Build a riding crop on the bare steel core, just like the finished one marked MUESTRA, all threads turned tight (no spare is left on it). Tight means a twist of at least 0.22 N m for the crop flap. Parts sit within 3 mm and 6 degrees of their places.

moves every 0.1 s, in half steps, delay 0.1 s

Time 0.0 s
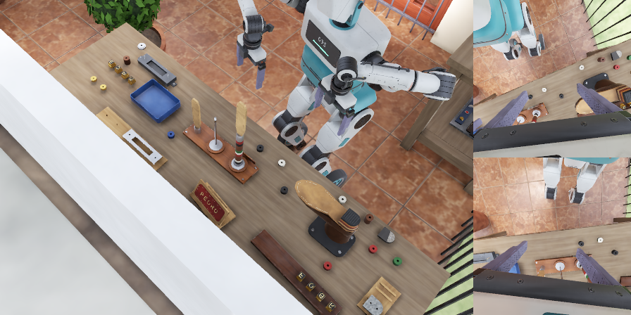C560 R516838545500600500552500414128e508782619 L585822481500600500552500414128e659764474

hold
R500494500 L500494500
R500482500e500482500 L500482500e500482500
R500466500e500464500 L500466500e500464500
R500454500e500456500 L500454500e500456500
R500448500e502456500 L500448500e500456502
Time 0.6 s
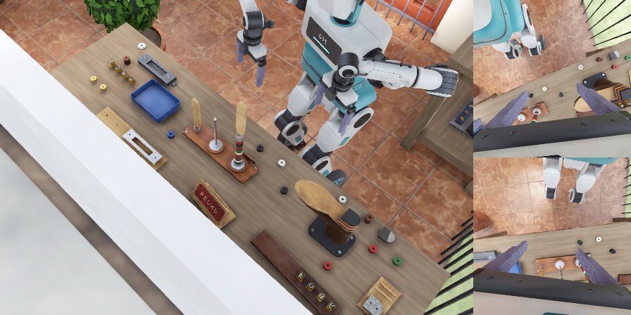C560 R516832545500600500552500414128e508778619 L585816481500600500552500414128e659760474

R500454500e502458500 L500454500e500458502
R500462500e500460500 L500462500e500460500
R500464500e498462500 L500466500e500462498
R500472500e498466502 L500474500e501464496
Re498480502 Le500480498
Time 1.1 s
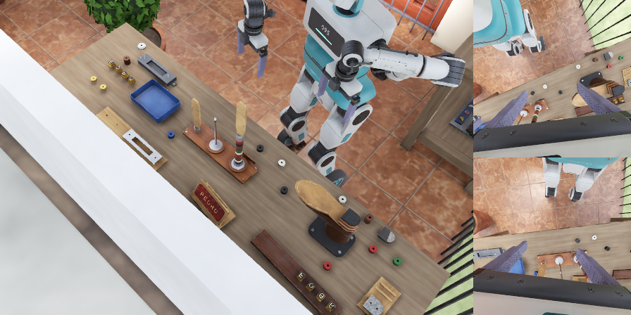C560 R516821545500600500552500414128e508766619 L585805481500600500552500414128e659748474

L500498500
hold
hold
hold
B501500501
B509500511
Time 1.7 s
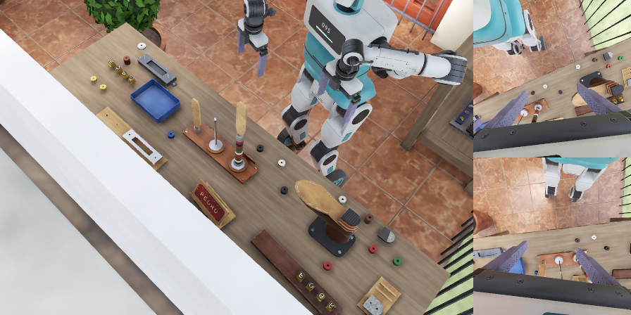C560 R516820545500600500552500414128e508764619 L585804481500600500552500414128e659746474

B524501528
R497502495 L499502496 B537501544
R495504491 B544502552
B543502551
B535501541
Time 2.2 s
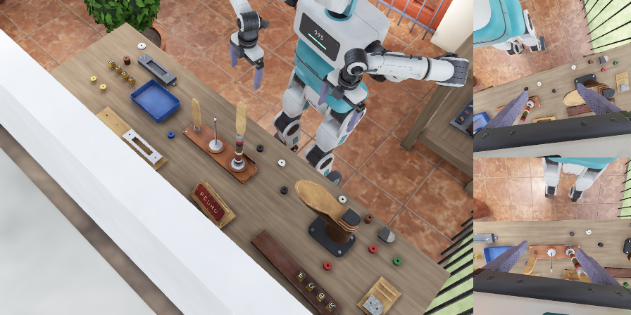C560 R510820524500600500561500421128e493764597 L586804470500600500562500421128e661746472

B519500523
R501498506 L501498504
hold
L501498504
hold
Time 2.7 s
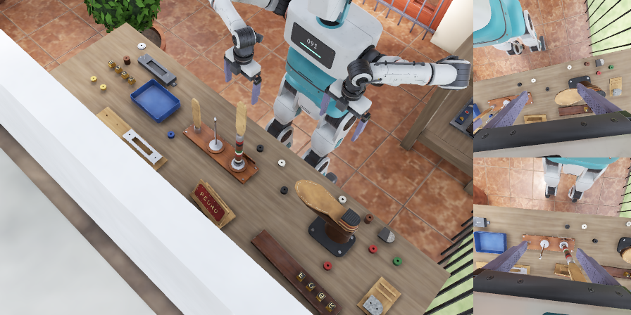C560 R507820511500600500568500426128e484764581 L587804462500600500568500426128e662746470

hold
hold
hold
R485508516498504502460
R468518535497506504460
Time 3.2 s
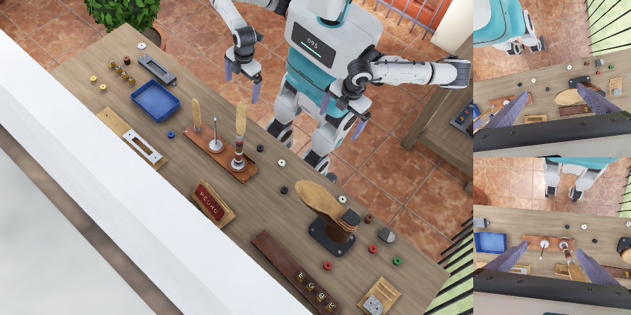C560 R507820511500600500568500426128e484764582 L587804462500600500568500426128e662746470

R448528558497510504460
R435534574495514505460
R425540583495516507460e474524605
R420542588494518509472
R420542590494520511500
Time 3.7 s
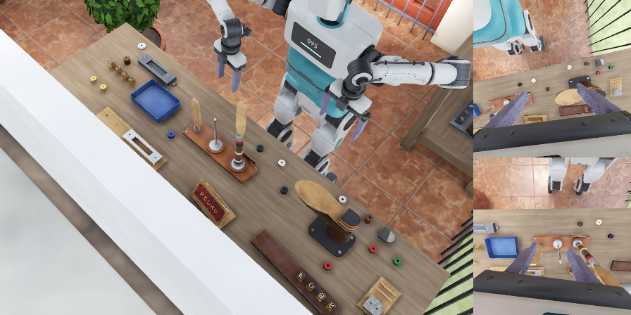C560 R492828528495600496559500419067e477769603 L587804462500600500568500426128e662746470

R420544590494522511500
R420544590494522511500
R418542590496522512500
R418542590496524513500e525540591
R418544590498524514500e530540586
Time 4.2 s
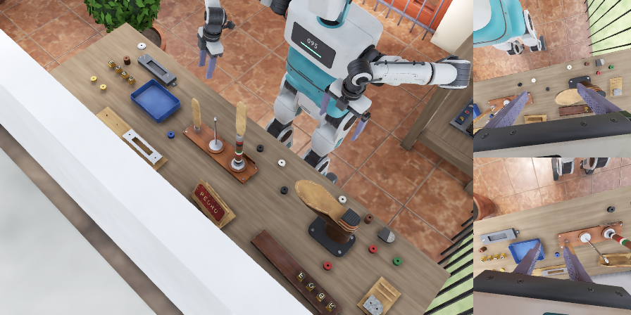C560 R470840553483598491541499409059e478782633 L587804462500600500568500426128e662746470

R418542590498524514500e534544579
R418542592498524514500e538542573
R418542592498524514500
R417542594498524514500
R417540594500522514500
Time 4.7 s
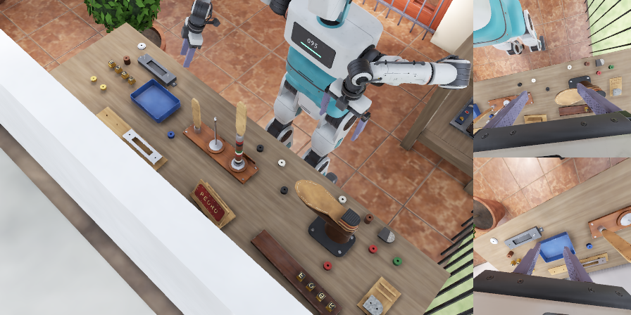C560 R447852579470595493519499402059e488794655 L587804462500600500568500426128e662746470

R418540592499522516500
R418540592500522514500
R417540594500522512500
R417540594502520512500
R420540592502518512500
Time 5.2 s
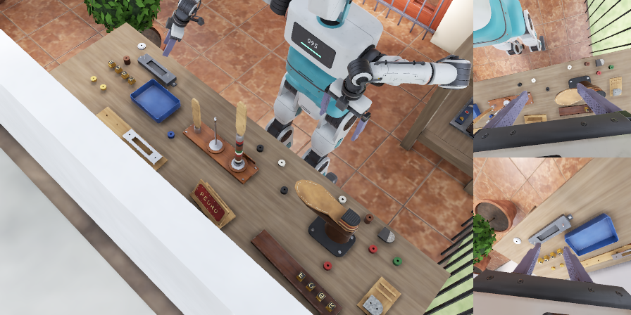C560 R424864605457590500498500400059e497799665 L587804462500600500568500426128e662746470

R420540592500516512500
R420542590500516510500
R420546588500514510500
R421548584501512508500
R430550578501510506500
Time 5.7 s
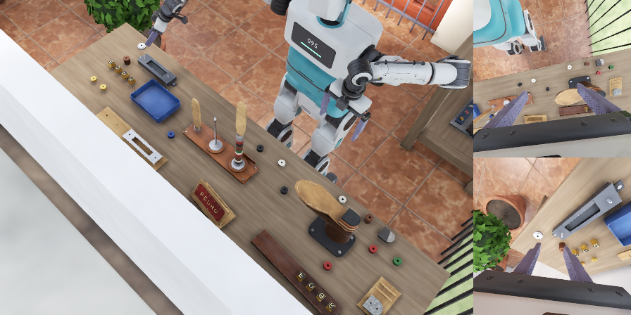C560 R402876631450586509483500402059e497799665 L587804462500600500568500426128e662746470

R440548565501506506500
R459542542501504504500
R476534520
R487518504
hold
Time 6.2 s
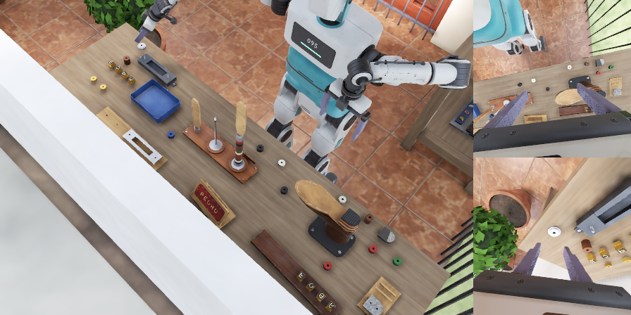C560 R388888647447584513477500403059e490800658 L587804462500600500568500426128e662746470

hold
hold
hold
R500520498
R499540496
R499548496
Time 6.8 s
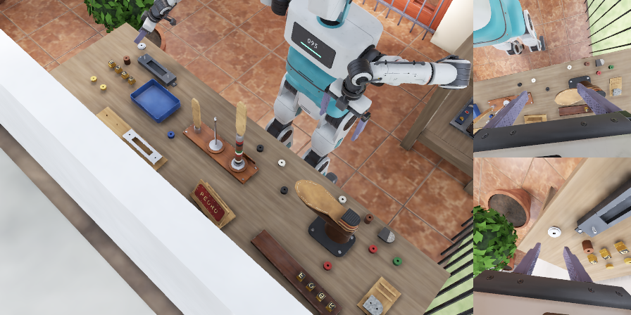C560 R388891647447584513477500403059e489801656 L587804462500600500568500426128e662746470

R500550498498500500500
R500542500
R500532500
R502518500
hold
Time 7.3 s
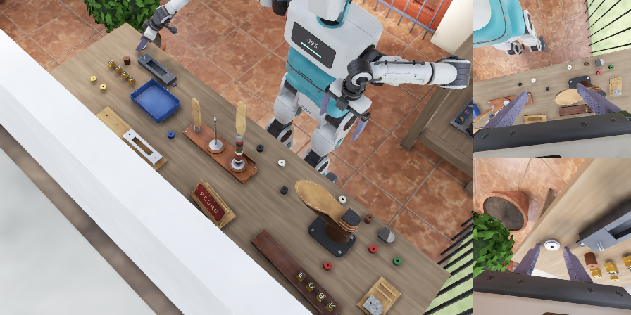C560 R388903647447584512477499403059e485804651 L587804462500600500568500426128e662746470

R500500500
hold
R500500500500500500460
R500500500500500500460
R500498500500500500460
R500500500500500500460
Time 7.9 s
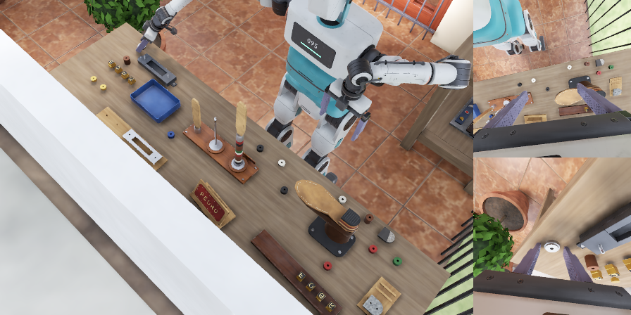C560 R388903647447584512477499403056e485804650 L587804462500600500568500426128e662746470

R500500500500500500462
hold
R500496498
R503476492
R511452486
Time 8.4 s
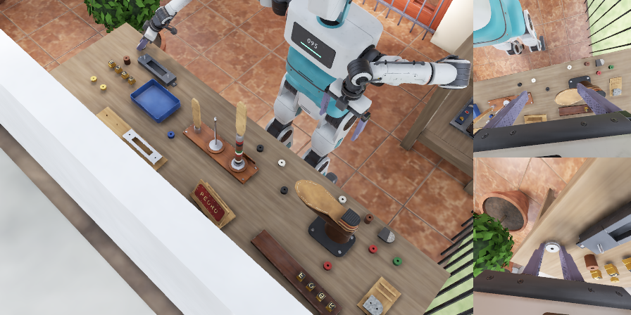C560 R388902646447584512477500403038e485804650 L587804462500600500568500426128e662746470

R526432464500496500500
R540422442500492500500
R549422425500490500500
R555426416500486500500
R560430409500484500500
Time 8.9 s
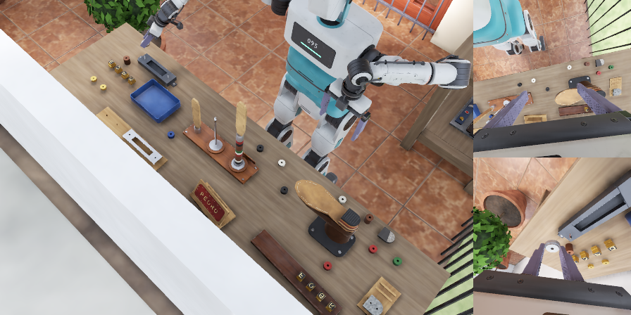C560 R398883632446584509483500401038e493800661 L587804462500600500568500426128e662746470

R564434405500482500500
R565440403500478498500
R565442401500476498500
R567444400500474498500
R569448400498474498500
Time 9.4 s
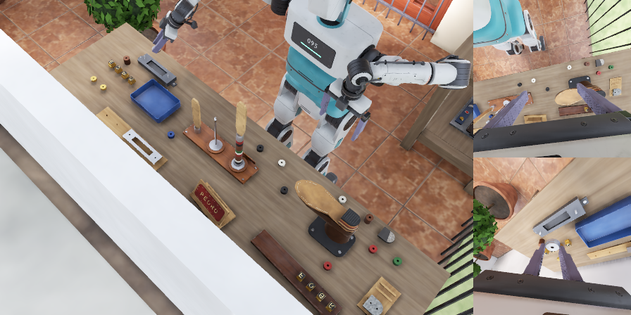C560 R415865606445584499503500400024e498799666 L587804462500600500568500426128e662746470

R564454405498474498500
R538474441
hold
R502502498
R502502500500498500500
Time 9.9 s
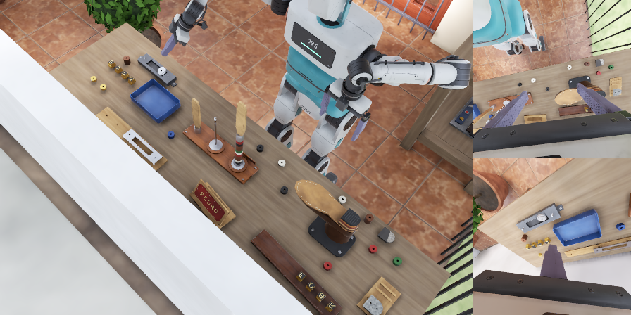C560 R426857590446584491516500401000e495798664 L587804462500600500568500426128e662746470

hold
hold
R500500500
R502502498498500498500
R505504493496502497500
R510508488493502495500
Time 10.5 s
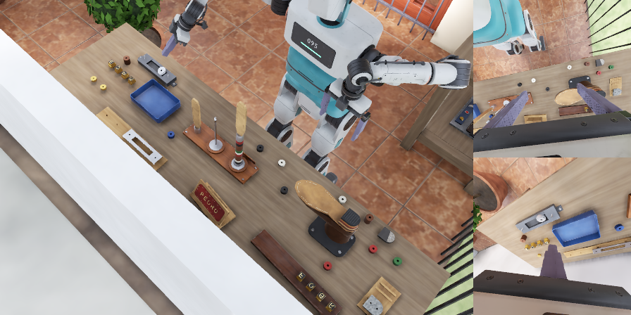C560 R427858590447584490517499401000e495798664 L587804462500600500568500426128e662746470

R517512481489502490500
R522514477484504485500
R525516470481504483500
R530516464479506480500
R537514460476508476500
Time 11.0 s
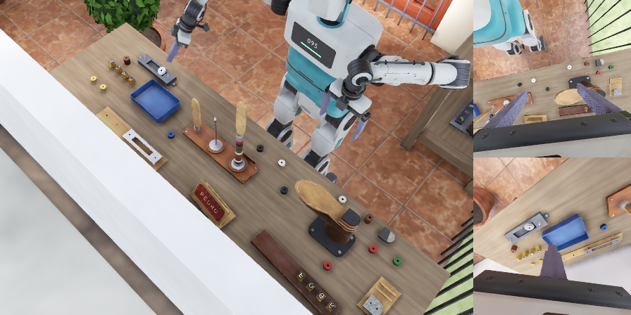C560 R432861583457588480513484402000e495798664 L587804462500600500568500426128e662746470

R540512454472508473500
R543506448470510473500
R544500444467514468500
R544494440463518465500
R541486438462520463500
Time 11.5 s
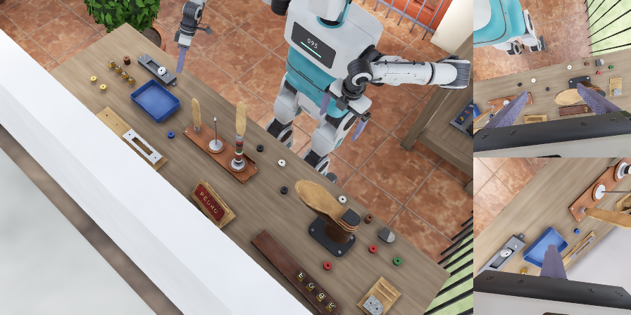C560 R444863569478588458493455411000e495798663 L587804462500600500568500426128e662746470

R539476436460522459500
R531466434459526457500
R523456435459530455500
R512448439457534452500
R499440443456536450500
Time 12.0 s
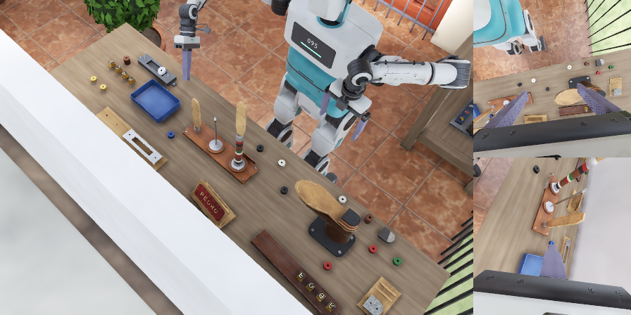C560 R452854551496570429450437440000e494798663 L587804462500600500568500426128e662746470

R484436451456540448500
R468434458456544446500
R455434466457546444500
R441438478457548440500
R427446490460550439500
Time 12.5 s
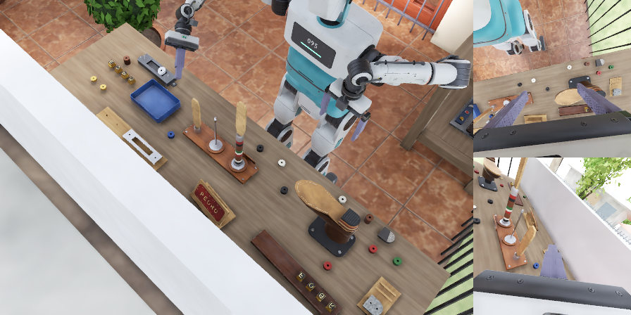C560 R444836539490538408408462494000e494798662 L587804462500600500568500426128e662746470

R416458502462552439500
R408472515463554439500
R404490527466556436500
R403508537468556434500
R407528547470558434500
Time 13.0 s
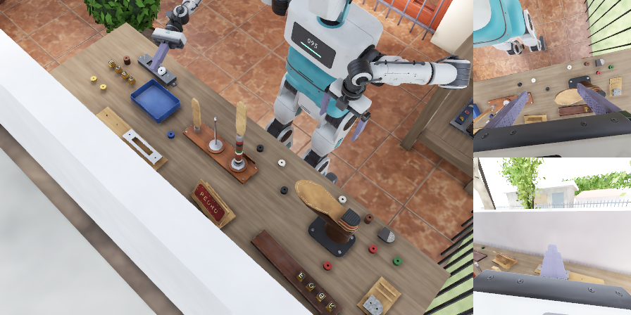C560 R419829543459521411415527546000e493799661 L587804462500600500568500426128e662746470

R413546559472560435500
R424560564475560433500e495498493
R438572571477558431500e493498493
R450588579478562427500e493500493
R466590584479562430500e491490490 Le500502500
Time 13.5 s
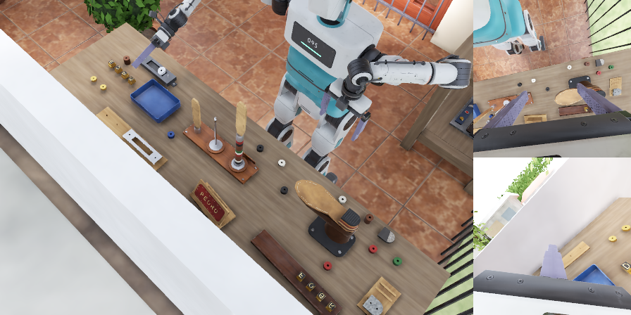C560 R398845561433538437485577562000e491799659 L587804462500600500568500426128e662745470

R483588580479560434500
R493594590478570427500
R511588579480564436500
R523578567481558442500
R530566562483558444500
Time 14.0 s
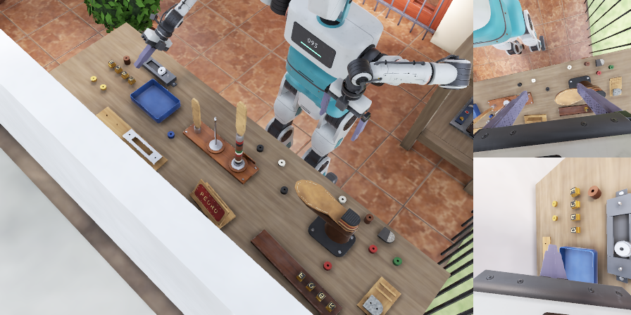C560 R397869582437570465563572531000e489798657 L587804462500600500568500426128e662745470

R536558555485556447500e493492491 Le500502500
R538548549484556451500e495492491
R535536544485556455500e495496493
R536532542487554459500e497498493
R532522538488552464500e499496496
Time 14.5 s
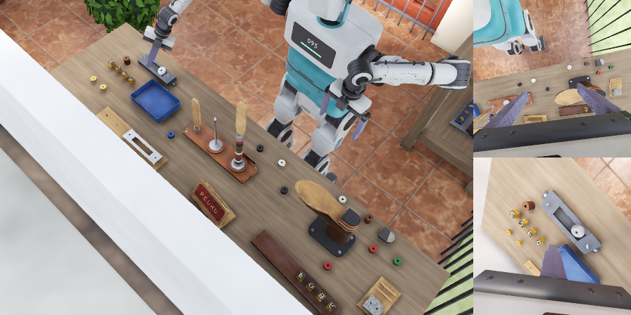C560 R407882597462590480591534478000e488797655 L587804462500600500568500426128e662746470

R527516533489548468500e497496493
R522512526490542472500e499498496
R517506519491536478500e497498493
R514502514495530483500e498496498
R512502512496524487500e501496496
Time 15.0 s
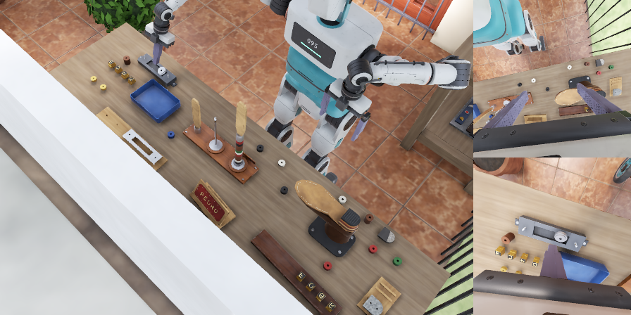C560 R413886604479596483579506439000e487796654 L587804462500600500568500426128e662746470

R509502510497516491500
R504500503497508493500
R502500502498504498500
R500500500
hold
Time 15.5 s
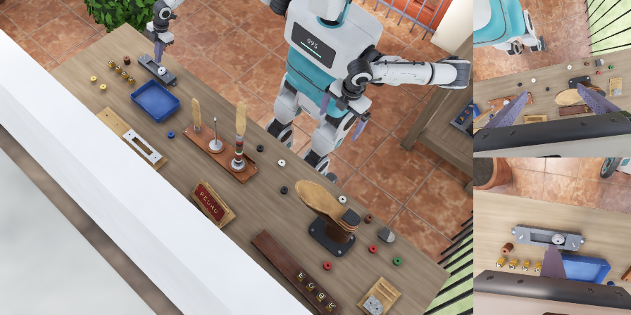C560 R415886606483597482572500430000e487796654 L587804462500600500568500426128e662746470

hold
R500500500500500500540
R500500500500500500540
R500500500500500500540
R500500500500500500540
R500500500500500500525
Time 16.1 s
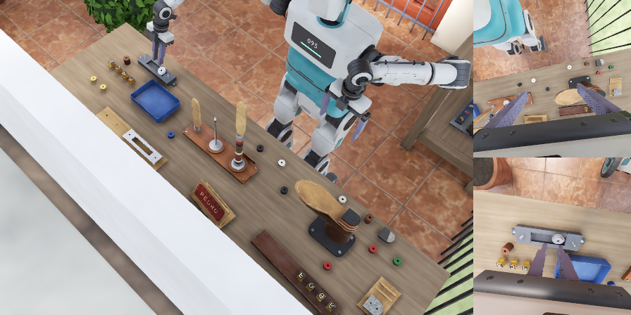C560 R415886606483597482572500430038e487796654 L587804462500600500568500426128e662746470

hold
R500502500502500498500
R505512495510500491500
R510526488519500483500
R511538486522498479500e457504428
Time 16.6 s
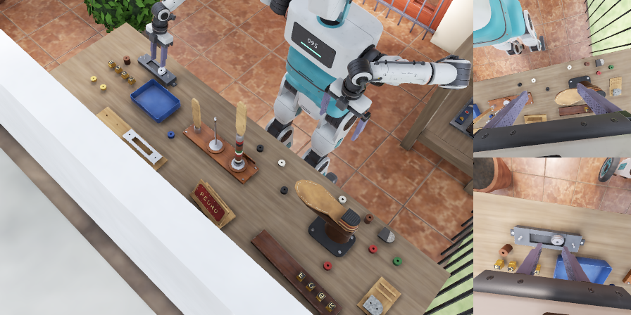C560 R416888605488598487572500430052e485795651 L587804462500600500568500426128e662746470

R511544486519498481500e463520431
R510540491512500488500e476520451
R503530496e489514478
R500520500e499512494
R500514500e500510498
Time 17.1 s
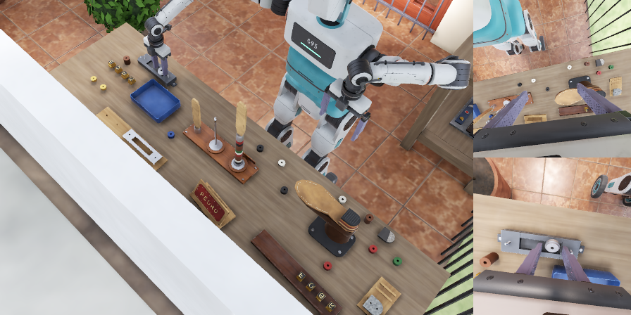C560 R417898602499600499572500431052e477798636 L587804462500600500568500426128e662746470

R500508500e500506500
R500504502e502504502
hold
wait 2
R500504502502500500460
R500504502502500500460
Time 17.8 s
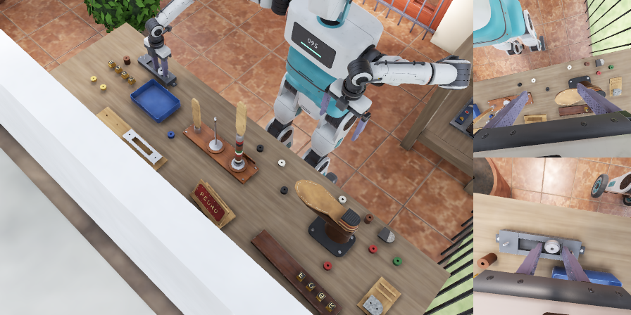C560 R417899602499600499572500431052e477800636 L587804462500600500568500426128e662746470

R500504502500500500460
hold
R500504502500500500460
R497504504502500500490
R497504504502500502490
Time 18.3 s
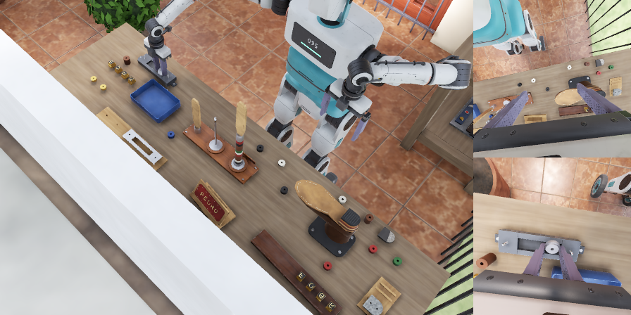C560 R418899602500600499572499431036e477800636 L587804462500600500568500426128e662746470

R499504504500500502490
hold
R499504504502500500500
hold
hold
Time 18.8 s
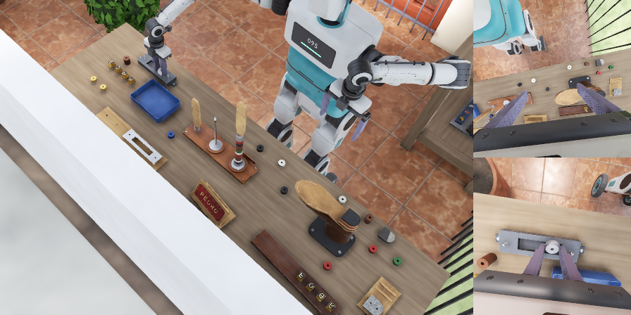C560 R417899602499600499572500431036e477800636 L587804462500600500568500426128e662746470

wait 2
R500500502
R502480498
R506456491
R517430468498500502500
R529414450495500503500
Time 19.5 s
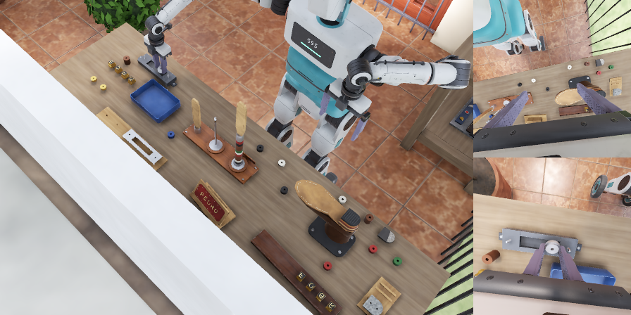C560 R418893600499600499572500431036e478798638 L587804462500600500568500426128e662746470

R540412432493500505500
R548420419493500505500
R553426414493500507500e504474503
R556430410491500507500
R558434408488500508500
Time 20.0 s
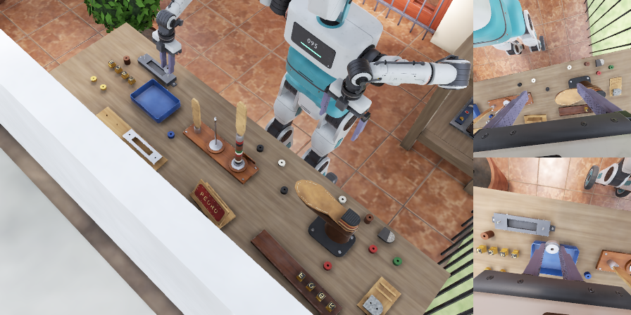C560 R431870579492599493572501431036e481791644 L587804462500600500568500426128e662746470

R560438409488498508500
R562438409488498508500
R564436409488500508500
R565438412488500508500e490468464
R567440412490500509500e489462456
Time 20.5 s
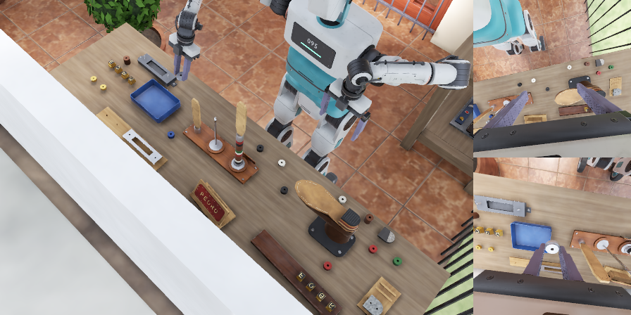C560 R448852554483597483572501431036e479786639 L587804462500600500568500426128e662746470

R570442410490500509500e488462447
R568446408488498508500e492458438
R566452406489498506500
R567460402491500507500
R566468397493500507500
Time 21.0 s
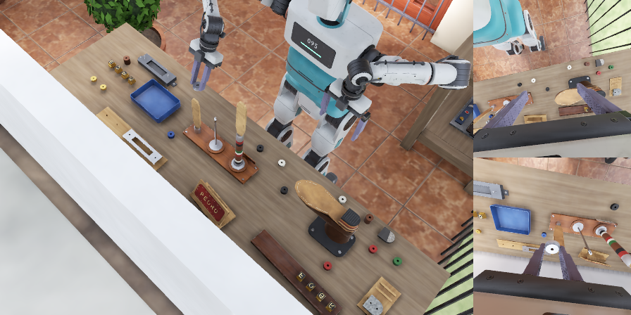C560 R467837528475593474573501431036e477775623 L587804462500600500568500426128e662746470

R562476395493498505500e509466398
R557494404493498503500e514474403
R548512419495500503500
R529528448
R512532476
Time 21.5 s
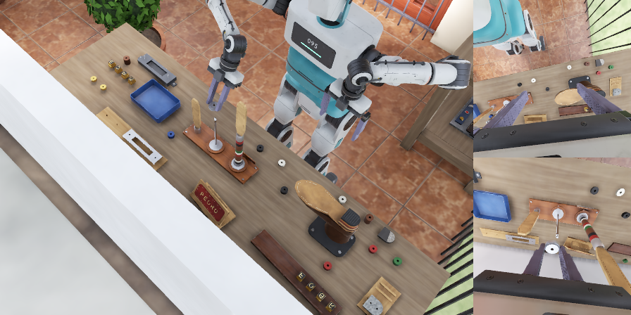C560 R482836503470591471573501431036e479767596 L587804462500600500568500426128e662746470

R503522492
hold
hold
hold
hold
hold
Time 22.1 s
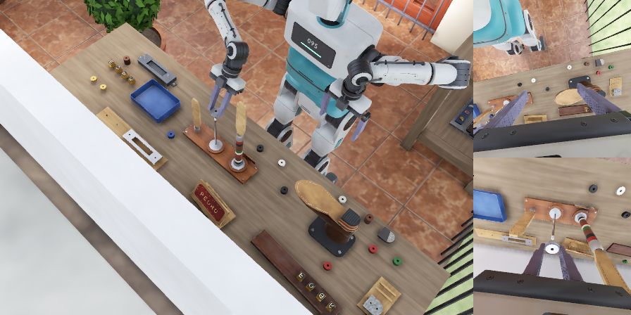C560 R483840501471591470573501431036e479769592 L587804462500600500568500426128e662746470

hold
R498500502498500498500
R496504501497500495500
R496508501
R498510500500500498500
R502512500
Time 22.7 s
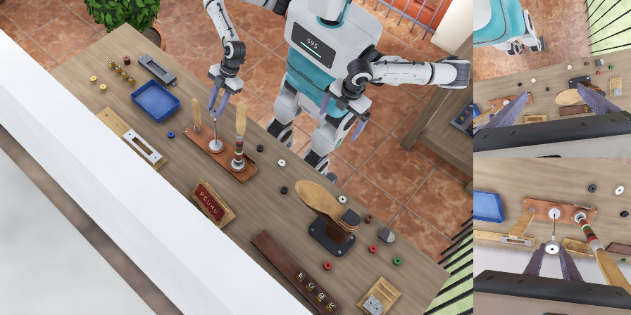C560 R482841501473591469573498431036e478770593 L587804462500600500568500426128e662746470

R502510500
R500510500
R500510500
R500510500
R500510500
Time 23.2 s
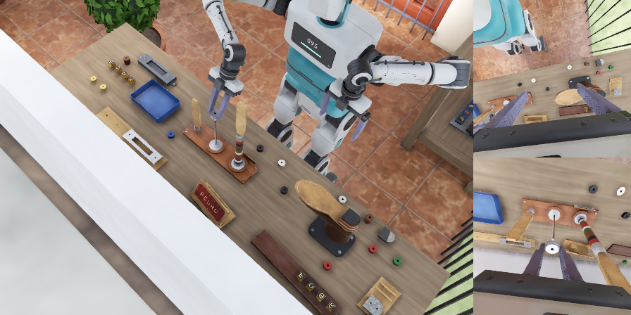C560 R482844501473591469573498431036e477772593 L587804462500600500568500426128e662746470

R500510500
R500510500
R500510500
R500510500
R500510500
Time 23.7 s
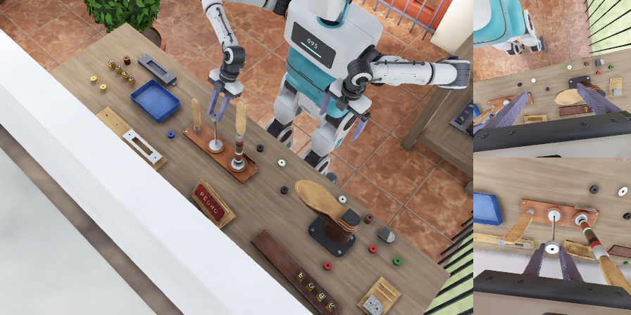C560 R482847501473591469573498431036e477773592 L587804462500600500568500426128e662746470

R500510500
hold
R502502500
hold
R500500500
hold
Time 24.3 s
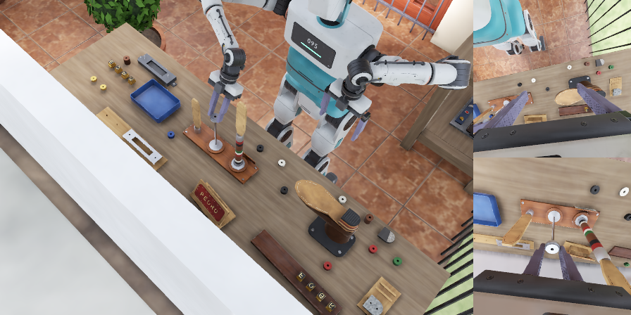C560 R482849501473591469573498431036e477774592 L587804462500600500568500426128e662746470

R500510500e500498500
R500530500e499506496
R500552500e495520491
R500572500e494532489
R500582500e494536485
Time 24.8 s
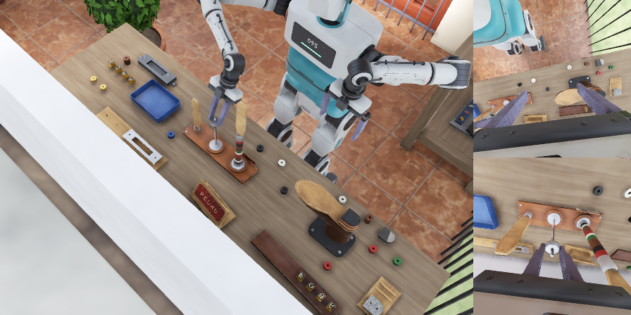C560 R482857501473591469573498431036e476776591 L587804462500600500568500426128e662746470

R500584500
R500584500
R500584500
R500582500
R500580500e500542486
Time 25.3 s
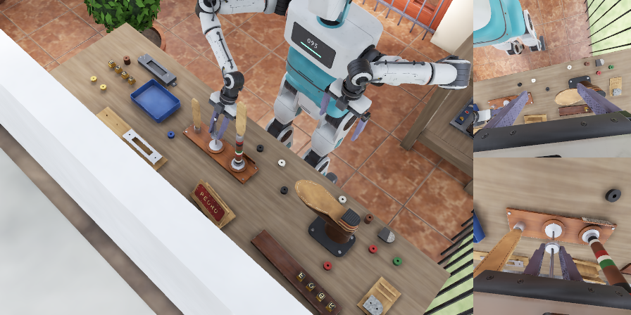C560 R482881501473591469572498431036e475788586 L587804462500600500568500426128e662746470

R502568500e502532486
R502550500
R500530500
hold
R500500500
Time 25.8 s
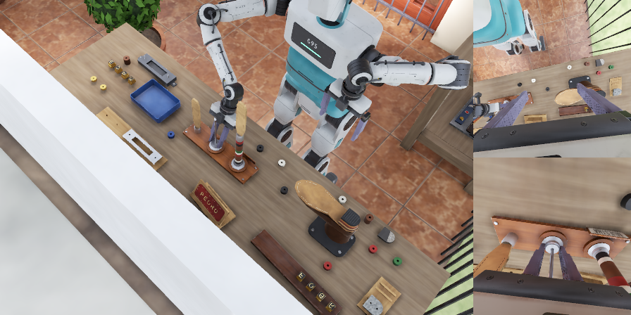C560 R482896501473591469573498431036e476798582 L587804462500600500568500426128e662746470

hold
hold
R500500500500500500523
hold
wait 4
R507492509
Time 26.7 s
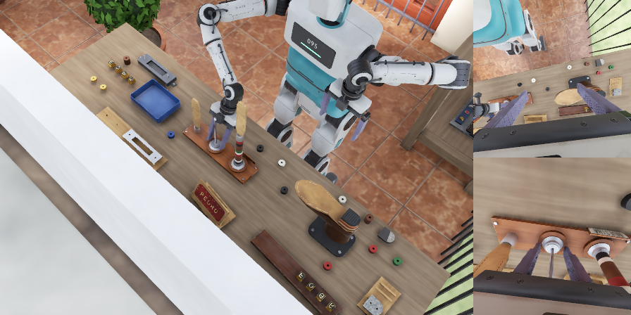C560 R482896501473591469573498431059e476798582 L587804462500600500568500426128e662746470

R518482525
R521460542
R515432557500502500500e487454557
R495412564498506502500e490442569
R473402564498510502500e494442586
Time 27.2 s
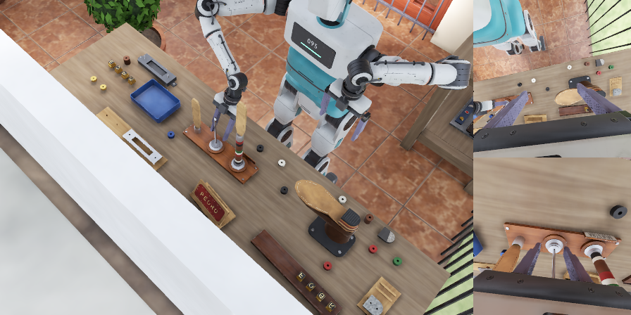C560 R486887509473591469572498431059e474792591 L587804462500600500568500426128e662746470

R455402565500512502500e498452597
R440406565499512504500e506460598
R428416569499516504500e512472601
R419428574499518504500e515488602
R416444579497518506500e520506599
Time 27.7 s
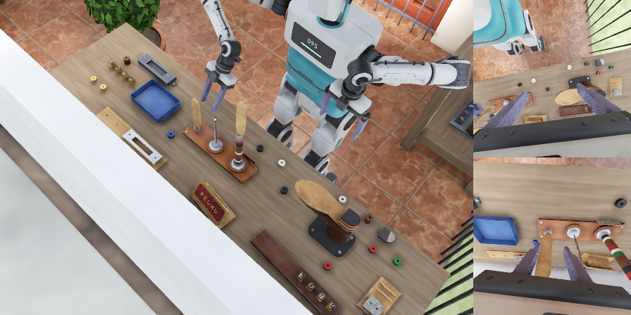C560 R473861528466589470564498423059e474780617 L587804462500600500568500426128e662746470

R412462589497520506500e526518600
R413482597499522506500e529530592
R415500597499524508500e532538588
R415512599497524508500
R417522600497524508500
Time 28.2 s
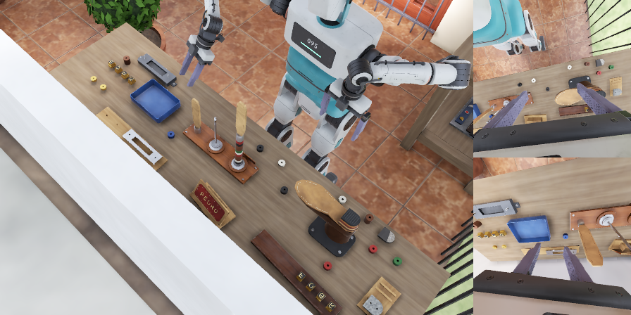C560 R449852553456586474548498412059e482786645 L587804462500600500568500426128e662746470

R419530598499526508500
R419536596500526510500
R417538594500524510500
R416540593499524508500
R412540589499524508500
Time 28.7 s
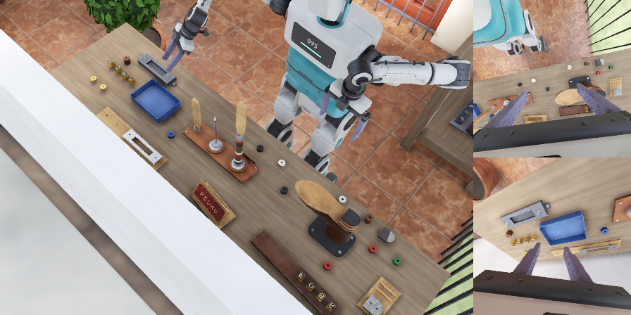C560 R427861580445582484527499404059e492797660 L587804462500600500568500426128e662746470

R411540586499522508500
R407538582501520508500
R404536577501520508500
R399536570499518506500
R396536566499516506500
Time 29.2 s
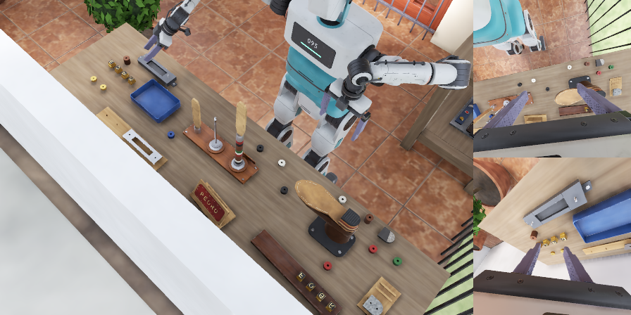C560 R401872604438578496506500400059e492798660 L587804462500600500568500426128e662746470

R399538556501514506500
R409542546501510504500
R430540533500506502500
R459536517
R481526503500502502500
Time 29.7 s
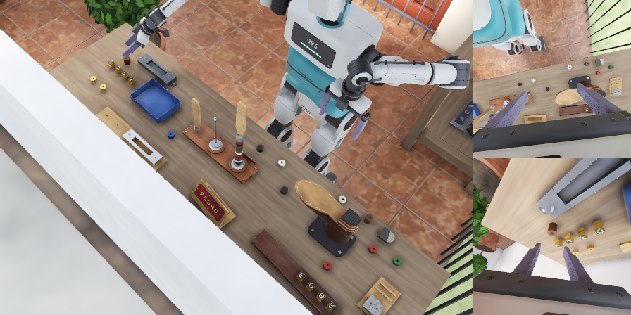C560 R376883620435576503495500400059e481799645 L587804462500600500568500426128e662746470

R492510497
R498502498
hold
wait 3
L502500498
L508500491500498502500
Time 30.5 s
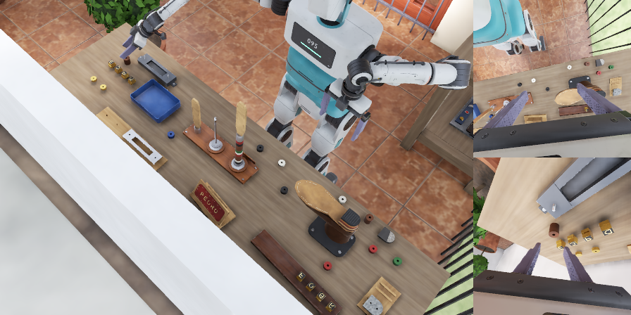C560 R373886620435575504494500400059e480800642 L587804462500600500568500426128e662746470

L515502482497496504500e520508503
L522502475497494506500e527512507
L530504468497494506500e536522504
L536508463499494506500e542530503
L539514462499492508500e546538504
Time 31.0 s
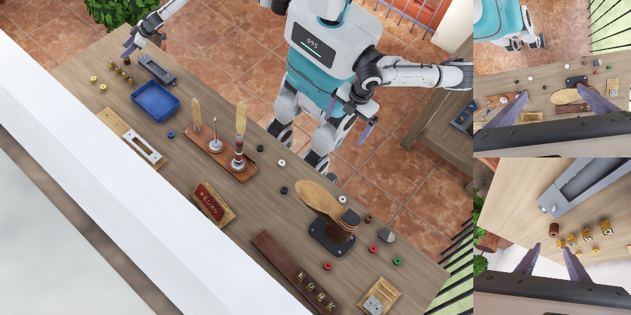C560 R373886620435576504494500400059e479800642 L592804457496600498571502429128e668749471

L541520460498494510500e548546502
L541526462498496510500e549554500
L536534465498498510500e543560497
L530542468501500508500e536566492
L521548473501504508500e529572487
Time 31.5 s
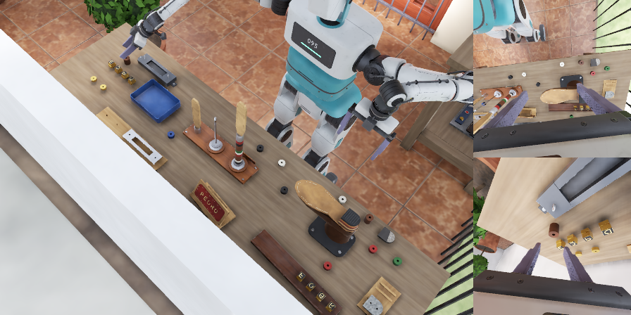C560 R373886620435575504494500400059e480800642 L603811446486599497573509433128e681764470

L508552479501508508500
L494554487501512508500e508574479
L481554493501516508500e494576473
L468552497499520506500e487570469
L459548503495524503500e474562463
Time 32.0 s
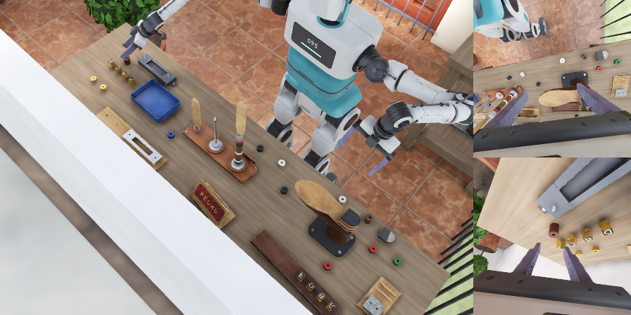C560 R373886620435576504494500400059e479800642 L603825441477597501565516426128e685785465

L452540506493526503500
L448532508491526503500e461546465
Re501504504 L445526511489526502500e457540464
Re503508507 L445520513490526500500e456522470
L449512512488526500500e456510470
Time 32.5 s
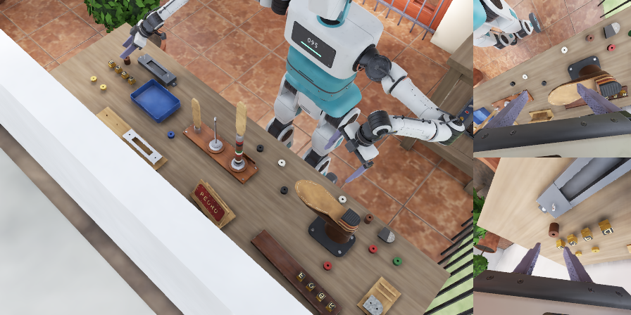C560 R373886620435575504494500400059e480800642 L590836443474597501545513412128e675800455

Re498496498 L456508511488522500500e461508477
L462506510490518500500e465508480
L468504509492516501500e472500485
L477500506492512499500e478502488
L485498504494508499500e485496493
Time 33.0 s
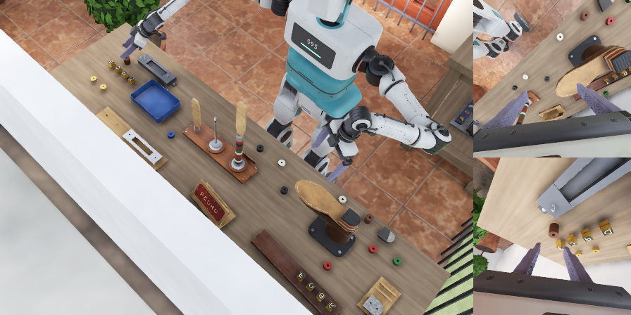C560 R373886620435576504494500400059e480801643 L578838446475597496526503403128e665802449

L494502501e498500498
hold
hold
hold
hold
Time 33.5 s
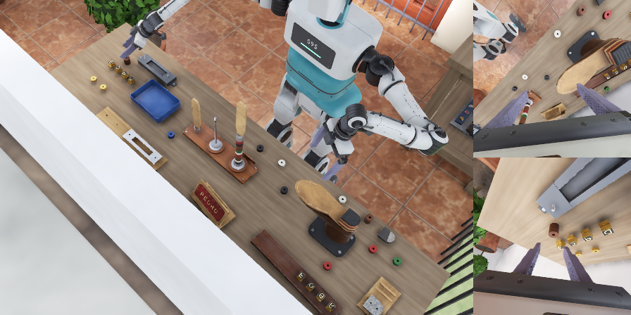C560 R373886620435576504494500400059e480801643 L576838447475597494522500402128e662802448

L498508502500484500460
L493518505500468498460
L491528507500454498460
L491534507500444498500
L490536509502440498460
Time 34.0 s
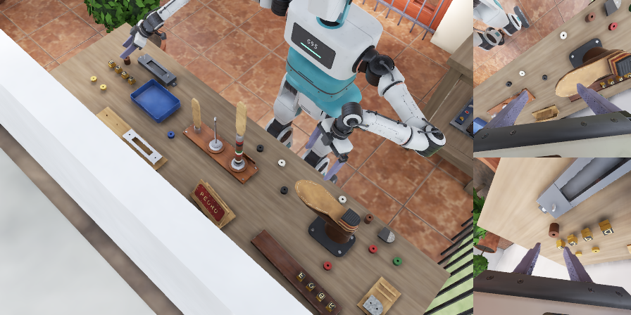C560 R373886620435576504494500400059e480801643 L575842447478597489544500410118e660803447

L490534509502438500460
L490534509500438500461
L490534509500438500500
L490534511500438502500
L490536511498438502500e459512493
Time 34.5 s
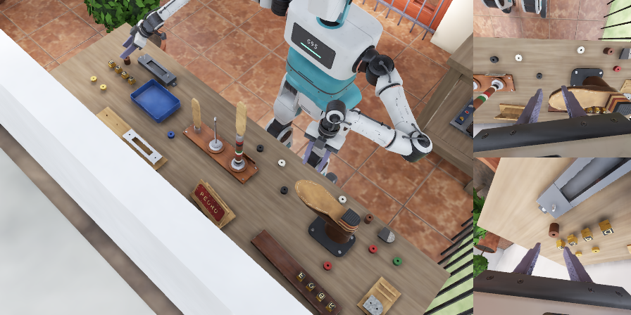C560 R373886620435576504494500400059e480801642 L572852450488597479586500450049e649808444

L486538512498438502500e453494492
L482540513496438501500e445482491
L477544516494438501500e437484491
L469550515492440501500e424484495
L455562503486444498500e404498502
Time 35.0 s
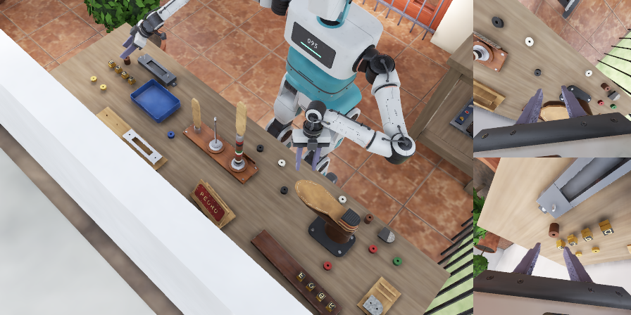C560 R373886620435576504494500400059e480801642 L568863453502596472600500507049e635807442

L445572489483450495500e394520513
L451578480485466495500e420534517
L464578474487484496500e451536516
L481564481492494499500e474528512
L491546490
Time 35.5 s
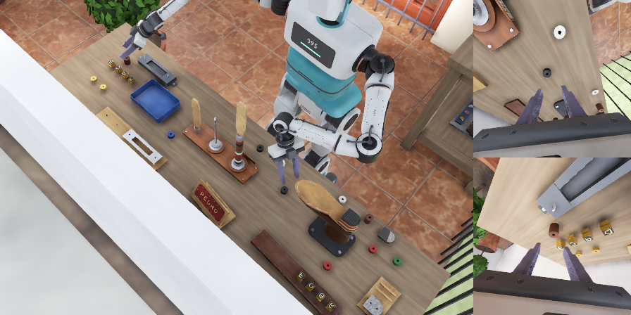C560 R373886620435576504494500400059e480801642 L556883450519591463590499544049e611812445

L496524497
hold
hold
hold
hold
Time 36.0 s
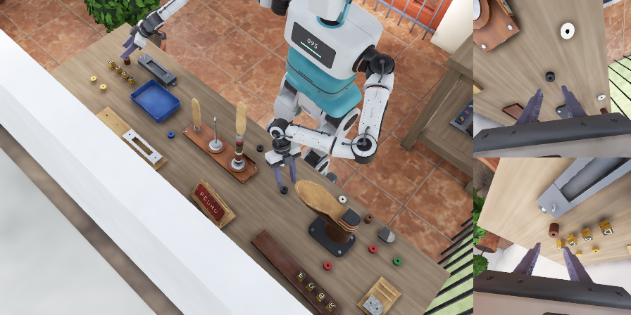C560 R373886620435576504494500400059e480801642 L555889449519590462589500545049e610815446

L500518500
L498538500
L498548500
L498548500
L500542500
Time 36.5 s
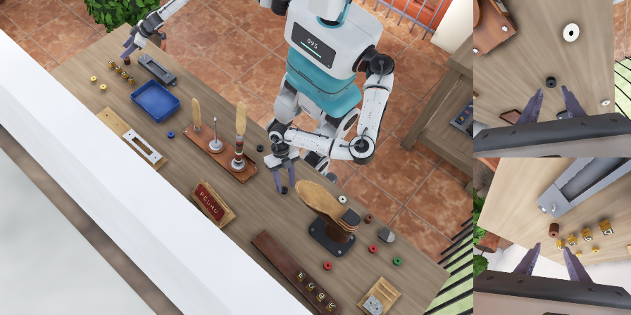C560 R373886620435576504494500400059e480801642 L554897449519591462589500545049e609818447

L500532500
L500516502
L500504500
hold
hold
L500500500502500500460
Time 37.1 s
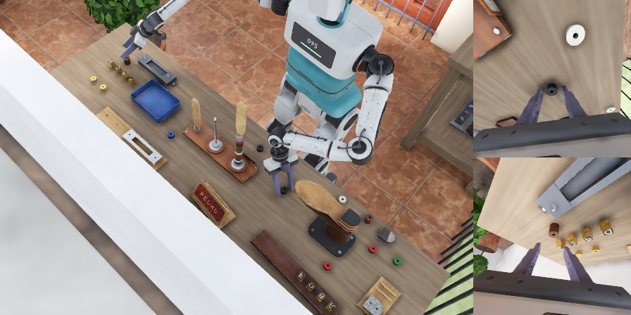C560 R373886620435576504494500400059e480801642 L554903449519591462589500545049e609822449

L500500500502500500460
L500500500500500500460
hold
L500500500500500500470
hold
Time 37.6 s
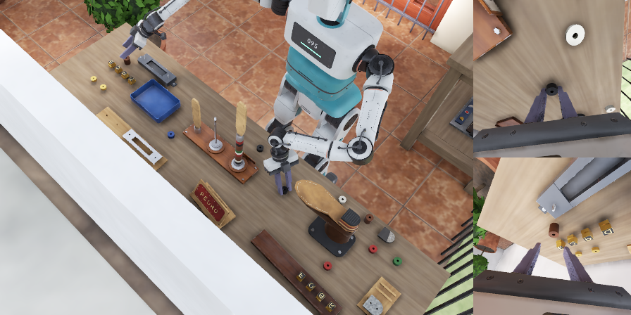C560 R373886620435576504494500400059e480801642 L554903449519591463590500545029e609822448

L498486502
L495462503e497478493
L488436512498506500500e491466492
L475416526498520500500e483460495
L458408544498536498500
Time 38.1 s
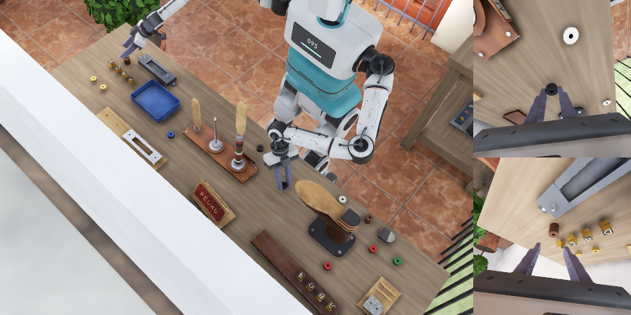C560 R373886620435575504494500400059e480801642 L552893451517591461591500541029e608818447

L443408560496548497500
L434416568496558499500e445440513
L431424574496562499500e447434515
L433430576498564500500e452444518
L430434578498564500500
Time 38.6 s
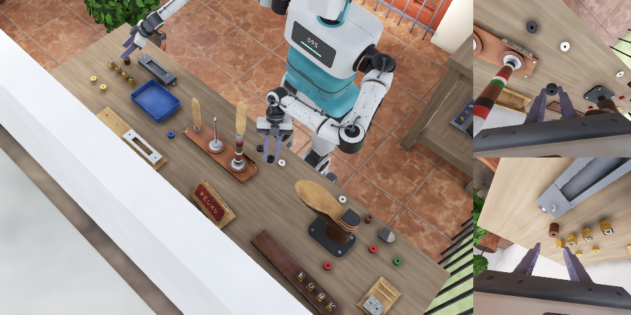C560 R373886620435575504494500400059e479800642 L535869469495589455599500490029e596803450

L426432579500564500500
L421430582502562500500
L418430578502558500500e458462532
L411430572502552500500e458460536
L403432561504542499500e454462543
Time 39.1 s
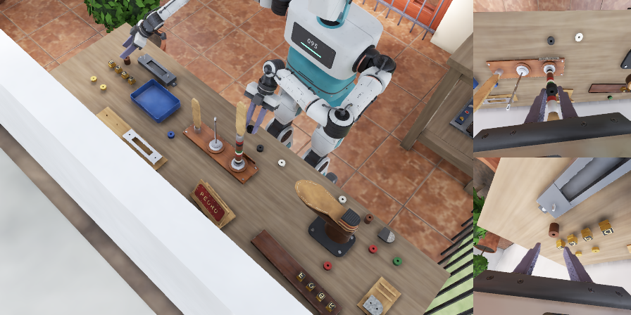C560 R373886620434575504494500400059e480801642 L514849491471589465577500436029e584792457

L397432546502534498500
L394442529502528498500
L396464513502520500500
L419494501502512502500
L454520496500504502500
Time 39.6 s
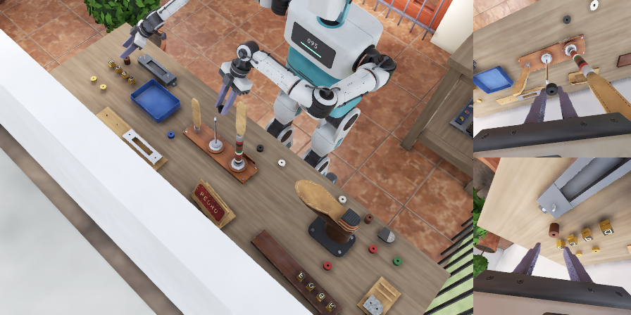C560 R373886620435576504494500400059e480801642 L486835501466591477557500418029e571784472

L481528495
L494516497
hold
hold
hold
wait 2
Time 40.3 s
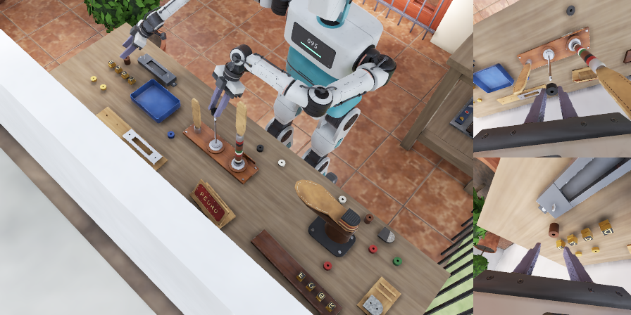C560 R373886620435576504494500400059e480801642 L482839500465591477556501417029e568787475

hold
L500502500
L502506502
L501510504
L502510502
L500510502
L500510500
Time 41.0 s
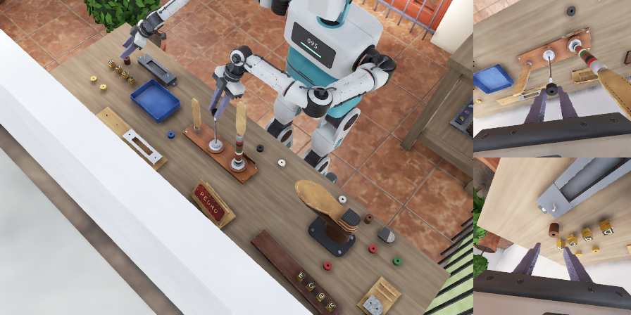C560 R373886620435576504494500400059e480801642 L482841501465591477556500417029e568788475

L500510500
L500510500
L500510500
L500512500
L500512500
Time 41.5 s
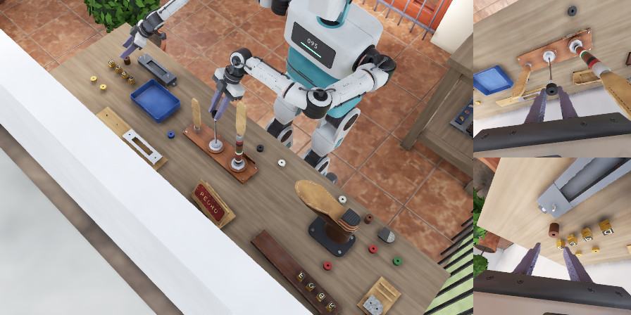C560 R373886620435576504494500400059e480801642 L482844501465591477556500417029e568789475

L500510500
L500510500
L500510500
L500510500
L500510500
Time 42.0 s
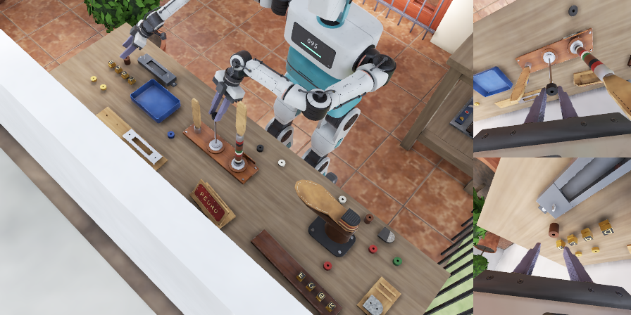C560 R373886620435576504494500400059e480801642 L482847501465591477556501417029e568791474

L500508500
L500504500
hold
hold
L500526500
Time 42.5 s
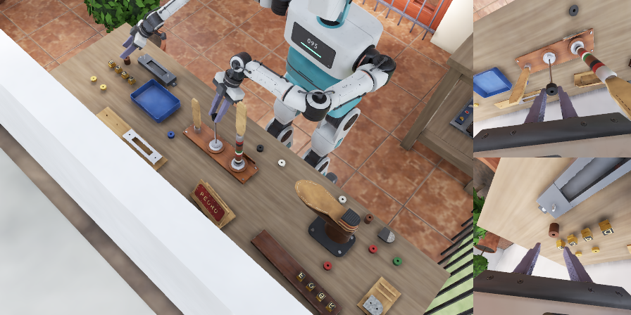C560 R373886620435576504494500400059e480801642 L482849501465591477556501417029e568792474

L500554500
L500576500
L500590500
L500596500
L500596502
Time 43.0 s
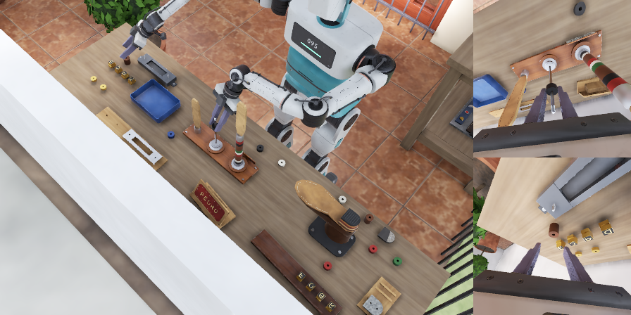C560 R373886620435576504494500400059e480801642 L482867501465591477556500417029e568801474

L500594500e501546508
L500588500e500540510
L500570500
L500550500
L500526500
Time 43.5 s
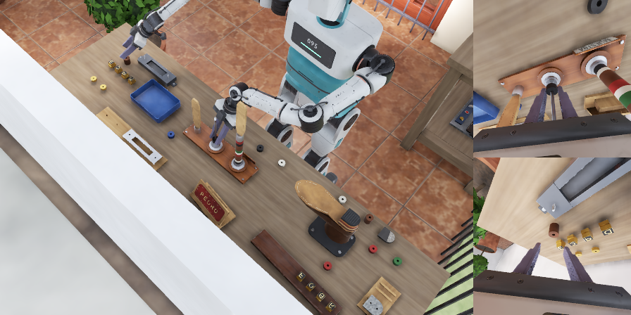C560 R373886620435576504494500400059e480801642 L482890501465591476557500418029e568813477

hold
hold
L500500500500500500520
hold
hold
hold
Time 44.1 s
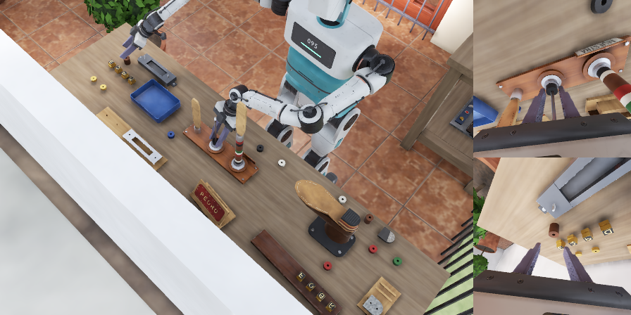C560 R373886620435576504494500400059e480801642 L482893501465591477556501417045e568815477

L504498501
L521488510
L540476517500502500500
L561460514500516500500
L576446505500534498500e553460428
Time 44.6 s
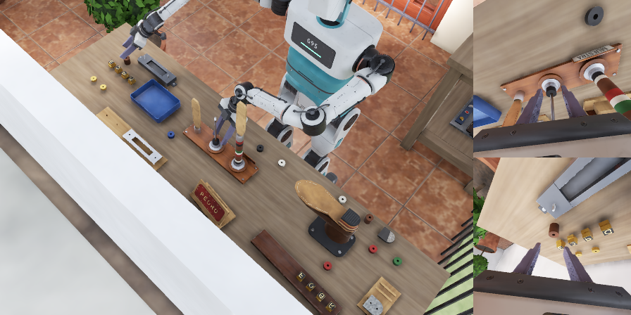C560 R373886620435576504494500400059e480801642 L488889503464591477554501416049e570814474

L587434486503546496500e575446413
L594428473503552496500
L595426463501552496500
L595430453500552498500
L594438445500548498500
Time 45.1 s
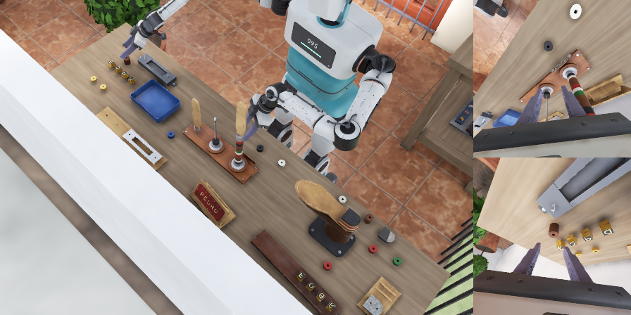C560 R373886620435576504494500400059e480801642 L513870497459591495512500401049e592802452

L597446441500544498500
L601464440500540500500
L608488439500536502500e658494490
L609514443501532504500
L608536449501526504500
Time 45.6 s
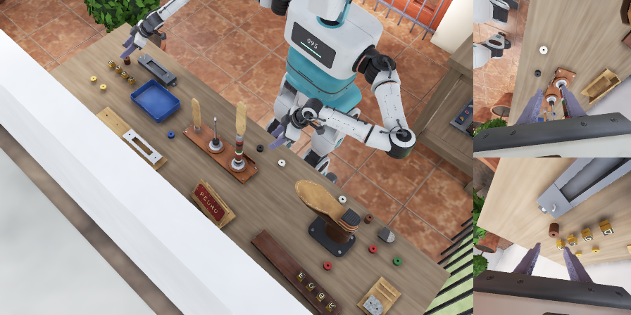C560 R373886620435575504494500400059e480801642 L541860480458590511474500403049e633796441

L605552453501520504500
L603558454503514505500
L603556452503510505500
L602550446501508504500
L605540440501504506500
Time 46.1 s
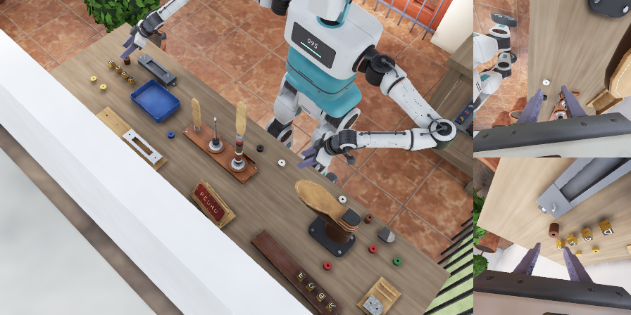C560 R373886620435575504494500400059e480801642 L571875467456588520460500409049e671800453

L606532437503502507500
L606526435503500505500
L602524434501498504500e548492551
L596524437499498504500e534502538
L582526445500500502500
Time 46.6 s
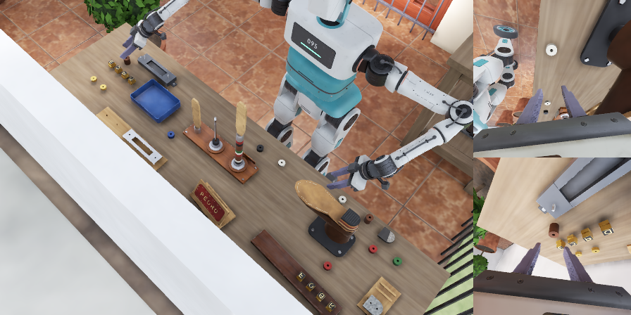C560 R373886620435576504494500400059e480801642 L600883449451584522460500408049e691796470

L557530463500500500500
L532532479500500500500
L512518490
hold
hold
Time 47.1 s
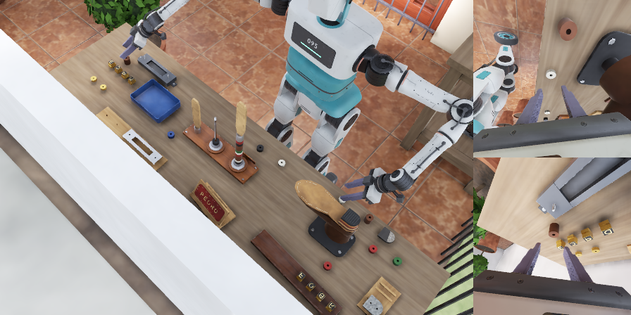C560 R373886620435576504494500400059e480801642 L611889441450583522460500408049e693797472

hold
hold
L498520500
L498538498
L498548498
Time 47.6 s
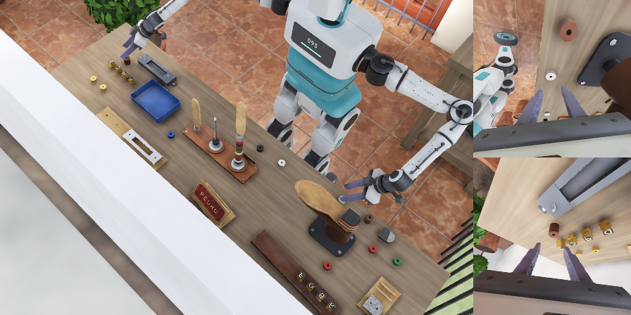C560 R373886620435576504494500400059e480801642 L610892441450584522460500408049e692797471

L500548498
L500540500
L500530500498498498500
L500518500
hold
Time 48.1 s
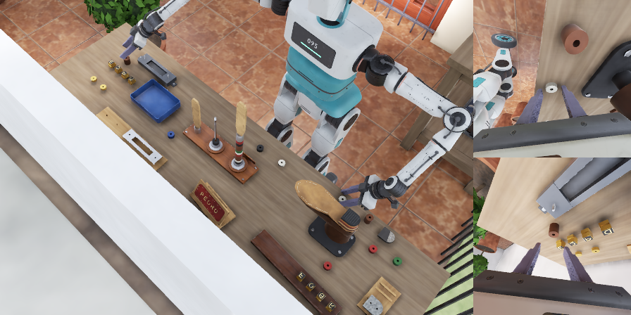C560 R373886620435576504494500400059e480801642 L610903441450584521461500408049e687799466

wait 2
L500498500500500500460
L500500500500500500460
L500500500500500500460
hold
L500500500500500500472
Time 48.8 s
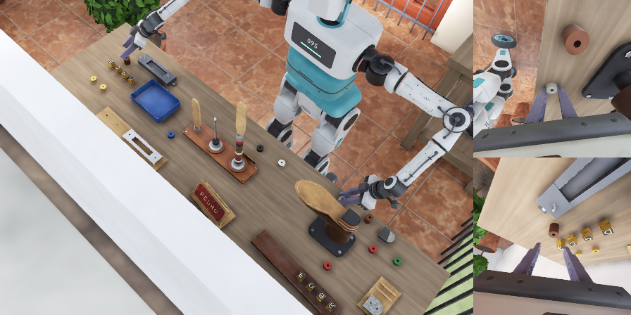C560 R373886620435576504494500400059e480801642 L610903441450584521461500408028e687799466

hold
L496488501
L491466507
L473444516
L447428528
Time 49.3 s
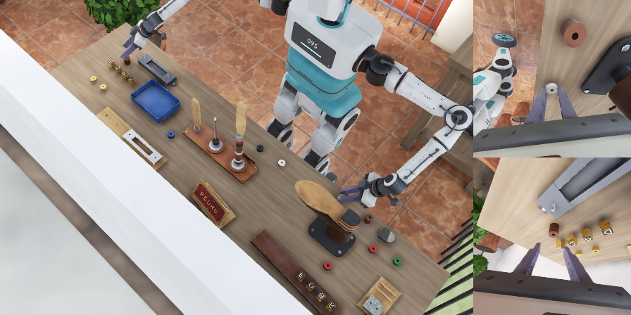C560 R373886620435575504494500400059e480801642 L609898442450584521461500408027e689798467

L427424538
L415426547500500498500
L408430552499500496500
L404436553499500494500
L404440553499498494500
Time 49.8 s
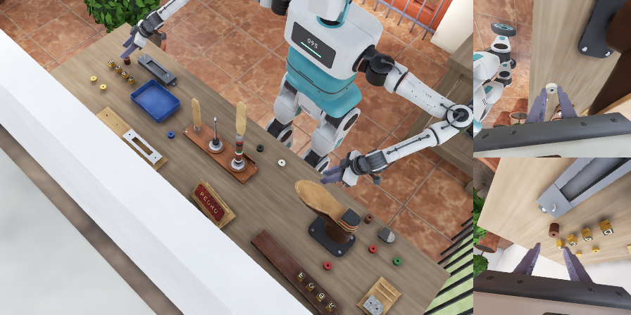C560 R373886620435575504494500400059e480801642 L587878454453586520461500408027e687797466

L404442555497496491500
L404442555497494491500
L404442555497492491500e389492435
Re496496497 L405444557498490489500e374478441
L405444557498486489500e360472452
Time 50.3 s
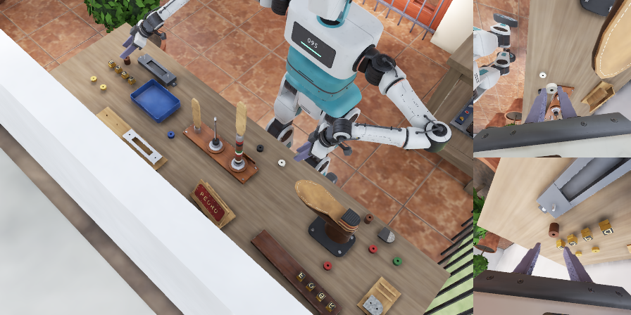C560 R373886620435575504494500400059e480800642 L560861469460590515465500406027e665799449

L407442558497482491500e359466468
L409438560499478494500e361460485
L413434562499472496500e366454500
L416430565500468500500e373444517
L416428565501464504500e383440531
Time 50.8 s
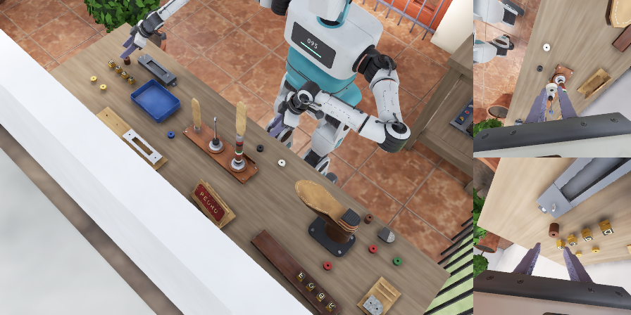C560 R373886620435576504494500400059e479800642 L534844486465593505486500401027e625788442

L416428565501458508500
L409438558500454512500
L395454545499452516500
L384480527497450518500
L377506510495452517500e404484577
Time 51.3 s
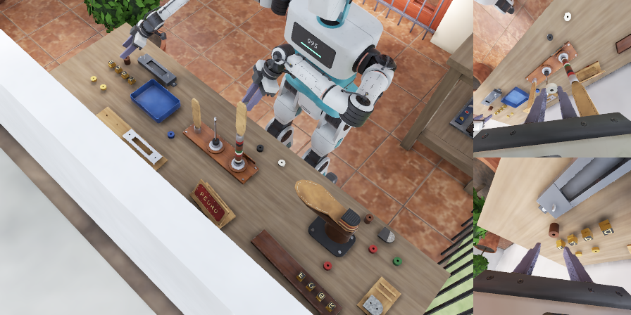C560 R373886620435575504494500400059e479800642 L508828501458590488528500404027e594773456

L385530497493460517500
L404548492493468515500
L433554491496480512500
L465548492
L487534496500500502500
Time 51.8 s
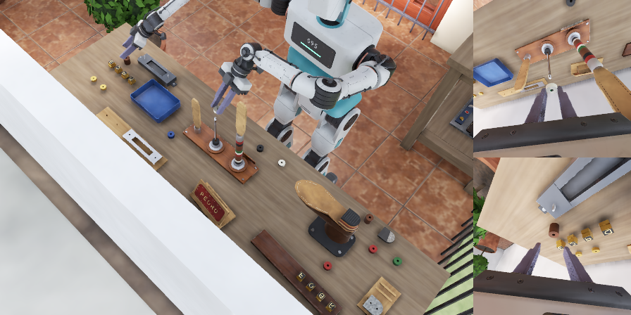C560 R373886620435576504494500400059e479800642 L483838501455584470556500417027e572775474

L498518498
hold
hold
L500500500
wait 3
L498502500
L496506499
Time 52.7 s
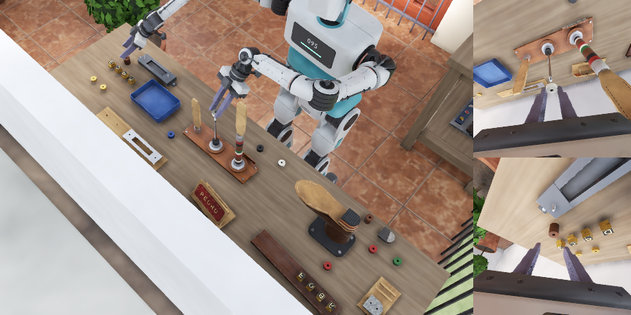C560 R373886620435576504494500400059e479800642 L482841501454584470556501417027e571778474

L496510497
L498510498
L500510500
L500510500
L500510500
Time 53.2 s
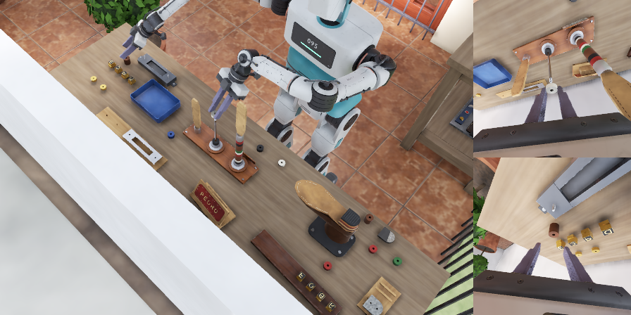C560 R373886620435576504494500400059e479800642 L481843500454584470556501417027e570779474

L500510500
L500508500
L500508500
L500510500
L500510502
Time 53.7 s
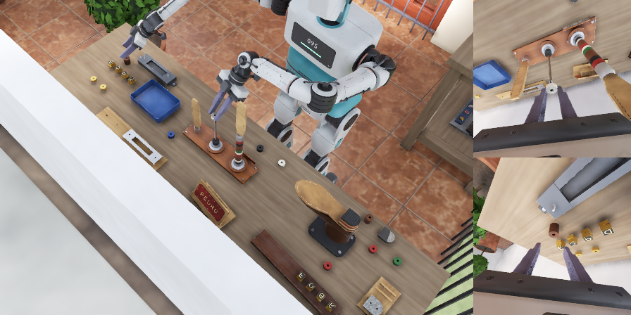C560 R373886620435576504494500400059e479800642 L481846500454584470556500417027e570781474

L500510502
L500510500e497498504
L500508498
hold
hold
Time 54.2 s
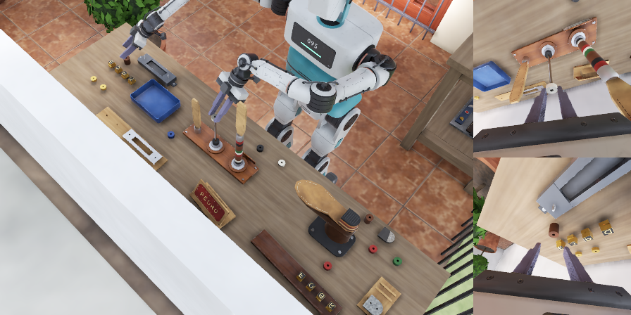C560 R373886620435576504494500400059e479800642 L481848500454583470556500417027e570781474

L500500500
hold
R500510500500498500490 L500512500
R500528500 L500534500
R498542500e494526485 L500558500
R498548502e497528483 L500576500
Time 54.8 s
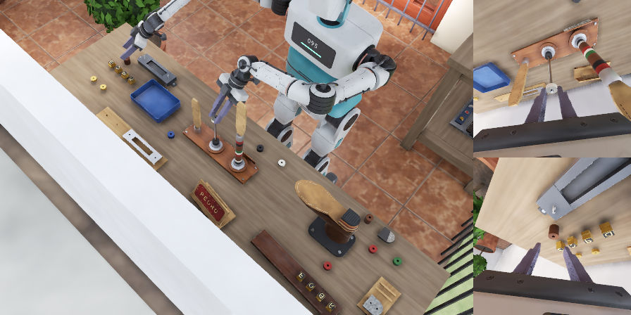C560 R373889620435576503495500400054e479801641 L481852500454584470556501417027e569783474

R500546502e495526481 L500586500
R500536500 L500588500500500500500
R500524500 L500588500
L500586500e492544511
L502574500
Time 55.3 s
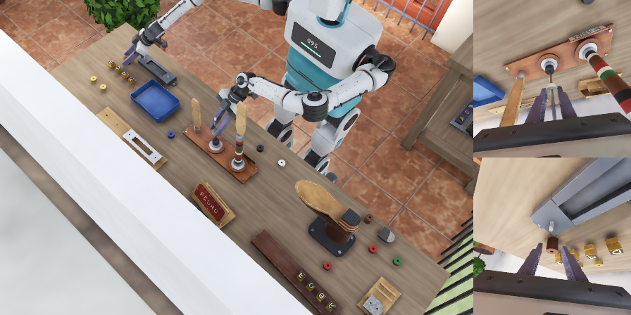C560 R373900620434575503495500400049e478808636 L481875500455584469556500417027e567796475

L502554502
L500534500
hold
L500500500
hold
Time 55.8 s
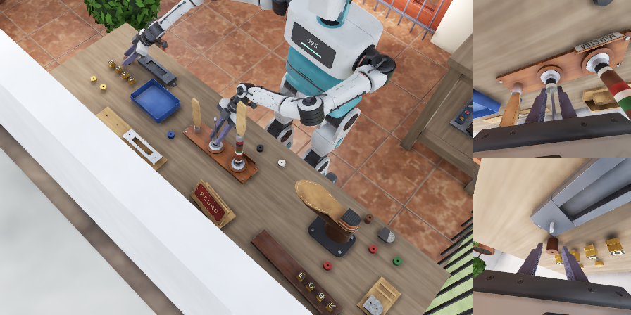C560 R373900620434575503495500400049e478808636 L481889500454584470556500417027e566803477

hold
R500500500502500500460 L500500500500500500522
R500500500502500500460
R500500498500500500460
hold
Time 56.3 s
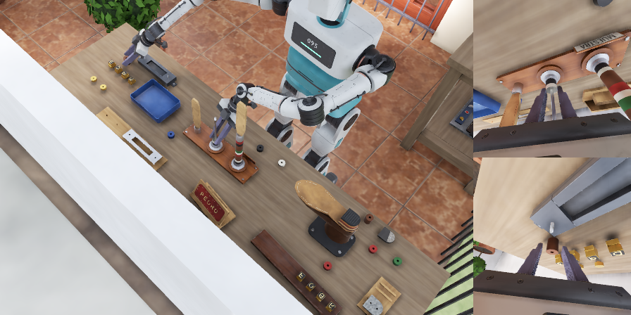C560 R373900620434575504495501400049e478808636 L481888500454584470556500417033e566803477

R500500500500500500460
R500500500500500500490
R503488496500500500490 L511494506
R508466491500500500490 L534486518
R522442477 L562474518e514472476
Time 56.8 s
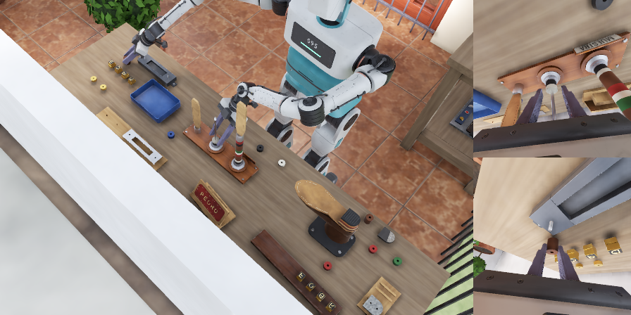C560 R373898620434575504495500400027e478807637 L483888502454584470556500417049e566803476

R542426454500496500500 L591466513500500498500
R558422435500490500500 L612462494503500494500
R568426422500488500500 L620464471506500491500e569458428
R573432413500486500500e519480532 L624472452508502487500e588456423
R576438409500482498500 L623478441509502483500e599462427
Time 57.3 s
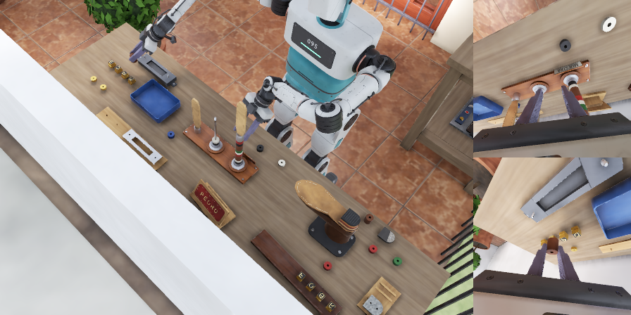C560 R388878604434575499502500400027e484800650 L511878500457586473555501417049e577793463

R578444410498480498500 L622484435511502482500e617468430
R580446408500480498500 L621492433514502478500e628476440
R581446406500478498500 L621496433514502476500e633482453
R581448406500476498500 L621500431512504476500e637488466
R583448406500476500500 L619502429512504478500e639494481
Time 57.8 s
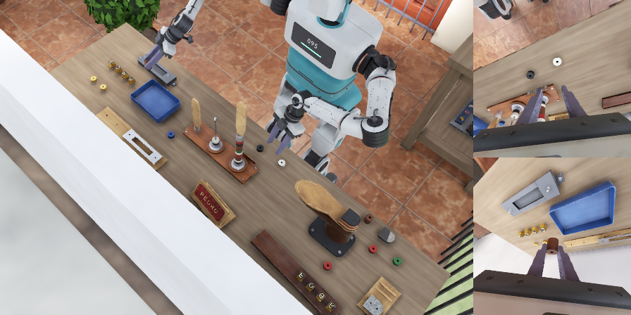C560 R409862578436576486521500402027e486797653 L545875482473595484553501415049e611786445

R583448406500474500500 L620504427512502478500
R581446406500474498500 L614506422511502482500
R579444406500474498500 L609508417509502485500
R579444406500474498500 L606508410504500488500
R580444408498476498500e478468452 L603508408501498494500
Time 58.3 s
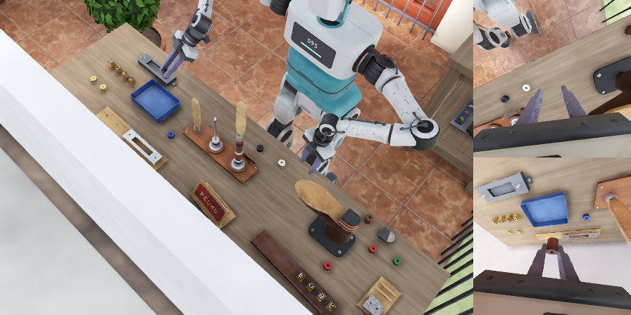C560 R432846552441576472544501410027e482793647 L576876460488599494551501414049e650788444

R580446408498476500500e479460444 L597510405498498500500
R582450408500476500500e479464434 L594510400495496505500
R584456407500478500500e480466426 L590510397492496509500
R589466405500480500500e482468416 L586508395489496514500
R591478406500482500500e487468409 L583508394485494518500
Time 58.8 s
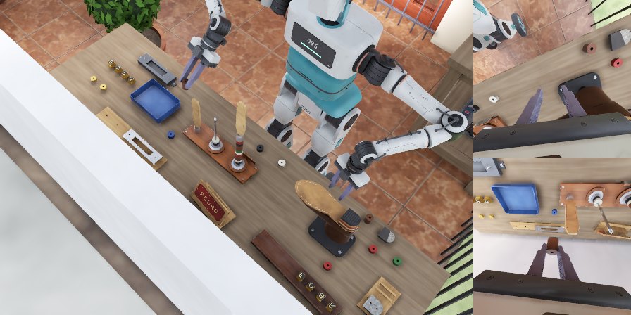C560 R455833526449576459563501422027e476783630 L602878433483598491553501415049e682800460

R593490406498484498500e494468402 L581510394482492521500
R586504411498486498500 L579512391482494523500
R578522420500488500500 L577514389482494525500
R559536441 L572518394482494523500
R532540469498498500500 L565524403483494519500
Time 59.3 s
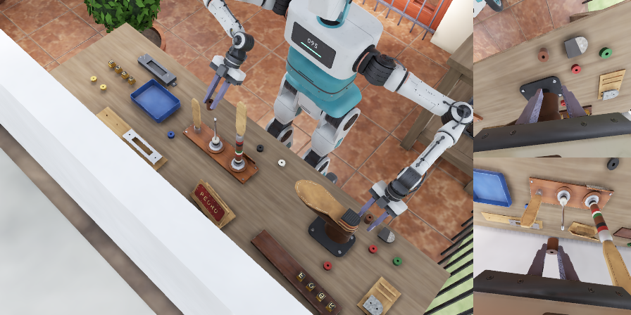C560 R479834502454576454572501431027e474777602 L624882403463589475558501418049e695808477

R512530490 L549528423488496512500
R502514498 L529528450493498505500
L512522474
R500500500 L504510490
L500502498
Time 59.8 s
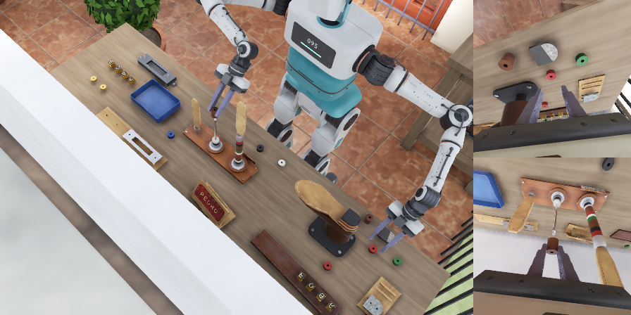C560 R481839499455576453572500431027e474780596 L634888388456584468560500420049e694809475

hold
hold
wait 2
R502504502
R501508504
R501510504
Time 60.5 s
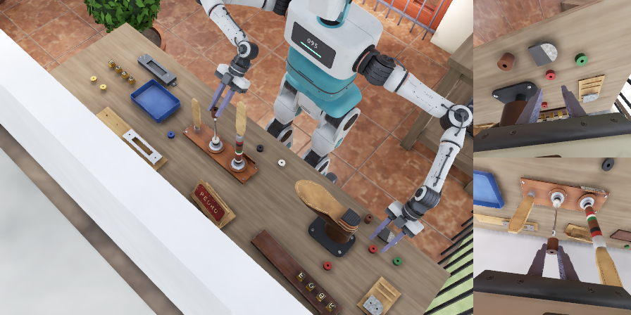C560 R482840500455576453572500431027e474780596 L634889388457584468560500420049e693809474

R500510502
R500510502
R500510500
R500508500e500498500
R500508500e500496502
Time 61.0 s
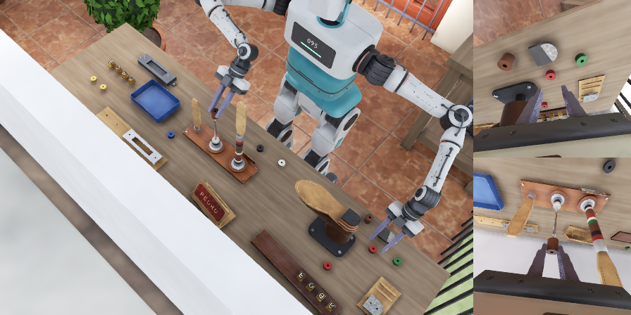C560 R482842500455576453572500431027e474781596 L634889388457584468560500420049e693809474

R500508500
R500510500
R500510500
R500510500
hold
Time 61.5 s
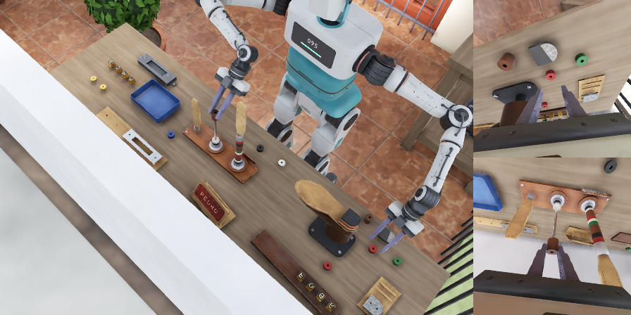C560 R481844500455576453572500431027e474781596 L634888388457584468560500420049e693809474

hold
hold
R500518502 L498518498e494492489
R502530502 L496538497e487484480
R502548502 L496548497e482482473
R500566502 L498548498e480482472
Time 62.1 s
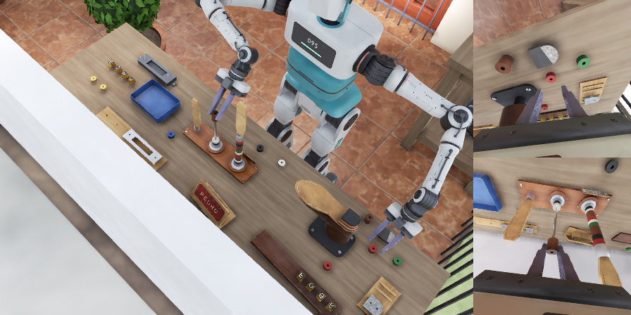C560 R482846500454575452572500431027e474783596 L633893388456584468560500420049e692807472

R500582502 L500542498e480486474
R502590502 L498532498e483490481
R501596504 L500518498e490494488
R501598504 L498506498
R501598504
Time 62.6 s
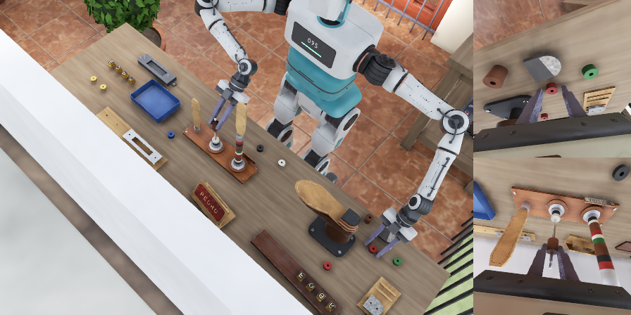C560 R482864500454575452572500431027e473792593 L633902387456584468560500420049e687803466

R501596504e505550485
R501584504e504540488
R501568504e503532492
R501544504
hold
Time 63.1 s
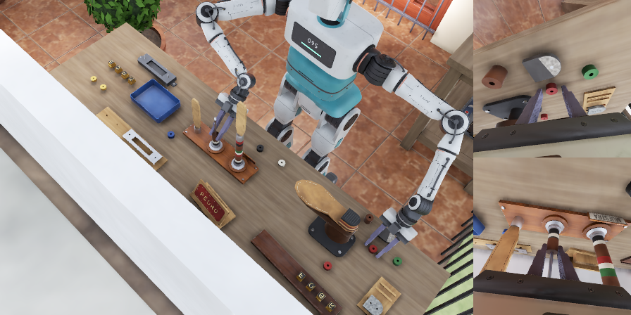C560 R481883500454574452572500431027e474803590 L633902387456584468560500420049e687803466

R501526504
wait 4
L498502498
hold
hold
R498502498500500500500
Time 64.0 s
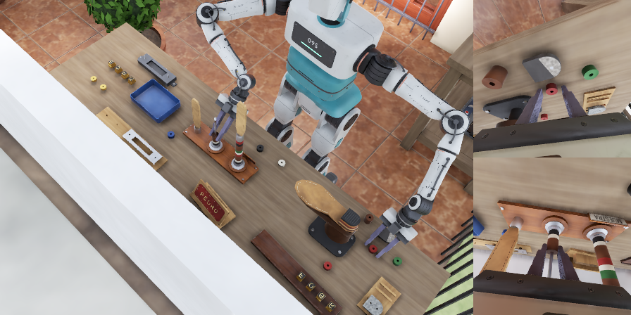C560 R481883500454574452572500431027e474803590 L633903387456584468560500420049e687803466

hold
L498500500
hold
R500500500
hold
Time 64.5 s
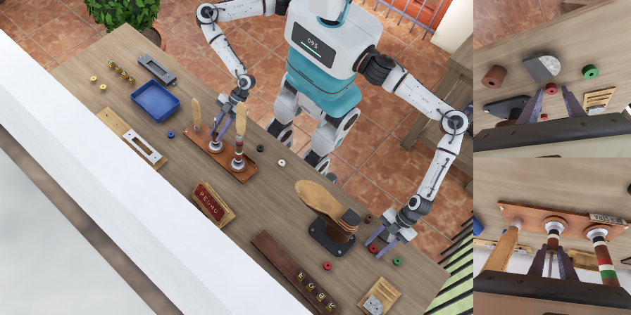C560 R481883500454574452572500431027e474804590 L633903387456584468560500420049e687803466

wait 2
R500500500500500500522 L500500500500500500460
L500500500500500500460
L500500500500500500460
hold
L500500500500500500460
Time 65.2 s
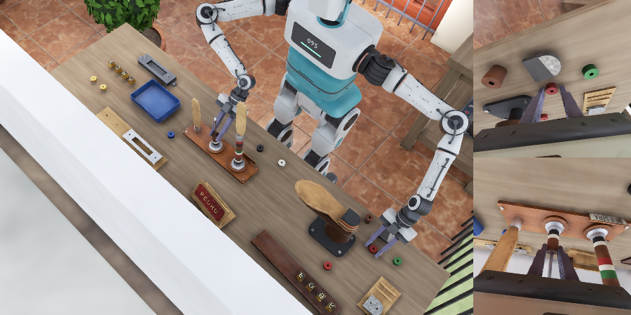C560 R481883500454574452572500431037e474804590 L633903387457584468560500420031e687803466

L500500500500500500490
L500500500500500500490
R510504514503500496500 L499486504500500502490
R522506538505500497500 L497460508e523496522
R519496568505498497500 L488442524508506491500e519486519
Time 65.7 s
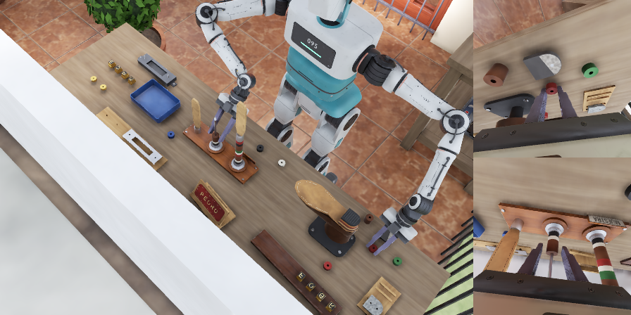C560 R483883502455575452572500431049e474803590 L633900387456584468560500420028e688803467

R504480598503498496500 L478436545519514473500e506482503
R479478612507496495500 L463434565522516467500
R454484618512492490500e506462649 L449436587519516471500e499494496
R434490615516490487500e524458660 L439440597514512476500e498500500
R427494611519488485500e540472649 L431446600512510480500e492496487
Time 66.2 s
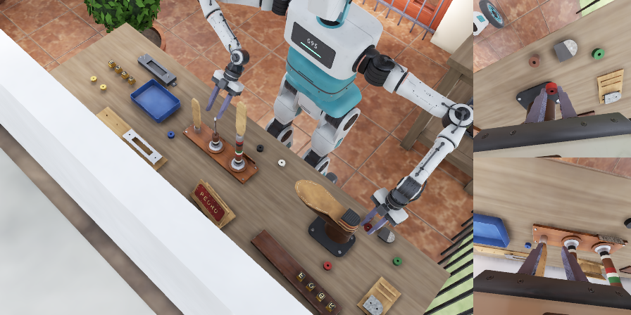C560 R478879531462581456576500435049e472797618 L623883404474595485550500413028e690800469

R425496611521488483500e551494632 L423448599509508485500
R427494611523488484500e552510604 L421450596508508489500
R433492609521488485500e549512581 L419446594507506493500
R444490604518488489500 L416444591505504495500
R460490585513492492500 L414444589
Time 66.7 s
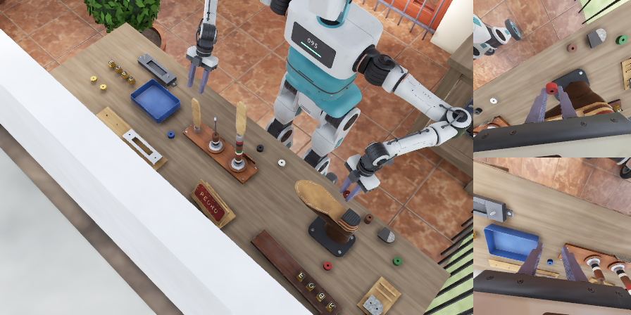C560 R459877561480593469583499444049e485796652 L602867431485598491545499410028e685799463

R470492558509496495500 L413444587
R480496533 L411444583501500504500
L412444581501500506500
L410442580499498508500e410462459
L408442580496498510500
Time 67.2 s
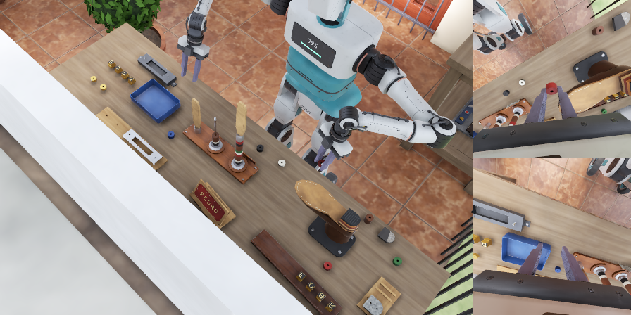C560 R453875572483595473584499446049e491798660 L578851454483598491544499410028e666794450

R500500500 L406444578496496510500
R500500500500498500500 L406446578496496512500
R500500500 L402446575496496513500
L399448572496496513500e381448507
L397450572493496515500e381446521
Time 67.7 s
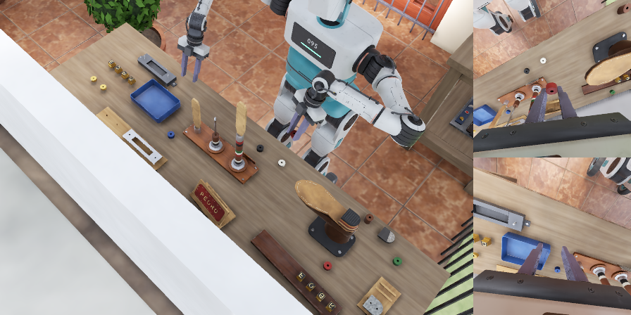C560 R453875572483595473585500447049e491798660 L551836476474595485548499412028e634780443

L393454569493494515500e383450533
L390460565493494515500e385458544
L385466560493496515500e390466555
L380478553493496515500
L375488544492496513500
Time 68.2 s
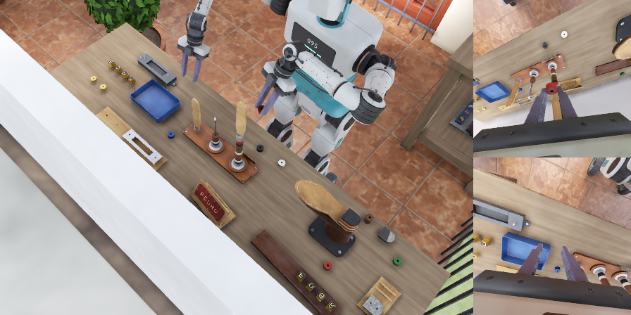C560 R453875572483595473585500447049e491798659 L521825494464590477553500415028e601767454

L371506533492496513500
L371526521494496513500
L386548505494498511500e433530550
L406566494494498509500e449538538
L435566491e466542521
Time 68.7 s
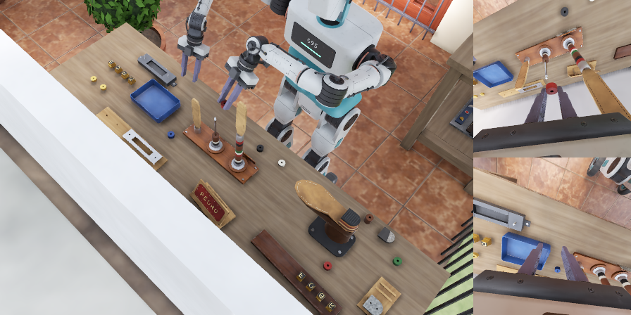C560 R453875572483595473585500447049e491798659 L488831501457585470556499417028e576770472

L467556490e483532505
L487536492500502502500
hold
hold
hold
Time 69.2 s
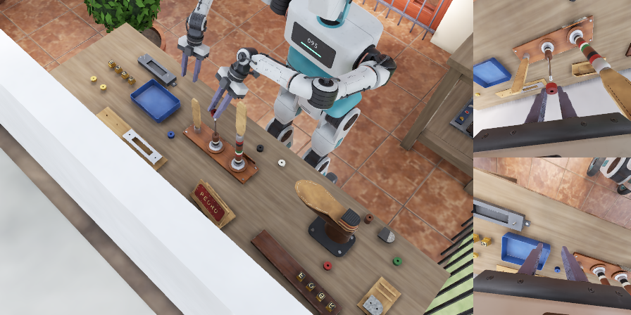C560 R453875572484595473585499447049e491798660 L481841500455584469556500417028e570777475

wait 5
L502500500
hold
hold
hold
L500502500
L502506502
L504510503
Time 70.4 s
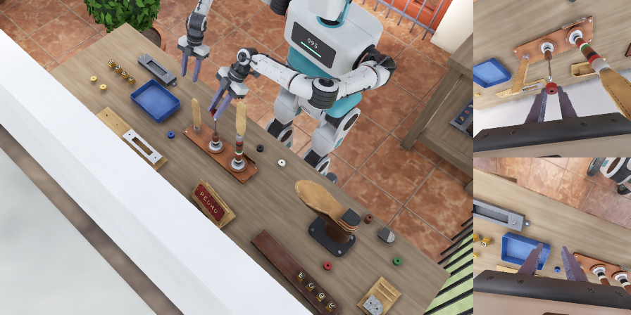C560 R453875572484595473585499447049e491798660 L481841500455584469556500417028e570777475

L502510502
L500510500
L500512500
L500512500
L500510500
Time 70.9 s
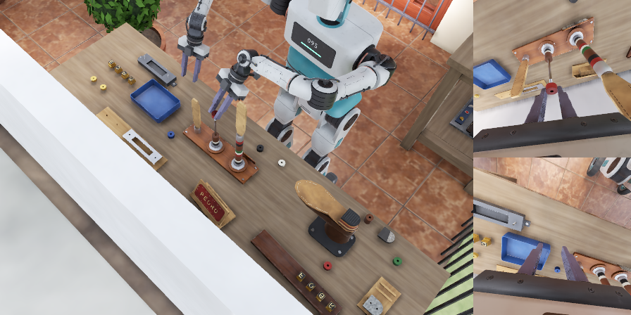C560 R453875572484595473585499447049e491798660 L481844500455584469556500417028e570778475

L500510502
L500510502
L500510500
L500510500
L502508500
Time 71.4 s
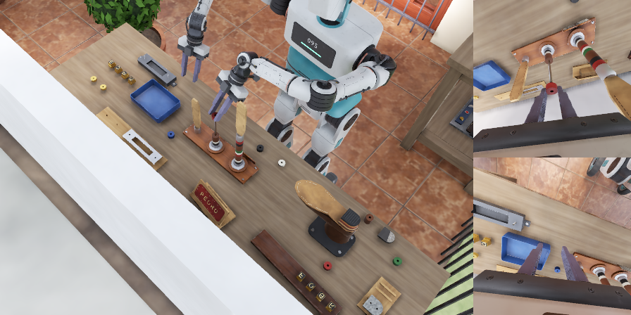C560 R453875572484595473585499447049e491798660 L481847500455584469556500417028e570780474

L502504500
hold
hold
L500522500
L500546500
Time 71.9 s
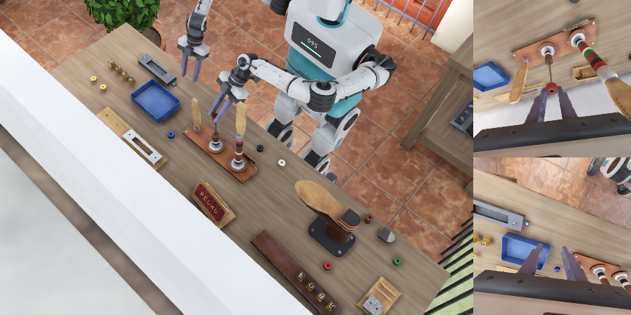C560 R453875572484595473585499447049e491798660 L482849500455584469556500417028e570780474

L500566500e491530503
L500578500e491536503
L500584500e491542503
L500580502e493542503
L500562500e493534505
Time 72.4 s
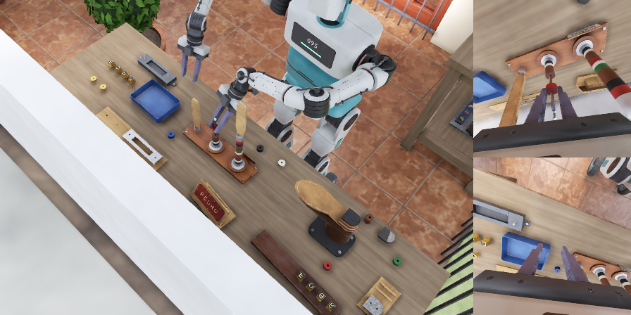C560 R453875572483595473585499447049e491798660 L481869500455584469556500417027e567789475

L500542500
L502520502
L502506500
hold
L500500500
L500500500500500500522
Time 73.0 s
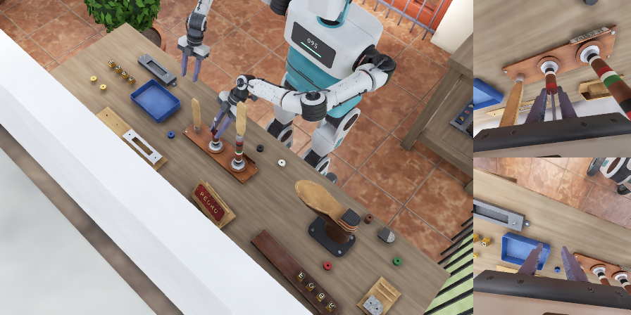C560 R453875572484595473585499447049e491798660 L482877500455584469556500417027e566795476

hold
hold
hold
hold
hold
R502500498 L504498501
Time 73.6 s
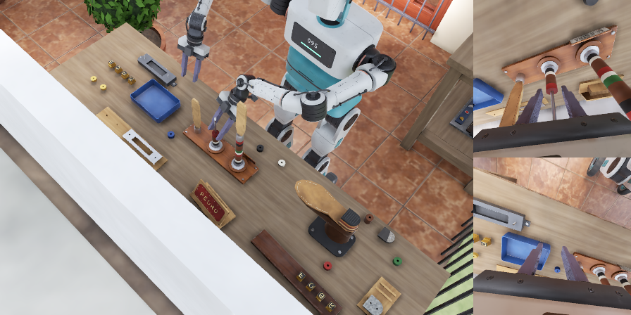C560 R453875572484595473585499447049e491798660 L482877500455584469556500417049e566795476

R519502485 L521492510
R538504466502500500500 L544486515
R562506445502498498500 L576480507503496496500
R581506428502496498500e459480444 L601480490506492491500e542468452
R590506420502494500500e452476425 L615484468508488489500e556468442
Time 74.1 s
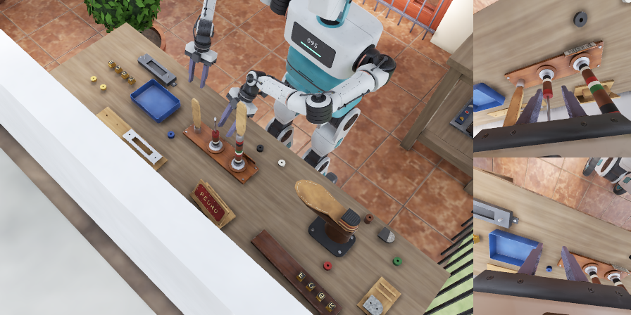C560 R464877563484595474585499448049e487797655 L494873502457585469558500418049e570792471

R595506416500494500500e452478411 L620490449511486486500e574474431
R599508415498492498500e454482397 L618496437513486484500e586482431
R599508415498492500500e461488384 L613500430512484486500e596488435
R599506415498490500500e468492375 L611502427511484486500e603490442
R601504417496490499500e481498371 L610504425511486486500e612498448
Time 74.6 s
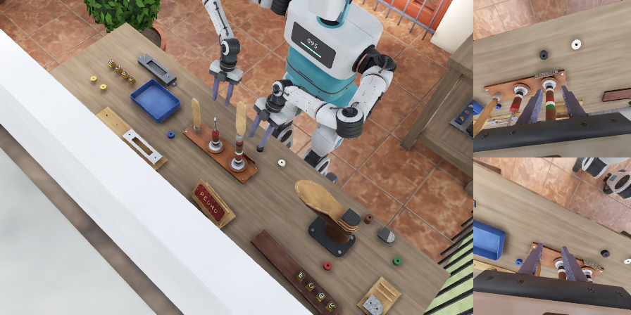C560 R490879540485595473589501454049e474791628 L526871487470592474568501426049e591786453

R599498415496488501500e493500369 L610504425510486488500e621500455
R600498413494488501500e506504367 L611506427510486488500e627504466
R596502411494488501500e518510369 L609504429510488489500e633502480
R594504408494486501500e532514371 L609504429508490491500
R594508408494486501500e543518377 L609506431505492493500
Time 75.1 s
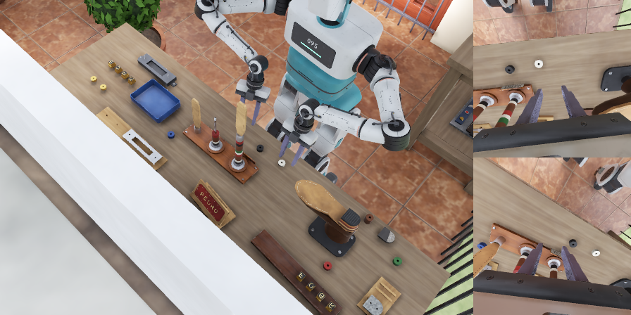C560 R517879515487594468593500464049e474791590 L557872466482596480576501435049e626786442

R594510410492488501500e549524391 L609506431505492495500
R592514410492488501500e558528398 L607506429
R590518410491488503500e567528404 L608508427500496498500
R583524416494492501500e569526416 L606508424
R570530431496494499500 L602508422498498500500
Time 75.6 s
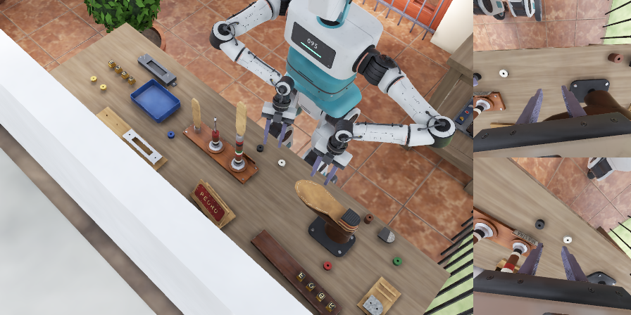C560 R543883490489592461597500474049e489798559 L587874446486597483579501439049e666793450

R546532453 L599508419496500501500
R525530474 L597508417494502501500
R508518487 L595510414493502503500
R501506496498498500500 L594510412491502505500e543526558
L590510410491504505500e533526548
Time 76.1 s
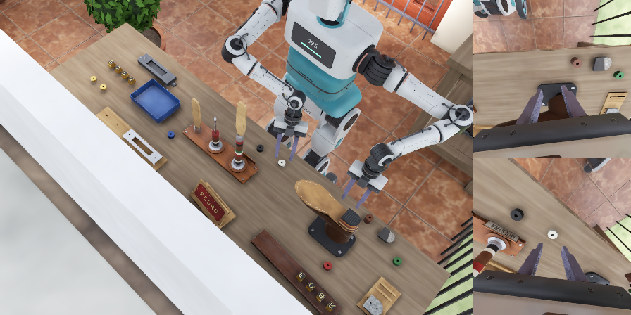C560 R553890480490591460597500476049e500804548 L614877423482596480579501438049e691803470

L586512407491506505500e521520534
L586514407491506507500e511512520
L585516405489506506500e505508509
L583518404489506504500e495504493
L581520406491506505500
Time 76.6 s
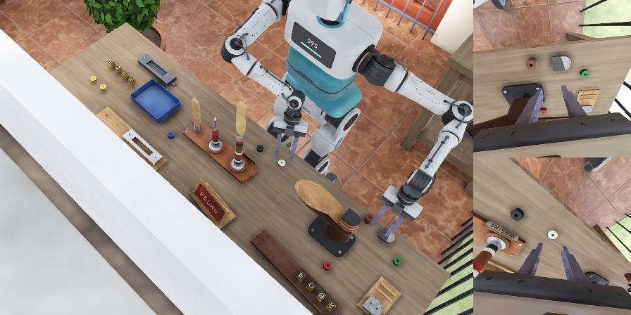C560 R552890481491591459597500477049e500805548 L638881397475593473575501434049e696808478

L571526413493504505500
L561530423493504503500
L540530444
L522528467
L509516485
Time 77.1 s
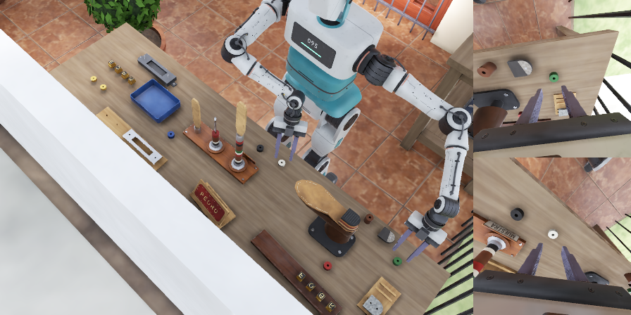C560 R552890480490591459597500477049e500804548 L655888377471591470573501431049e690806469

hold
hold
hold
hold
R500518502
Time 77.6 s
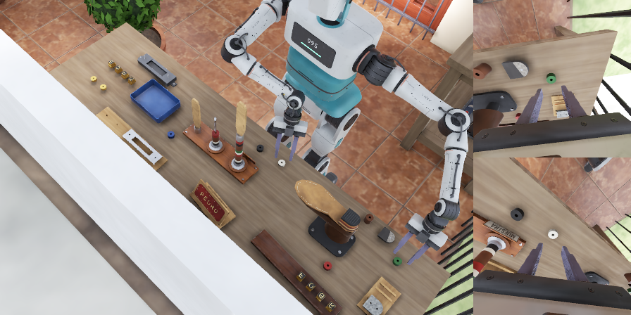C560 R552890480491591459597500477049e500804548 L655889376471591470573500431049e688805467

R500536502
R500546502
R500546502
R500540502e509520497
R498530500
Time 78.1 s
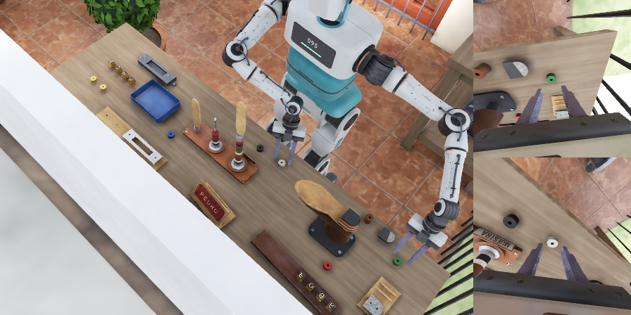C560 R552900481490591459597500477049e501811548 L655889376471591470573500431049e688805467

R500518500
hold
hold
R500498500500500502500
hold
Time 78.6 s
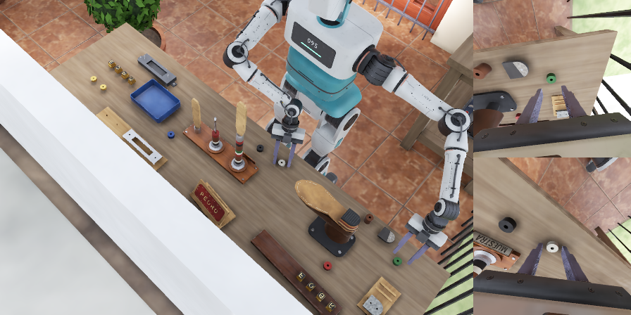C560 R552903481490591459597500477049e502813548 L655889376471591470573500431049e688805467

hold
R500500500500500500460
R500500500500500500460
R500500500500500500460
hold
R500500500500500500465
hold
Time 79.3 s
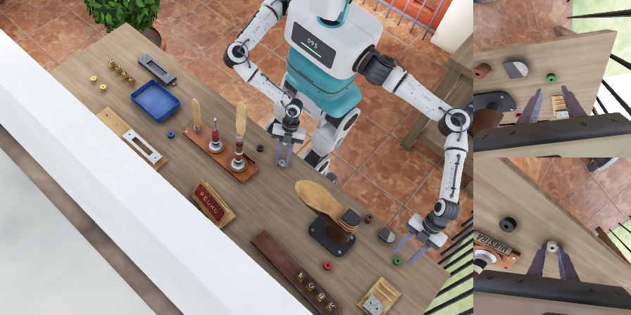C560 R552903481490591459597501477028e502812548 L655889376471591470573500431049e688805467

R500496500
R498476502
R491450503500502500500
R478424511500506498500e473452514
R461406518500510500500e464434522
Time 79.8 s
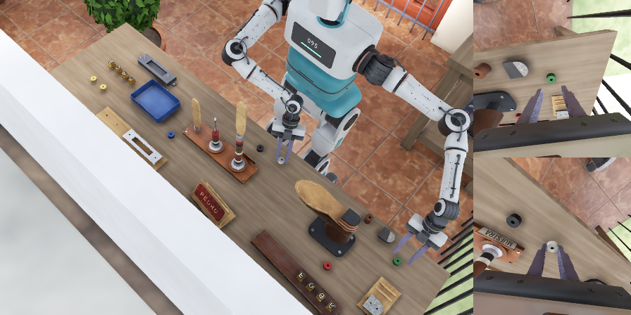C560 R551895482489591459597500476028e500809548 L655889376471591470573500431049e688805467

R443400525500516500500 L500500500e500496500
R428402531502520500500
R419404533502522500500
R415410537500526500500
R413410536500526500500
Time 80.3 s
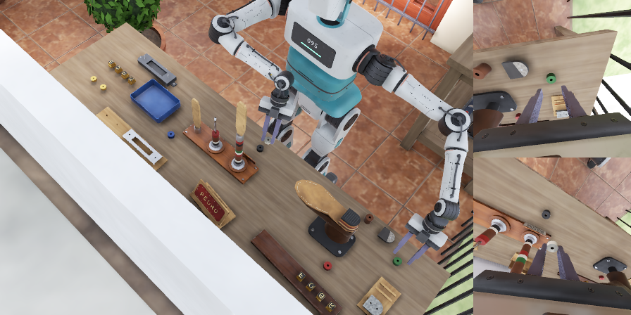C560 R533868490483591461591500459028e488792560 L655890376471591470573500431049e688804467

R411412534502526500500e469448566
R406416529502526500500e475452565
R399420522500524500500e479462565
R391430518500522500500
R388440516500520500500
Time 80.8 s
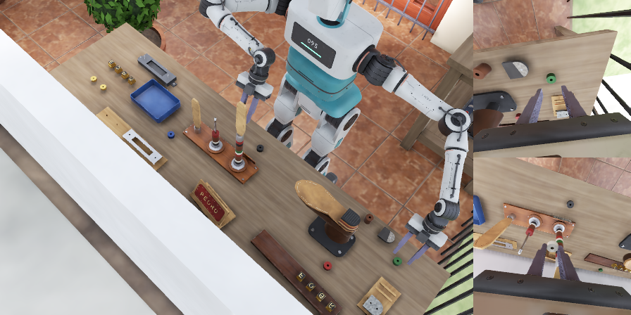C560 R506844498475591466579499439028e479779579 L656890376471591470573500431049e688804467

R392460513502516502500
R403484510502510502500
R434510505
R469526503
R490522500
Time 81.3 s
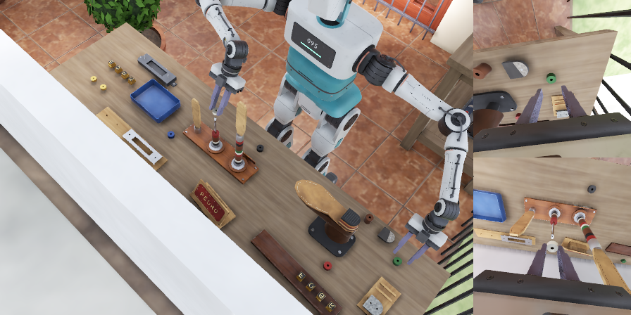C560 R482839501471591470573500431028e476779591 L655889376471591470573500431049e688804467

hold
hold
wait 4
R500502498
R502506498
R502508498
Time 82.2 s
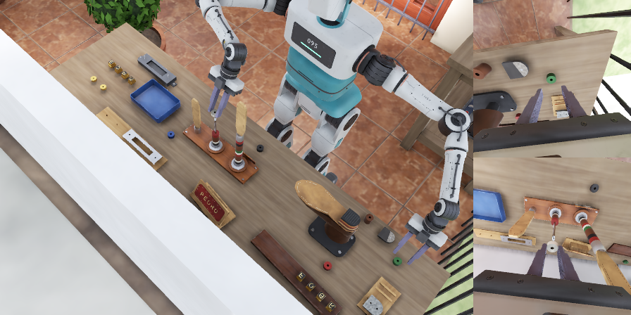C560 R482841501471591470573500431028e475781592 L655890376471591470573500431049e688804467

R500510498
R500510500e500498502
R500510500
R500508500
R500510500
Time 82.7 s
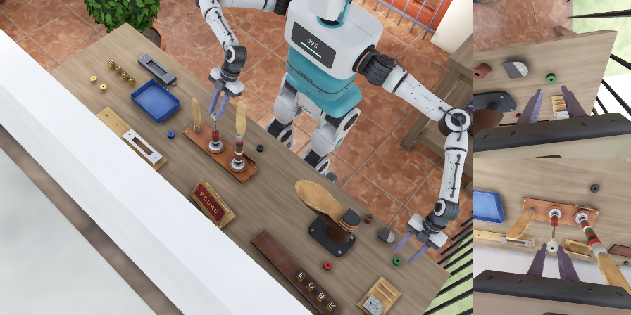C560 R482844500471591470573500431028e475781591 L655890376471591470573500431049e688804467

R500510500
R500510500
R500510500
R500508500
R500508500
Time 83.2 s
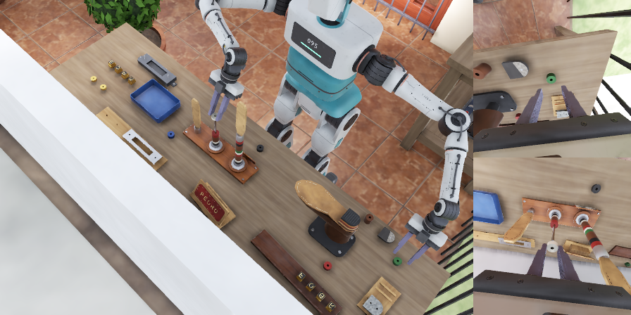C560 R482847500471591470573500431028e475782591 L655890376471591470573500431049e688804467

R500510500
R500508500
hold
hold
hold
R500518500 L498518498
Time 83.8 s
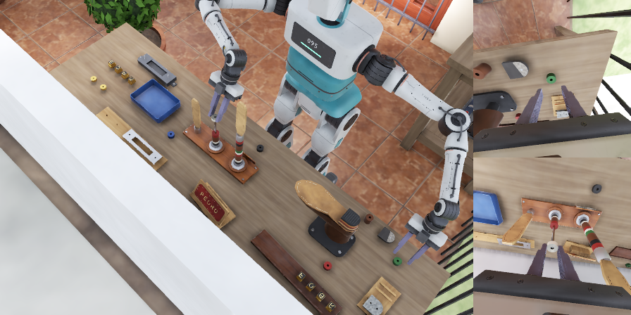C560 R482848500471591470573500431028e475783591 L655890376471591470573500431049e688804467

R500540500 L497536495
R500558498498500500500 L497546495e476482474
R500568500 L498546498
R500572500e499528492 L502540498
R500570500500500500500 L500530498
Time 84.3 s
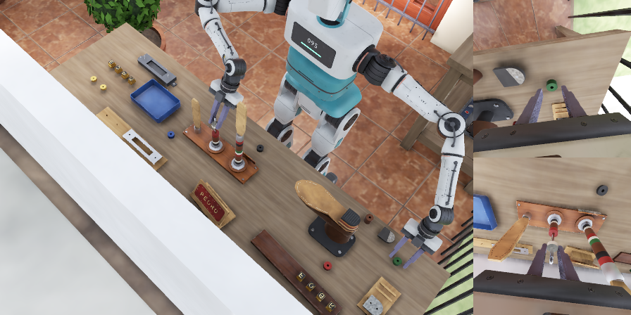C560 R482862500471591469573500431028e474789590 L655900376471591470573500431049e683801461

R500554500 L500518500
R500534500 L500504500
R502516500
R502506500
hold
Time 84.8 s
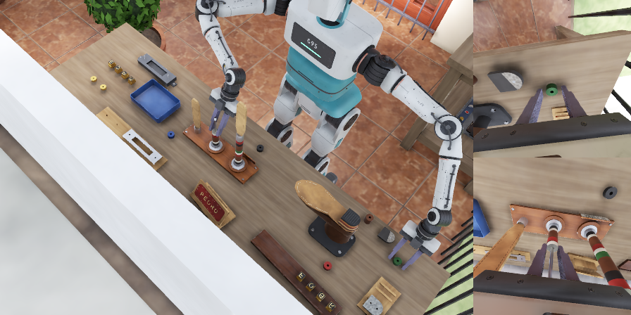C560 R482873500471591469573500431028e474795589 L655903375471591470573500431049e680801459

hold
R500500500500500500521 L500500500498500500460
L500500500498500500460
L500500500500500502460
hold
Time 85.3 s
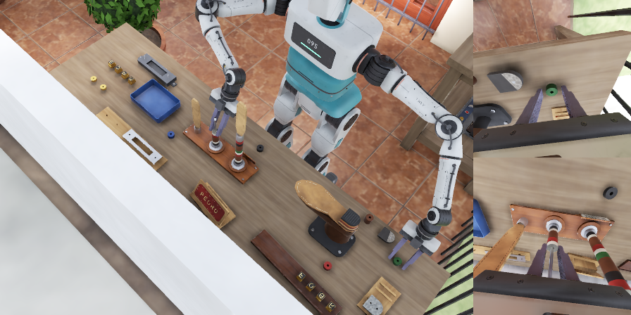C560 R482873500471591469573500431028e474795589 L655903375471590469573500431049e681801459

hold
L500500500500500498471
R502498502 L498496502
R513492520 L491476507
R523484544 L486454514502500502500e537506531
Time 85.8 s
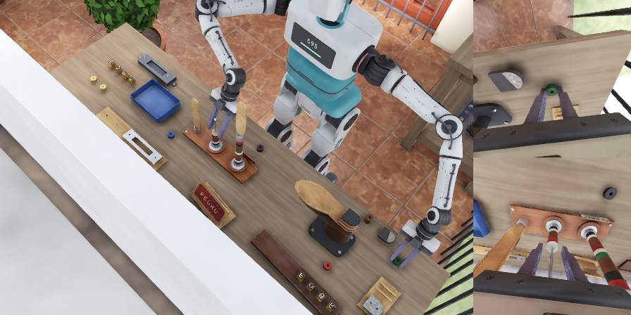C560 R482873500471591469573500431049e474795589 L655903375471591469573499431029e681801460

R516482572500498498500 L473436526502502500500e540504537
R503486590502496498500 L461428540505504497500
R481492604504492499500 L447422552505504495500
R457500614505490497500 L433422564507504495500
R440506616505488495500e520502647 L425424573507504493500
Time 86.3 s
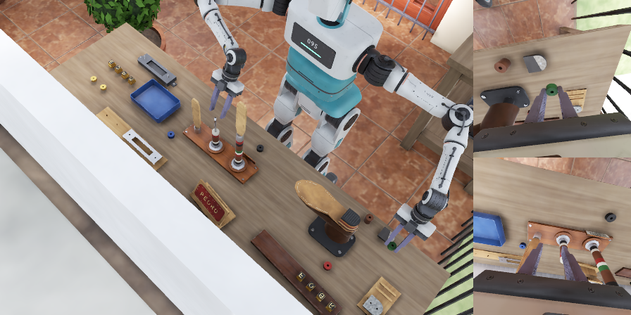C560 R483869524473591469576500435049e472793609 L644883386473592472571500430029e691803470

R429510612505488497500e534504637 L420428578507504493500
R423512609507488497500 L417434582507506493500e500500500
R423516611507490497500 L415438583509506493500
R430516606505490497500 L415440585509506493500
R435516599504492499500 L415440587509506495500
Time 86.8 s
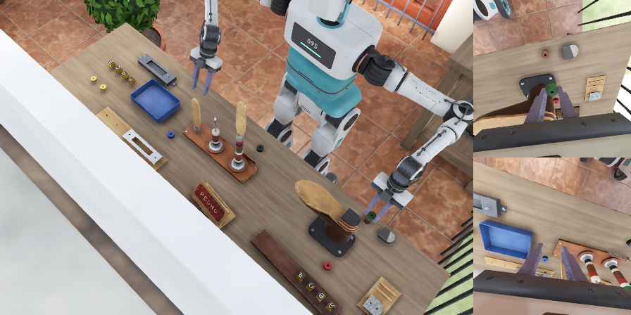C560 R463873555480593470582499443049e482796646 L622864408479595478569499427029e693802473

R448516581504496501500 L415444587509504495500
R464510557 L412446589507504497500
R481504531502498500500 L412446589507504497500
R492502513 L416446589
L414450591504502499500
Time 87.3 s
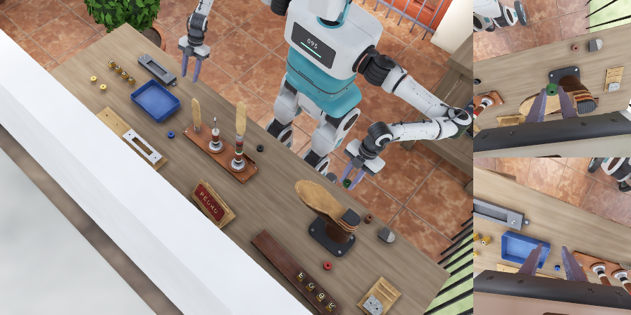C560 R453875572482594471585499447049e492799660 L599847432482597483566499425029e684798462

L412452591e418460446
L412454589
L410456588502500502500
L406462588499500504500
L403466583497498504500
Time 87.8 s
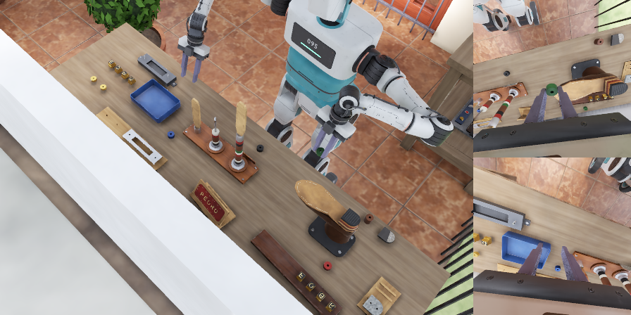C560 R453875572482594471584500446049e492799660 L575835457483597483566499425029e660787448

L397470580499498506500
L392474575499498508500e369446505
L387480570497496508500e367448518
L384488566495496507500e367460529
L379494559495496507500e372474539
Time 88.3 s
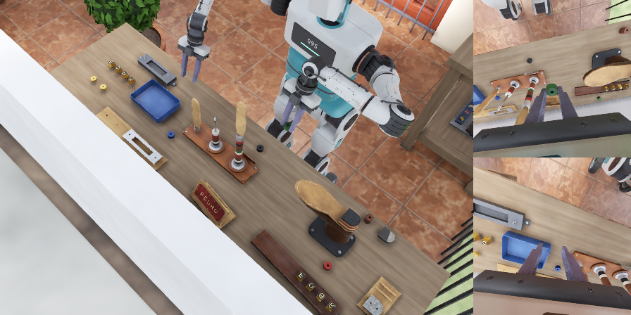C560 R453875572482594471584500446049e492799660 L545827478479596479568499427029e623772446

L376498550494496509500e382482549
L375504546494496509500e389490557
L373510544494498509500e396498562
L372516539494498509500
L371522533492496509500
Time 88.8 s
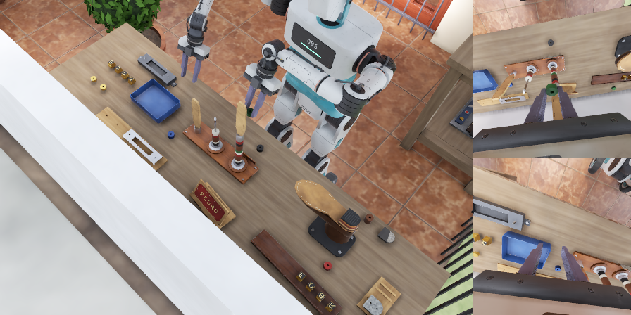C560 R453876572482594471584500446049e492799660 L511828493475593473571499430029e589767461

L380532529492496509500
L391540522
L419542513497500506500
L453540504e475520528
L478528498
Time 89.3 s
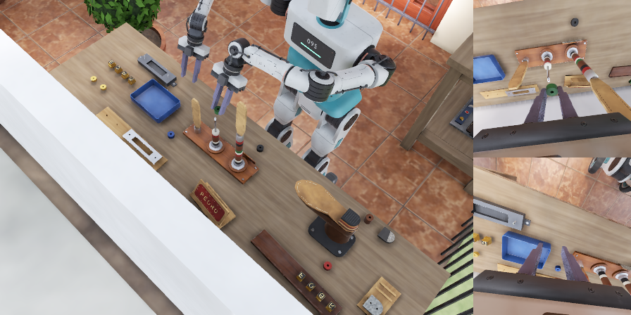C560 R453876572482594471584500446049e492799660 L484838501472591469573499432029e567775481

L493512495
L499504496
hold
hold
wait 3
L500504500
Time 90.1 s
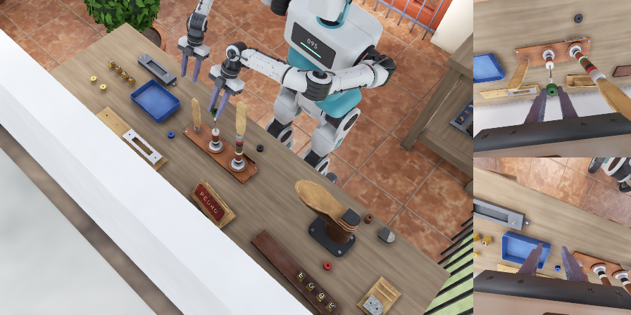C560 R453876572482594471584500446049e492799660 L482841500471590469573500432029e566776482

L500508500
L500510500
L500510500
L500510500
L500510500
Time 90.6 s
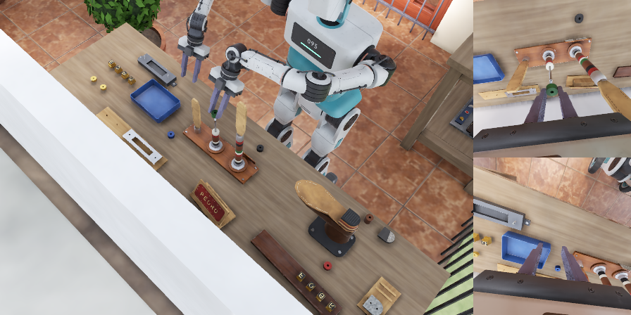C560 R453875572482594471584500446049e492799660 L482843500471590469573500432029e566777482

L500510500
L500510500
L500510500
L500510500
L500510500
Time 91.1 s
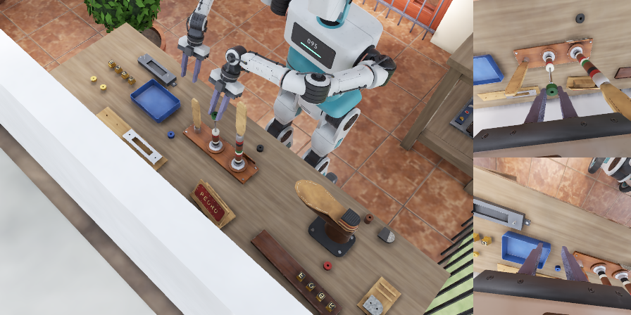C560 R453875572482594471584500446049e492799660 L482846500471590469573500432029e565779482

L500510500
L500510500
L500508500
hold
hold
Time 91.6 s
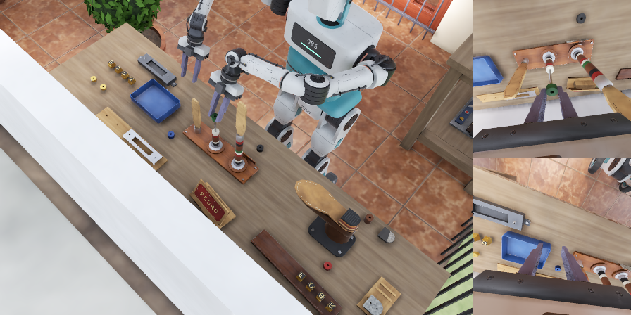C560 R453875572482594471584500446049e492799660 L482849500471590469573500432029e565780482

L500504500
L500526500
L500550500
L498572500
L500582500e494540499
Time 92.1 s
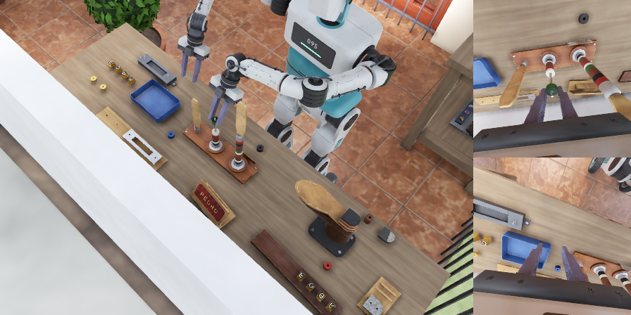C560 R453875572482594471584500446049e492799660 L482856500471590469573500432029e564783481

L500572500e496530501
L500550500
L500526500
hold
hold
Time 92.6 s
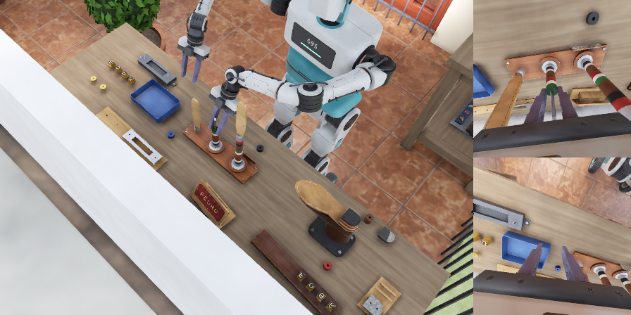C560 R453876572482594471584500446049e492799660 L482871500471590469573500432029e563791482

hold
L500500500500500500520
hold
hold
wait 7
L502498502
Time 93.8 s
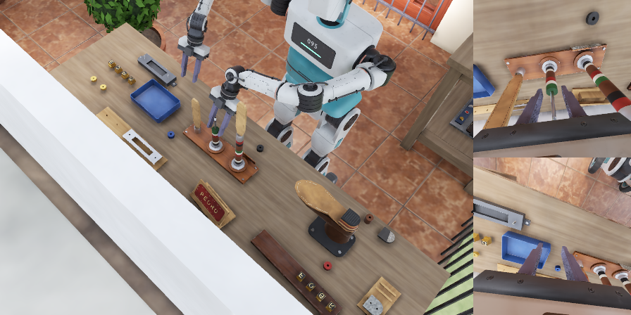C560 R453875572482594471584500446049e492799660 L482871500471590469573500432049e563791482

L518492515
L537484531
L564480539
L591478539502502500500e526464468
L612484521503504496500e541464450
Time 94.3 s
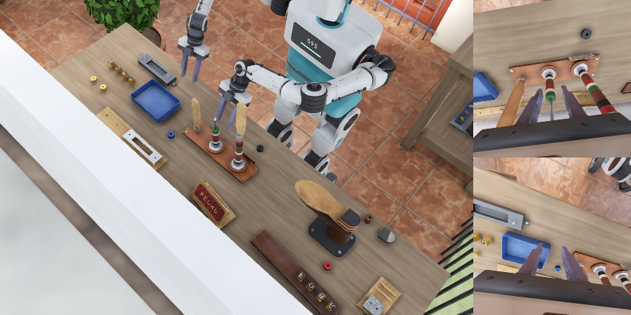C560 R453876572482594471584500446049e492799660 L493867507470590469573500431049e565788479

L624494498503506494500e553474438
L624504476507510493500e569484426
L621510457508512489500e587490417
L615514442511518486500e603496420
L608516433511522484500
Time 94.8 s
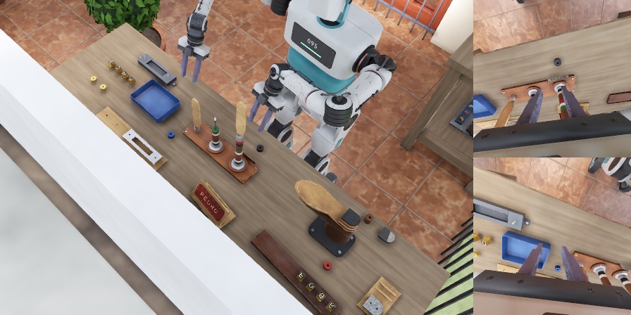C560 R453876572482594471584500447049e492799660 L526866502472593476565500424049e582781461

L604518426511526484500
L600520421511530482500
L599520417509532481500
L595518416507534483500e639512479
L593518416505538485500e633510494
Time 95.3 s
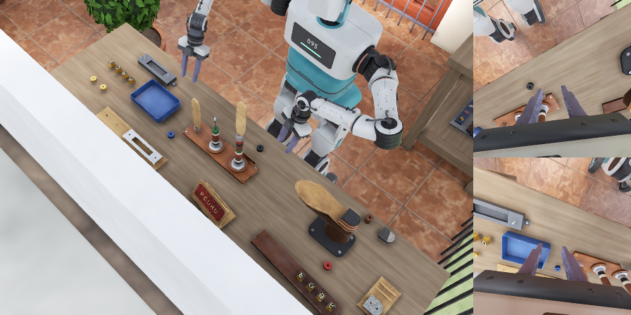C560 R453875572482594471584500447049e492799660 L554871481482598492542501409049e620785443

R500500500 L595518414502538486500
L595516414499538492500
L595514416498536498500
L597514419499534506500
L596512421498530512500
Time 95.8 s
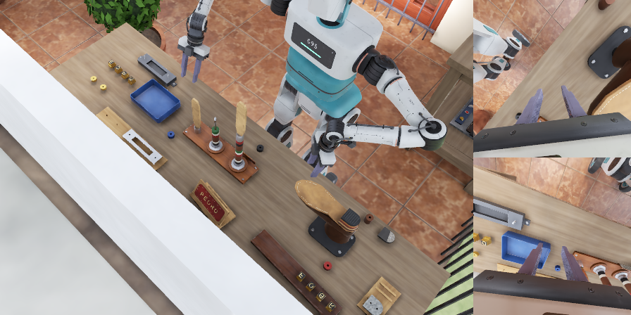C560 R453875572482594471584500447049e492799660 L580876457487599500508501400049e658792447

L596510425497526516500
L595508427499524520500
L597508427502522525500e586546593
L597510429504518527500
L595512431503514529500
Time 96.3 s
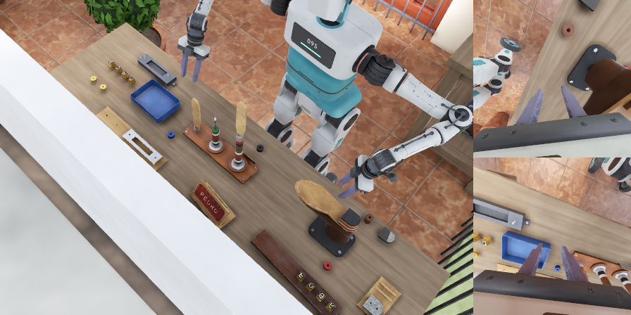C560 R453875572482594471584500446049e492799660 L607878437467594506485501401049e691804470

L595514431504510527500e522528540
L587518438502508525500
L574524447501506518500
L551530464500504510500
L528530478
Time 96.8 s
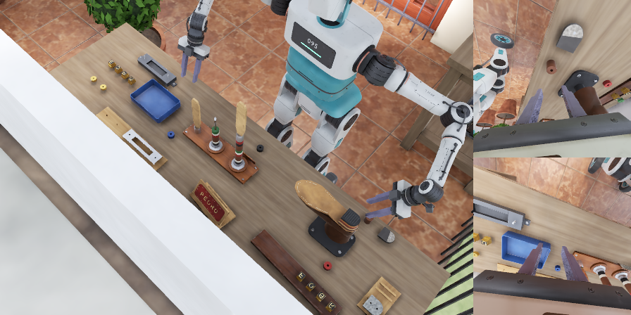C560 R453875572482594471584500446049e492799660 L630883420447584513477500403049e696811479

L514518490
hold
hold
hold
hold
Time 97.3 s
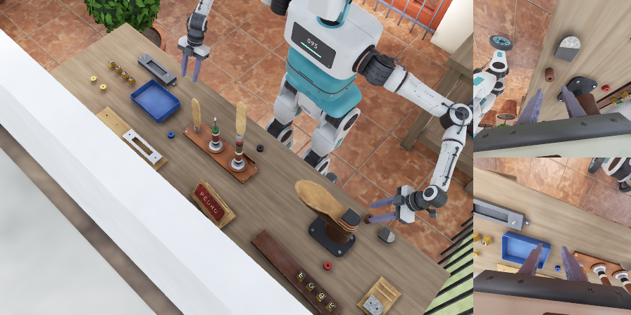C560 R453876572482594471584500446049e492799660 L633887418447584513477500403049e695811477

L500520502
L500538502
L500546502500500498500
L500546502e489486480
L500540500e488480478
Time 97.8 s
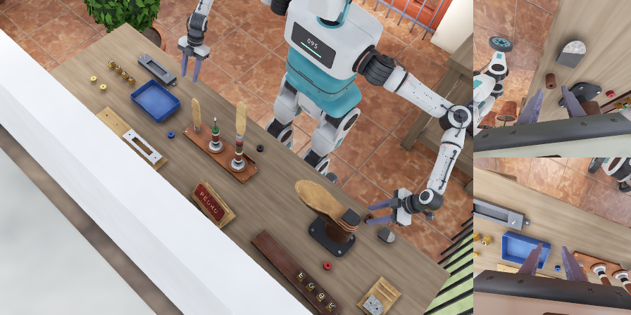C560 R453875572482594471584500446049e492799660 L633895419447584513477500403049e694810475

L502530500e490482484
L502516500e494490489
hold
hold
hold
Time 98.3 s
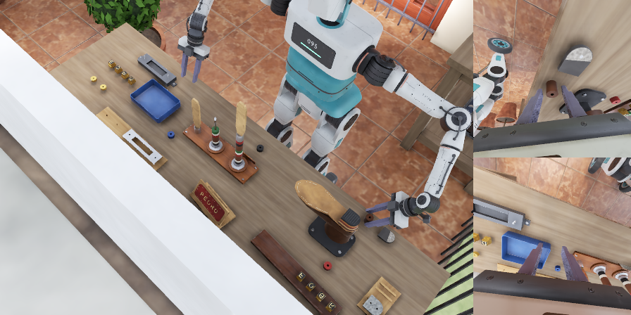C560 R453876572482594471584500446049e492799660 L633900419447584513477500403049e692807471

L500500500500500500460
L500500500500500500460
L500500500500500500460
hold
L500500500500500500467
hold
L498496500
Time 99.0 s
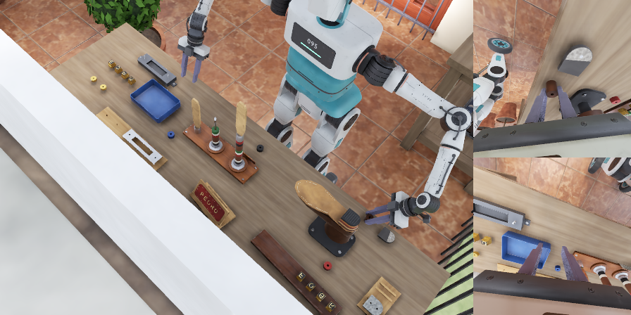C560 R453875572482594471584500446049e492799660 L633900419448584513477500403027e692807471

L493478503
L487454508e513490516
L470430519
L450416532
L434414542500500498500
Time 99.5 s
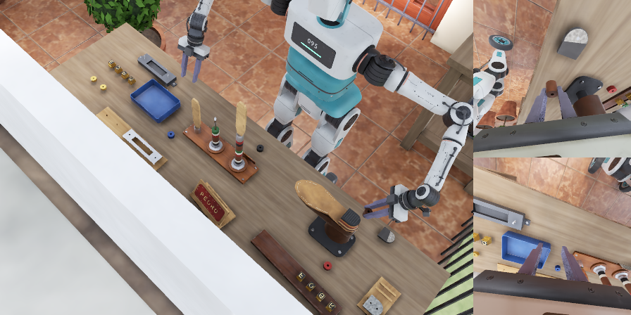C560 R453875572482594471584500446049e492799660 L628888422448584512477500403027e695805475

L425416548501500496500
L418420551499500494500
L416424555499500494500
L414430557499500492500e481496470
L414434557500498490500e471496457
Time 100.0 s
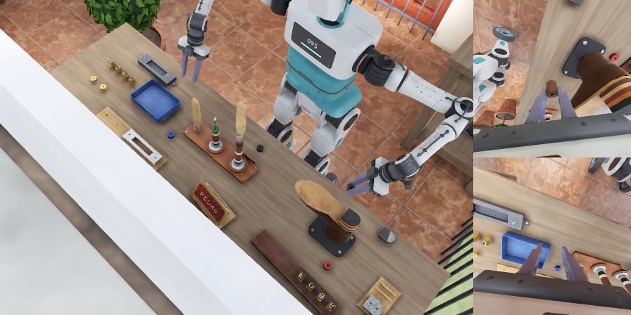C560 R453876572482594471584500446049e492799660 L606866436453588511477500403027e696803477

L411436558500498490500
L411438560500496490500
L411442560500494490500
L411444562500494490500
L410446566500492490500
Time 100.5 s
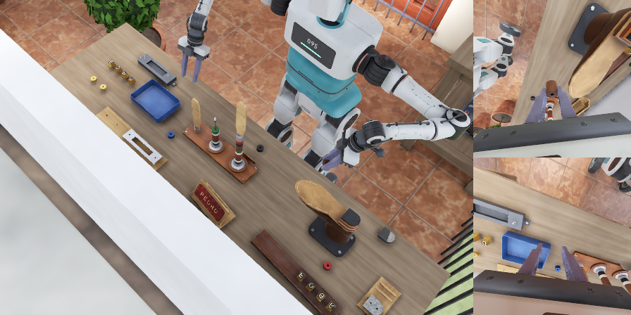C560 R453875572482594471584500446049e492799660 L581848452463592507481500402027e683798461

L408450566500488490500e387450435
L408454568499484494500e379442449
L407456570501482496500e374440465
L403460571500480498500e372438479
L399466570502476502500
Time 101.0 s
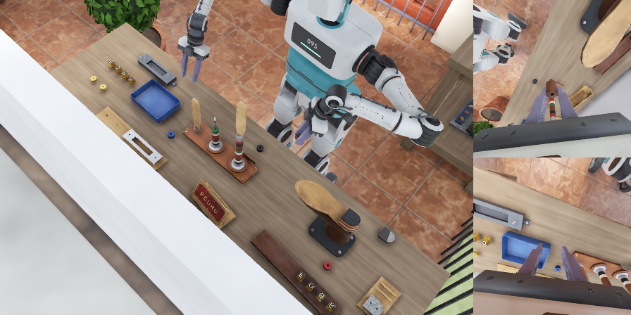C560 R453875572482594471584500446049e492799660 L556835471470595502494500400027e650784445

L395472568501472506500
L394478563500470510500
L389484559498468512500e381456533
L382488551498466514500e383458545
L377492542497466518500e388470554
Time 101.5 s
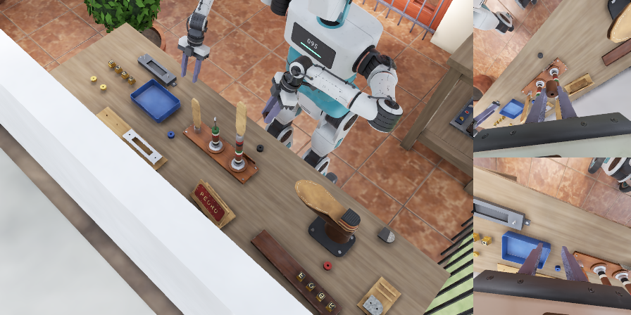C560 R453875572482594471584500446049e492799660 L526829489465593491523499403027e614769449

L376498536495466519500
L375506530493468519500
L377516522491470519500
L390526516493476515500
L409536511494482511500e433522560
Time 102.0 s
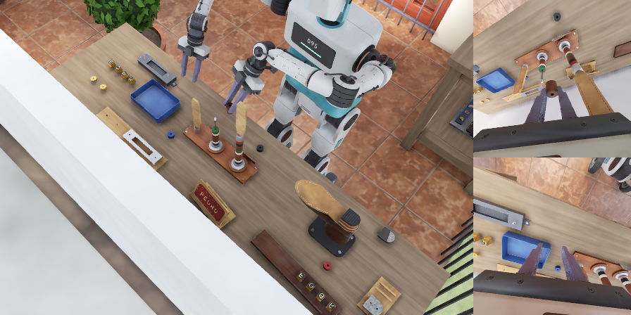C560 R453876572482594471584500446049e492799660 L492831499457586474551499414027e583765467

L440540504497490508500e459520538
L472536499
L490522496
hold
hold
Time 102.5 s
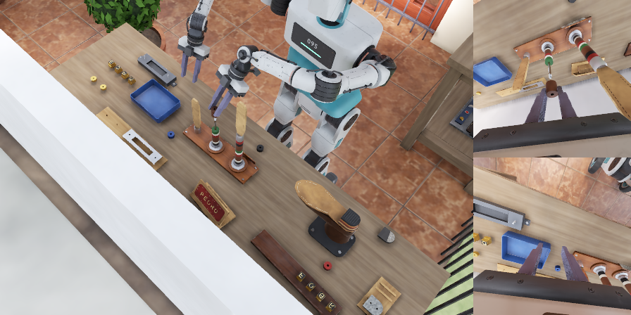C560 R453875572482594471584500446049e492799660 L481839500455584470556500417027e572771477

L500500498
hold
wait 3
L502504502
L504508503
L502510502
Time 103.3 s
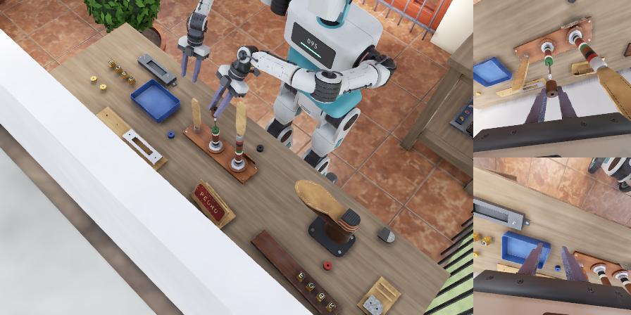C560 R453875572482594471584500446049e492799660 L482839500455584470556500417027e572771477

L500510500
L500510500
L500510500
L500512500
L500512502
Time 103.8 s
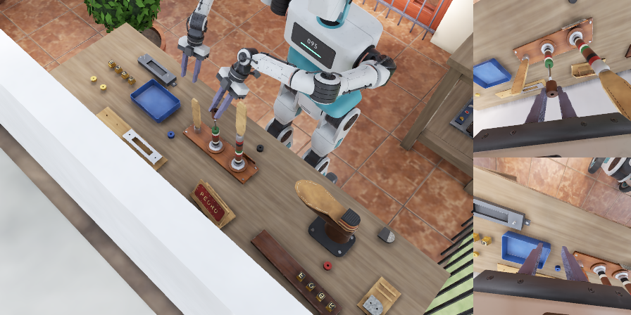C560 R453875572482594471584500446049e492799660 L482842500455584469557500417027e571772476

L500510502
L500510500
L500510500
L500510500
hold
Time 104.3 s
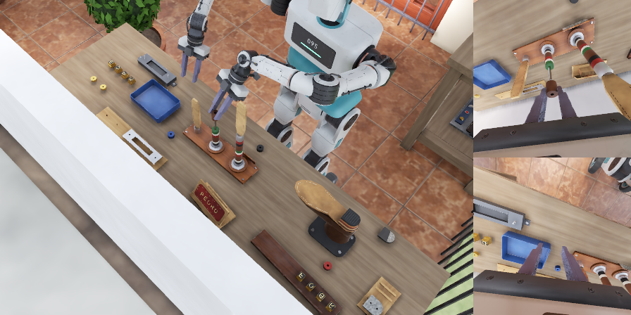C560 R453875572482594471584500446049e492799660 L482845500455584470556500417027e571774476

hold
hold
L502516500
L502530500
L500550498
L500570498500500498500e490528500
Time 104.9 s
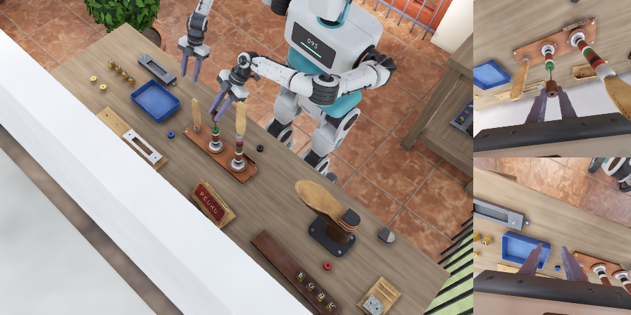C560 R453875572482594471584500446049e492799660 L482847500454583469556501417027e570775476

L500580498e487532504
L502580498
L502570498
L502554498
L502536498
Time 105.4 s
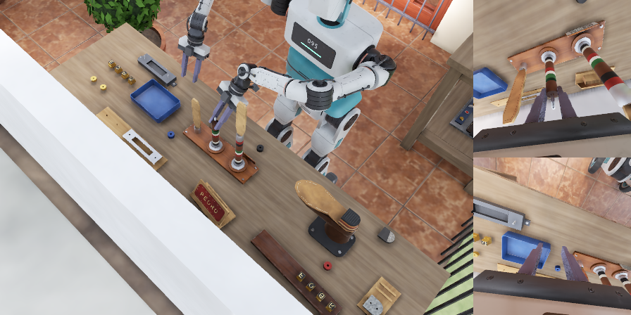C560 R453875572482594471584500446049e492799660 L482863500454583469556500417027e568782476

hold
hold
L498502498500500500500
hold
hold
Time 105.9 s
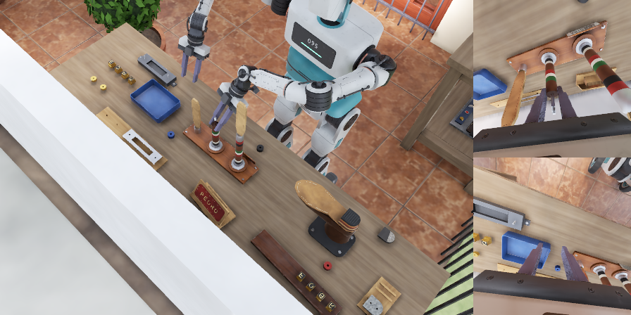C560 R453876572482594471584500446049e492799660 L482864500453583469556501417027e568783476

hold
hold
L500500500
hold
hold
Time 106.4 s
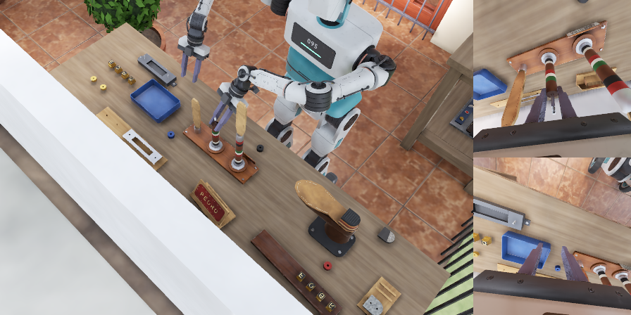C560 R453875572482594471584500446049e492799660 L482864500453583469556501417027e568783476

hold
L498500500500500500522
hold
hold
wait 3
L504502503
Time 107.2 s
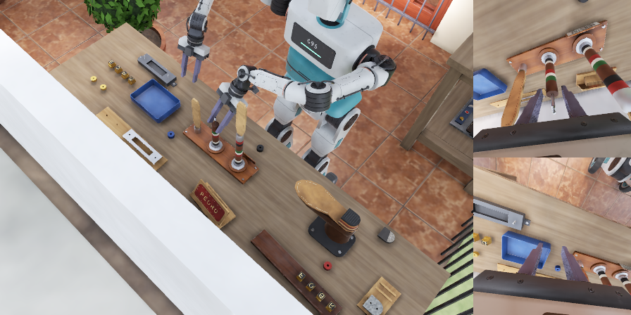C560 R453875572482594471584500446049e492799660 L481864500454583469556501417049e568783476

L522504512501500496500
L545504520
L575490527505500495500
L600478523508502489500e538464464
L617480501512504480500e557462449
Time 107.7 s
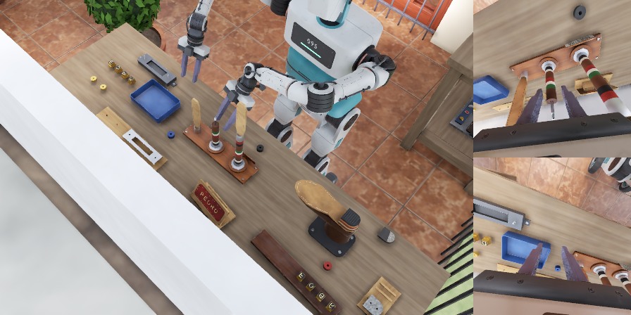C560 R453876572482594471584500446049e492799660 L491863505456585470556500417049e570781473

L627488479517506472500
L630494463520506467500
L630494453522508465500
L628496450520508463500e599502439
L626496452518506464500e595506451
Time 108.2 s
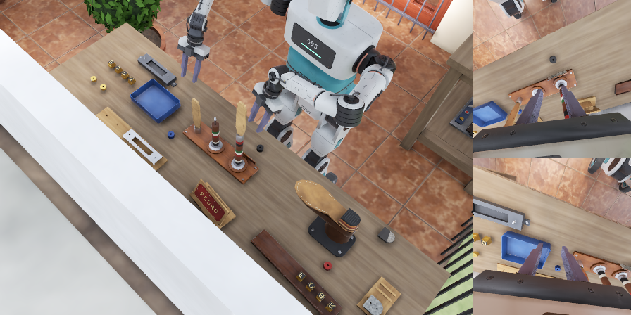C560 R453875572482594471585500447049e492799660 L525860498476596487551500414049e592776455

L617494455515506470500e592508461
L604496459512506476500e584506471
L576498468509502483500
L550498478504500490500
L524498490501500494500
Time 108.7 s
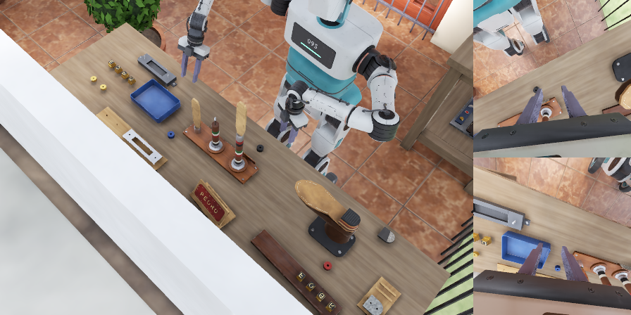C560 R453875572482594471584500446049e492799660 L554858487499600500547501412049e616778445

L507498497
hold
hold
B501500495
B505500481
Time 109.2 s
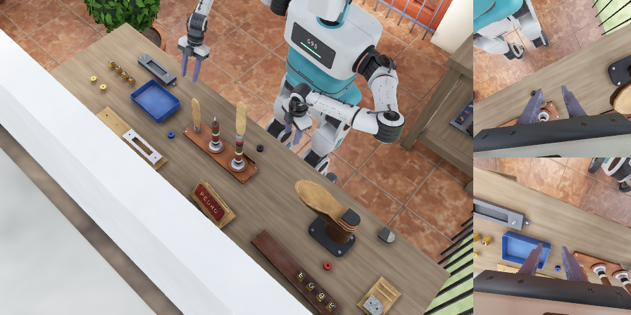C560 R453875572482594471584500446049e492799660 L557858485502600501547500412049e619778445

B510500463
R498502502 L496502499500502500500 B514499450
B516499445
R500500502 L500500502 B514499449
B510500461
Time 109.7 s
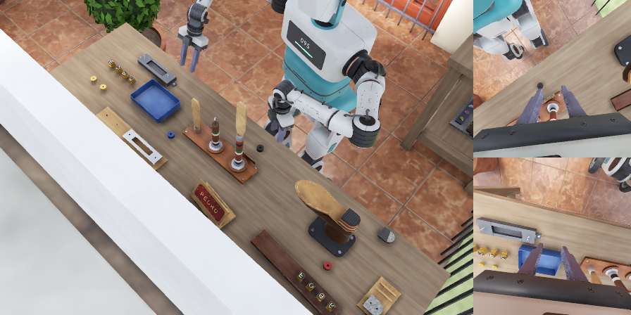C560 R450876590478594474576500435049e501799671 L540858489502600500533500406049e595779440

B505500479
R502498498 L502500498
R501500496
R500500498
L500500500
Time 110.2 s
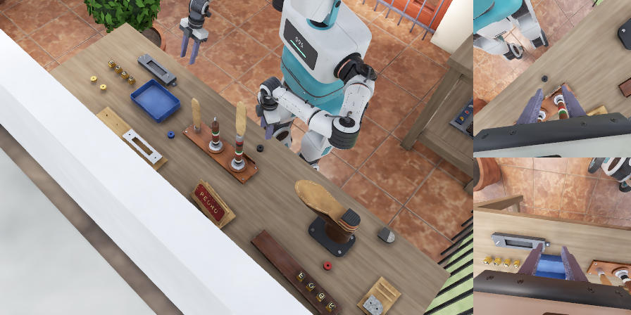C560 R449875599476594476571500429049e507799676 L532858491502600500526500403049e583779439

hold
hold
R514500476 L500502474
R529500450500498500500 L501504445500498500500
R546500420500494500500 L504504414500492502500
R558500398500492500500 L506506390499486504500
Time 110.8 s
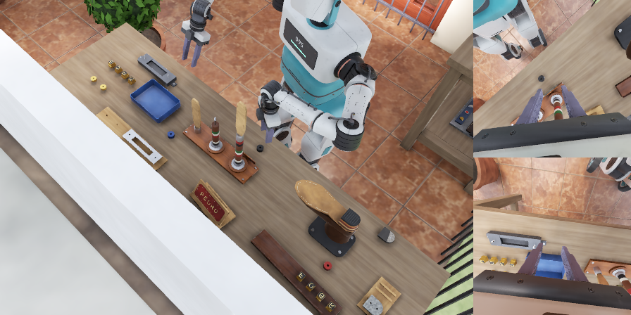C560 R452875593476594476571500430049e504799674 L533859486502600500526500403049e588780437

R565498387498490502500 L509506376497478504500e578518481
R568498382498488502500e432492422 L511506370497470506500e577516487
R572500384498484502500e432490410 L516504369494458509500e579516491
R580500388496480501500e439496405 L520504369492448511500e572516496
R590504395496478501500e447506402 L523504374490442511500
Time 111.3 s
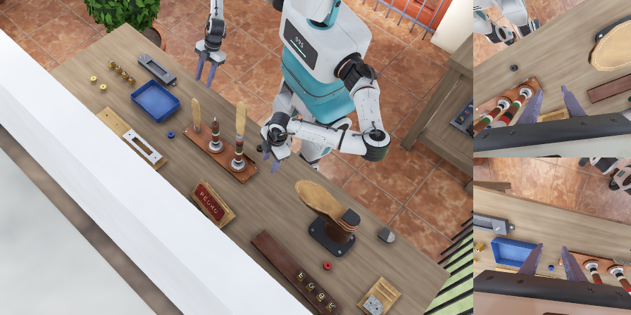C560 R470875563478593472578500438049e486797655 L535860452496600498550500413049e610785432

R597510403496478501500e455508395 L524504382488438510500
R597512405496478501500 L526506393487436508500
R597512403496476501500 L531506402487436508500
R598514401496476501500 L533508410485436506500
R598516401496476501500e495520371 L534508416483436503500
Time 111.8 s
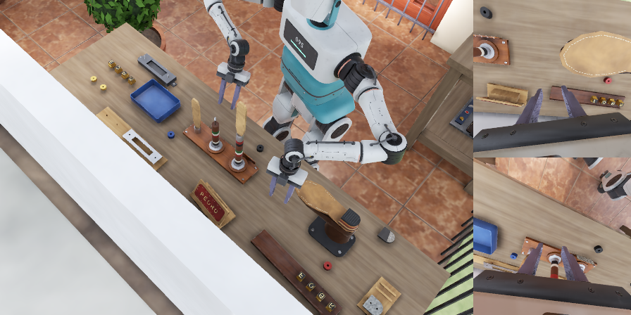C560 R496878535482592465590501456049e474800623 L543861420492598484590500457049e623789432

R595518402496478499500e512520368 L535510421483438503500
R593520402496482499500e523528376 L539512423484438501500
R588524409496486499500e531530390 L544514428484436499500
R576528421496488499500e538530405 L547516435484436497500
R552530444498492500500 L553520438485436495500
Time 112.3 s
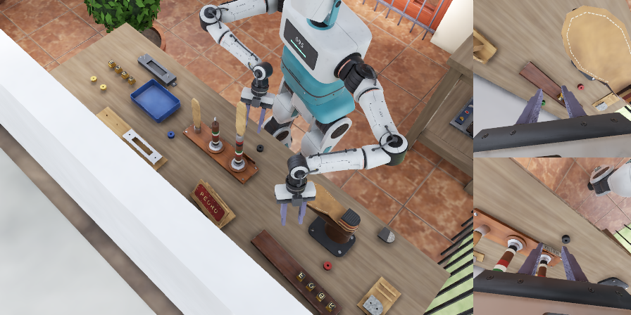C560 R522883508489591460596500473049e479807587 L553865398506595469599500517049e623791432

R530528468 L556522442485436493500
R512518488 L563526448487436492500e468502497
L567530448488436490500
R498500500 L575536450489436490500
L581546455490440488500
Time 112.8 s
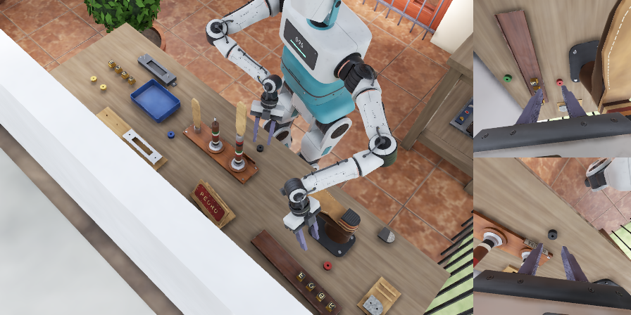C560 R531889499490591459597500476049e484812577 L570872382533589469570499572049e615792431

L578554460492448488500
L568556469495458491500
L548550480497476495500
L526540488
L511522496
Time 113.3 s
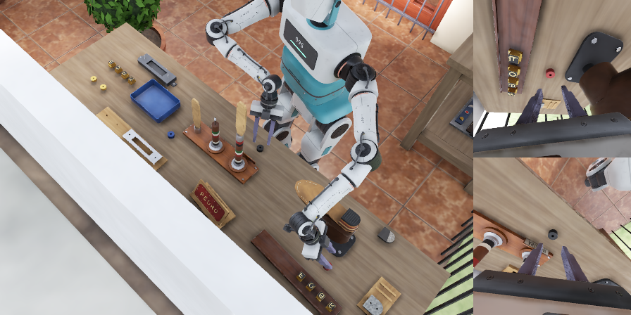C560 R530889499490591459597500477049e484812577 L589886372552584483532499595049e605801431

hold
hold
L498498498
hold
hold
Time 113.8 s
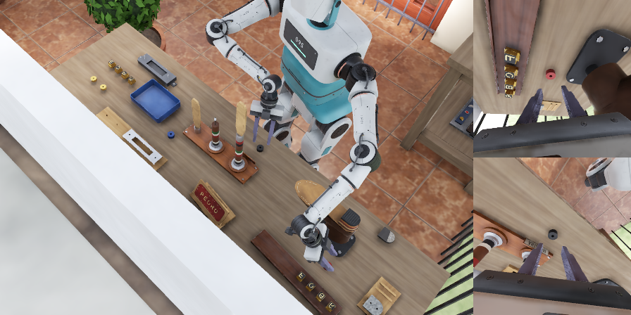C560 R530889499490591459597500477049e484812577 L591889371552584483532500595049e605802431

R498520500
R498540498
R498548498
R498548500
R500542500498500502500e506520499
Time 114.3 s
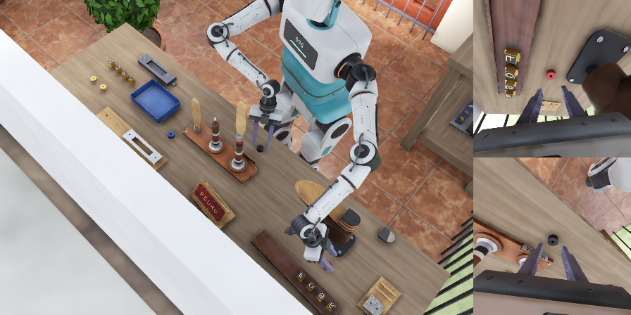C560 R530897499490591459597500476049e485816577 L591889371552584482532500595049e605802431

R500532500
R500516500500500500500
R500504500
R500500500
hold
R500500500500500500460
R500500500500500500460
R500500500500500500460
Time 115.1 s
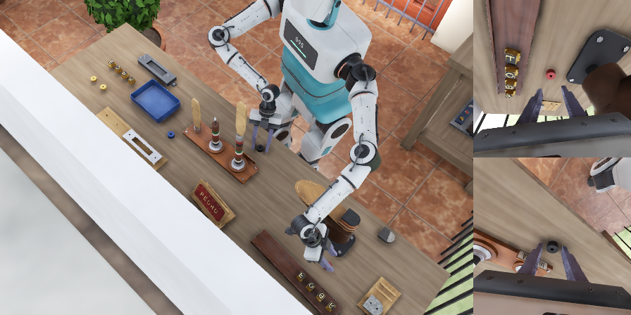C560 R530903499490590459597500477049e486820577 L591889371552584482532500595049e605802431

hold
R500500500500500500460
R500500500500500500471
R500496500
R498476500
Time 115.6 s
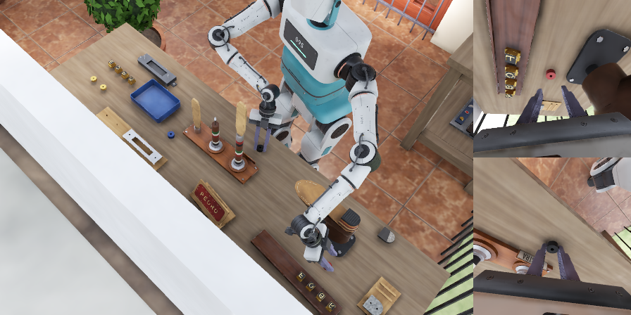C560 R530903499490591459597500477029e486820577 L591889371552584482532500595049e605802431

R494450501500502500500
R485422504500506500500
R472400508500512500500e480438513
R458390509502518500500e479430517
R447388512502524500500e482434521
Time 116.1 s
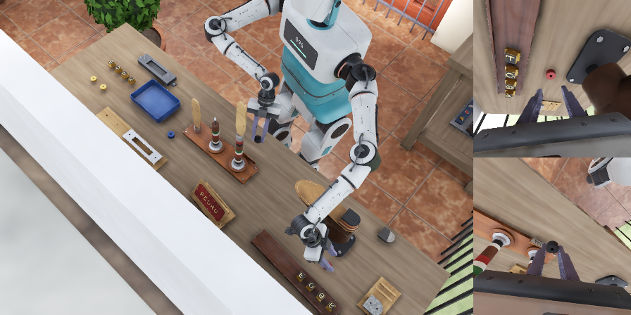C560 R525883500487590459595500470029e482811579 L591889371552584483532500595049e605802431

R440388510500528500500e484432526
R436388508500530500500
R432392505502530500500
R427394500502530500500
R419402499500528500500
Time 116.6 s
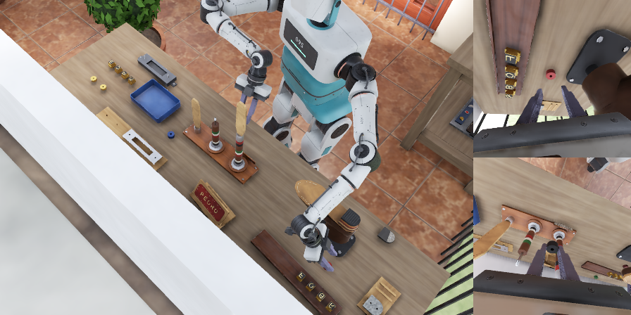C560 R508852502477591465584500445029e479792586 L591889371552584483532500595049e605802431

R409416497500524500500
R404444494500518500500e498470522
R410474495500512502500e497486520
R440506496500506502500
R474528500
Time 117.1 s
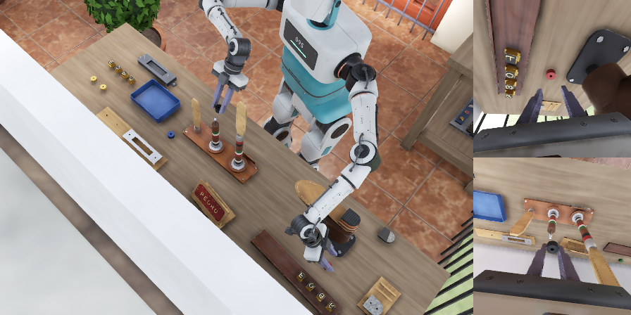C560 R484836501472591470573500431029e478784592 L591889371552584482532500595049e605802431

R492524501
hold
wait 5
R500502498
R501504494
R499508494
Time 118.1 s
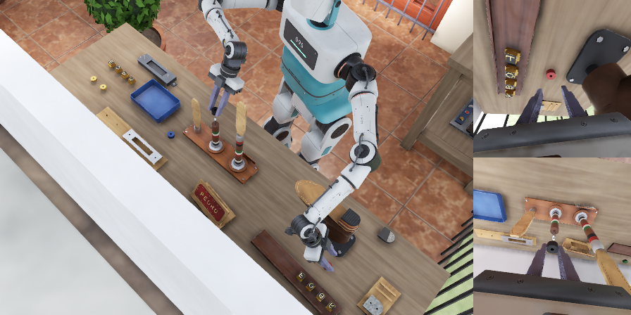C560 R482840501471591470573500431029e477786592 L591889371552584482532500595049e605802431

R499510496
R500510498
R500508500
R502510502
R500510502
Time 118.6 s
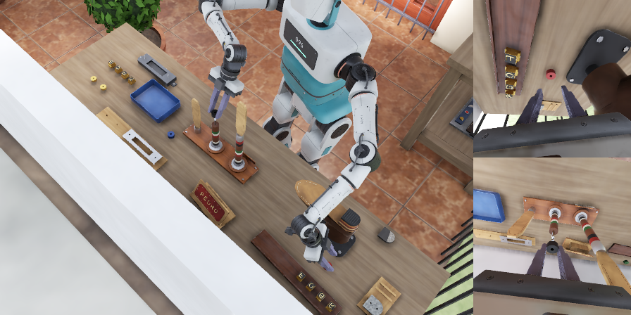C560 R482842500471591470573500431029e477787592 L591889371552584482532500595049e605802431

R500510500
R500510500
R500510500
R500508500
R500508500
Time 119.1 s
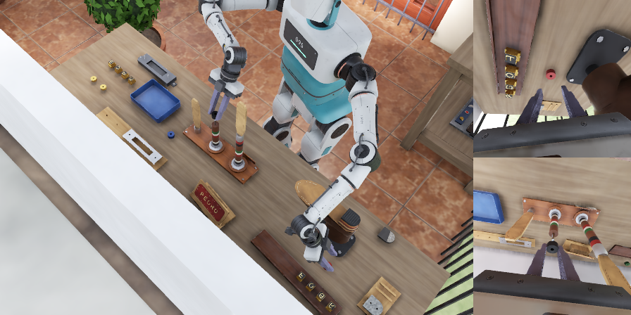C560 R482845500471591470573500431029e477789592 L591889371552584482532500595049e605802431

R500510498
R500510498
R500510500
R500508502
hold
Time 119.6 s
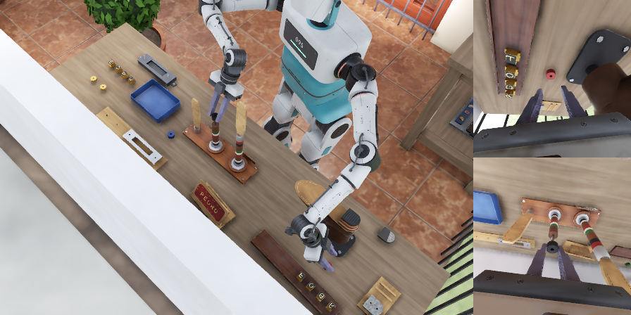C560 R482848500471591470573500431029e477790592 L591889371552584482532500595049e605802431

hold
R500520500 L502520502
R500540500 L502540502
R500544498 L502548500e477520502
R500538498 L500550500
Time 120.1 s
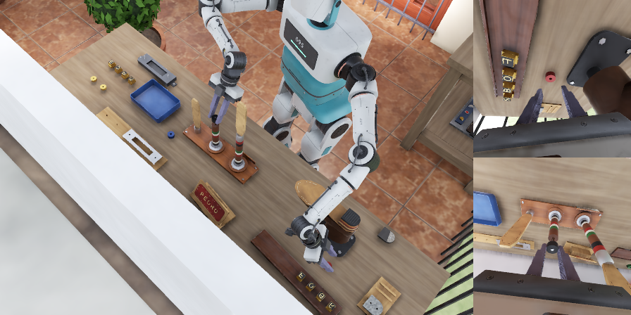C560 R482853500471591470573500431029e477793592 L591893371552584483532500595049e604805431

R500520500 L500542500
R500506500 L500532500
L500516500
hold
L500500500
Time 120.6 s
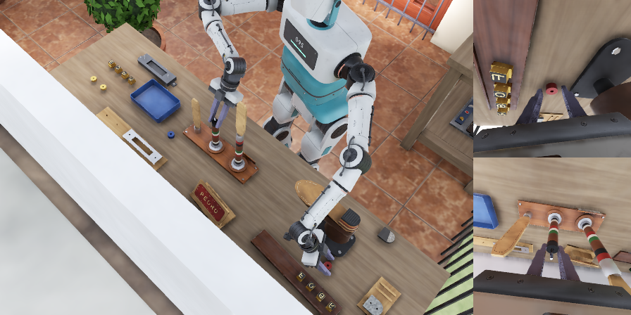C560 R482858500471591470573500431029e477796592 L591903372552584483532500595049e600810433

hold
R500500500500502500520 L500500500500498500460
L500500500500498500460
L500500500500500500460
L500500500500502500465
hold
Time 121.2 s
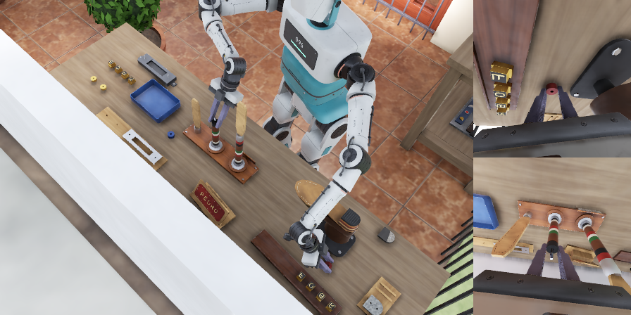C560 R482858500471591470572500431032e477796591 L591903372552584483531500595029e599810433

hold
R504498503 L498496500
R517492519 L494476501
R531486544e493482529 L485452504500500502500
R536486579 L466428507503510507500
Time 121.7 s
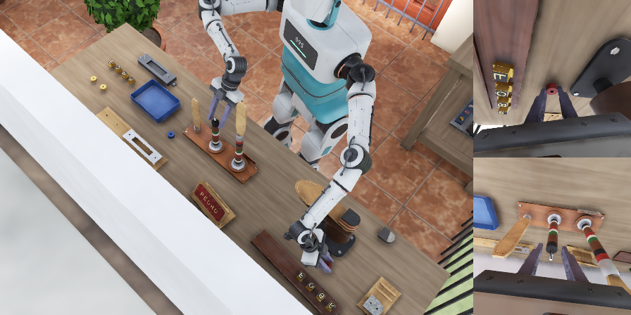C560 R484857502471591470572500431049e476795592 L590901371552584482532500595029e600808432

R529496606502500498500 L448414510505520509500
R499520617503500496500 L428408516506528511500
R468544618505502495500 L416408520508532513500e514448500
R452558618507502493500 L409410523508536513500
R448560615507502495500e519520627 L404414529510540512500
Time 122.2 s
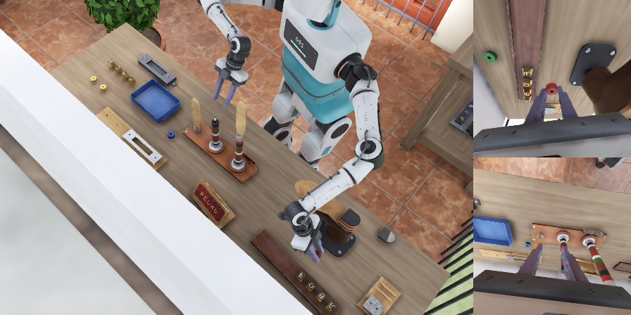C560 R486860530472592471572500430049e474796618 L574878375539589477551500586029e607795431

R450554607505502497500 L403420533510542512500
R456548596505502497500 L403422537510544512500
R465538573 L402422540511544508500
R478524547 L401426546511546506500e462466510
R488512522 L404430553509546506500e460468510
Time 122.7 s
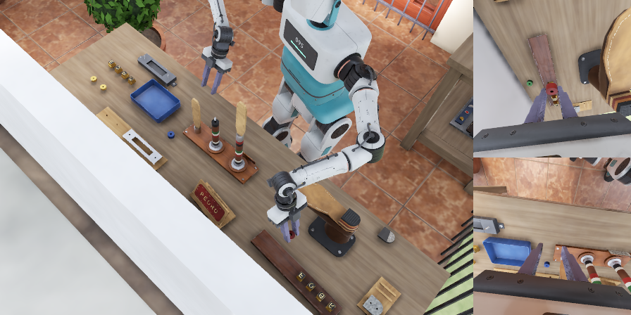C560 R474874557475594475571500429049e482801648 L547854385519595474581500558029e603787432

L405432557507546505500e457470513
R500500500 L408436564506548503500e455468517
L411438570504548501500
L416440579502546500500
L419444584502544500500
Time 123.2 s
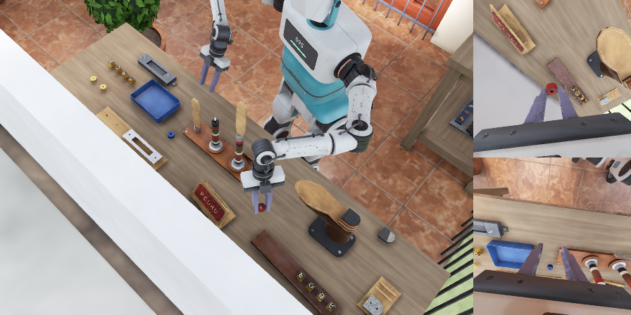C560 R472876560475594475571500429049e484801651 L521835402504597475599500516029e591778436

L422448588498544500500
L426450593496544501500e459468530
L431454598494542501500e462466532
L435456601493540503500e463474530
L436462605491540505500e462476532
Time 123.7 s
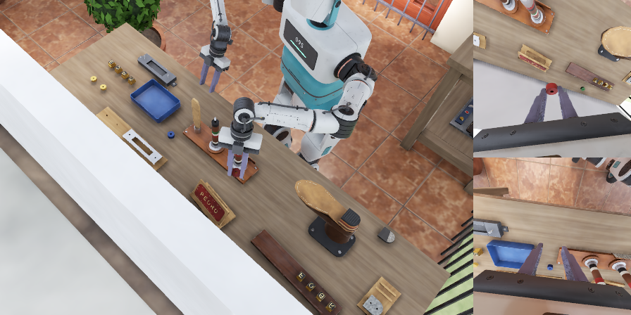C560 R472876560475594475571500429049e484801651 L500821427493596473596500474029e579770444

L440466608491538505500e464476535
L445470612491536507500e466478535
L450476617490534509500e468480535
L454484618488532508500e467482537
L460494621490530509500e465486539
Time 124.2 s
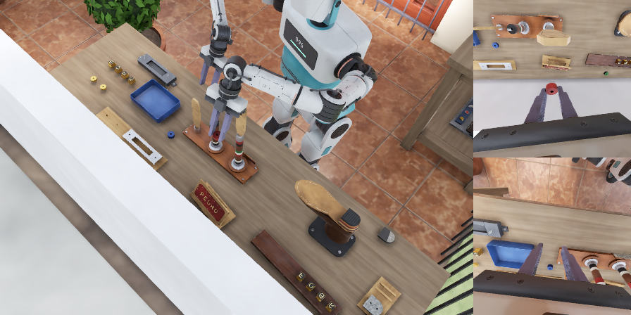C560 R472876560475594475571500429049e484801650 L484812459477592469581500441029e569763454

L469512623490528509500e470492536
L480532618492526511500e473498530
L497558603492522511500
L513582583494518509500
L519594558497516508500
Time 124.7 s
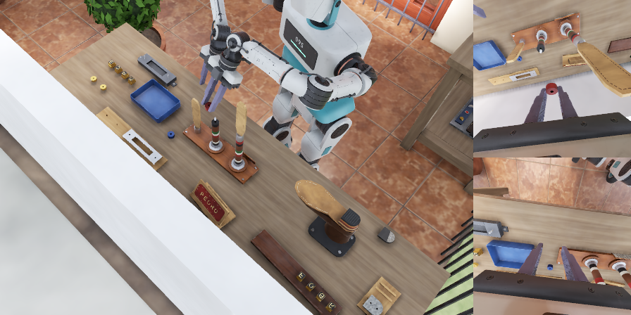C560 R472876560475594475571500429049e484801651 L477818491461586468563500422029e560762463

L519592534497512506500
L514574514e490522496
L507550507
L504524503
hold
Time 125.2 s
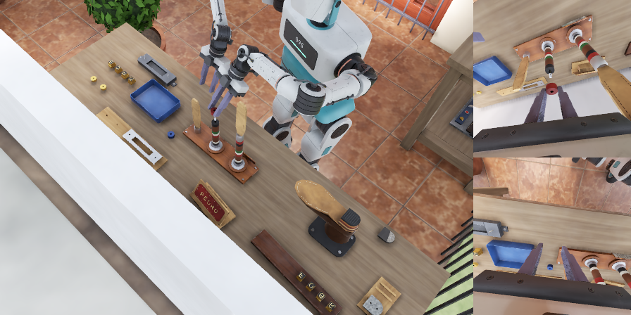C560 R472876560475594475571500429049e484801651 L481839500454583469556500417029e557769462

hold
hold
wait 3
L500502500
L502506502
L502510502
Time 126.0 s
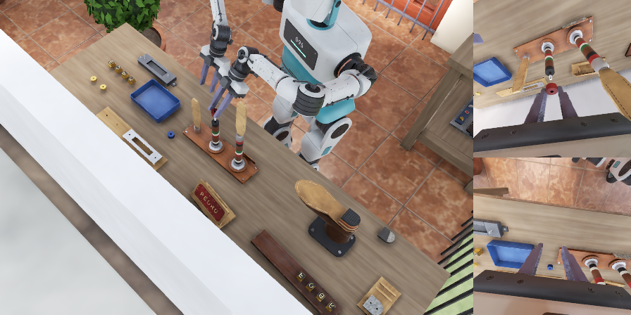C560 R472876560475594475571500429049e484801651 L481840500455584469556500417029e556769462

L502510502
L502510500
L500510500
L500510500
L500510500
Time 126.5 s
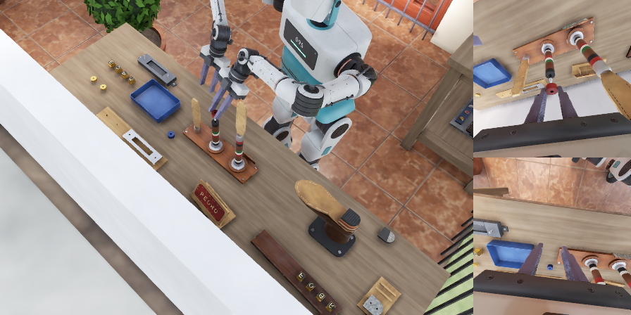C560 R472876560475594475571500429049e484801651 L482843500455584469556500417029e556770462

L500512500
L500512500
L500510500
L500508500
L500510500
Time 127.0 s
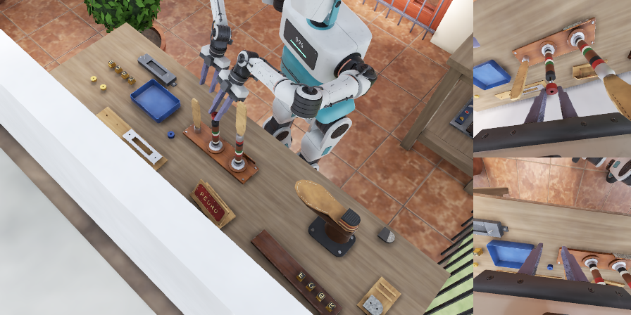C560 R472876560475594475571500429049e484801651 L481846500455584469556500417029e555772462

L500510500
L500508500
hold
hold
hold
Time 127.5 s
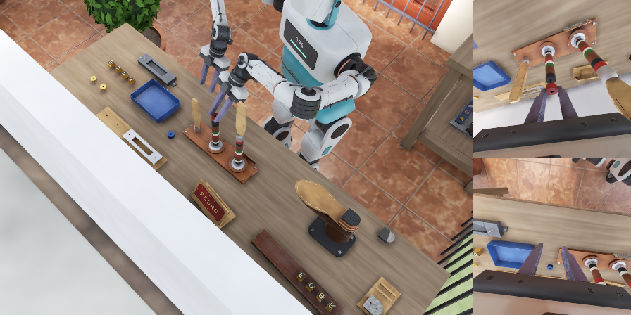C560 R472876560475594475571500429049e484801651 L481848500455584469556500417029e555773462

L500520500
L500538500
L500528500
hold
hold
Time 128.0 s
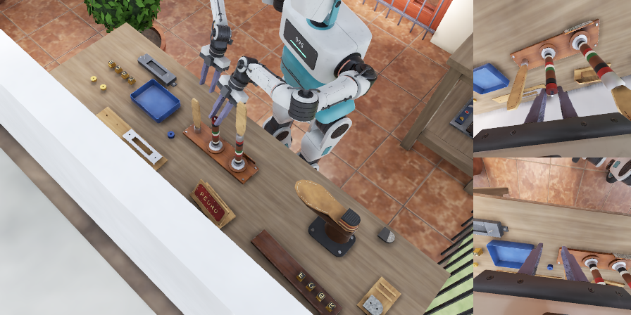C560 R472876560475594475571500429049e484801651 L482854500455584469556500417029e553776462

hold
hold
R500500500500500498496 L500500500500502500527
hold
L500500500500500500500
hold
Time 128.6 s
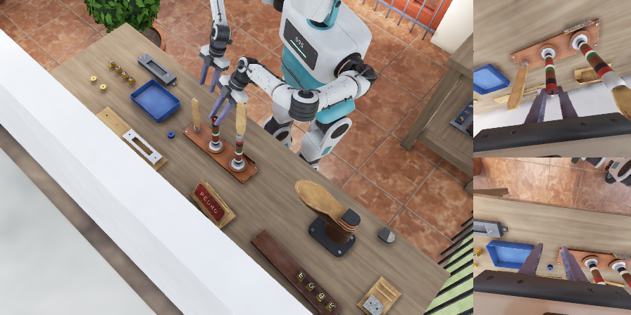C560 R472876560476594476571500429049e484801651 L482853501454584470556500417029e554776462

hold
hold
L500502500
L498520500497500504500e495504503
L498542500494500509500e488514508
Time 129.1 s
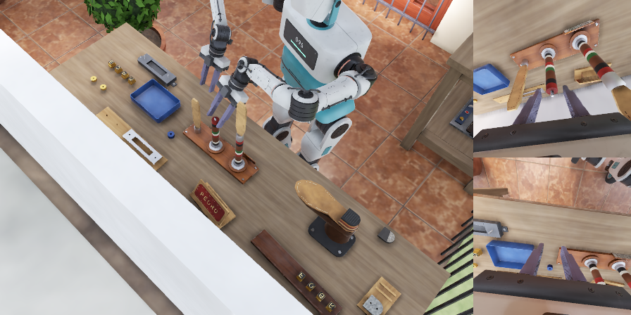C560 R472876560476594476571500429045e484801651 L481854500454583469556500417056e554776462

L498558498492500513500e482528511
R498498498500502500500 L496568497489500514500e477538514
R496486487502508500500 L496570497489500514500
R492470476502516498500 L496570497489502514500
R487456465505532495500 L497570495489502514500
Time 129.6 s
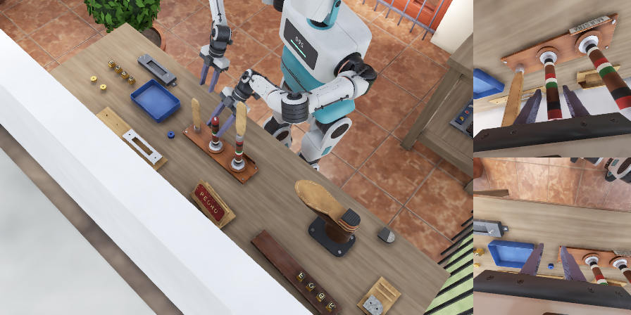C560 R472873558475594477567500426045e482801649 L481871500444574462556500417056e548785465

R487446459506544491500 L496568497491500515500e480550523
R488442460506552489500 L498556500492500513500
R490442464506558489500 L500538500494500509500
R491442466504558487500e487468423 L500520500497500504500
R493444468502558486500e493466434
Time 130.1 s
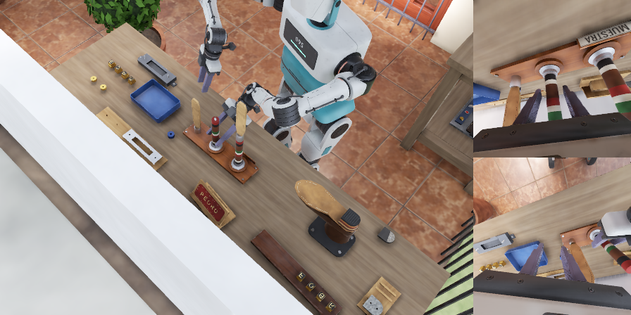C560 R469858547478597494527500404045e475795628 L480886499436564458556500417056e544798471

R495446471502558486500e497468443
R495448471500560488500
R493446466498560488500
R492446462496558487500
R490448452496558489500
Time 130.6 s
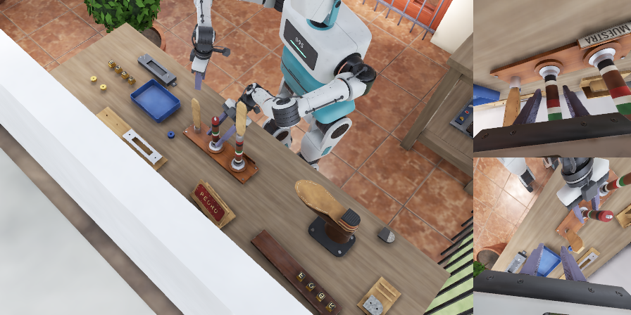C560 R467843538491600503470500405045e475787612 L480886499436564457556500417056e544799471

R487454441494556489500
R487476433493548491500
R485500435495538495500
R487522453496520497500
R493532479498506500500
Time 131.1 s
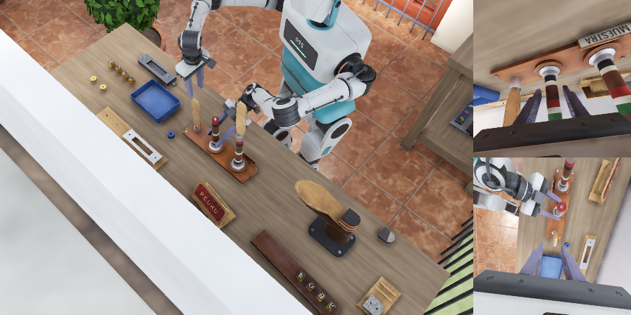C560 R463836522501600501431501427045e477783595 L480887499436564457556500417056e544799471

R497522495
hold
hold
hold
hold
R500524500 L500500500500500500460
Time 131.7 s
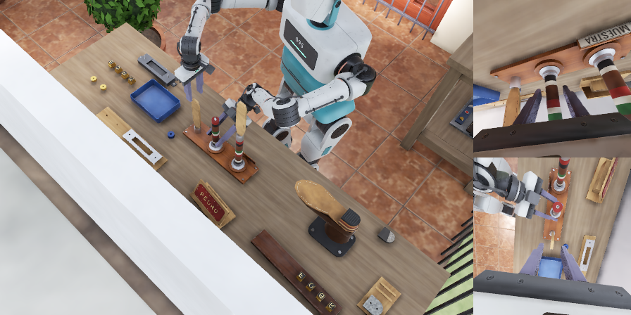C560 R463840521501600500431501428045e477786593 L480887499436564457556500417056e544799471

R500548498500498502500e495518505 L500500500500500500460
R500570498e494528509 L498500500500500500460
R500580500e495534507 L500500500
R500586500 L500502500500500500463
R500584500
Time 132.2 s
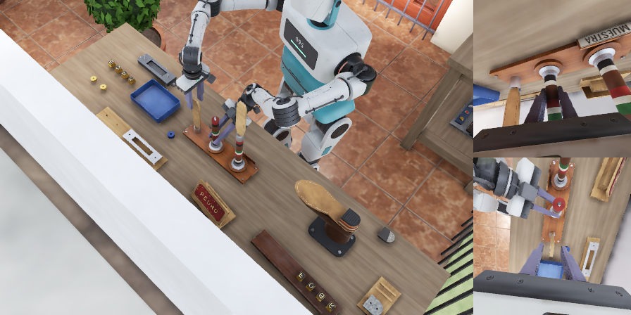C560 R463854520500600500431500427045e476792594 L480886499436564457556500417029e544798471

R500570500
R500550500
R500526500
hold
hold
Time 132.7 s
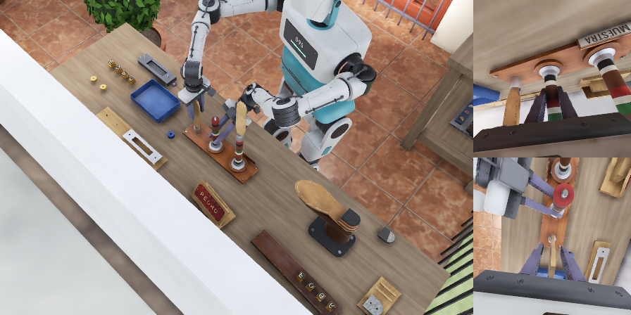C560 R463870520500600500431500427045e476800594 L480886499436564457556500417028e544799471

hold
R500500500500500500460
R500500500500500500460
R500500500500500500460
hold
R500500500500500500467
hold
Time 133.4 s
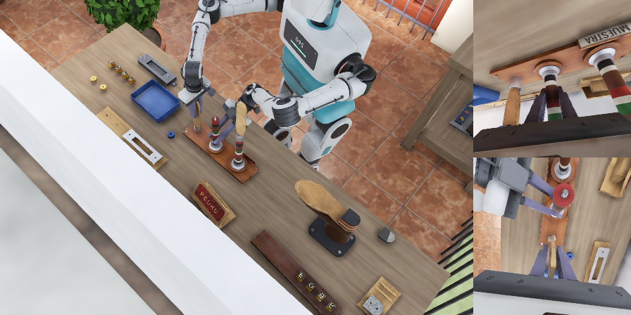C560 R463870520500600500431500427011e476800594 L480886499436564457556500417028e544799471

hold
hold
R500488500
R500470500
R498454500
R498442500e501468504
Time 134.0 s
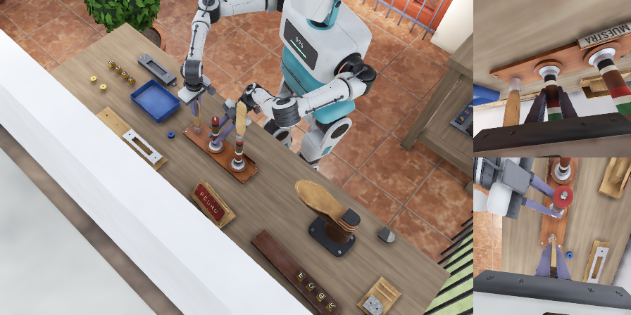C560 R463867520500600500431500427008e476799594 L480886499436564457556500417028e544799471

R500428500e502460500
R500408502e504454499
R500392500e508448491
R500384500e512444490
R503386494e517442485
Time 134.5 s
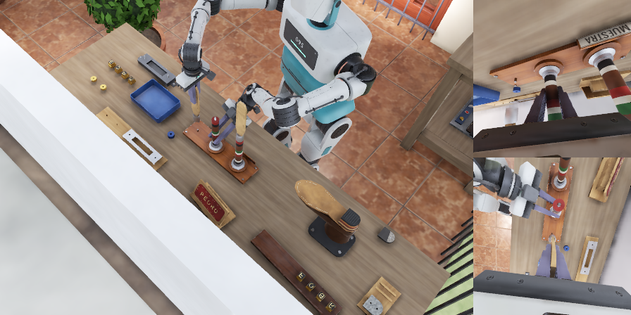C560 R463845521500600500431500427008e477788594 L480886499436564457556500417028e544799471

R510394489
R519408481500500500500
R532428469e530450466
R541452460e531456463
R548476455e527476462
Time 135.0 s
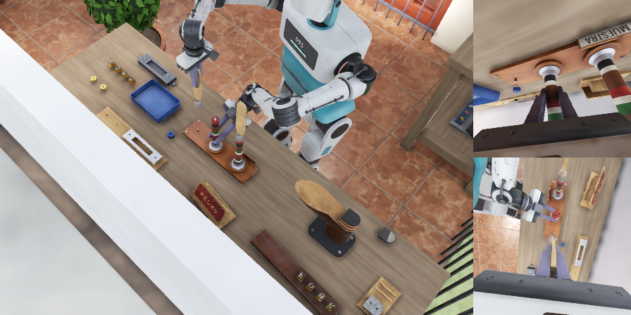C560 R467818516500600500431500427008e483773586 L480886499436564457556500417028e544799471

R544494457e522490465
R536498463
R524500476
R510500489
hold
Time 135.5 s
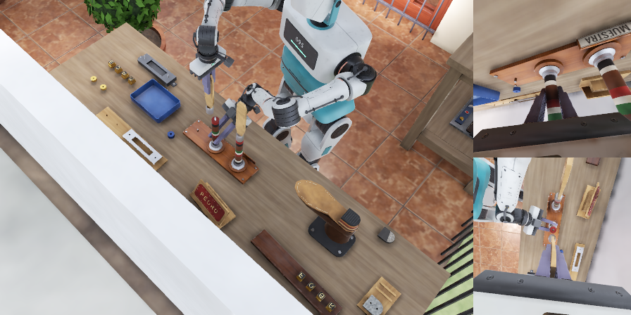C560 R478814506500600500431500427008e489769577 L480886499436564457556500417028e543799471

hold
hold
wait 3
R502500500
R505500497
R505498495
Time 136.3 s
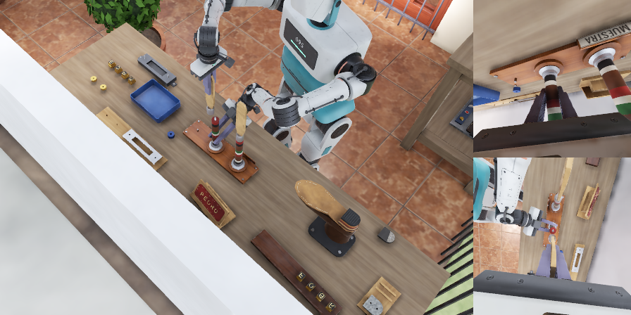C560 R479815506500600500431500427008e489769577 L480886499436564457556500417028e544799471

R507498493
R507500493
R507500493
R505500495
R507498495
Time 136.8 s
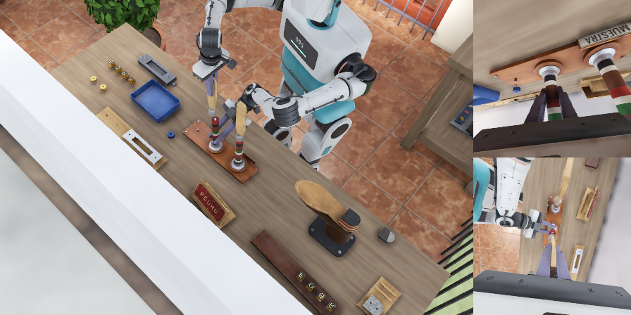C560 R481814504500600500431500427008e490769575 L480886499436564457556500417028e544799471

R507498493
R507500493
R505500495
R505500495
R505502495
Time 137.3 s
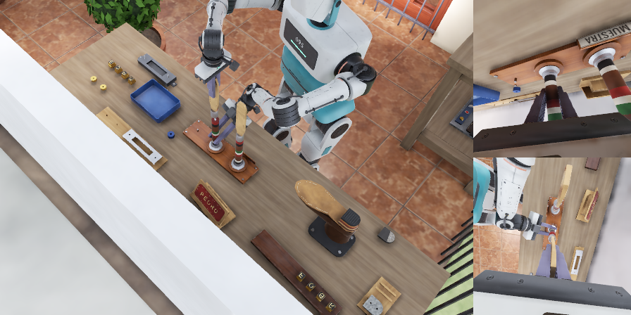C560 R482814502500600500431500427008e491769574 L480886499436564457556500417028e544799471

R503506496
R500508500
R500510502
R500510500
R500510500
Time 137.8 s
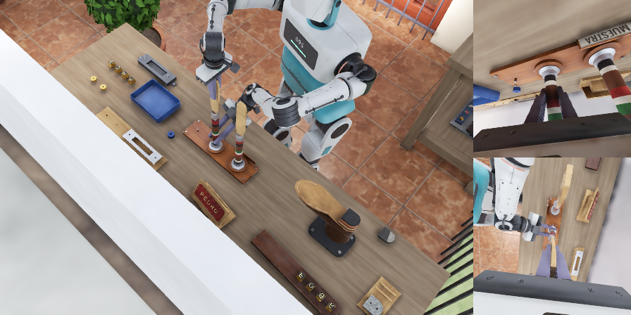C560 R483817502500600500431500427008e490770574 L480886499436564457556500417028e543799471

R500510500
R498510500
R500510500
R500510500
R500506500
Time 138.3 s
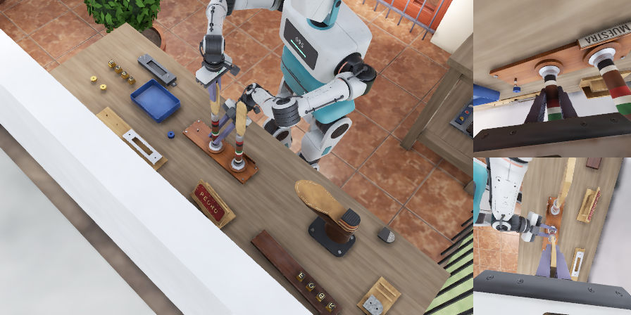C560 R483819502500600500431500427008e489771574 L480886499436564457556500417028e544799471

R500504500
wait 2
R500504500500536498500
R500504500500570498500e501494504
R500504500500580500500
R500504500500576500500
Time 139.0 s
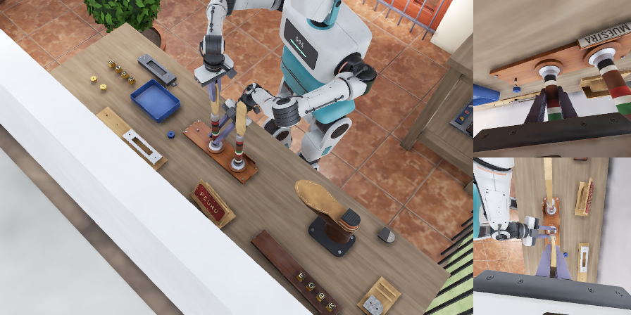C560 R483820502500600500415500448008e490771574 L480886499436564457556500417028e544799471

R500504500498548500500
hold
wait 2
R500500500500500500500
hold
hold
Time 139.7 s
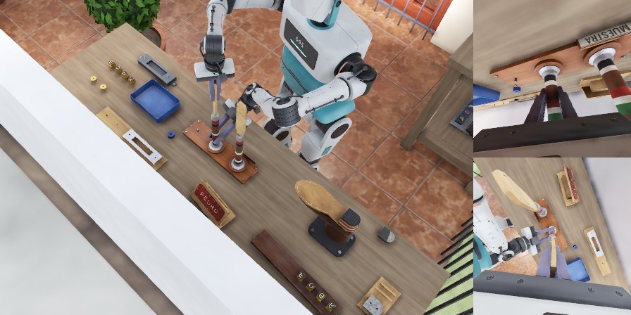C560 R483820502500600500402500481008e490770575 L480886499436564457556500417028e543799471

hold
R498502500500500500540
R498504498500500500540
R498506498500500500540
R500506500500498500540 L500504500
R500502500498498500540 L500506500
R498500500498492500500 L500508500
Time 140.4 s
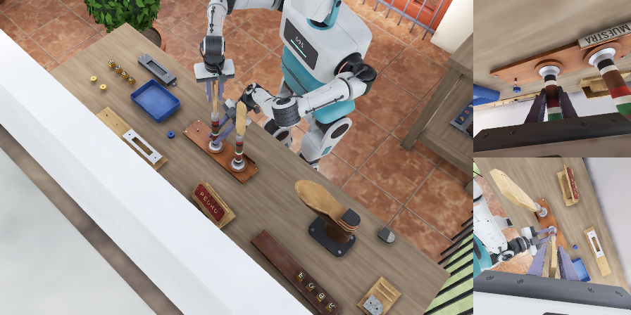C560 R483820502500600500402500481039e489771574 L480886499436564457556500417028e544799471

R498500500500456500500 L500510500
R498500500500416500500 L500512500
R498502498500396500500
R498502500500392500500e498506498
R498500500500392500500
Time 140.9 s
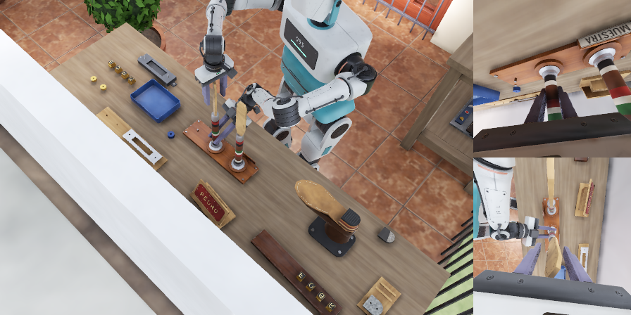C560 R483820502500600499426500432058e489773574 L480886499436564457556500417028e544799471

R498500500500392500500
R498502500500392500500e500504498
R498502500500392502500
R498500500500392502500
R498500500500392500500
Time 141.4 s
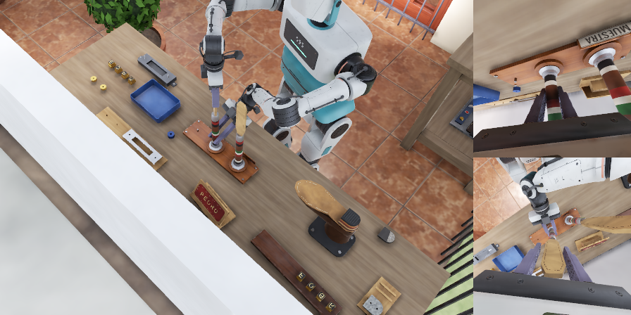C560 R483820502500600499521499402058e488774574 L480886499436564457556500417028e543799471

R498500498500392500500e501502496
R498502498500392500500
R498502500500392502500
R498502500500392502500e500498500
R498500500500392500500e504484503
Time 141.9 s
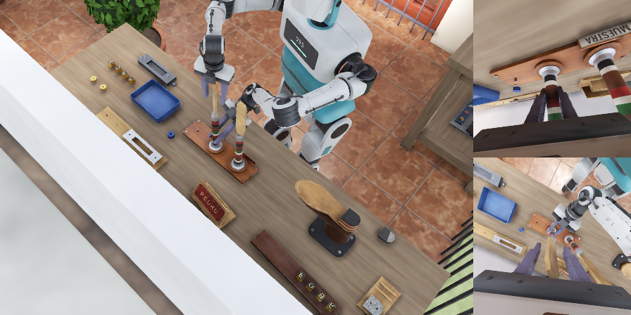C560 R483820502500600499595500469058e488776573 L480886499436564457556500417028e543799471

R498500498500394500500
R498502500500394502500
R498502500500392500500e500502500
R498502500500392500500
R498500498500392502500
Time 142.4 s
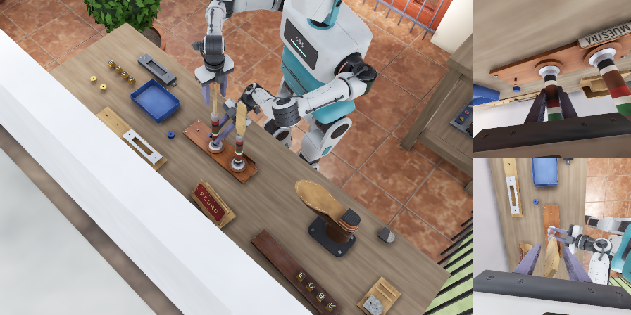C560 R483820502500600500576500566058e488775574 L480886499436564457556500417028e543799471

R498502500500392502500
R498502500500392500500e502492502
R498500500500392500500e503482505
R498500500500392500500
R498502500500392500500
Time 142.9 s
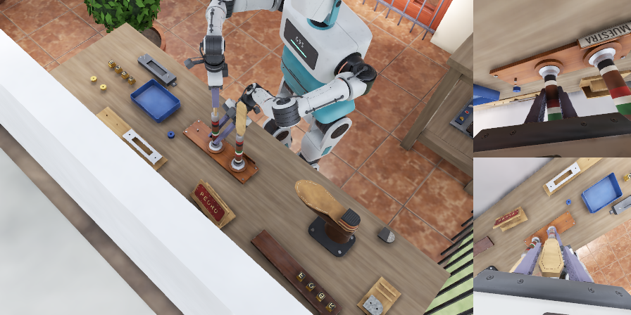C560 R483820502500600500482500598058e488774574 L480886499436564457556500417028e543799471

R498502498500392500500e500504500
R498502498500392500500
R498500500500400500500
R498502500500438500500
R498502500500478500500
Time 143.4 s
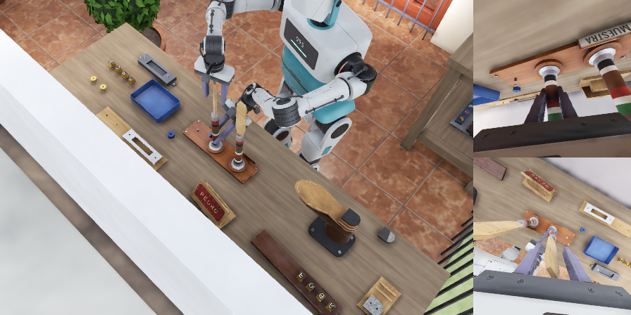C560 R483820502500600500407500536058e488776573 L480886499436564457556500417028e543799471

hold
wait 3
R496500499
hold
R496502497
hold
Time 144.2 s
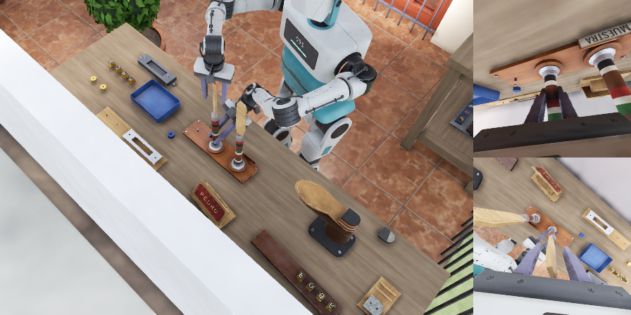C560 R483820502500600500404500527058e488776573 L480886499436564457556500417028e543799471

R498502500
hold
R498502500500500500460
R498502500500500500460
R498502500500500500460
R498500500500500500460
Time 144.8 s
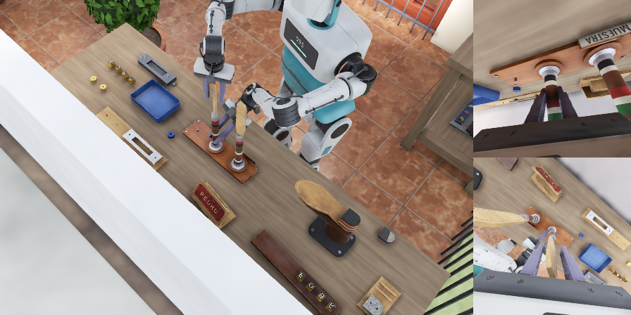C560 R483820502500600500404500527033e488776573 L480886499436564457556500417028e543799471

R498500498500500500478
hold
hold
hold
R498500500500526500500
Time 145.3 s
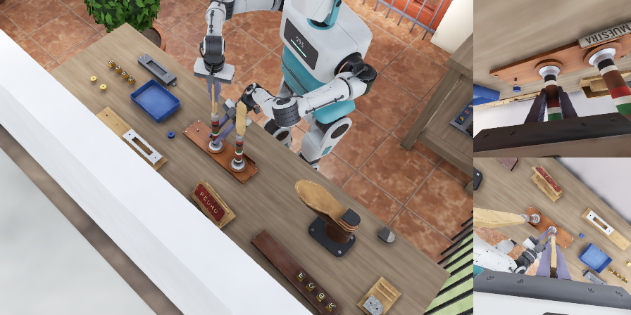C560 R483820502500600500404500527008e488776573 L480886499436564457556500417028e543799471

R498500500500570500500e501492504 L502514500
R498500500500598500500
R496500499500606498500 L502516500
R496500499500608498500e501492504
R498500500500608500500
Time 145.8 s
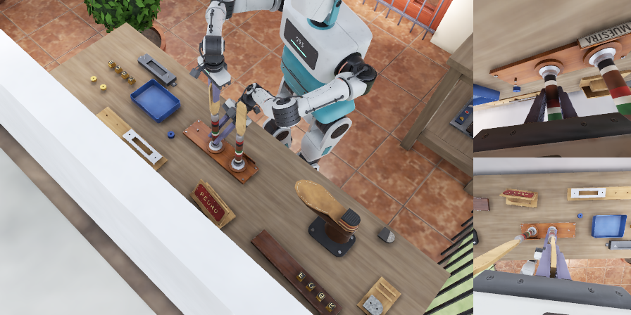C560 R483820502500600500449500586008e488775573 L480886499436563457556500417028e543799471

R498500500500608500500 L502518500
R498500500500608500500e502492502
R498500500500608498500
R498500500500608498500
R498500500500608498500e502490502
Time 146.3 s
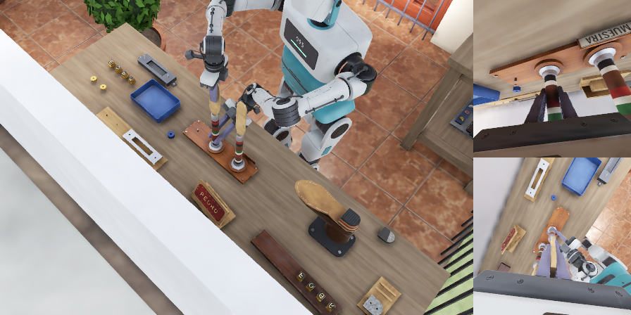C560 R483820502500600500548500588008e489773574 L480886499436563457556500417028e543799471

R498500500500608500500
R498500500500608500500
R496500499500608498500e504490503
R496500499500608498500
R498500500500608500500
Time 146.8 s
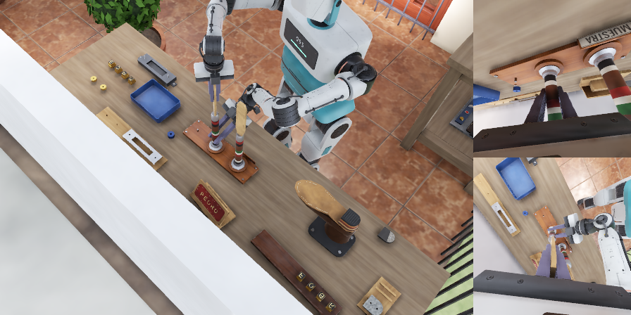C560 R483820502500600500600500503008e489771574 L480886499436563457556500417028e543799472

R498500500500608500500e504490503
R498500500500608500500
R498500500500608500500
R498500500500608500500e504486503
R498500500500608500500
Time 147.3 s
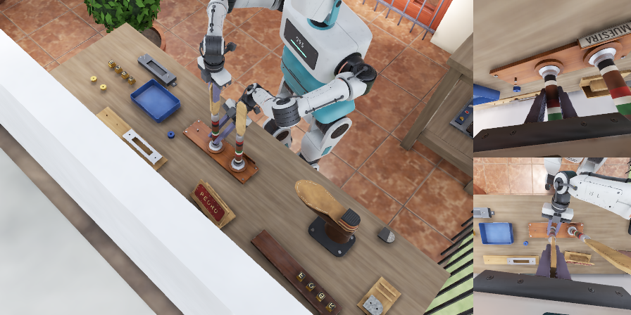C560 R483820502500600500553500415008e490769575 L480886499435563457556500417028e543799471

R498500500500608500500
R498500500500608500500e506488501
R498500500500608498500
R498500500500608500500e508484501
R498500500500608500500
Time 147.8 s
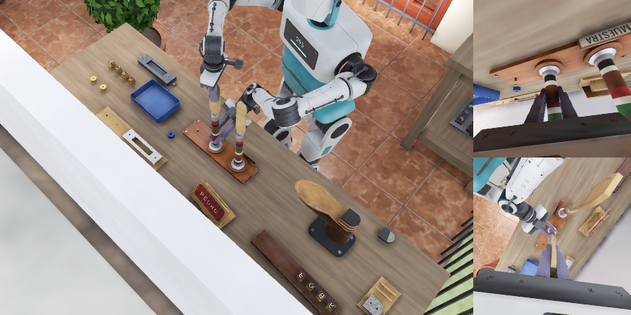C560 R483820502500600500454500411008e491766575 L480886499436563457556500417028e543799471

R498500500500608500500
R498500498500608500500e508486499
R498500500500582500500
R498498500500538500500
R498498500500510500500
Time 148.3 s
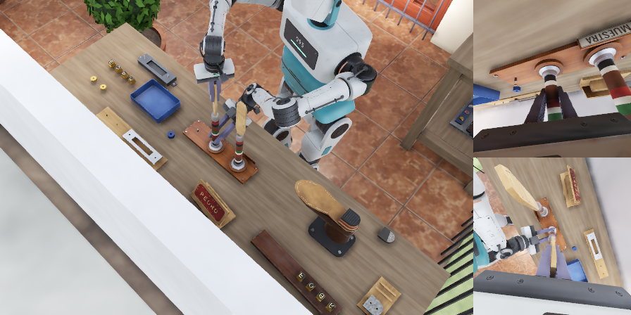C560 R483820502500600500402500479008e493763576 L480886499436563457556500417028e543799471

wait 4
R498496500
hold
hold
R498496500500500500540
R498496500500498500540
R498496500500498500540
R498498500500500500540
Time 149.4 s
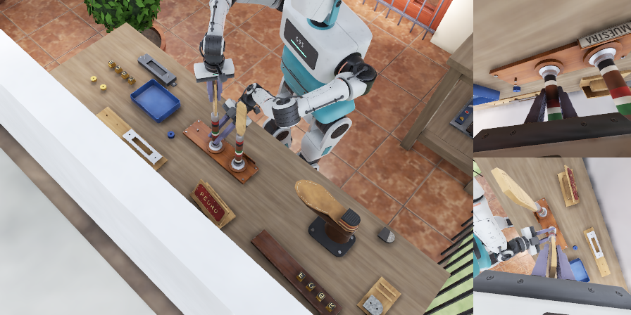C560 R483820502500600499402500480029e493762576 L480886499436563457556500417028e543799471

hold
R498504498500492500500
R498504500500454500500
R498502500500414500500e494508497
R496502499500396500500
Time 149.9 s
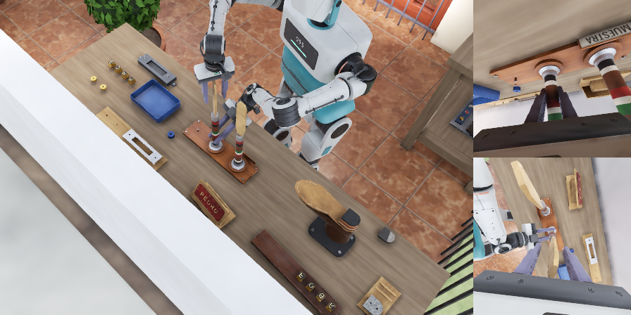C560 R483820502500600499410499457058e493763576 L480886499436563457556500417028e543799471

R498502498500394500500
R498504500502392500500e497512495
R496504499502392500500
R498502500500392500500
R498502500500392500500e496508499
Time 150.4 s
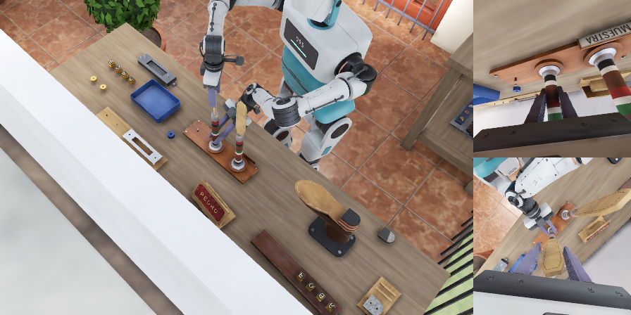C560 R483820502500600500491500400058e491766575 L480886499436563457556500417028e543799471

R498502500500392500500
R498500498500392500500
R496502499500392500500e498506500
R496502497500392500500
R498502500500392502500
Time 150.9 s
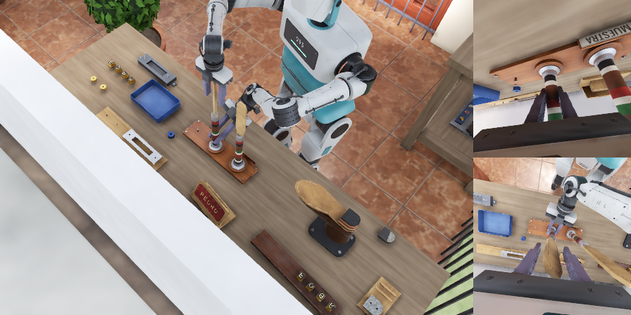C560 R483820502500600499581499442058e490769575 L480886499436563457556500417028e543799471

R498502500500392502500
R496500499500392500500e498506498
R498502498500394500500
R498502498500394502500
R498502500500392500500e500504498
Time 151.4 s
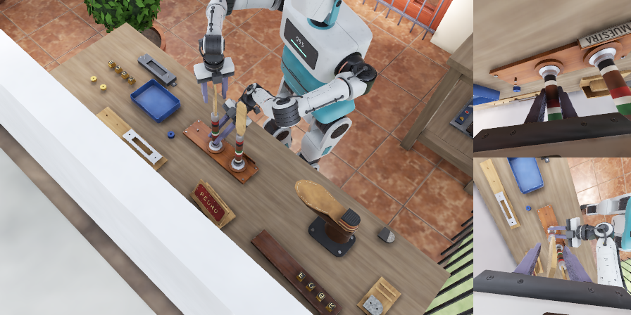C560 R483820502500600499592500540058e489772574 L480886499436563457556500417028e543799471

R498502500500392500500
R496502499500392502500
R496502499500392502500
R498502498500392500500e500502498
R498502498500392500500
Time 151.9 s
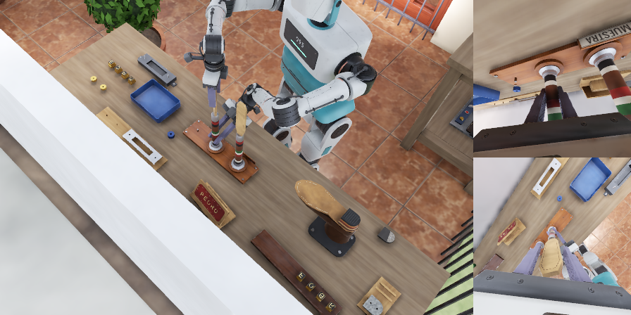C560 R483820502500600499512501599058e488774574 L480886499436563457556500417028e543799471

R498500500500392500500
R498502500500392500500
R498502498500392502500e500502500
R498502498500392500500
R496500499500400500500
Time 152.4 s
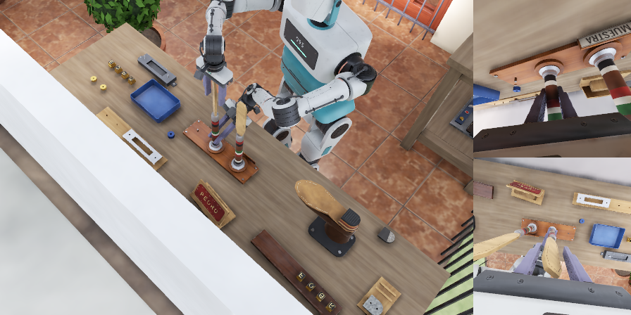C560 R483820502500600500420500560058e488775573 L480886499436563457556500417028e543799471

R496502499500438500500
R498502500500478500500
hold
hold
hold
hold
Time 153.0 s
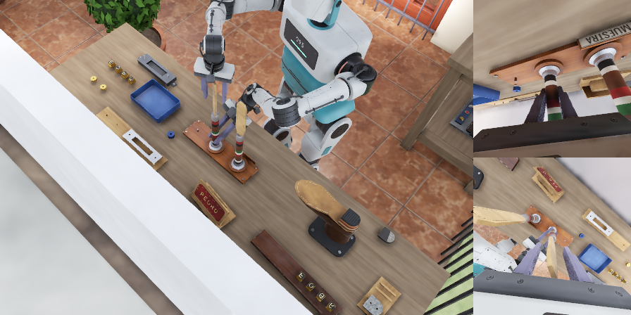C560 R483820502500600500403500526058e488776573 L480886499436563457556500417028e543799471

R496504499
hold
R496504497
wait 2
R498502500
R498502500500500500460
R498502500500500500460
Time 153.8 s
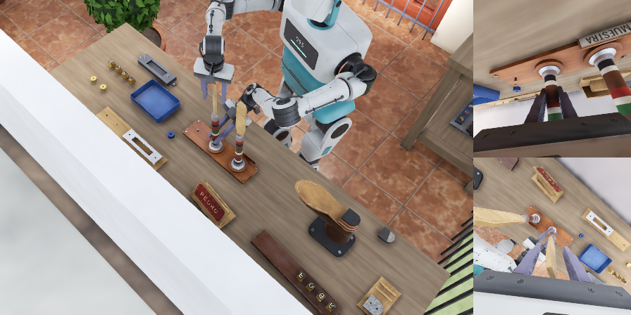C560 R483820502500600500403500526058e488777573 L480886499436563457556500417028e543799471

R498502500500500500460
hold
hold
R498502498500500498460
hold
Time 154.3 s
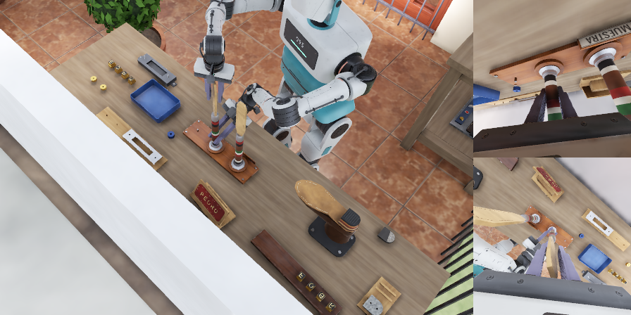C560 R483820502500600499403500526020e488777573 L480886499436563457556500417028e543799471

hold
hold
hold
hold
hold
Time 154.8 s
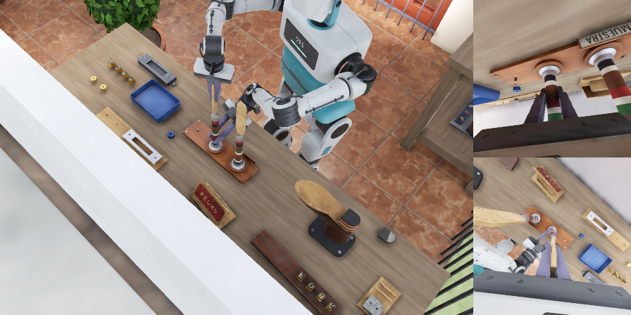C560 R483820502500600500403500526008e488777573 L480886499436563457556500417028e543799471

R498500500500526500500e500492502
R498500500500570500500
R496500499500598498500
R496500499500606498500e502492500
R498500500500608498500
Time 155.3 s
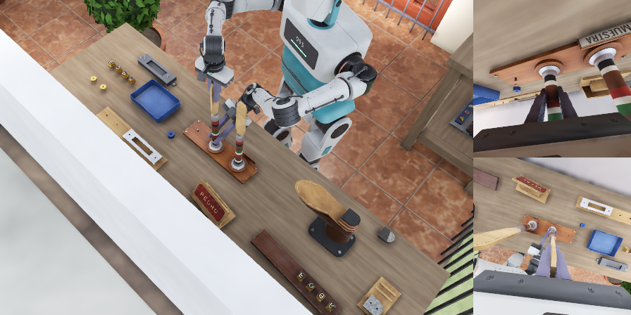C560 R483820502500600500425500566008e488776573 L480886499436563457556500417028e543799472

R498500500500608498500
R498500500500608498500e502492502 L502518498
R498500500500608498500
R498500500500608498500
R498500500500608498500e502494500
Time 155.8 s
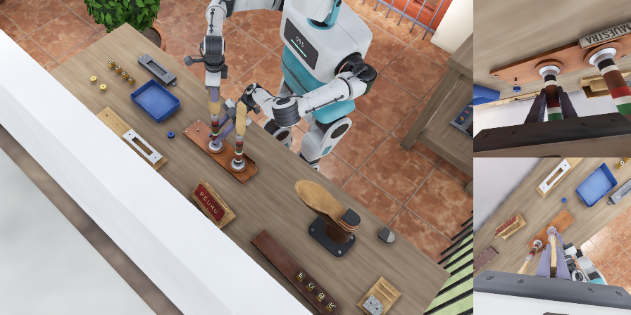C560 R483820502500600500518500598008e489774574 L480886499436563457556500417028e543799472

R498500500500610498500
R498500500500610498500e503488505
R498500500500608498500
R498500500500608500500
R498500500500608500500
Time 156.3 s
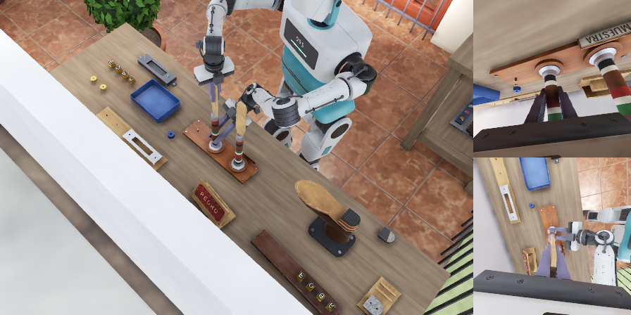C560 R483820502500600500594500534008e489772574 L480886500436563457556500417028e543799472

R498500500500608500500e503490507
R498500500500608500500
R498500498500608500500
R498500498500608500500e504488503
R498500500500608500500
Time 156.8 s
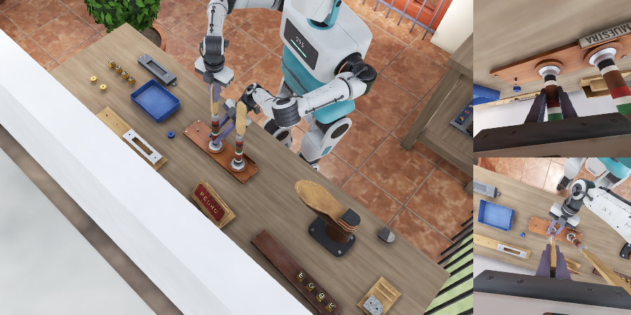C560 R483820502500600500577500436008e490770574 L480886499435563457555500417028e543799471

R498500500500608500500
R498500500500608500500e506488503
R498500500500608500500
R498500500500608500500
R498500500500608500500e506484503
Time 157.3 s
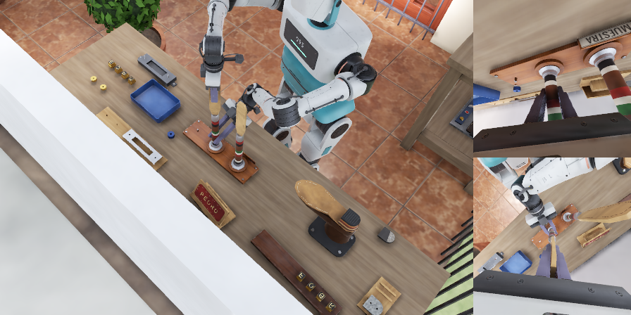C560 R483820502500600500484500401008e491767575 L480886499435563457556500417028e543799471

R498500500500608500500
R498500498500608500500
R498498498500608500500e508486499
R498498500500584500500
R498498500500540500500
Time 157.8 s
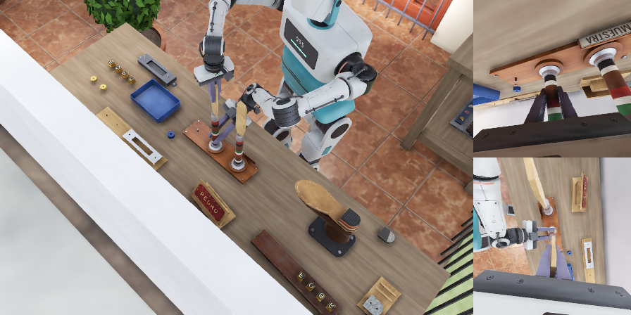C560 R483821502500600500407500464008e492764575 L480886499436563457556500417028e543799471

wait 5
R498496500
hold
hold
R498496500500500500540
R498496500500498500540
R498496500500498500540
R498496500500500500540
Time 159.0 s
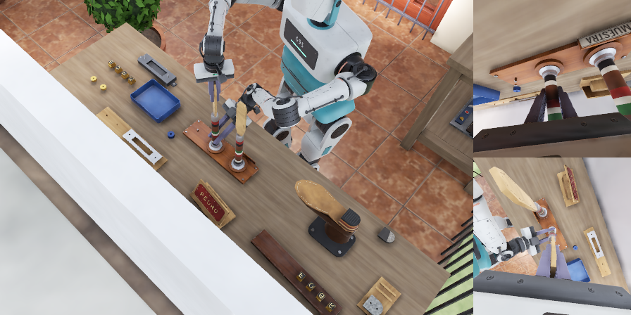C560 R483821502500600500402500480008e492763576 L480886499436563457556500417028e543799471

R498496500500500500540
R500502498500492500527
R498504498500454500500
R498504500502414500500e498508498
R498502500502396500500
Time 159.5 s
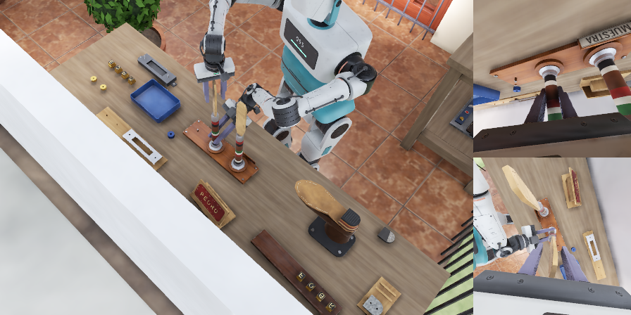C560 R483819502500600499404499473048e492764576 L480886499436563457556500417028e543799471

R498502500500394500500
R496502499500392500500e494512499
R496502499500392500500
R498502498500392500500
R498502498500392500500e496508497
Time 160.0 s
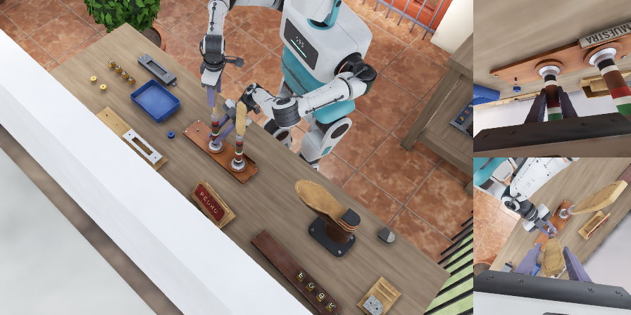C560 R483820502500600499480499402058e491767575 L480886499436563457556500417028e543799471

R498502500500392500500
R498502500500392500500
R498502500502392500500e500508498
R496502497500392502500
R498502498500392502500
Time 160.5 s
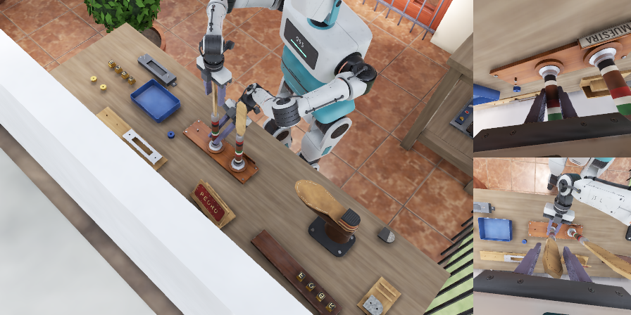C560 R483820502500600500575499434058e490770575 L480886499436563457556500417028e543799471

R498502500500392500500e498506498
R498502498500392500500
R496502497500394500500
R498502500500392500500e498506498
R498500500500392500500
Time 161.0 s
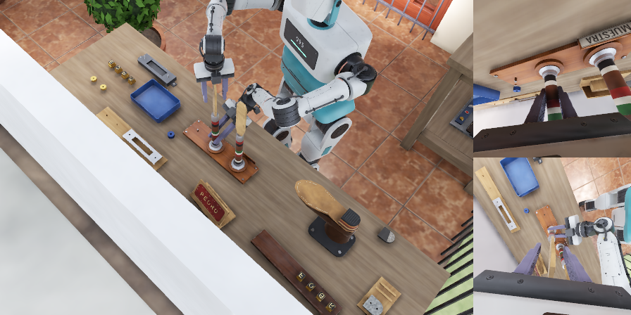C560 R483820502500600499595500530058e489772574 L480886499436563457556500417028e543799471

R498500500500392502500
R498502498500392502500e498504498
R496502497500392500500
R496502499500392500500
R498504500500392500500e500502500
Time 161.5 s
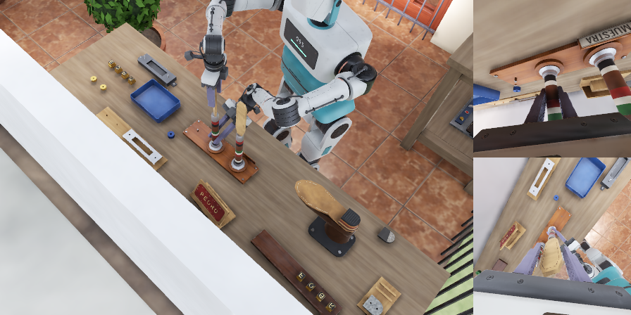C560 R483820502500600500522500598058e489774574 L480886499436563457556500417028e543799471

R498502498500392500500
R498500498500392500500
R498502500500392500500
R496502499498392500500
R496502499498400500500e497498504
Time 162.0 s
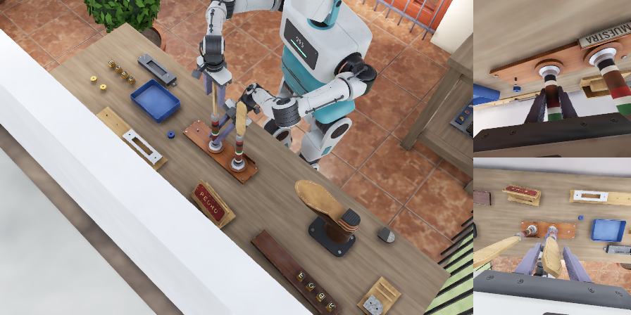C560 R483820502500600500427500568058e489776573 L480886499436563457556500417028e543799471

R498502500500438502500
hold
hold
R496502497
R496502497500500498500
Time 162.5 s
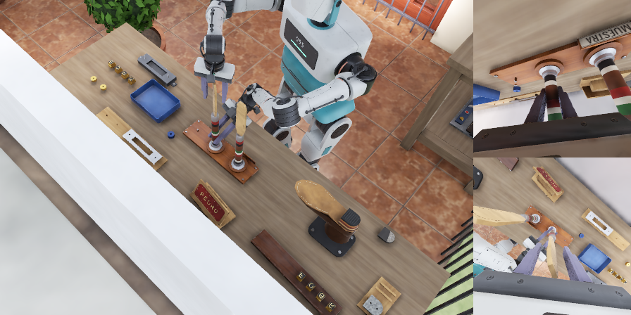C560 R483820502499600499404500526058e488775573 L480886499436563457556500417028e543799471

hold
hold
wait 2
R498504498
hold
R498504500
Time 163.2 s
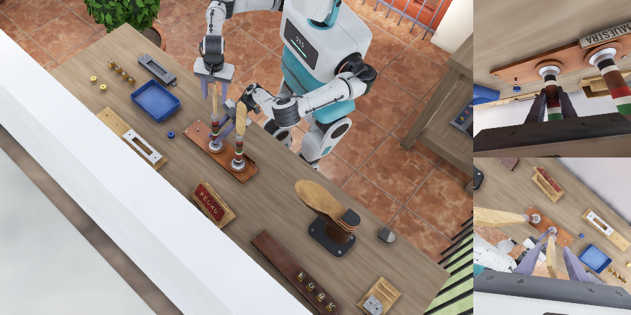C560 R483820502500600500404500526058e488776573 L480886499436563457556500417028e543799471

hold
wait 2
R498502498500500500460
R498502498500500500460
R498502498500500500460
R496502499500500500460
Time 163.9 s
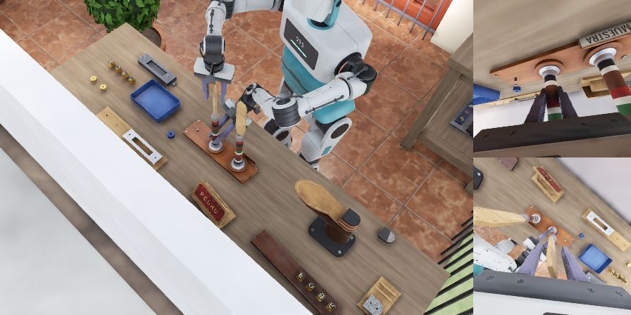C560 R483820502500600499404500526039e488776573 L480886499436563457556500417028e543799471

R496502499500500500472
hold
hold
hold
hold
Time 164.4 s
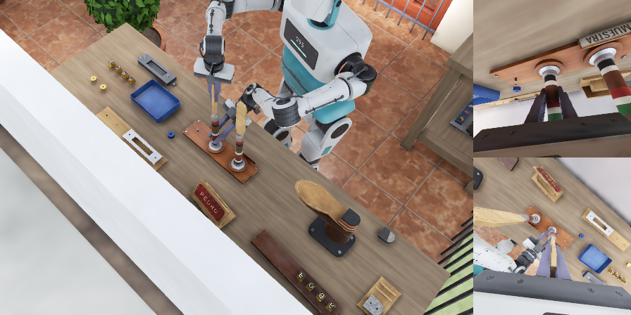C560 R483820502500600499404500526008e488776573 L480886499436563457556500417028e543799471

hold
R498500498500524498500
R498500498500568498500
R498500500500598498500
R498500500500608498500
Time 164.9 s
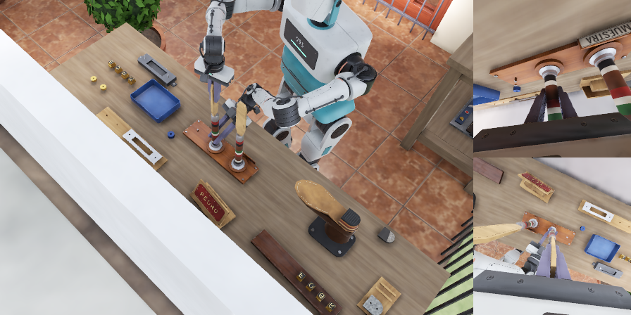C560 R483820502500600500418500557008e488776573 L480886499436563457556500417028e543799471

R498500500500610498500e502490502
R498500500500608498500
R498500500500608498500
R498500500500608498500e502494502
R498500500500608498500
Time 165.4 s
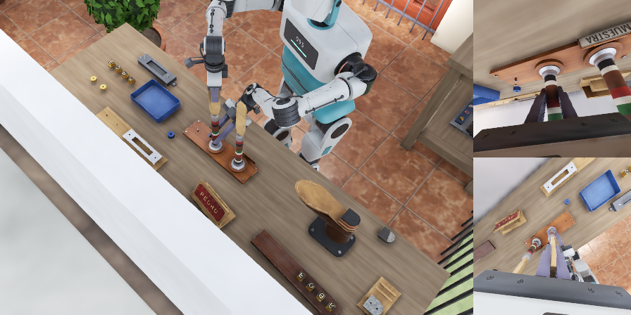C560 R483820502499600500508500600008e489775573 L480886499436563457556500417028e543799471

R498500500498608498500
R498500500498608498500e499492504
R498500498500608498500
R498500498500608498500
R498500498498608500500e501490506
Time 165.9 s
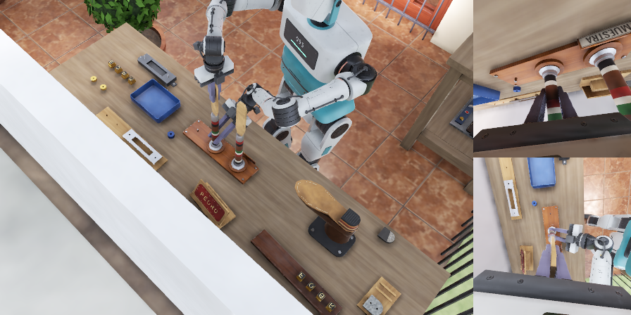C560 R483820502500600500590500544008e489773574 L480886499436563457556500417028e543799471

R498500500498608500500
R498500500498608500500
R498500498498608500500e501488504
R498500498498608500500
R498500498500608500500
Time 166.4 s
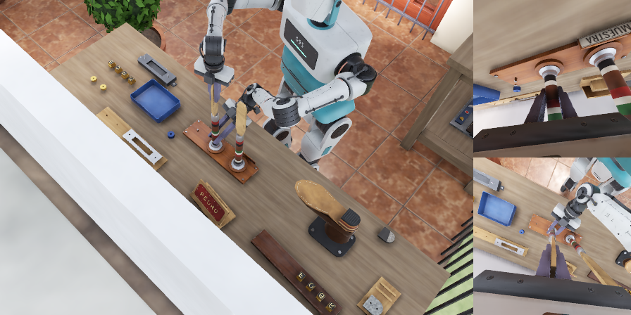C560 R483820502500600500583500445008e490770574 L480886500435563457556500417028e543799471

R498500498500608500500e503490505
R498500500498608500500
R498500500500608500500e505484507
R498500498500608500500
R498500498500608500500
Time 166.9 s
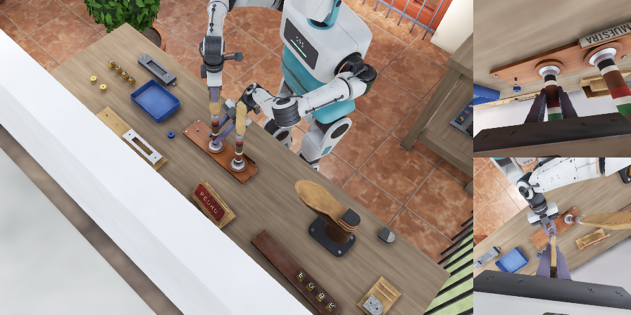C560 R483820502500600500495500400008e491768575 L480886499435563457556500417028e543799471

R498500500500608500500
R498500500500608500500e506486503
R498500500500608500500
R498498498500608500500
R498498498500584500500e508486501
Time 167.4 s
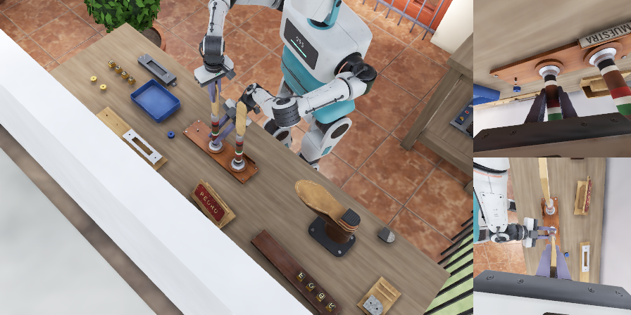C560 R483821502500600500411500454008e492765575 L480886499436563457556500417028e543799471

R498498500500540500500
R498498500500510500500
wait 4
R498496500
hold
hold
R498494500500500500540
R498494500500498500540
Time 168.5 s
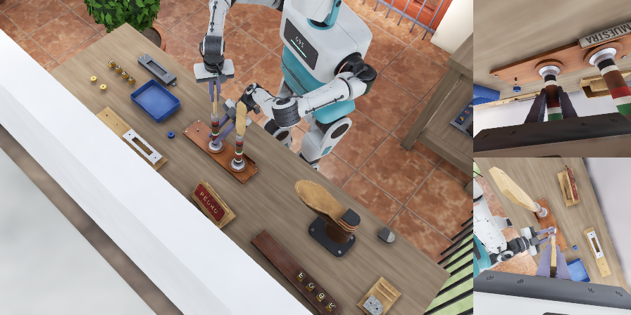C560 R483821502500600499402500480008e493763576 L480886499436563457556500417028e543799471

R498494500500498500540
R500494500500500500540
R500504500502500500529
R498506498502490500500
R496504497500454500500
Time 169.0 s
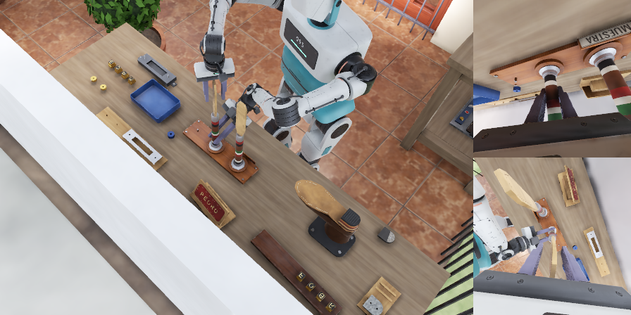C560 R483820502500600500402500479048e493763576 L480886499436563457556500417028e543799471

R498502500500416500500
R498502500500398500500e494510499
R498502500500392500500
R496502499500392500500
R496502499500392500500e497510495
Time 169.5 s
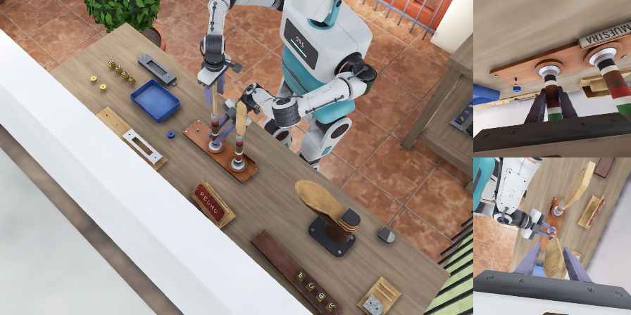C560 R483820502500600499452499412058e491765576 L480886499436563457556500417028e543799471

R498502498502392500500
R498502498502392500500
R498502500500392500500e496508499
R498502500500392500500
R498502498500392500500
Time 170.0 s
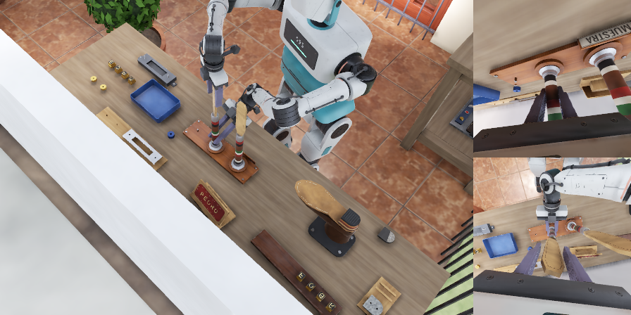C560 R483820502500600500551500414058e490769575 L480886499436563457556500417028e543799471

R498502498500392500500e496508497
R498502500500392500500
R496502499500392502500
R498502498500392500500e500506502
R498502500500392500500
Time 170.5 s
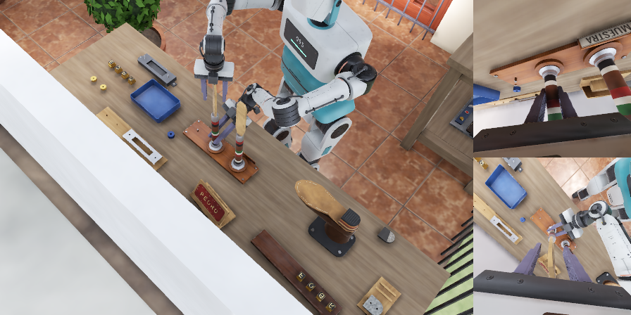C560 R483820502500600499600500501058e489772574 L480886499436563457556500417028e543799471

R498500500500392500500
R496502499500392500500
R496502497500394502500e500502498
R498502498500392502500
R498500498500392500500
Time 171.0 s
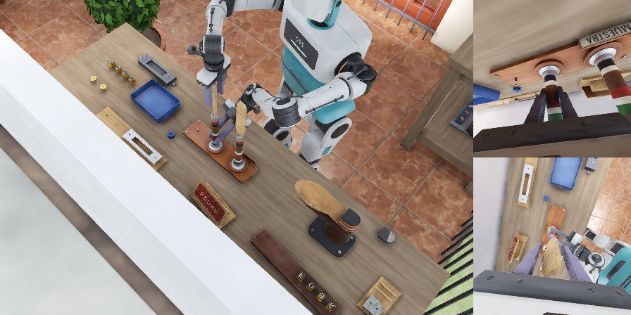C560 R483820502500600500551500586058e489773574 L480886499436563457556500417028e543799471

R498502500500392500500e498504498
R498502500500392500500
R498502500500392500500
R498502498500392500500e500502500
R498502498500392500500
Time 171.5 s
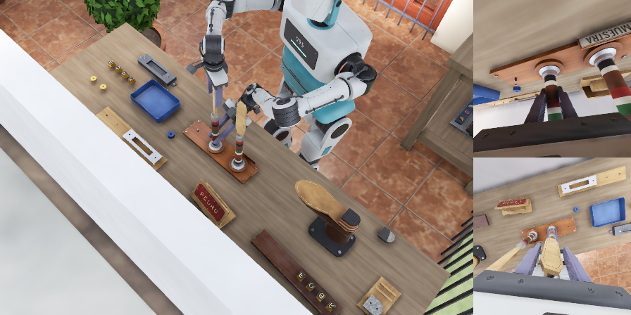C560 R483820502500600500451500587058e488775573 L480886499436563457556500417028e543799471

R498502498500392500500
R496502497500400500500
R496502499500438500500
hold
hold
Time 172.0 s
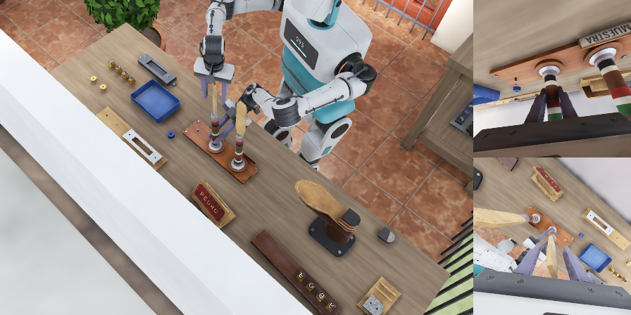C560 R483820502500600500403500526058e488777572 L480886499436563457556500417028e543799471

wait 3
R498504498
hold
hold
R496502499
hold
R498502500500500500460
R498502500500500500460
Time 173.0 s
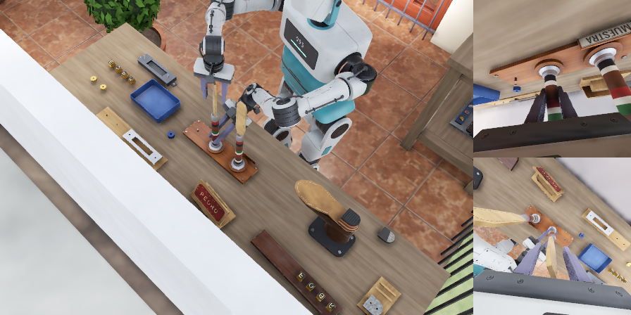C560 R483820502500600500404500526058e488777573 L480886499436563457556500417028e543799471

R498502498500500500460
hold
R498502500500500500460
R496502499500500500476
hold
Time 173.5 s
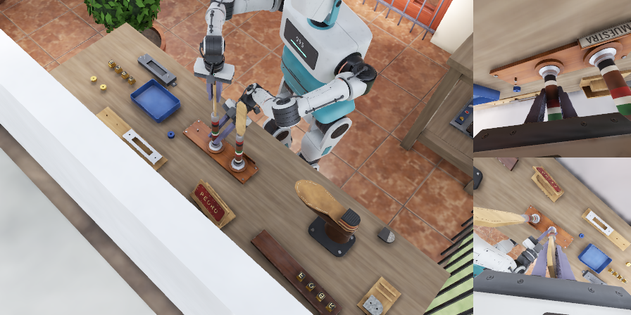C560 R483820502500600500404500526018e488777573 L480886499436563457556500417028e543799471

hold
hold
hold
R498502500500506500500
R498502500500544500500e499494504
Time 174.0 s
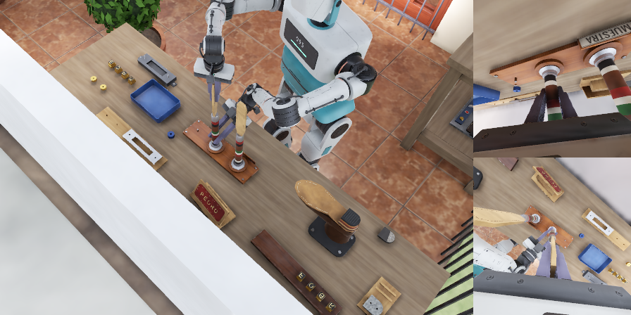C560 R483820502500600500404500527008e488777573 L480886499436563457556500417028e543799471

R498502498500586498500
R498502498500602498500e502492502
R498502500500606498500
R496502499500606498500
R498502500500606498500
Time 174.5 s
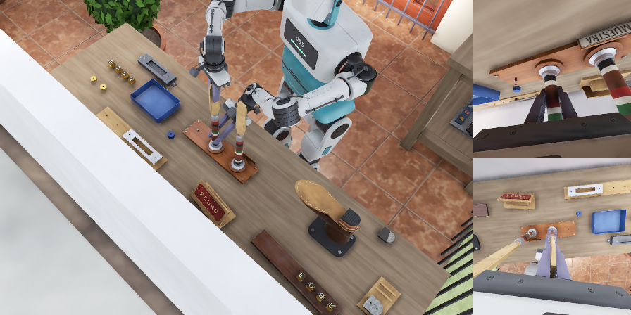C560 R483820502500600500456500590008e488775573 L480886499436563457556500417028e543799471

R498502500500606498500e501492504
R498502500500606498500
R498500500500606498500
R498500500500606498500e502492502
R498500500500606498500
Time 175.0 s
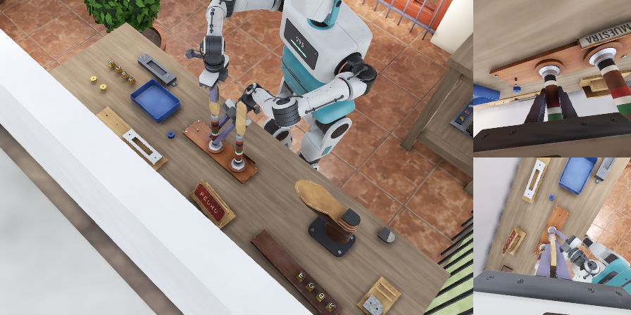C560 R483820502500600500553500585008e489774574 L480886499436563457556500417028e543799472

R498500500500606498500
R498500498500606500500e502494500
R498500500500606500500
R498500500500606500500e503488507
R498500500500606500500
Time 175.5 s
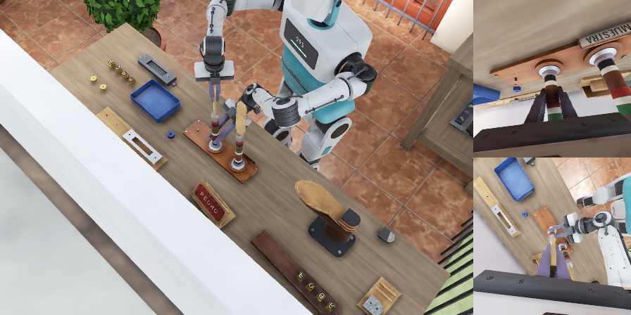C560 R483820502500600500600500499008e489772574 L480886500435563457556500417028e543799472

R498500500500606500500
R498500500500606500500e503488505
R498500500500606500500
R498500500500606500500
R498500500500606500500e504490503
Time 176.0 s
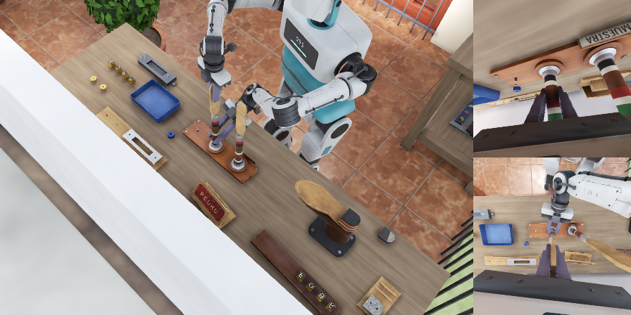C560 R483820502500600500552500414008e490769575 L480886500435563457556500417028e543799471

R498500500500606500500
R498500498500606500500
R498500498500604500500e506486503
R498500500500594500500
R498500500500582500500
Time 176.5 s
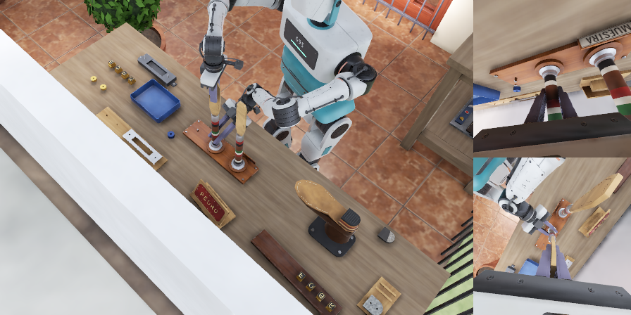C560 R483820502500600500456500410008e491767575 L480886499435563457556500417028e543799471

R498500500500570500500
R498500500500560500500e506488501
R498500500500550500500
R498500498500540500500
R498500498500524500500
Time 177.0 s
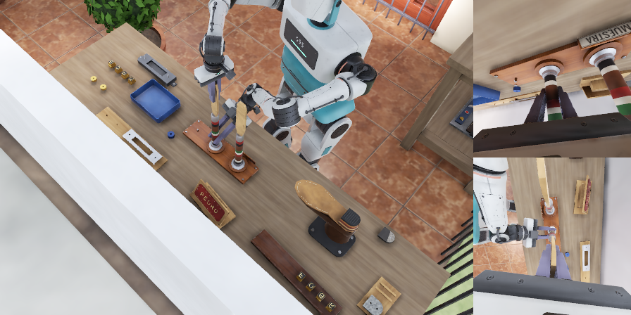C560 R483820502500600500414500450008e492765576 L480886499436563457556500417028e543799471

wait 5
R498498498
hold
hold
R500498500500500500540
R500498500500500500540
R498498500500498500540
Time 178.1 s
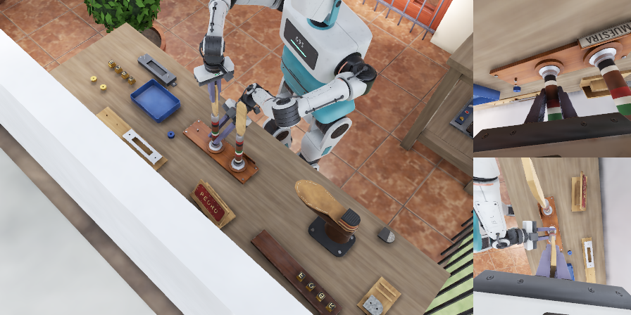C560 R483820502500600500410500456008e492765575 L480886499436563457556500417028e543799471

R498498498500498500540
R498502500500500500534
R498502500500492500500
R496502499500458500500
R496502497500422500500
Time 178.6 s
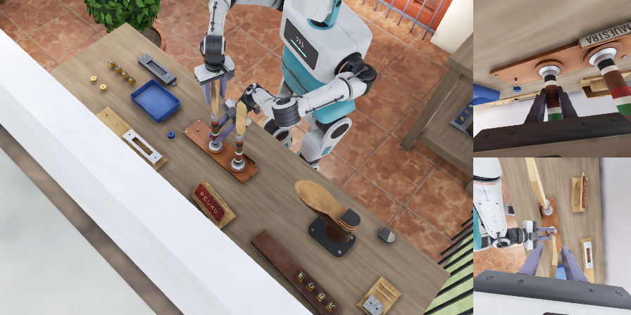C560 R483820502500600499412499453048e492764576 L480887499436563457556500417028e543799471

R498502498500406500500e496508497
R498502500500402500500
R498502500502402500500
R498502500502402500500e499508496
R498504498500400500500
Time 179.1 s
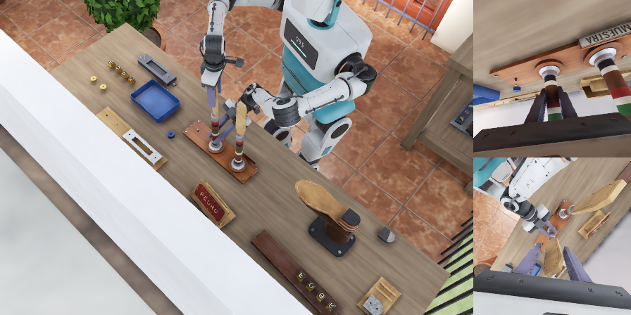C560 R483820502500600499478499402058e491767575 L480887499436563457556500417028e543799471

R498502500500400500500
R496502499500400500500e496510497
R496502497500400500500
R498502500500402500500
R498502500500402500500e500500500
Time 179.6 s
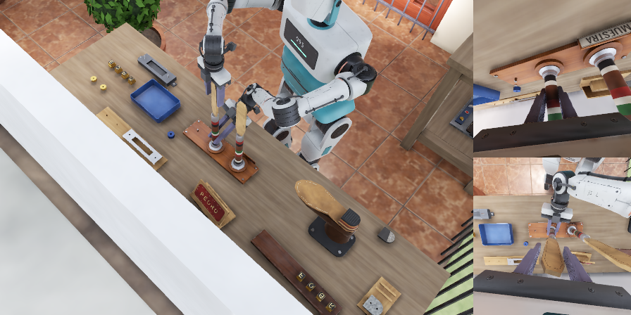C560 R483820502500600499568499426058e490770575 L480887499436563457556500417028e543799471

R498502500500400500500
R498500498500408502500
R498502498500444502500
R498502498500480500500
hold
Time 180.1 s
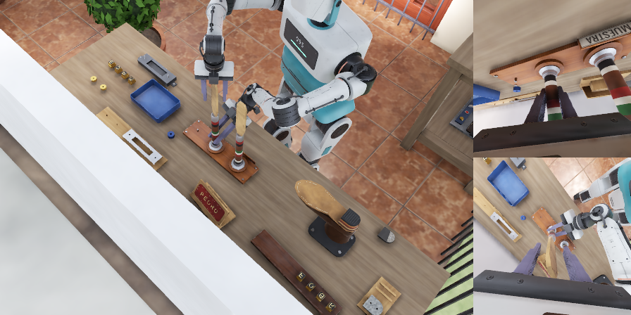C560 R483820502500600499600500498058e489772574 L480887499436563457556500417028e543799471

hold
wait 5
R498504500500500500460
R498504500500500500460
R496502499500500500460
hold
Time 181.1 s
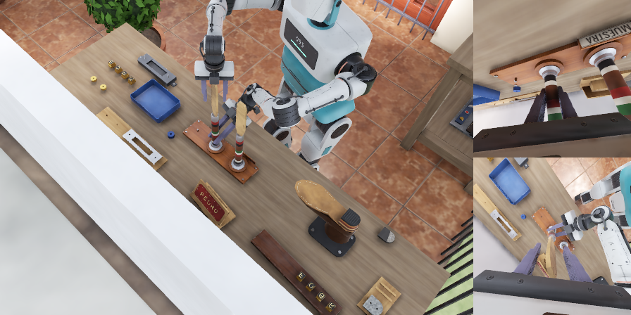C560 R483820502500600499600500500058e489772575 L480887499436563457556500417028e543799471

hold
R498502498500500500463
hold
hold
hold
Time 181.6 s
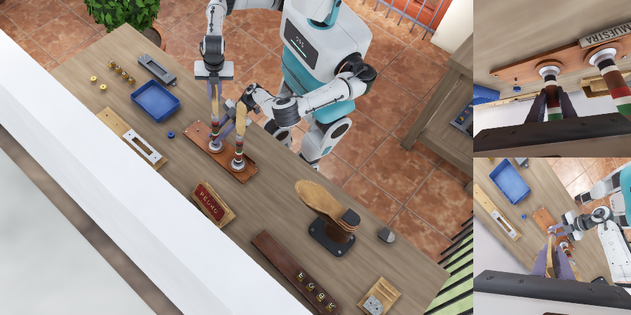C560 R483820502500600499600500500019e489772574 L480886499436563457556500417028e543799471

hold
hold
hold
R498500500500524498500
R498500500500566498500
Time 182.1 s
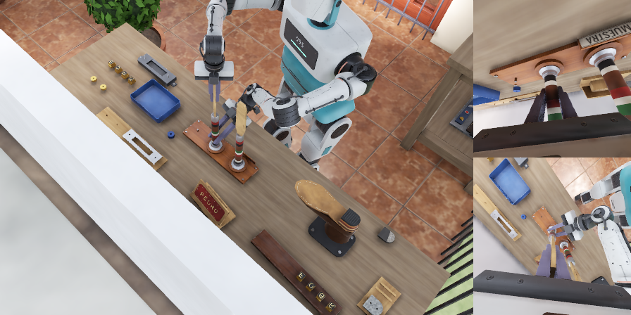C560 R483820502500600499600500500008e489772574 L480887499436563457556500417028e543799471

R498500498500594498500e504490501
R498500498500602498500
R498500498500592498500
R498500500500574498500
R498500500500558498500e502494500
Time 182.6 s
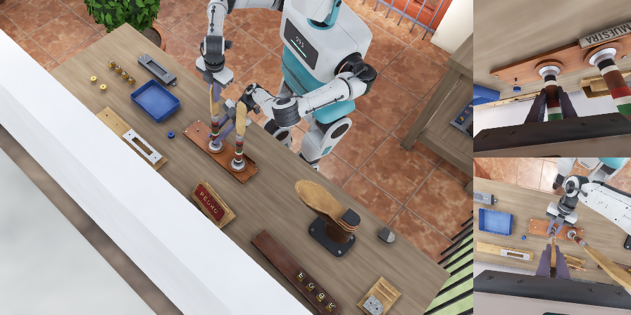C560 R483820502499600499571500429008e490770575 L480887499436564457556500417028e543799471

R498500500500544498500
R498500500500530498500
hold
hold
hold
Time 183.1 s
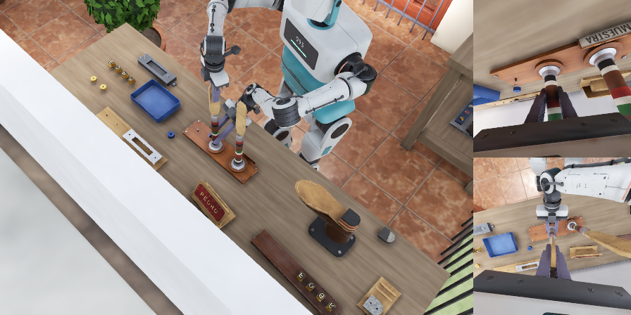C560 R483820502499600500542500409008e490769575 L480887499436564457555500417028e543799471

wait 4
R496498499500518498500
R496498499500536498500
R498500500500548498500e504490503
R500500500500554498500
R498500500500548498500
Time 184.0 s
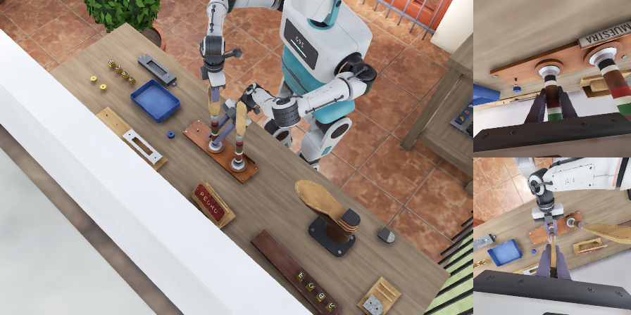C560 R483820502499600500521500402008e490768575 L479887499436563457555500417028e543799471

R498500500500536498500
R498498500500522498500
hold
hold
hold
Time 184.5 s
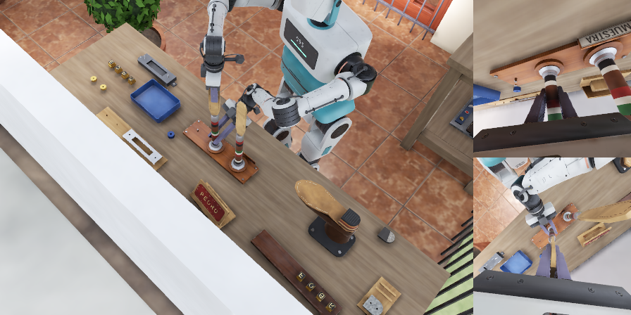C560 R483820502499600500493500400008e491768575 L479887499435563457555500417028e543799471

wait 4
R500498500500526498500
R500498500500548498500
R500498500498548498500
R498496500498538498500
R498496500500522498500
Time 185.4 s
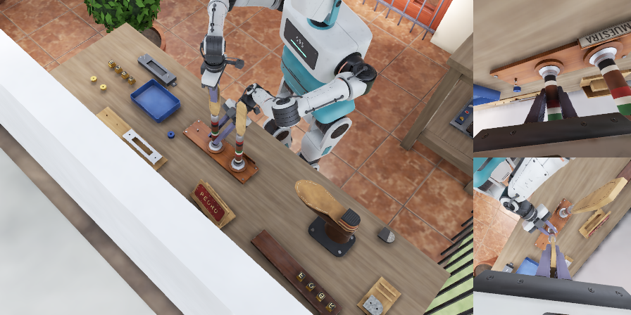C560 R483820502499600500465500406008e491767575 L479887499435563457555500417029e543799472

hold
hold
hold
R500498502500526498500e504490503
R500498500500550498500
R498498500500550498500
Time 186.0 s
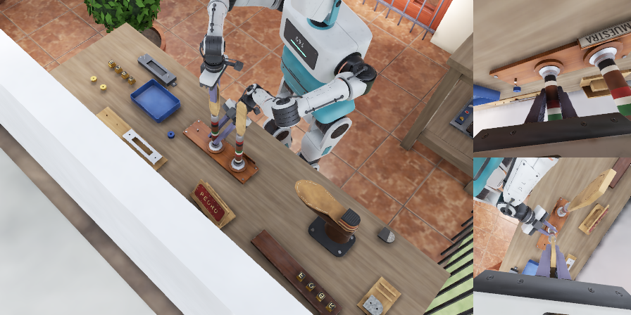C560 R483820502500600500454500411008e491766575 L480887499435563457555500416028e543799471

R498498500500540498500
R498498500500524500500
hold
R498498500500506500500
hold
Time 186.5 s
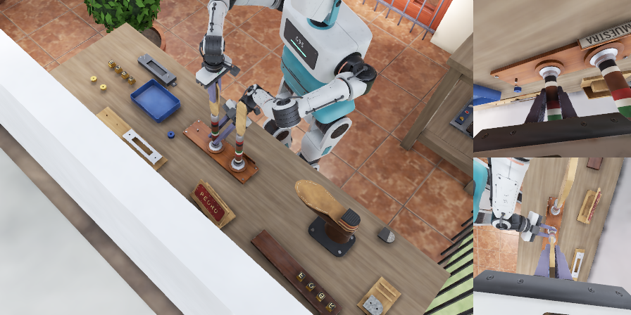C560 R483820502500600499432500427011e491766575 L480887499435563458554501416028e544799471

L500500500500500500500
hold
hold
hold
L500500500500500500500
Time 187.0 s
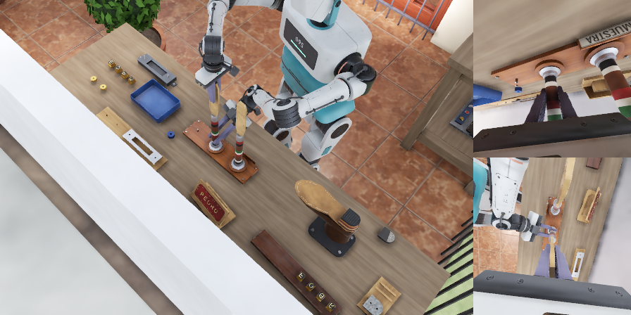C560 R483820502500600500431500427011e491766575 L479887500434564459553501415028e544799470

hold
hold
hold
R500498502500502500534 L500500500500496500532
hold
L500500500500498500500
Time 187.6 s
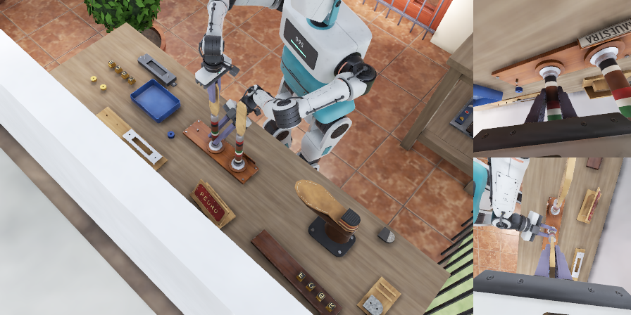C560 R483820502500600500432500427010e491766575 L479887500434564460552501415028e544799470

R500498500
hold
hold
hold
R502486500 L517500509498494498500
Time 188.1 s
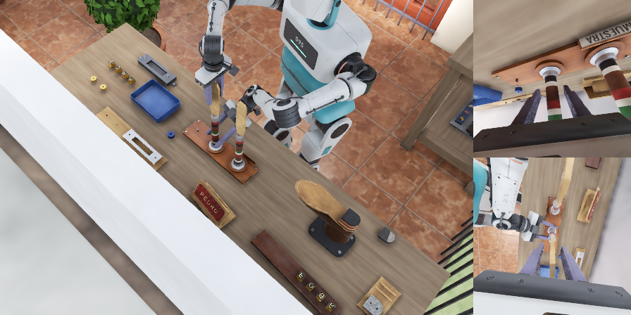C560 R482820502500600500431500428045e491766575 L479887500434564460553501415060e544799470

R502464500 L539502523
R500438500 L559496538e491504515
R500420500 L573482547e488498522
R502412502 L577470551e488500526
R503412507 L574460553e488500524
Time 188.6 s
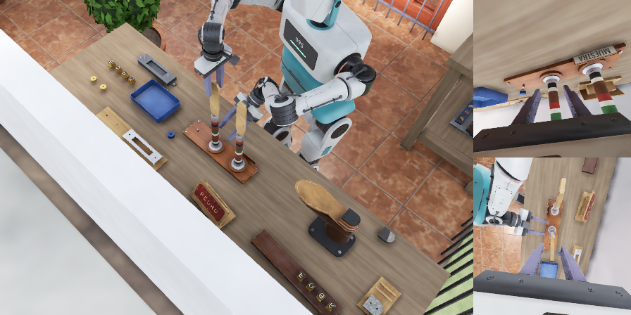C560 R483805502501600499431500428045e496761573 L494885509436564458555500416060e542800474

R512428528 L561462545e488496526
R525452557 L546468530
R530472574e471460588 L525478518
R534484579e474458597
R533494570e481476580
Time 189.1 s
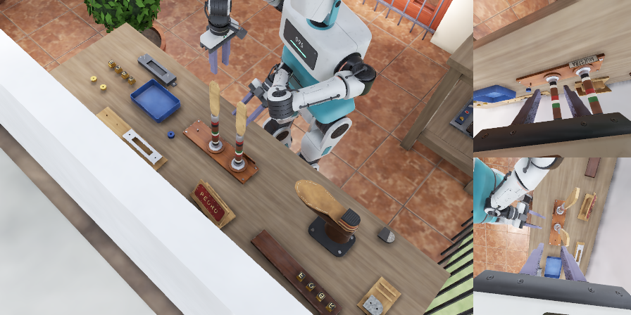C560 R488790515500600499431499428045e497752582 L507876518436564458555500416060e540799480

R524500551 L500502500
R513502529
hold
R502500502
hold
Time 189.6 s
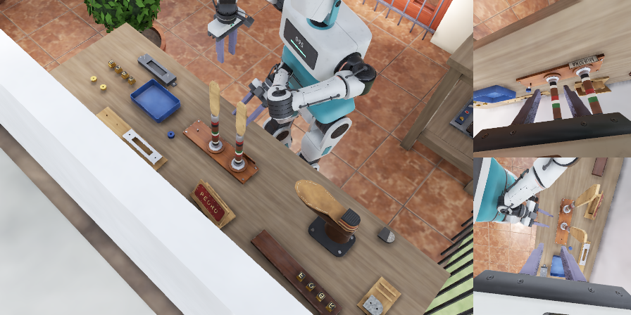C560 R493789524500600499431500428045e494748595 L507876518436564458555500417060e539799480

hold
hold
hold
R502502498
hold
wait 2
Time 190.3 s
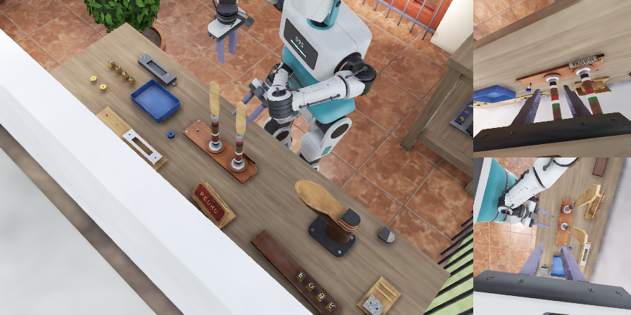C560 R493790524500600500431500428045e494748595 L507876518436564458555500417060e539799480

hold
hold
hold
hold
hold
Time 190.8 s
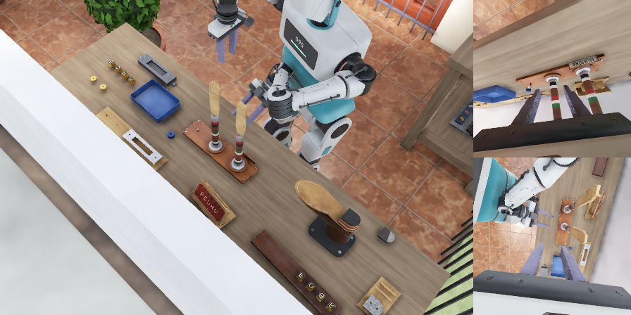C560 R493790524500600500431500428045e494748595 L507876518436564458555500417060e539799480

hold
hold
hold
hold
hold
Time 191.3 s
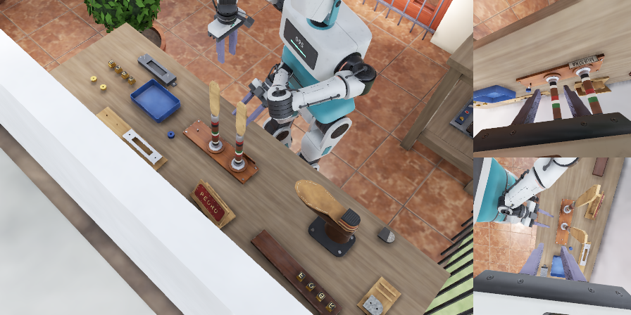C560 R493790524500600500431500428045e494748595 L507876518436564458555500417060e539799480

done
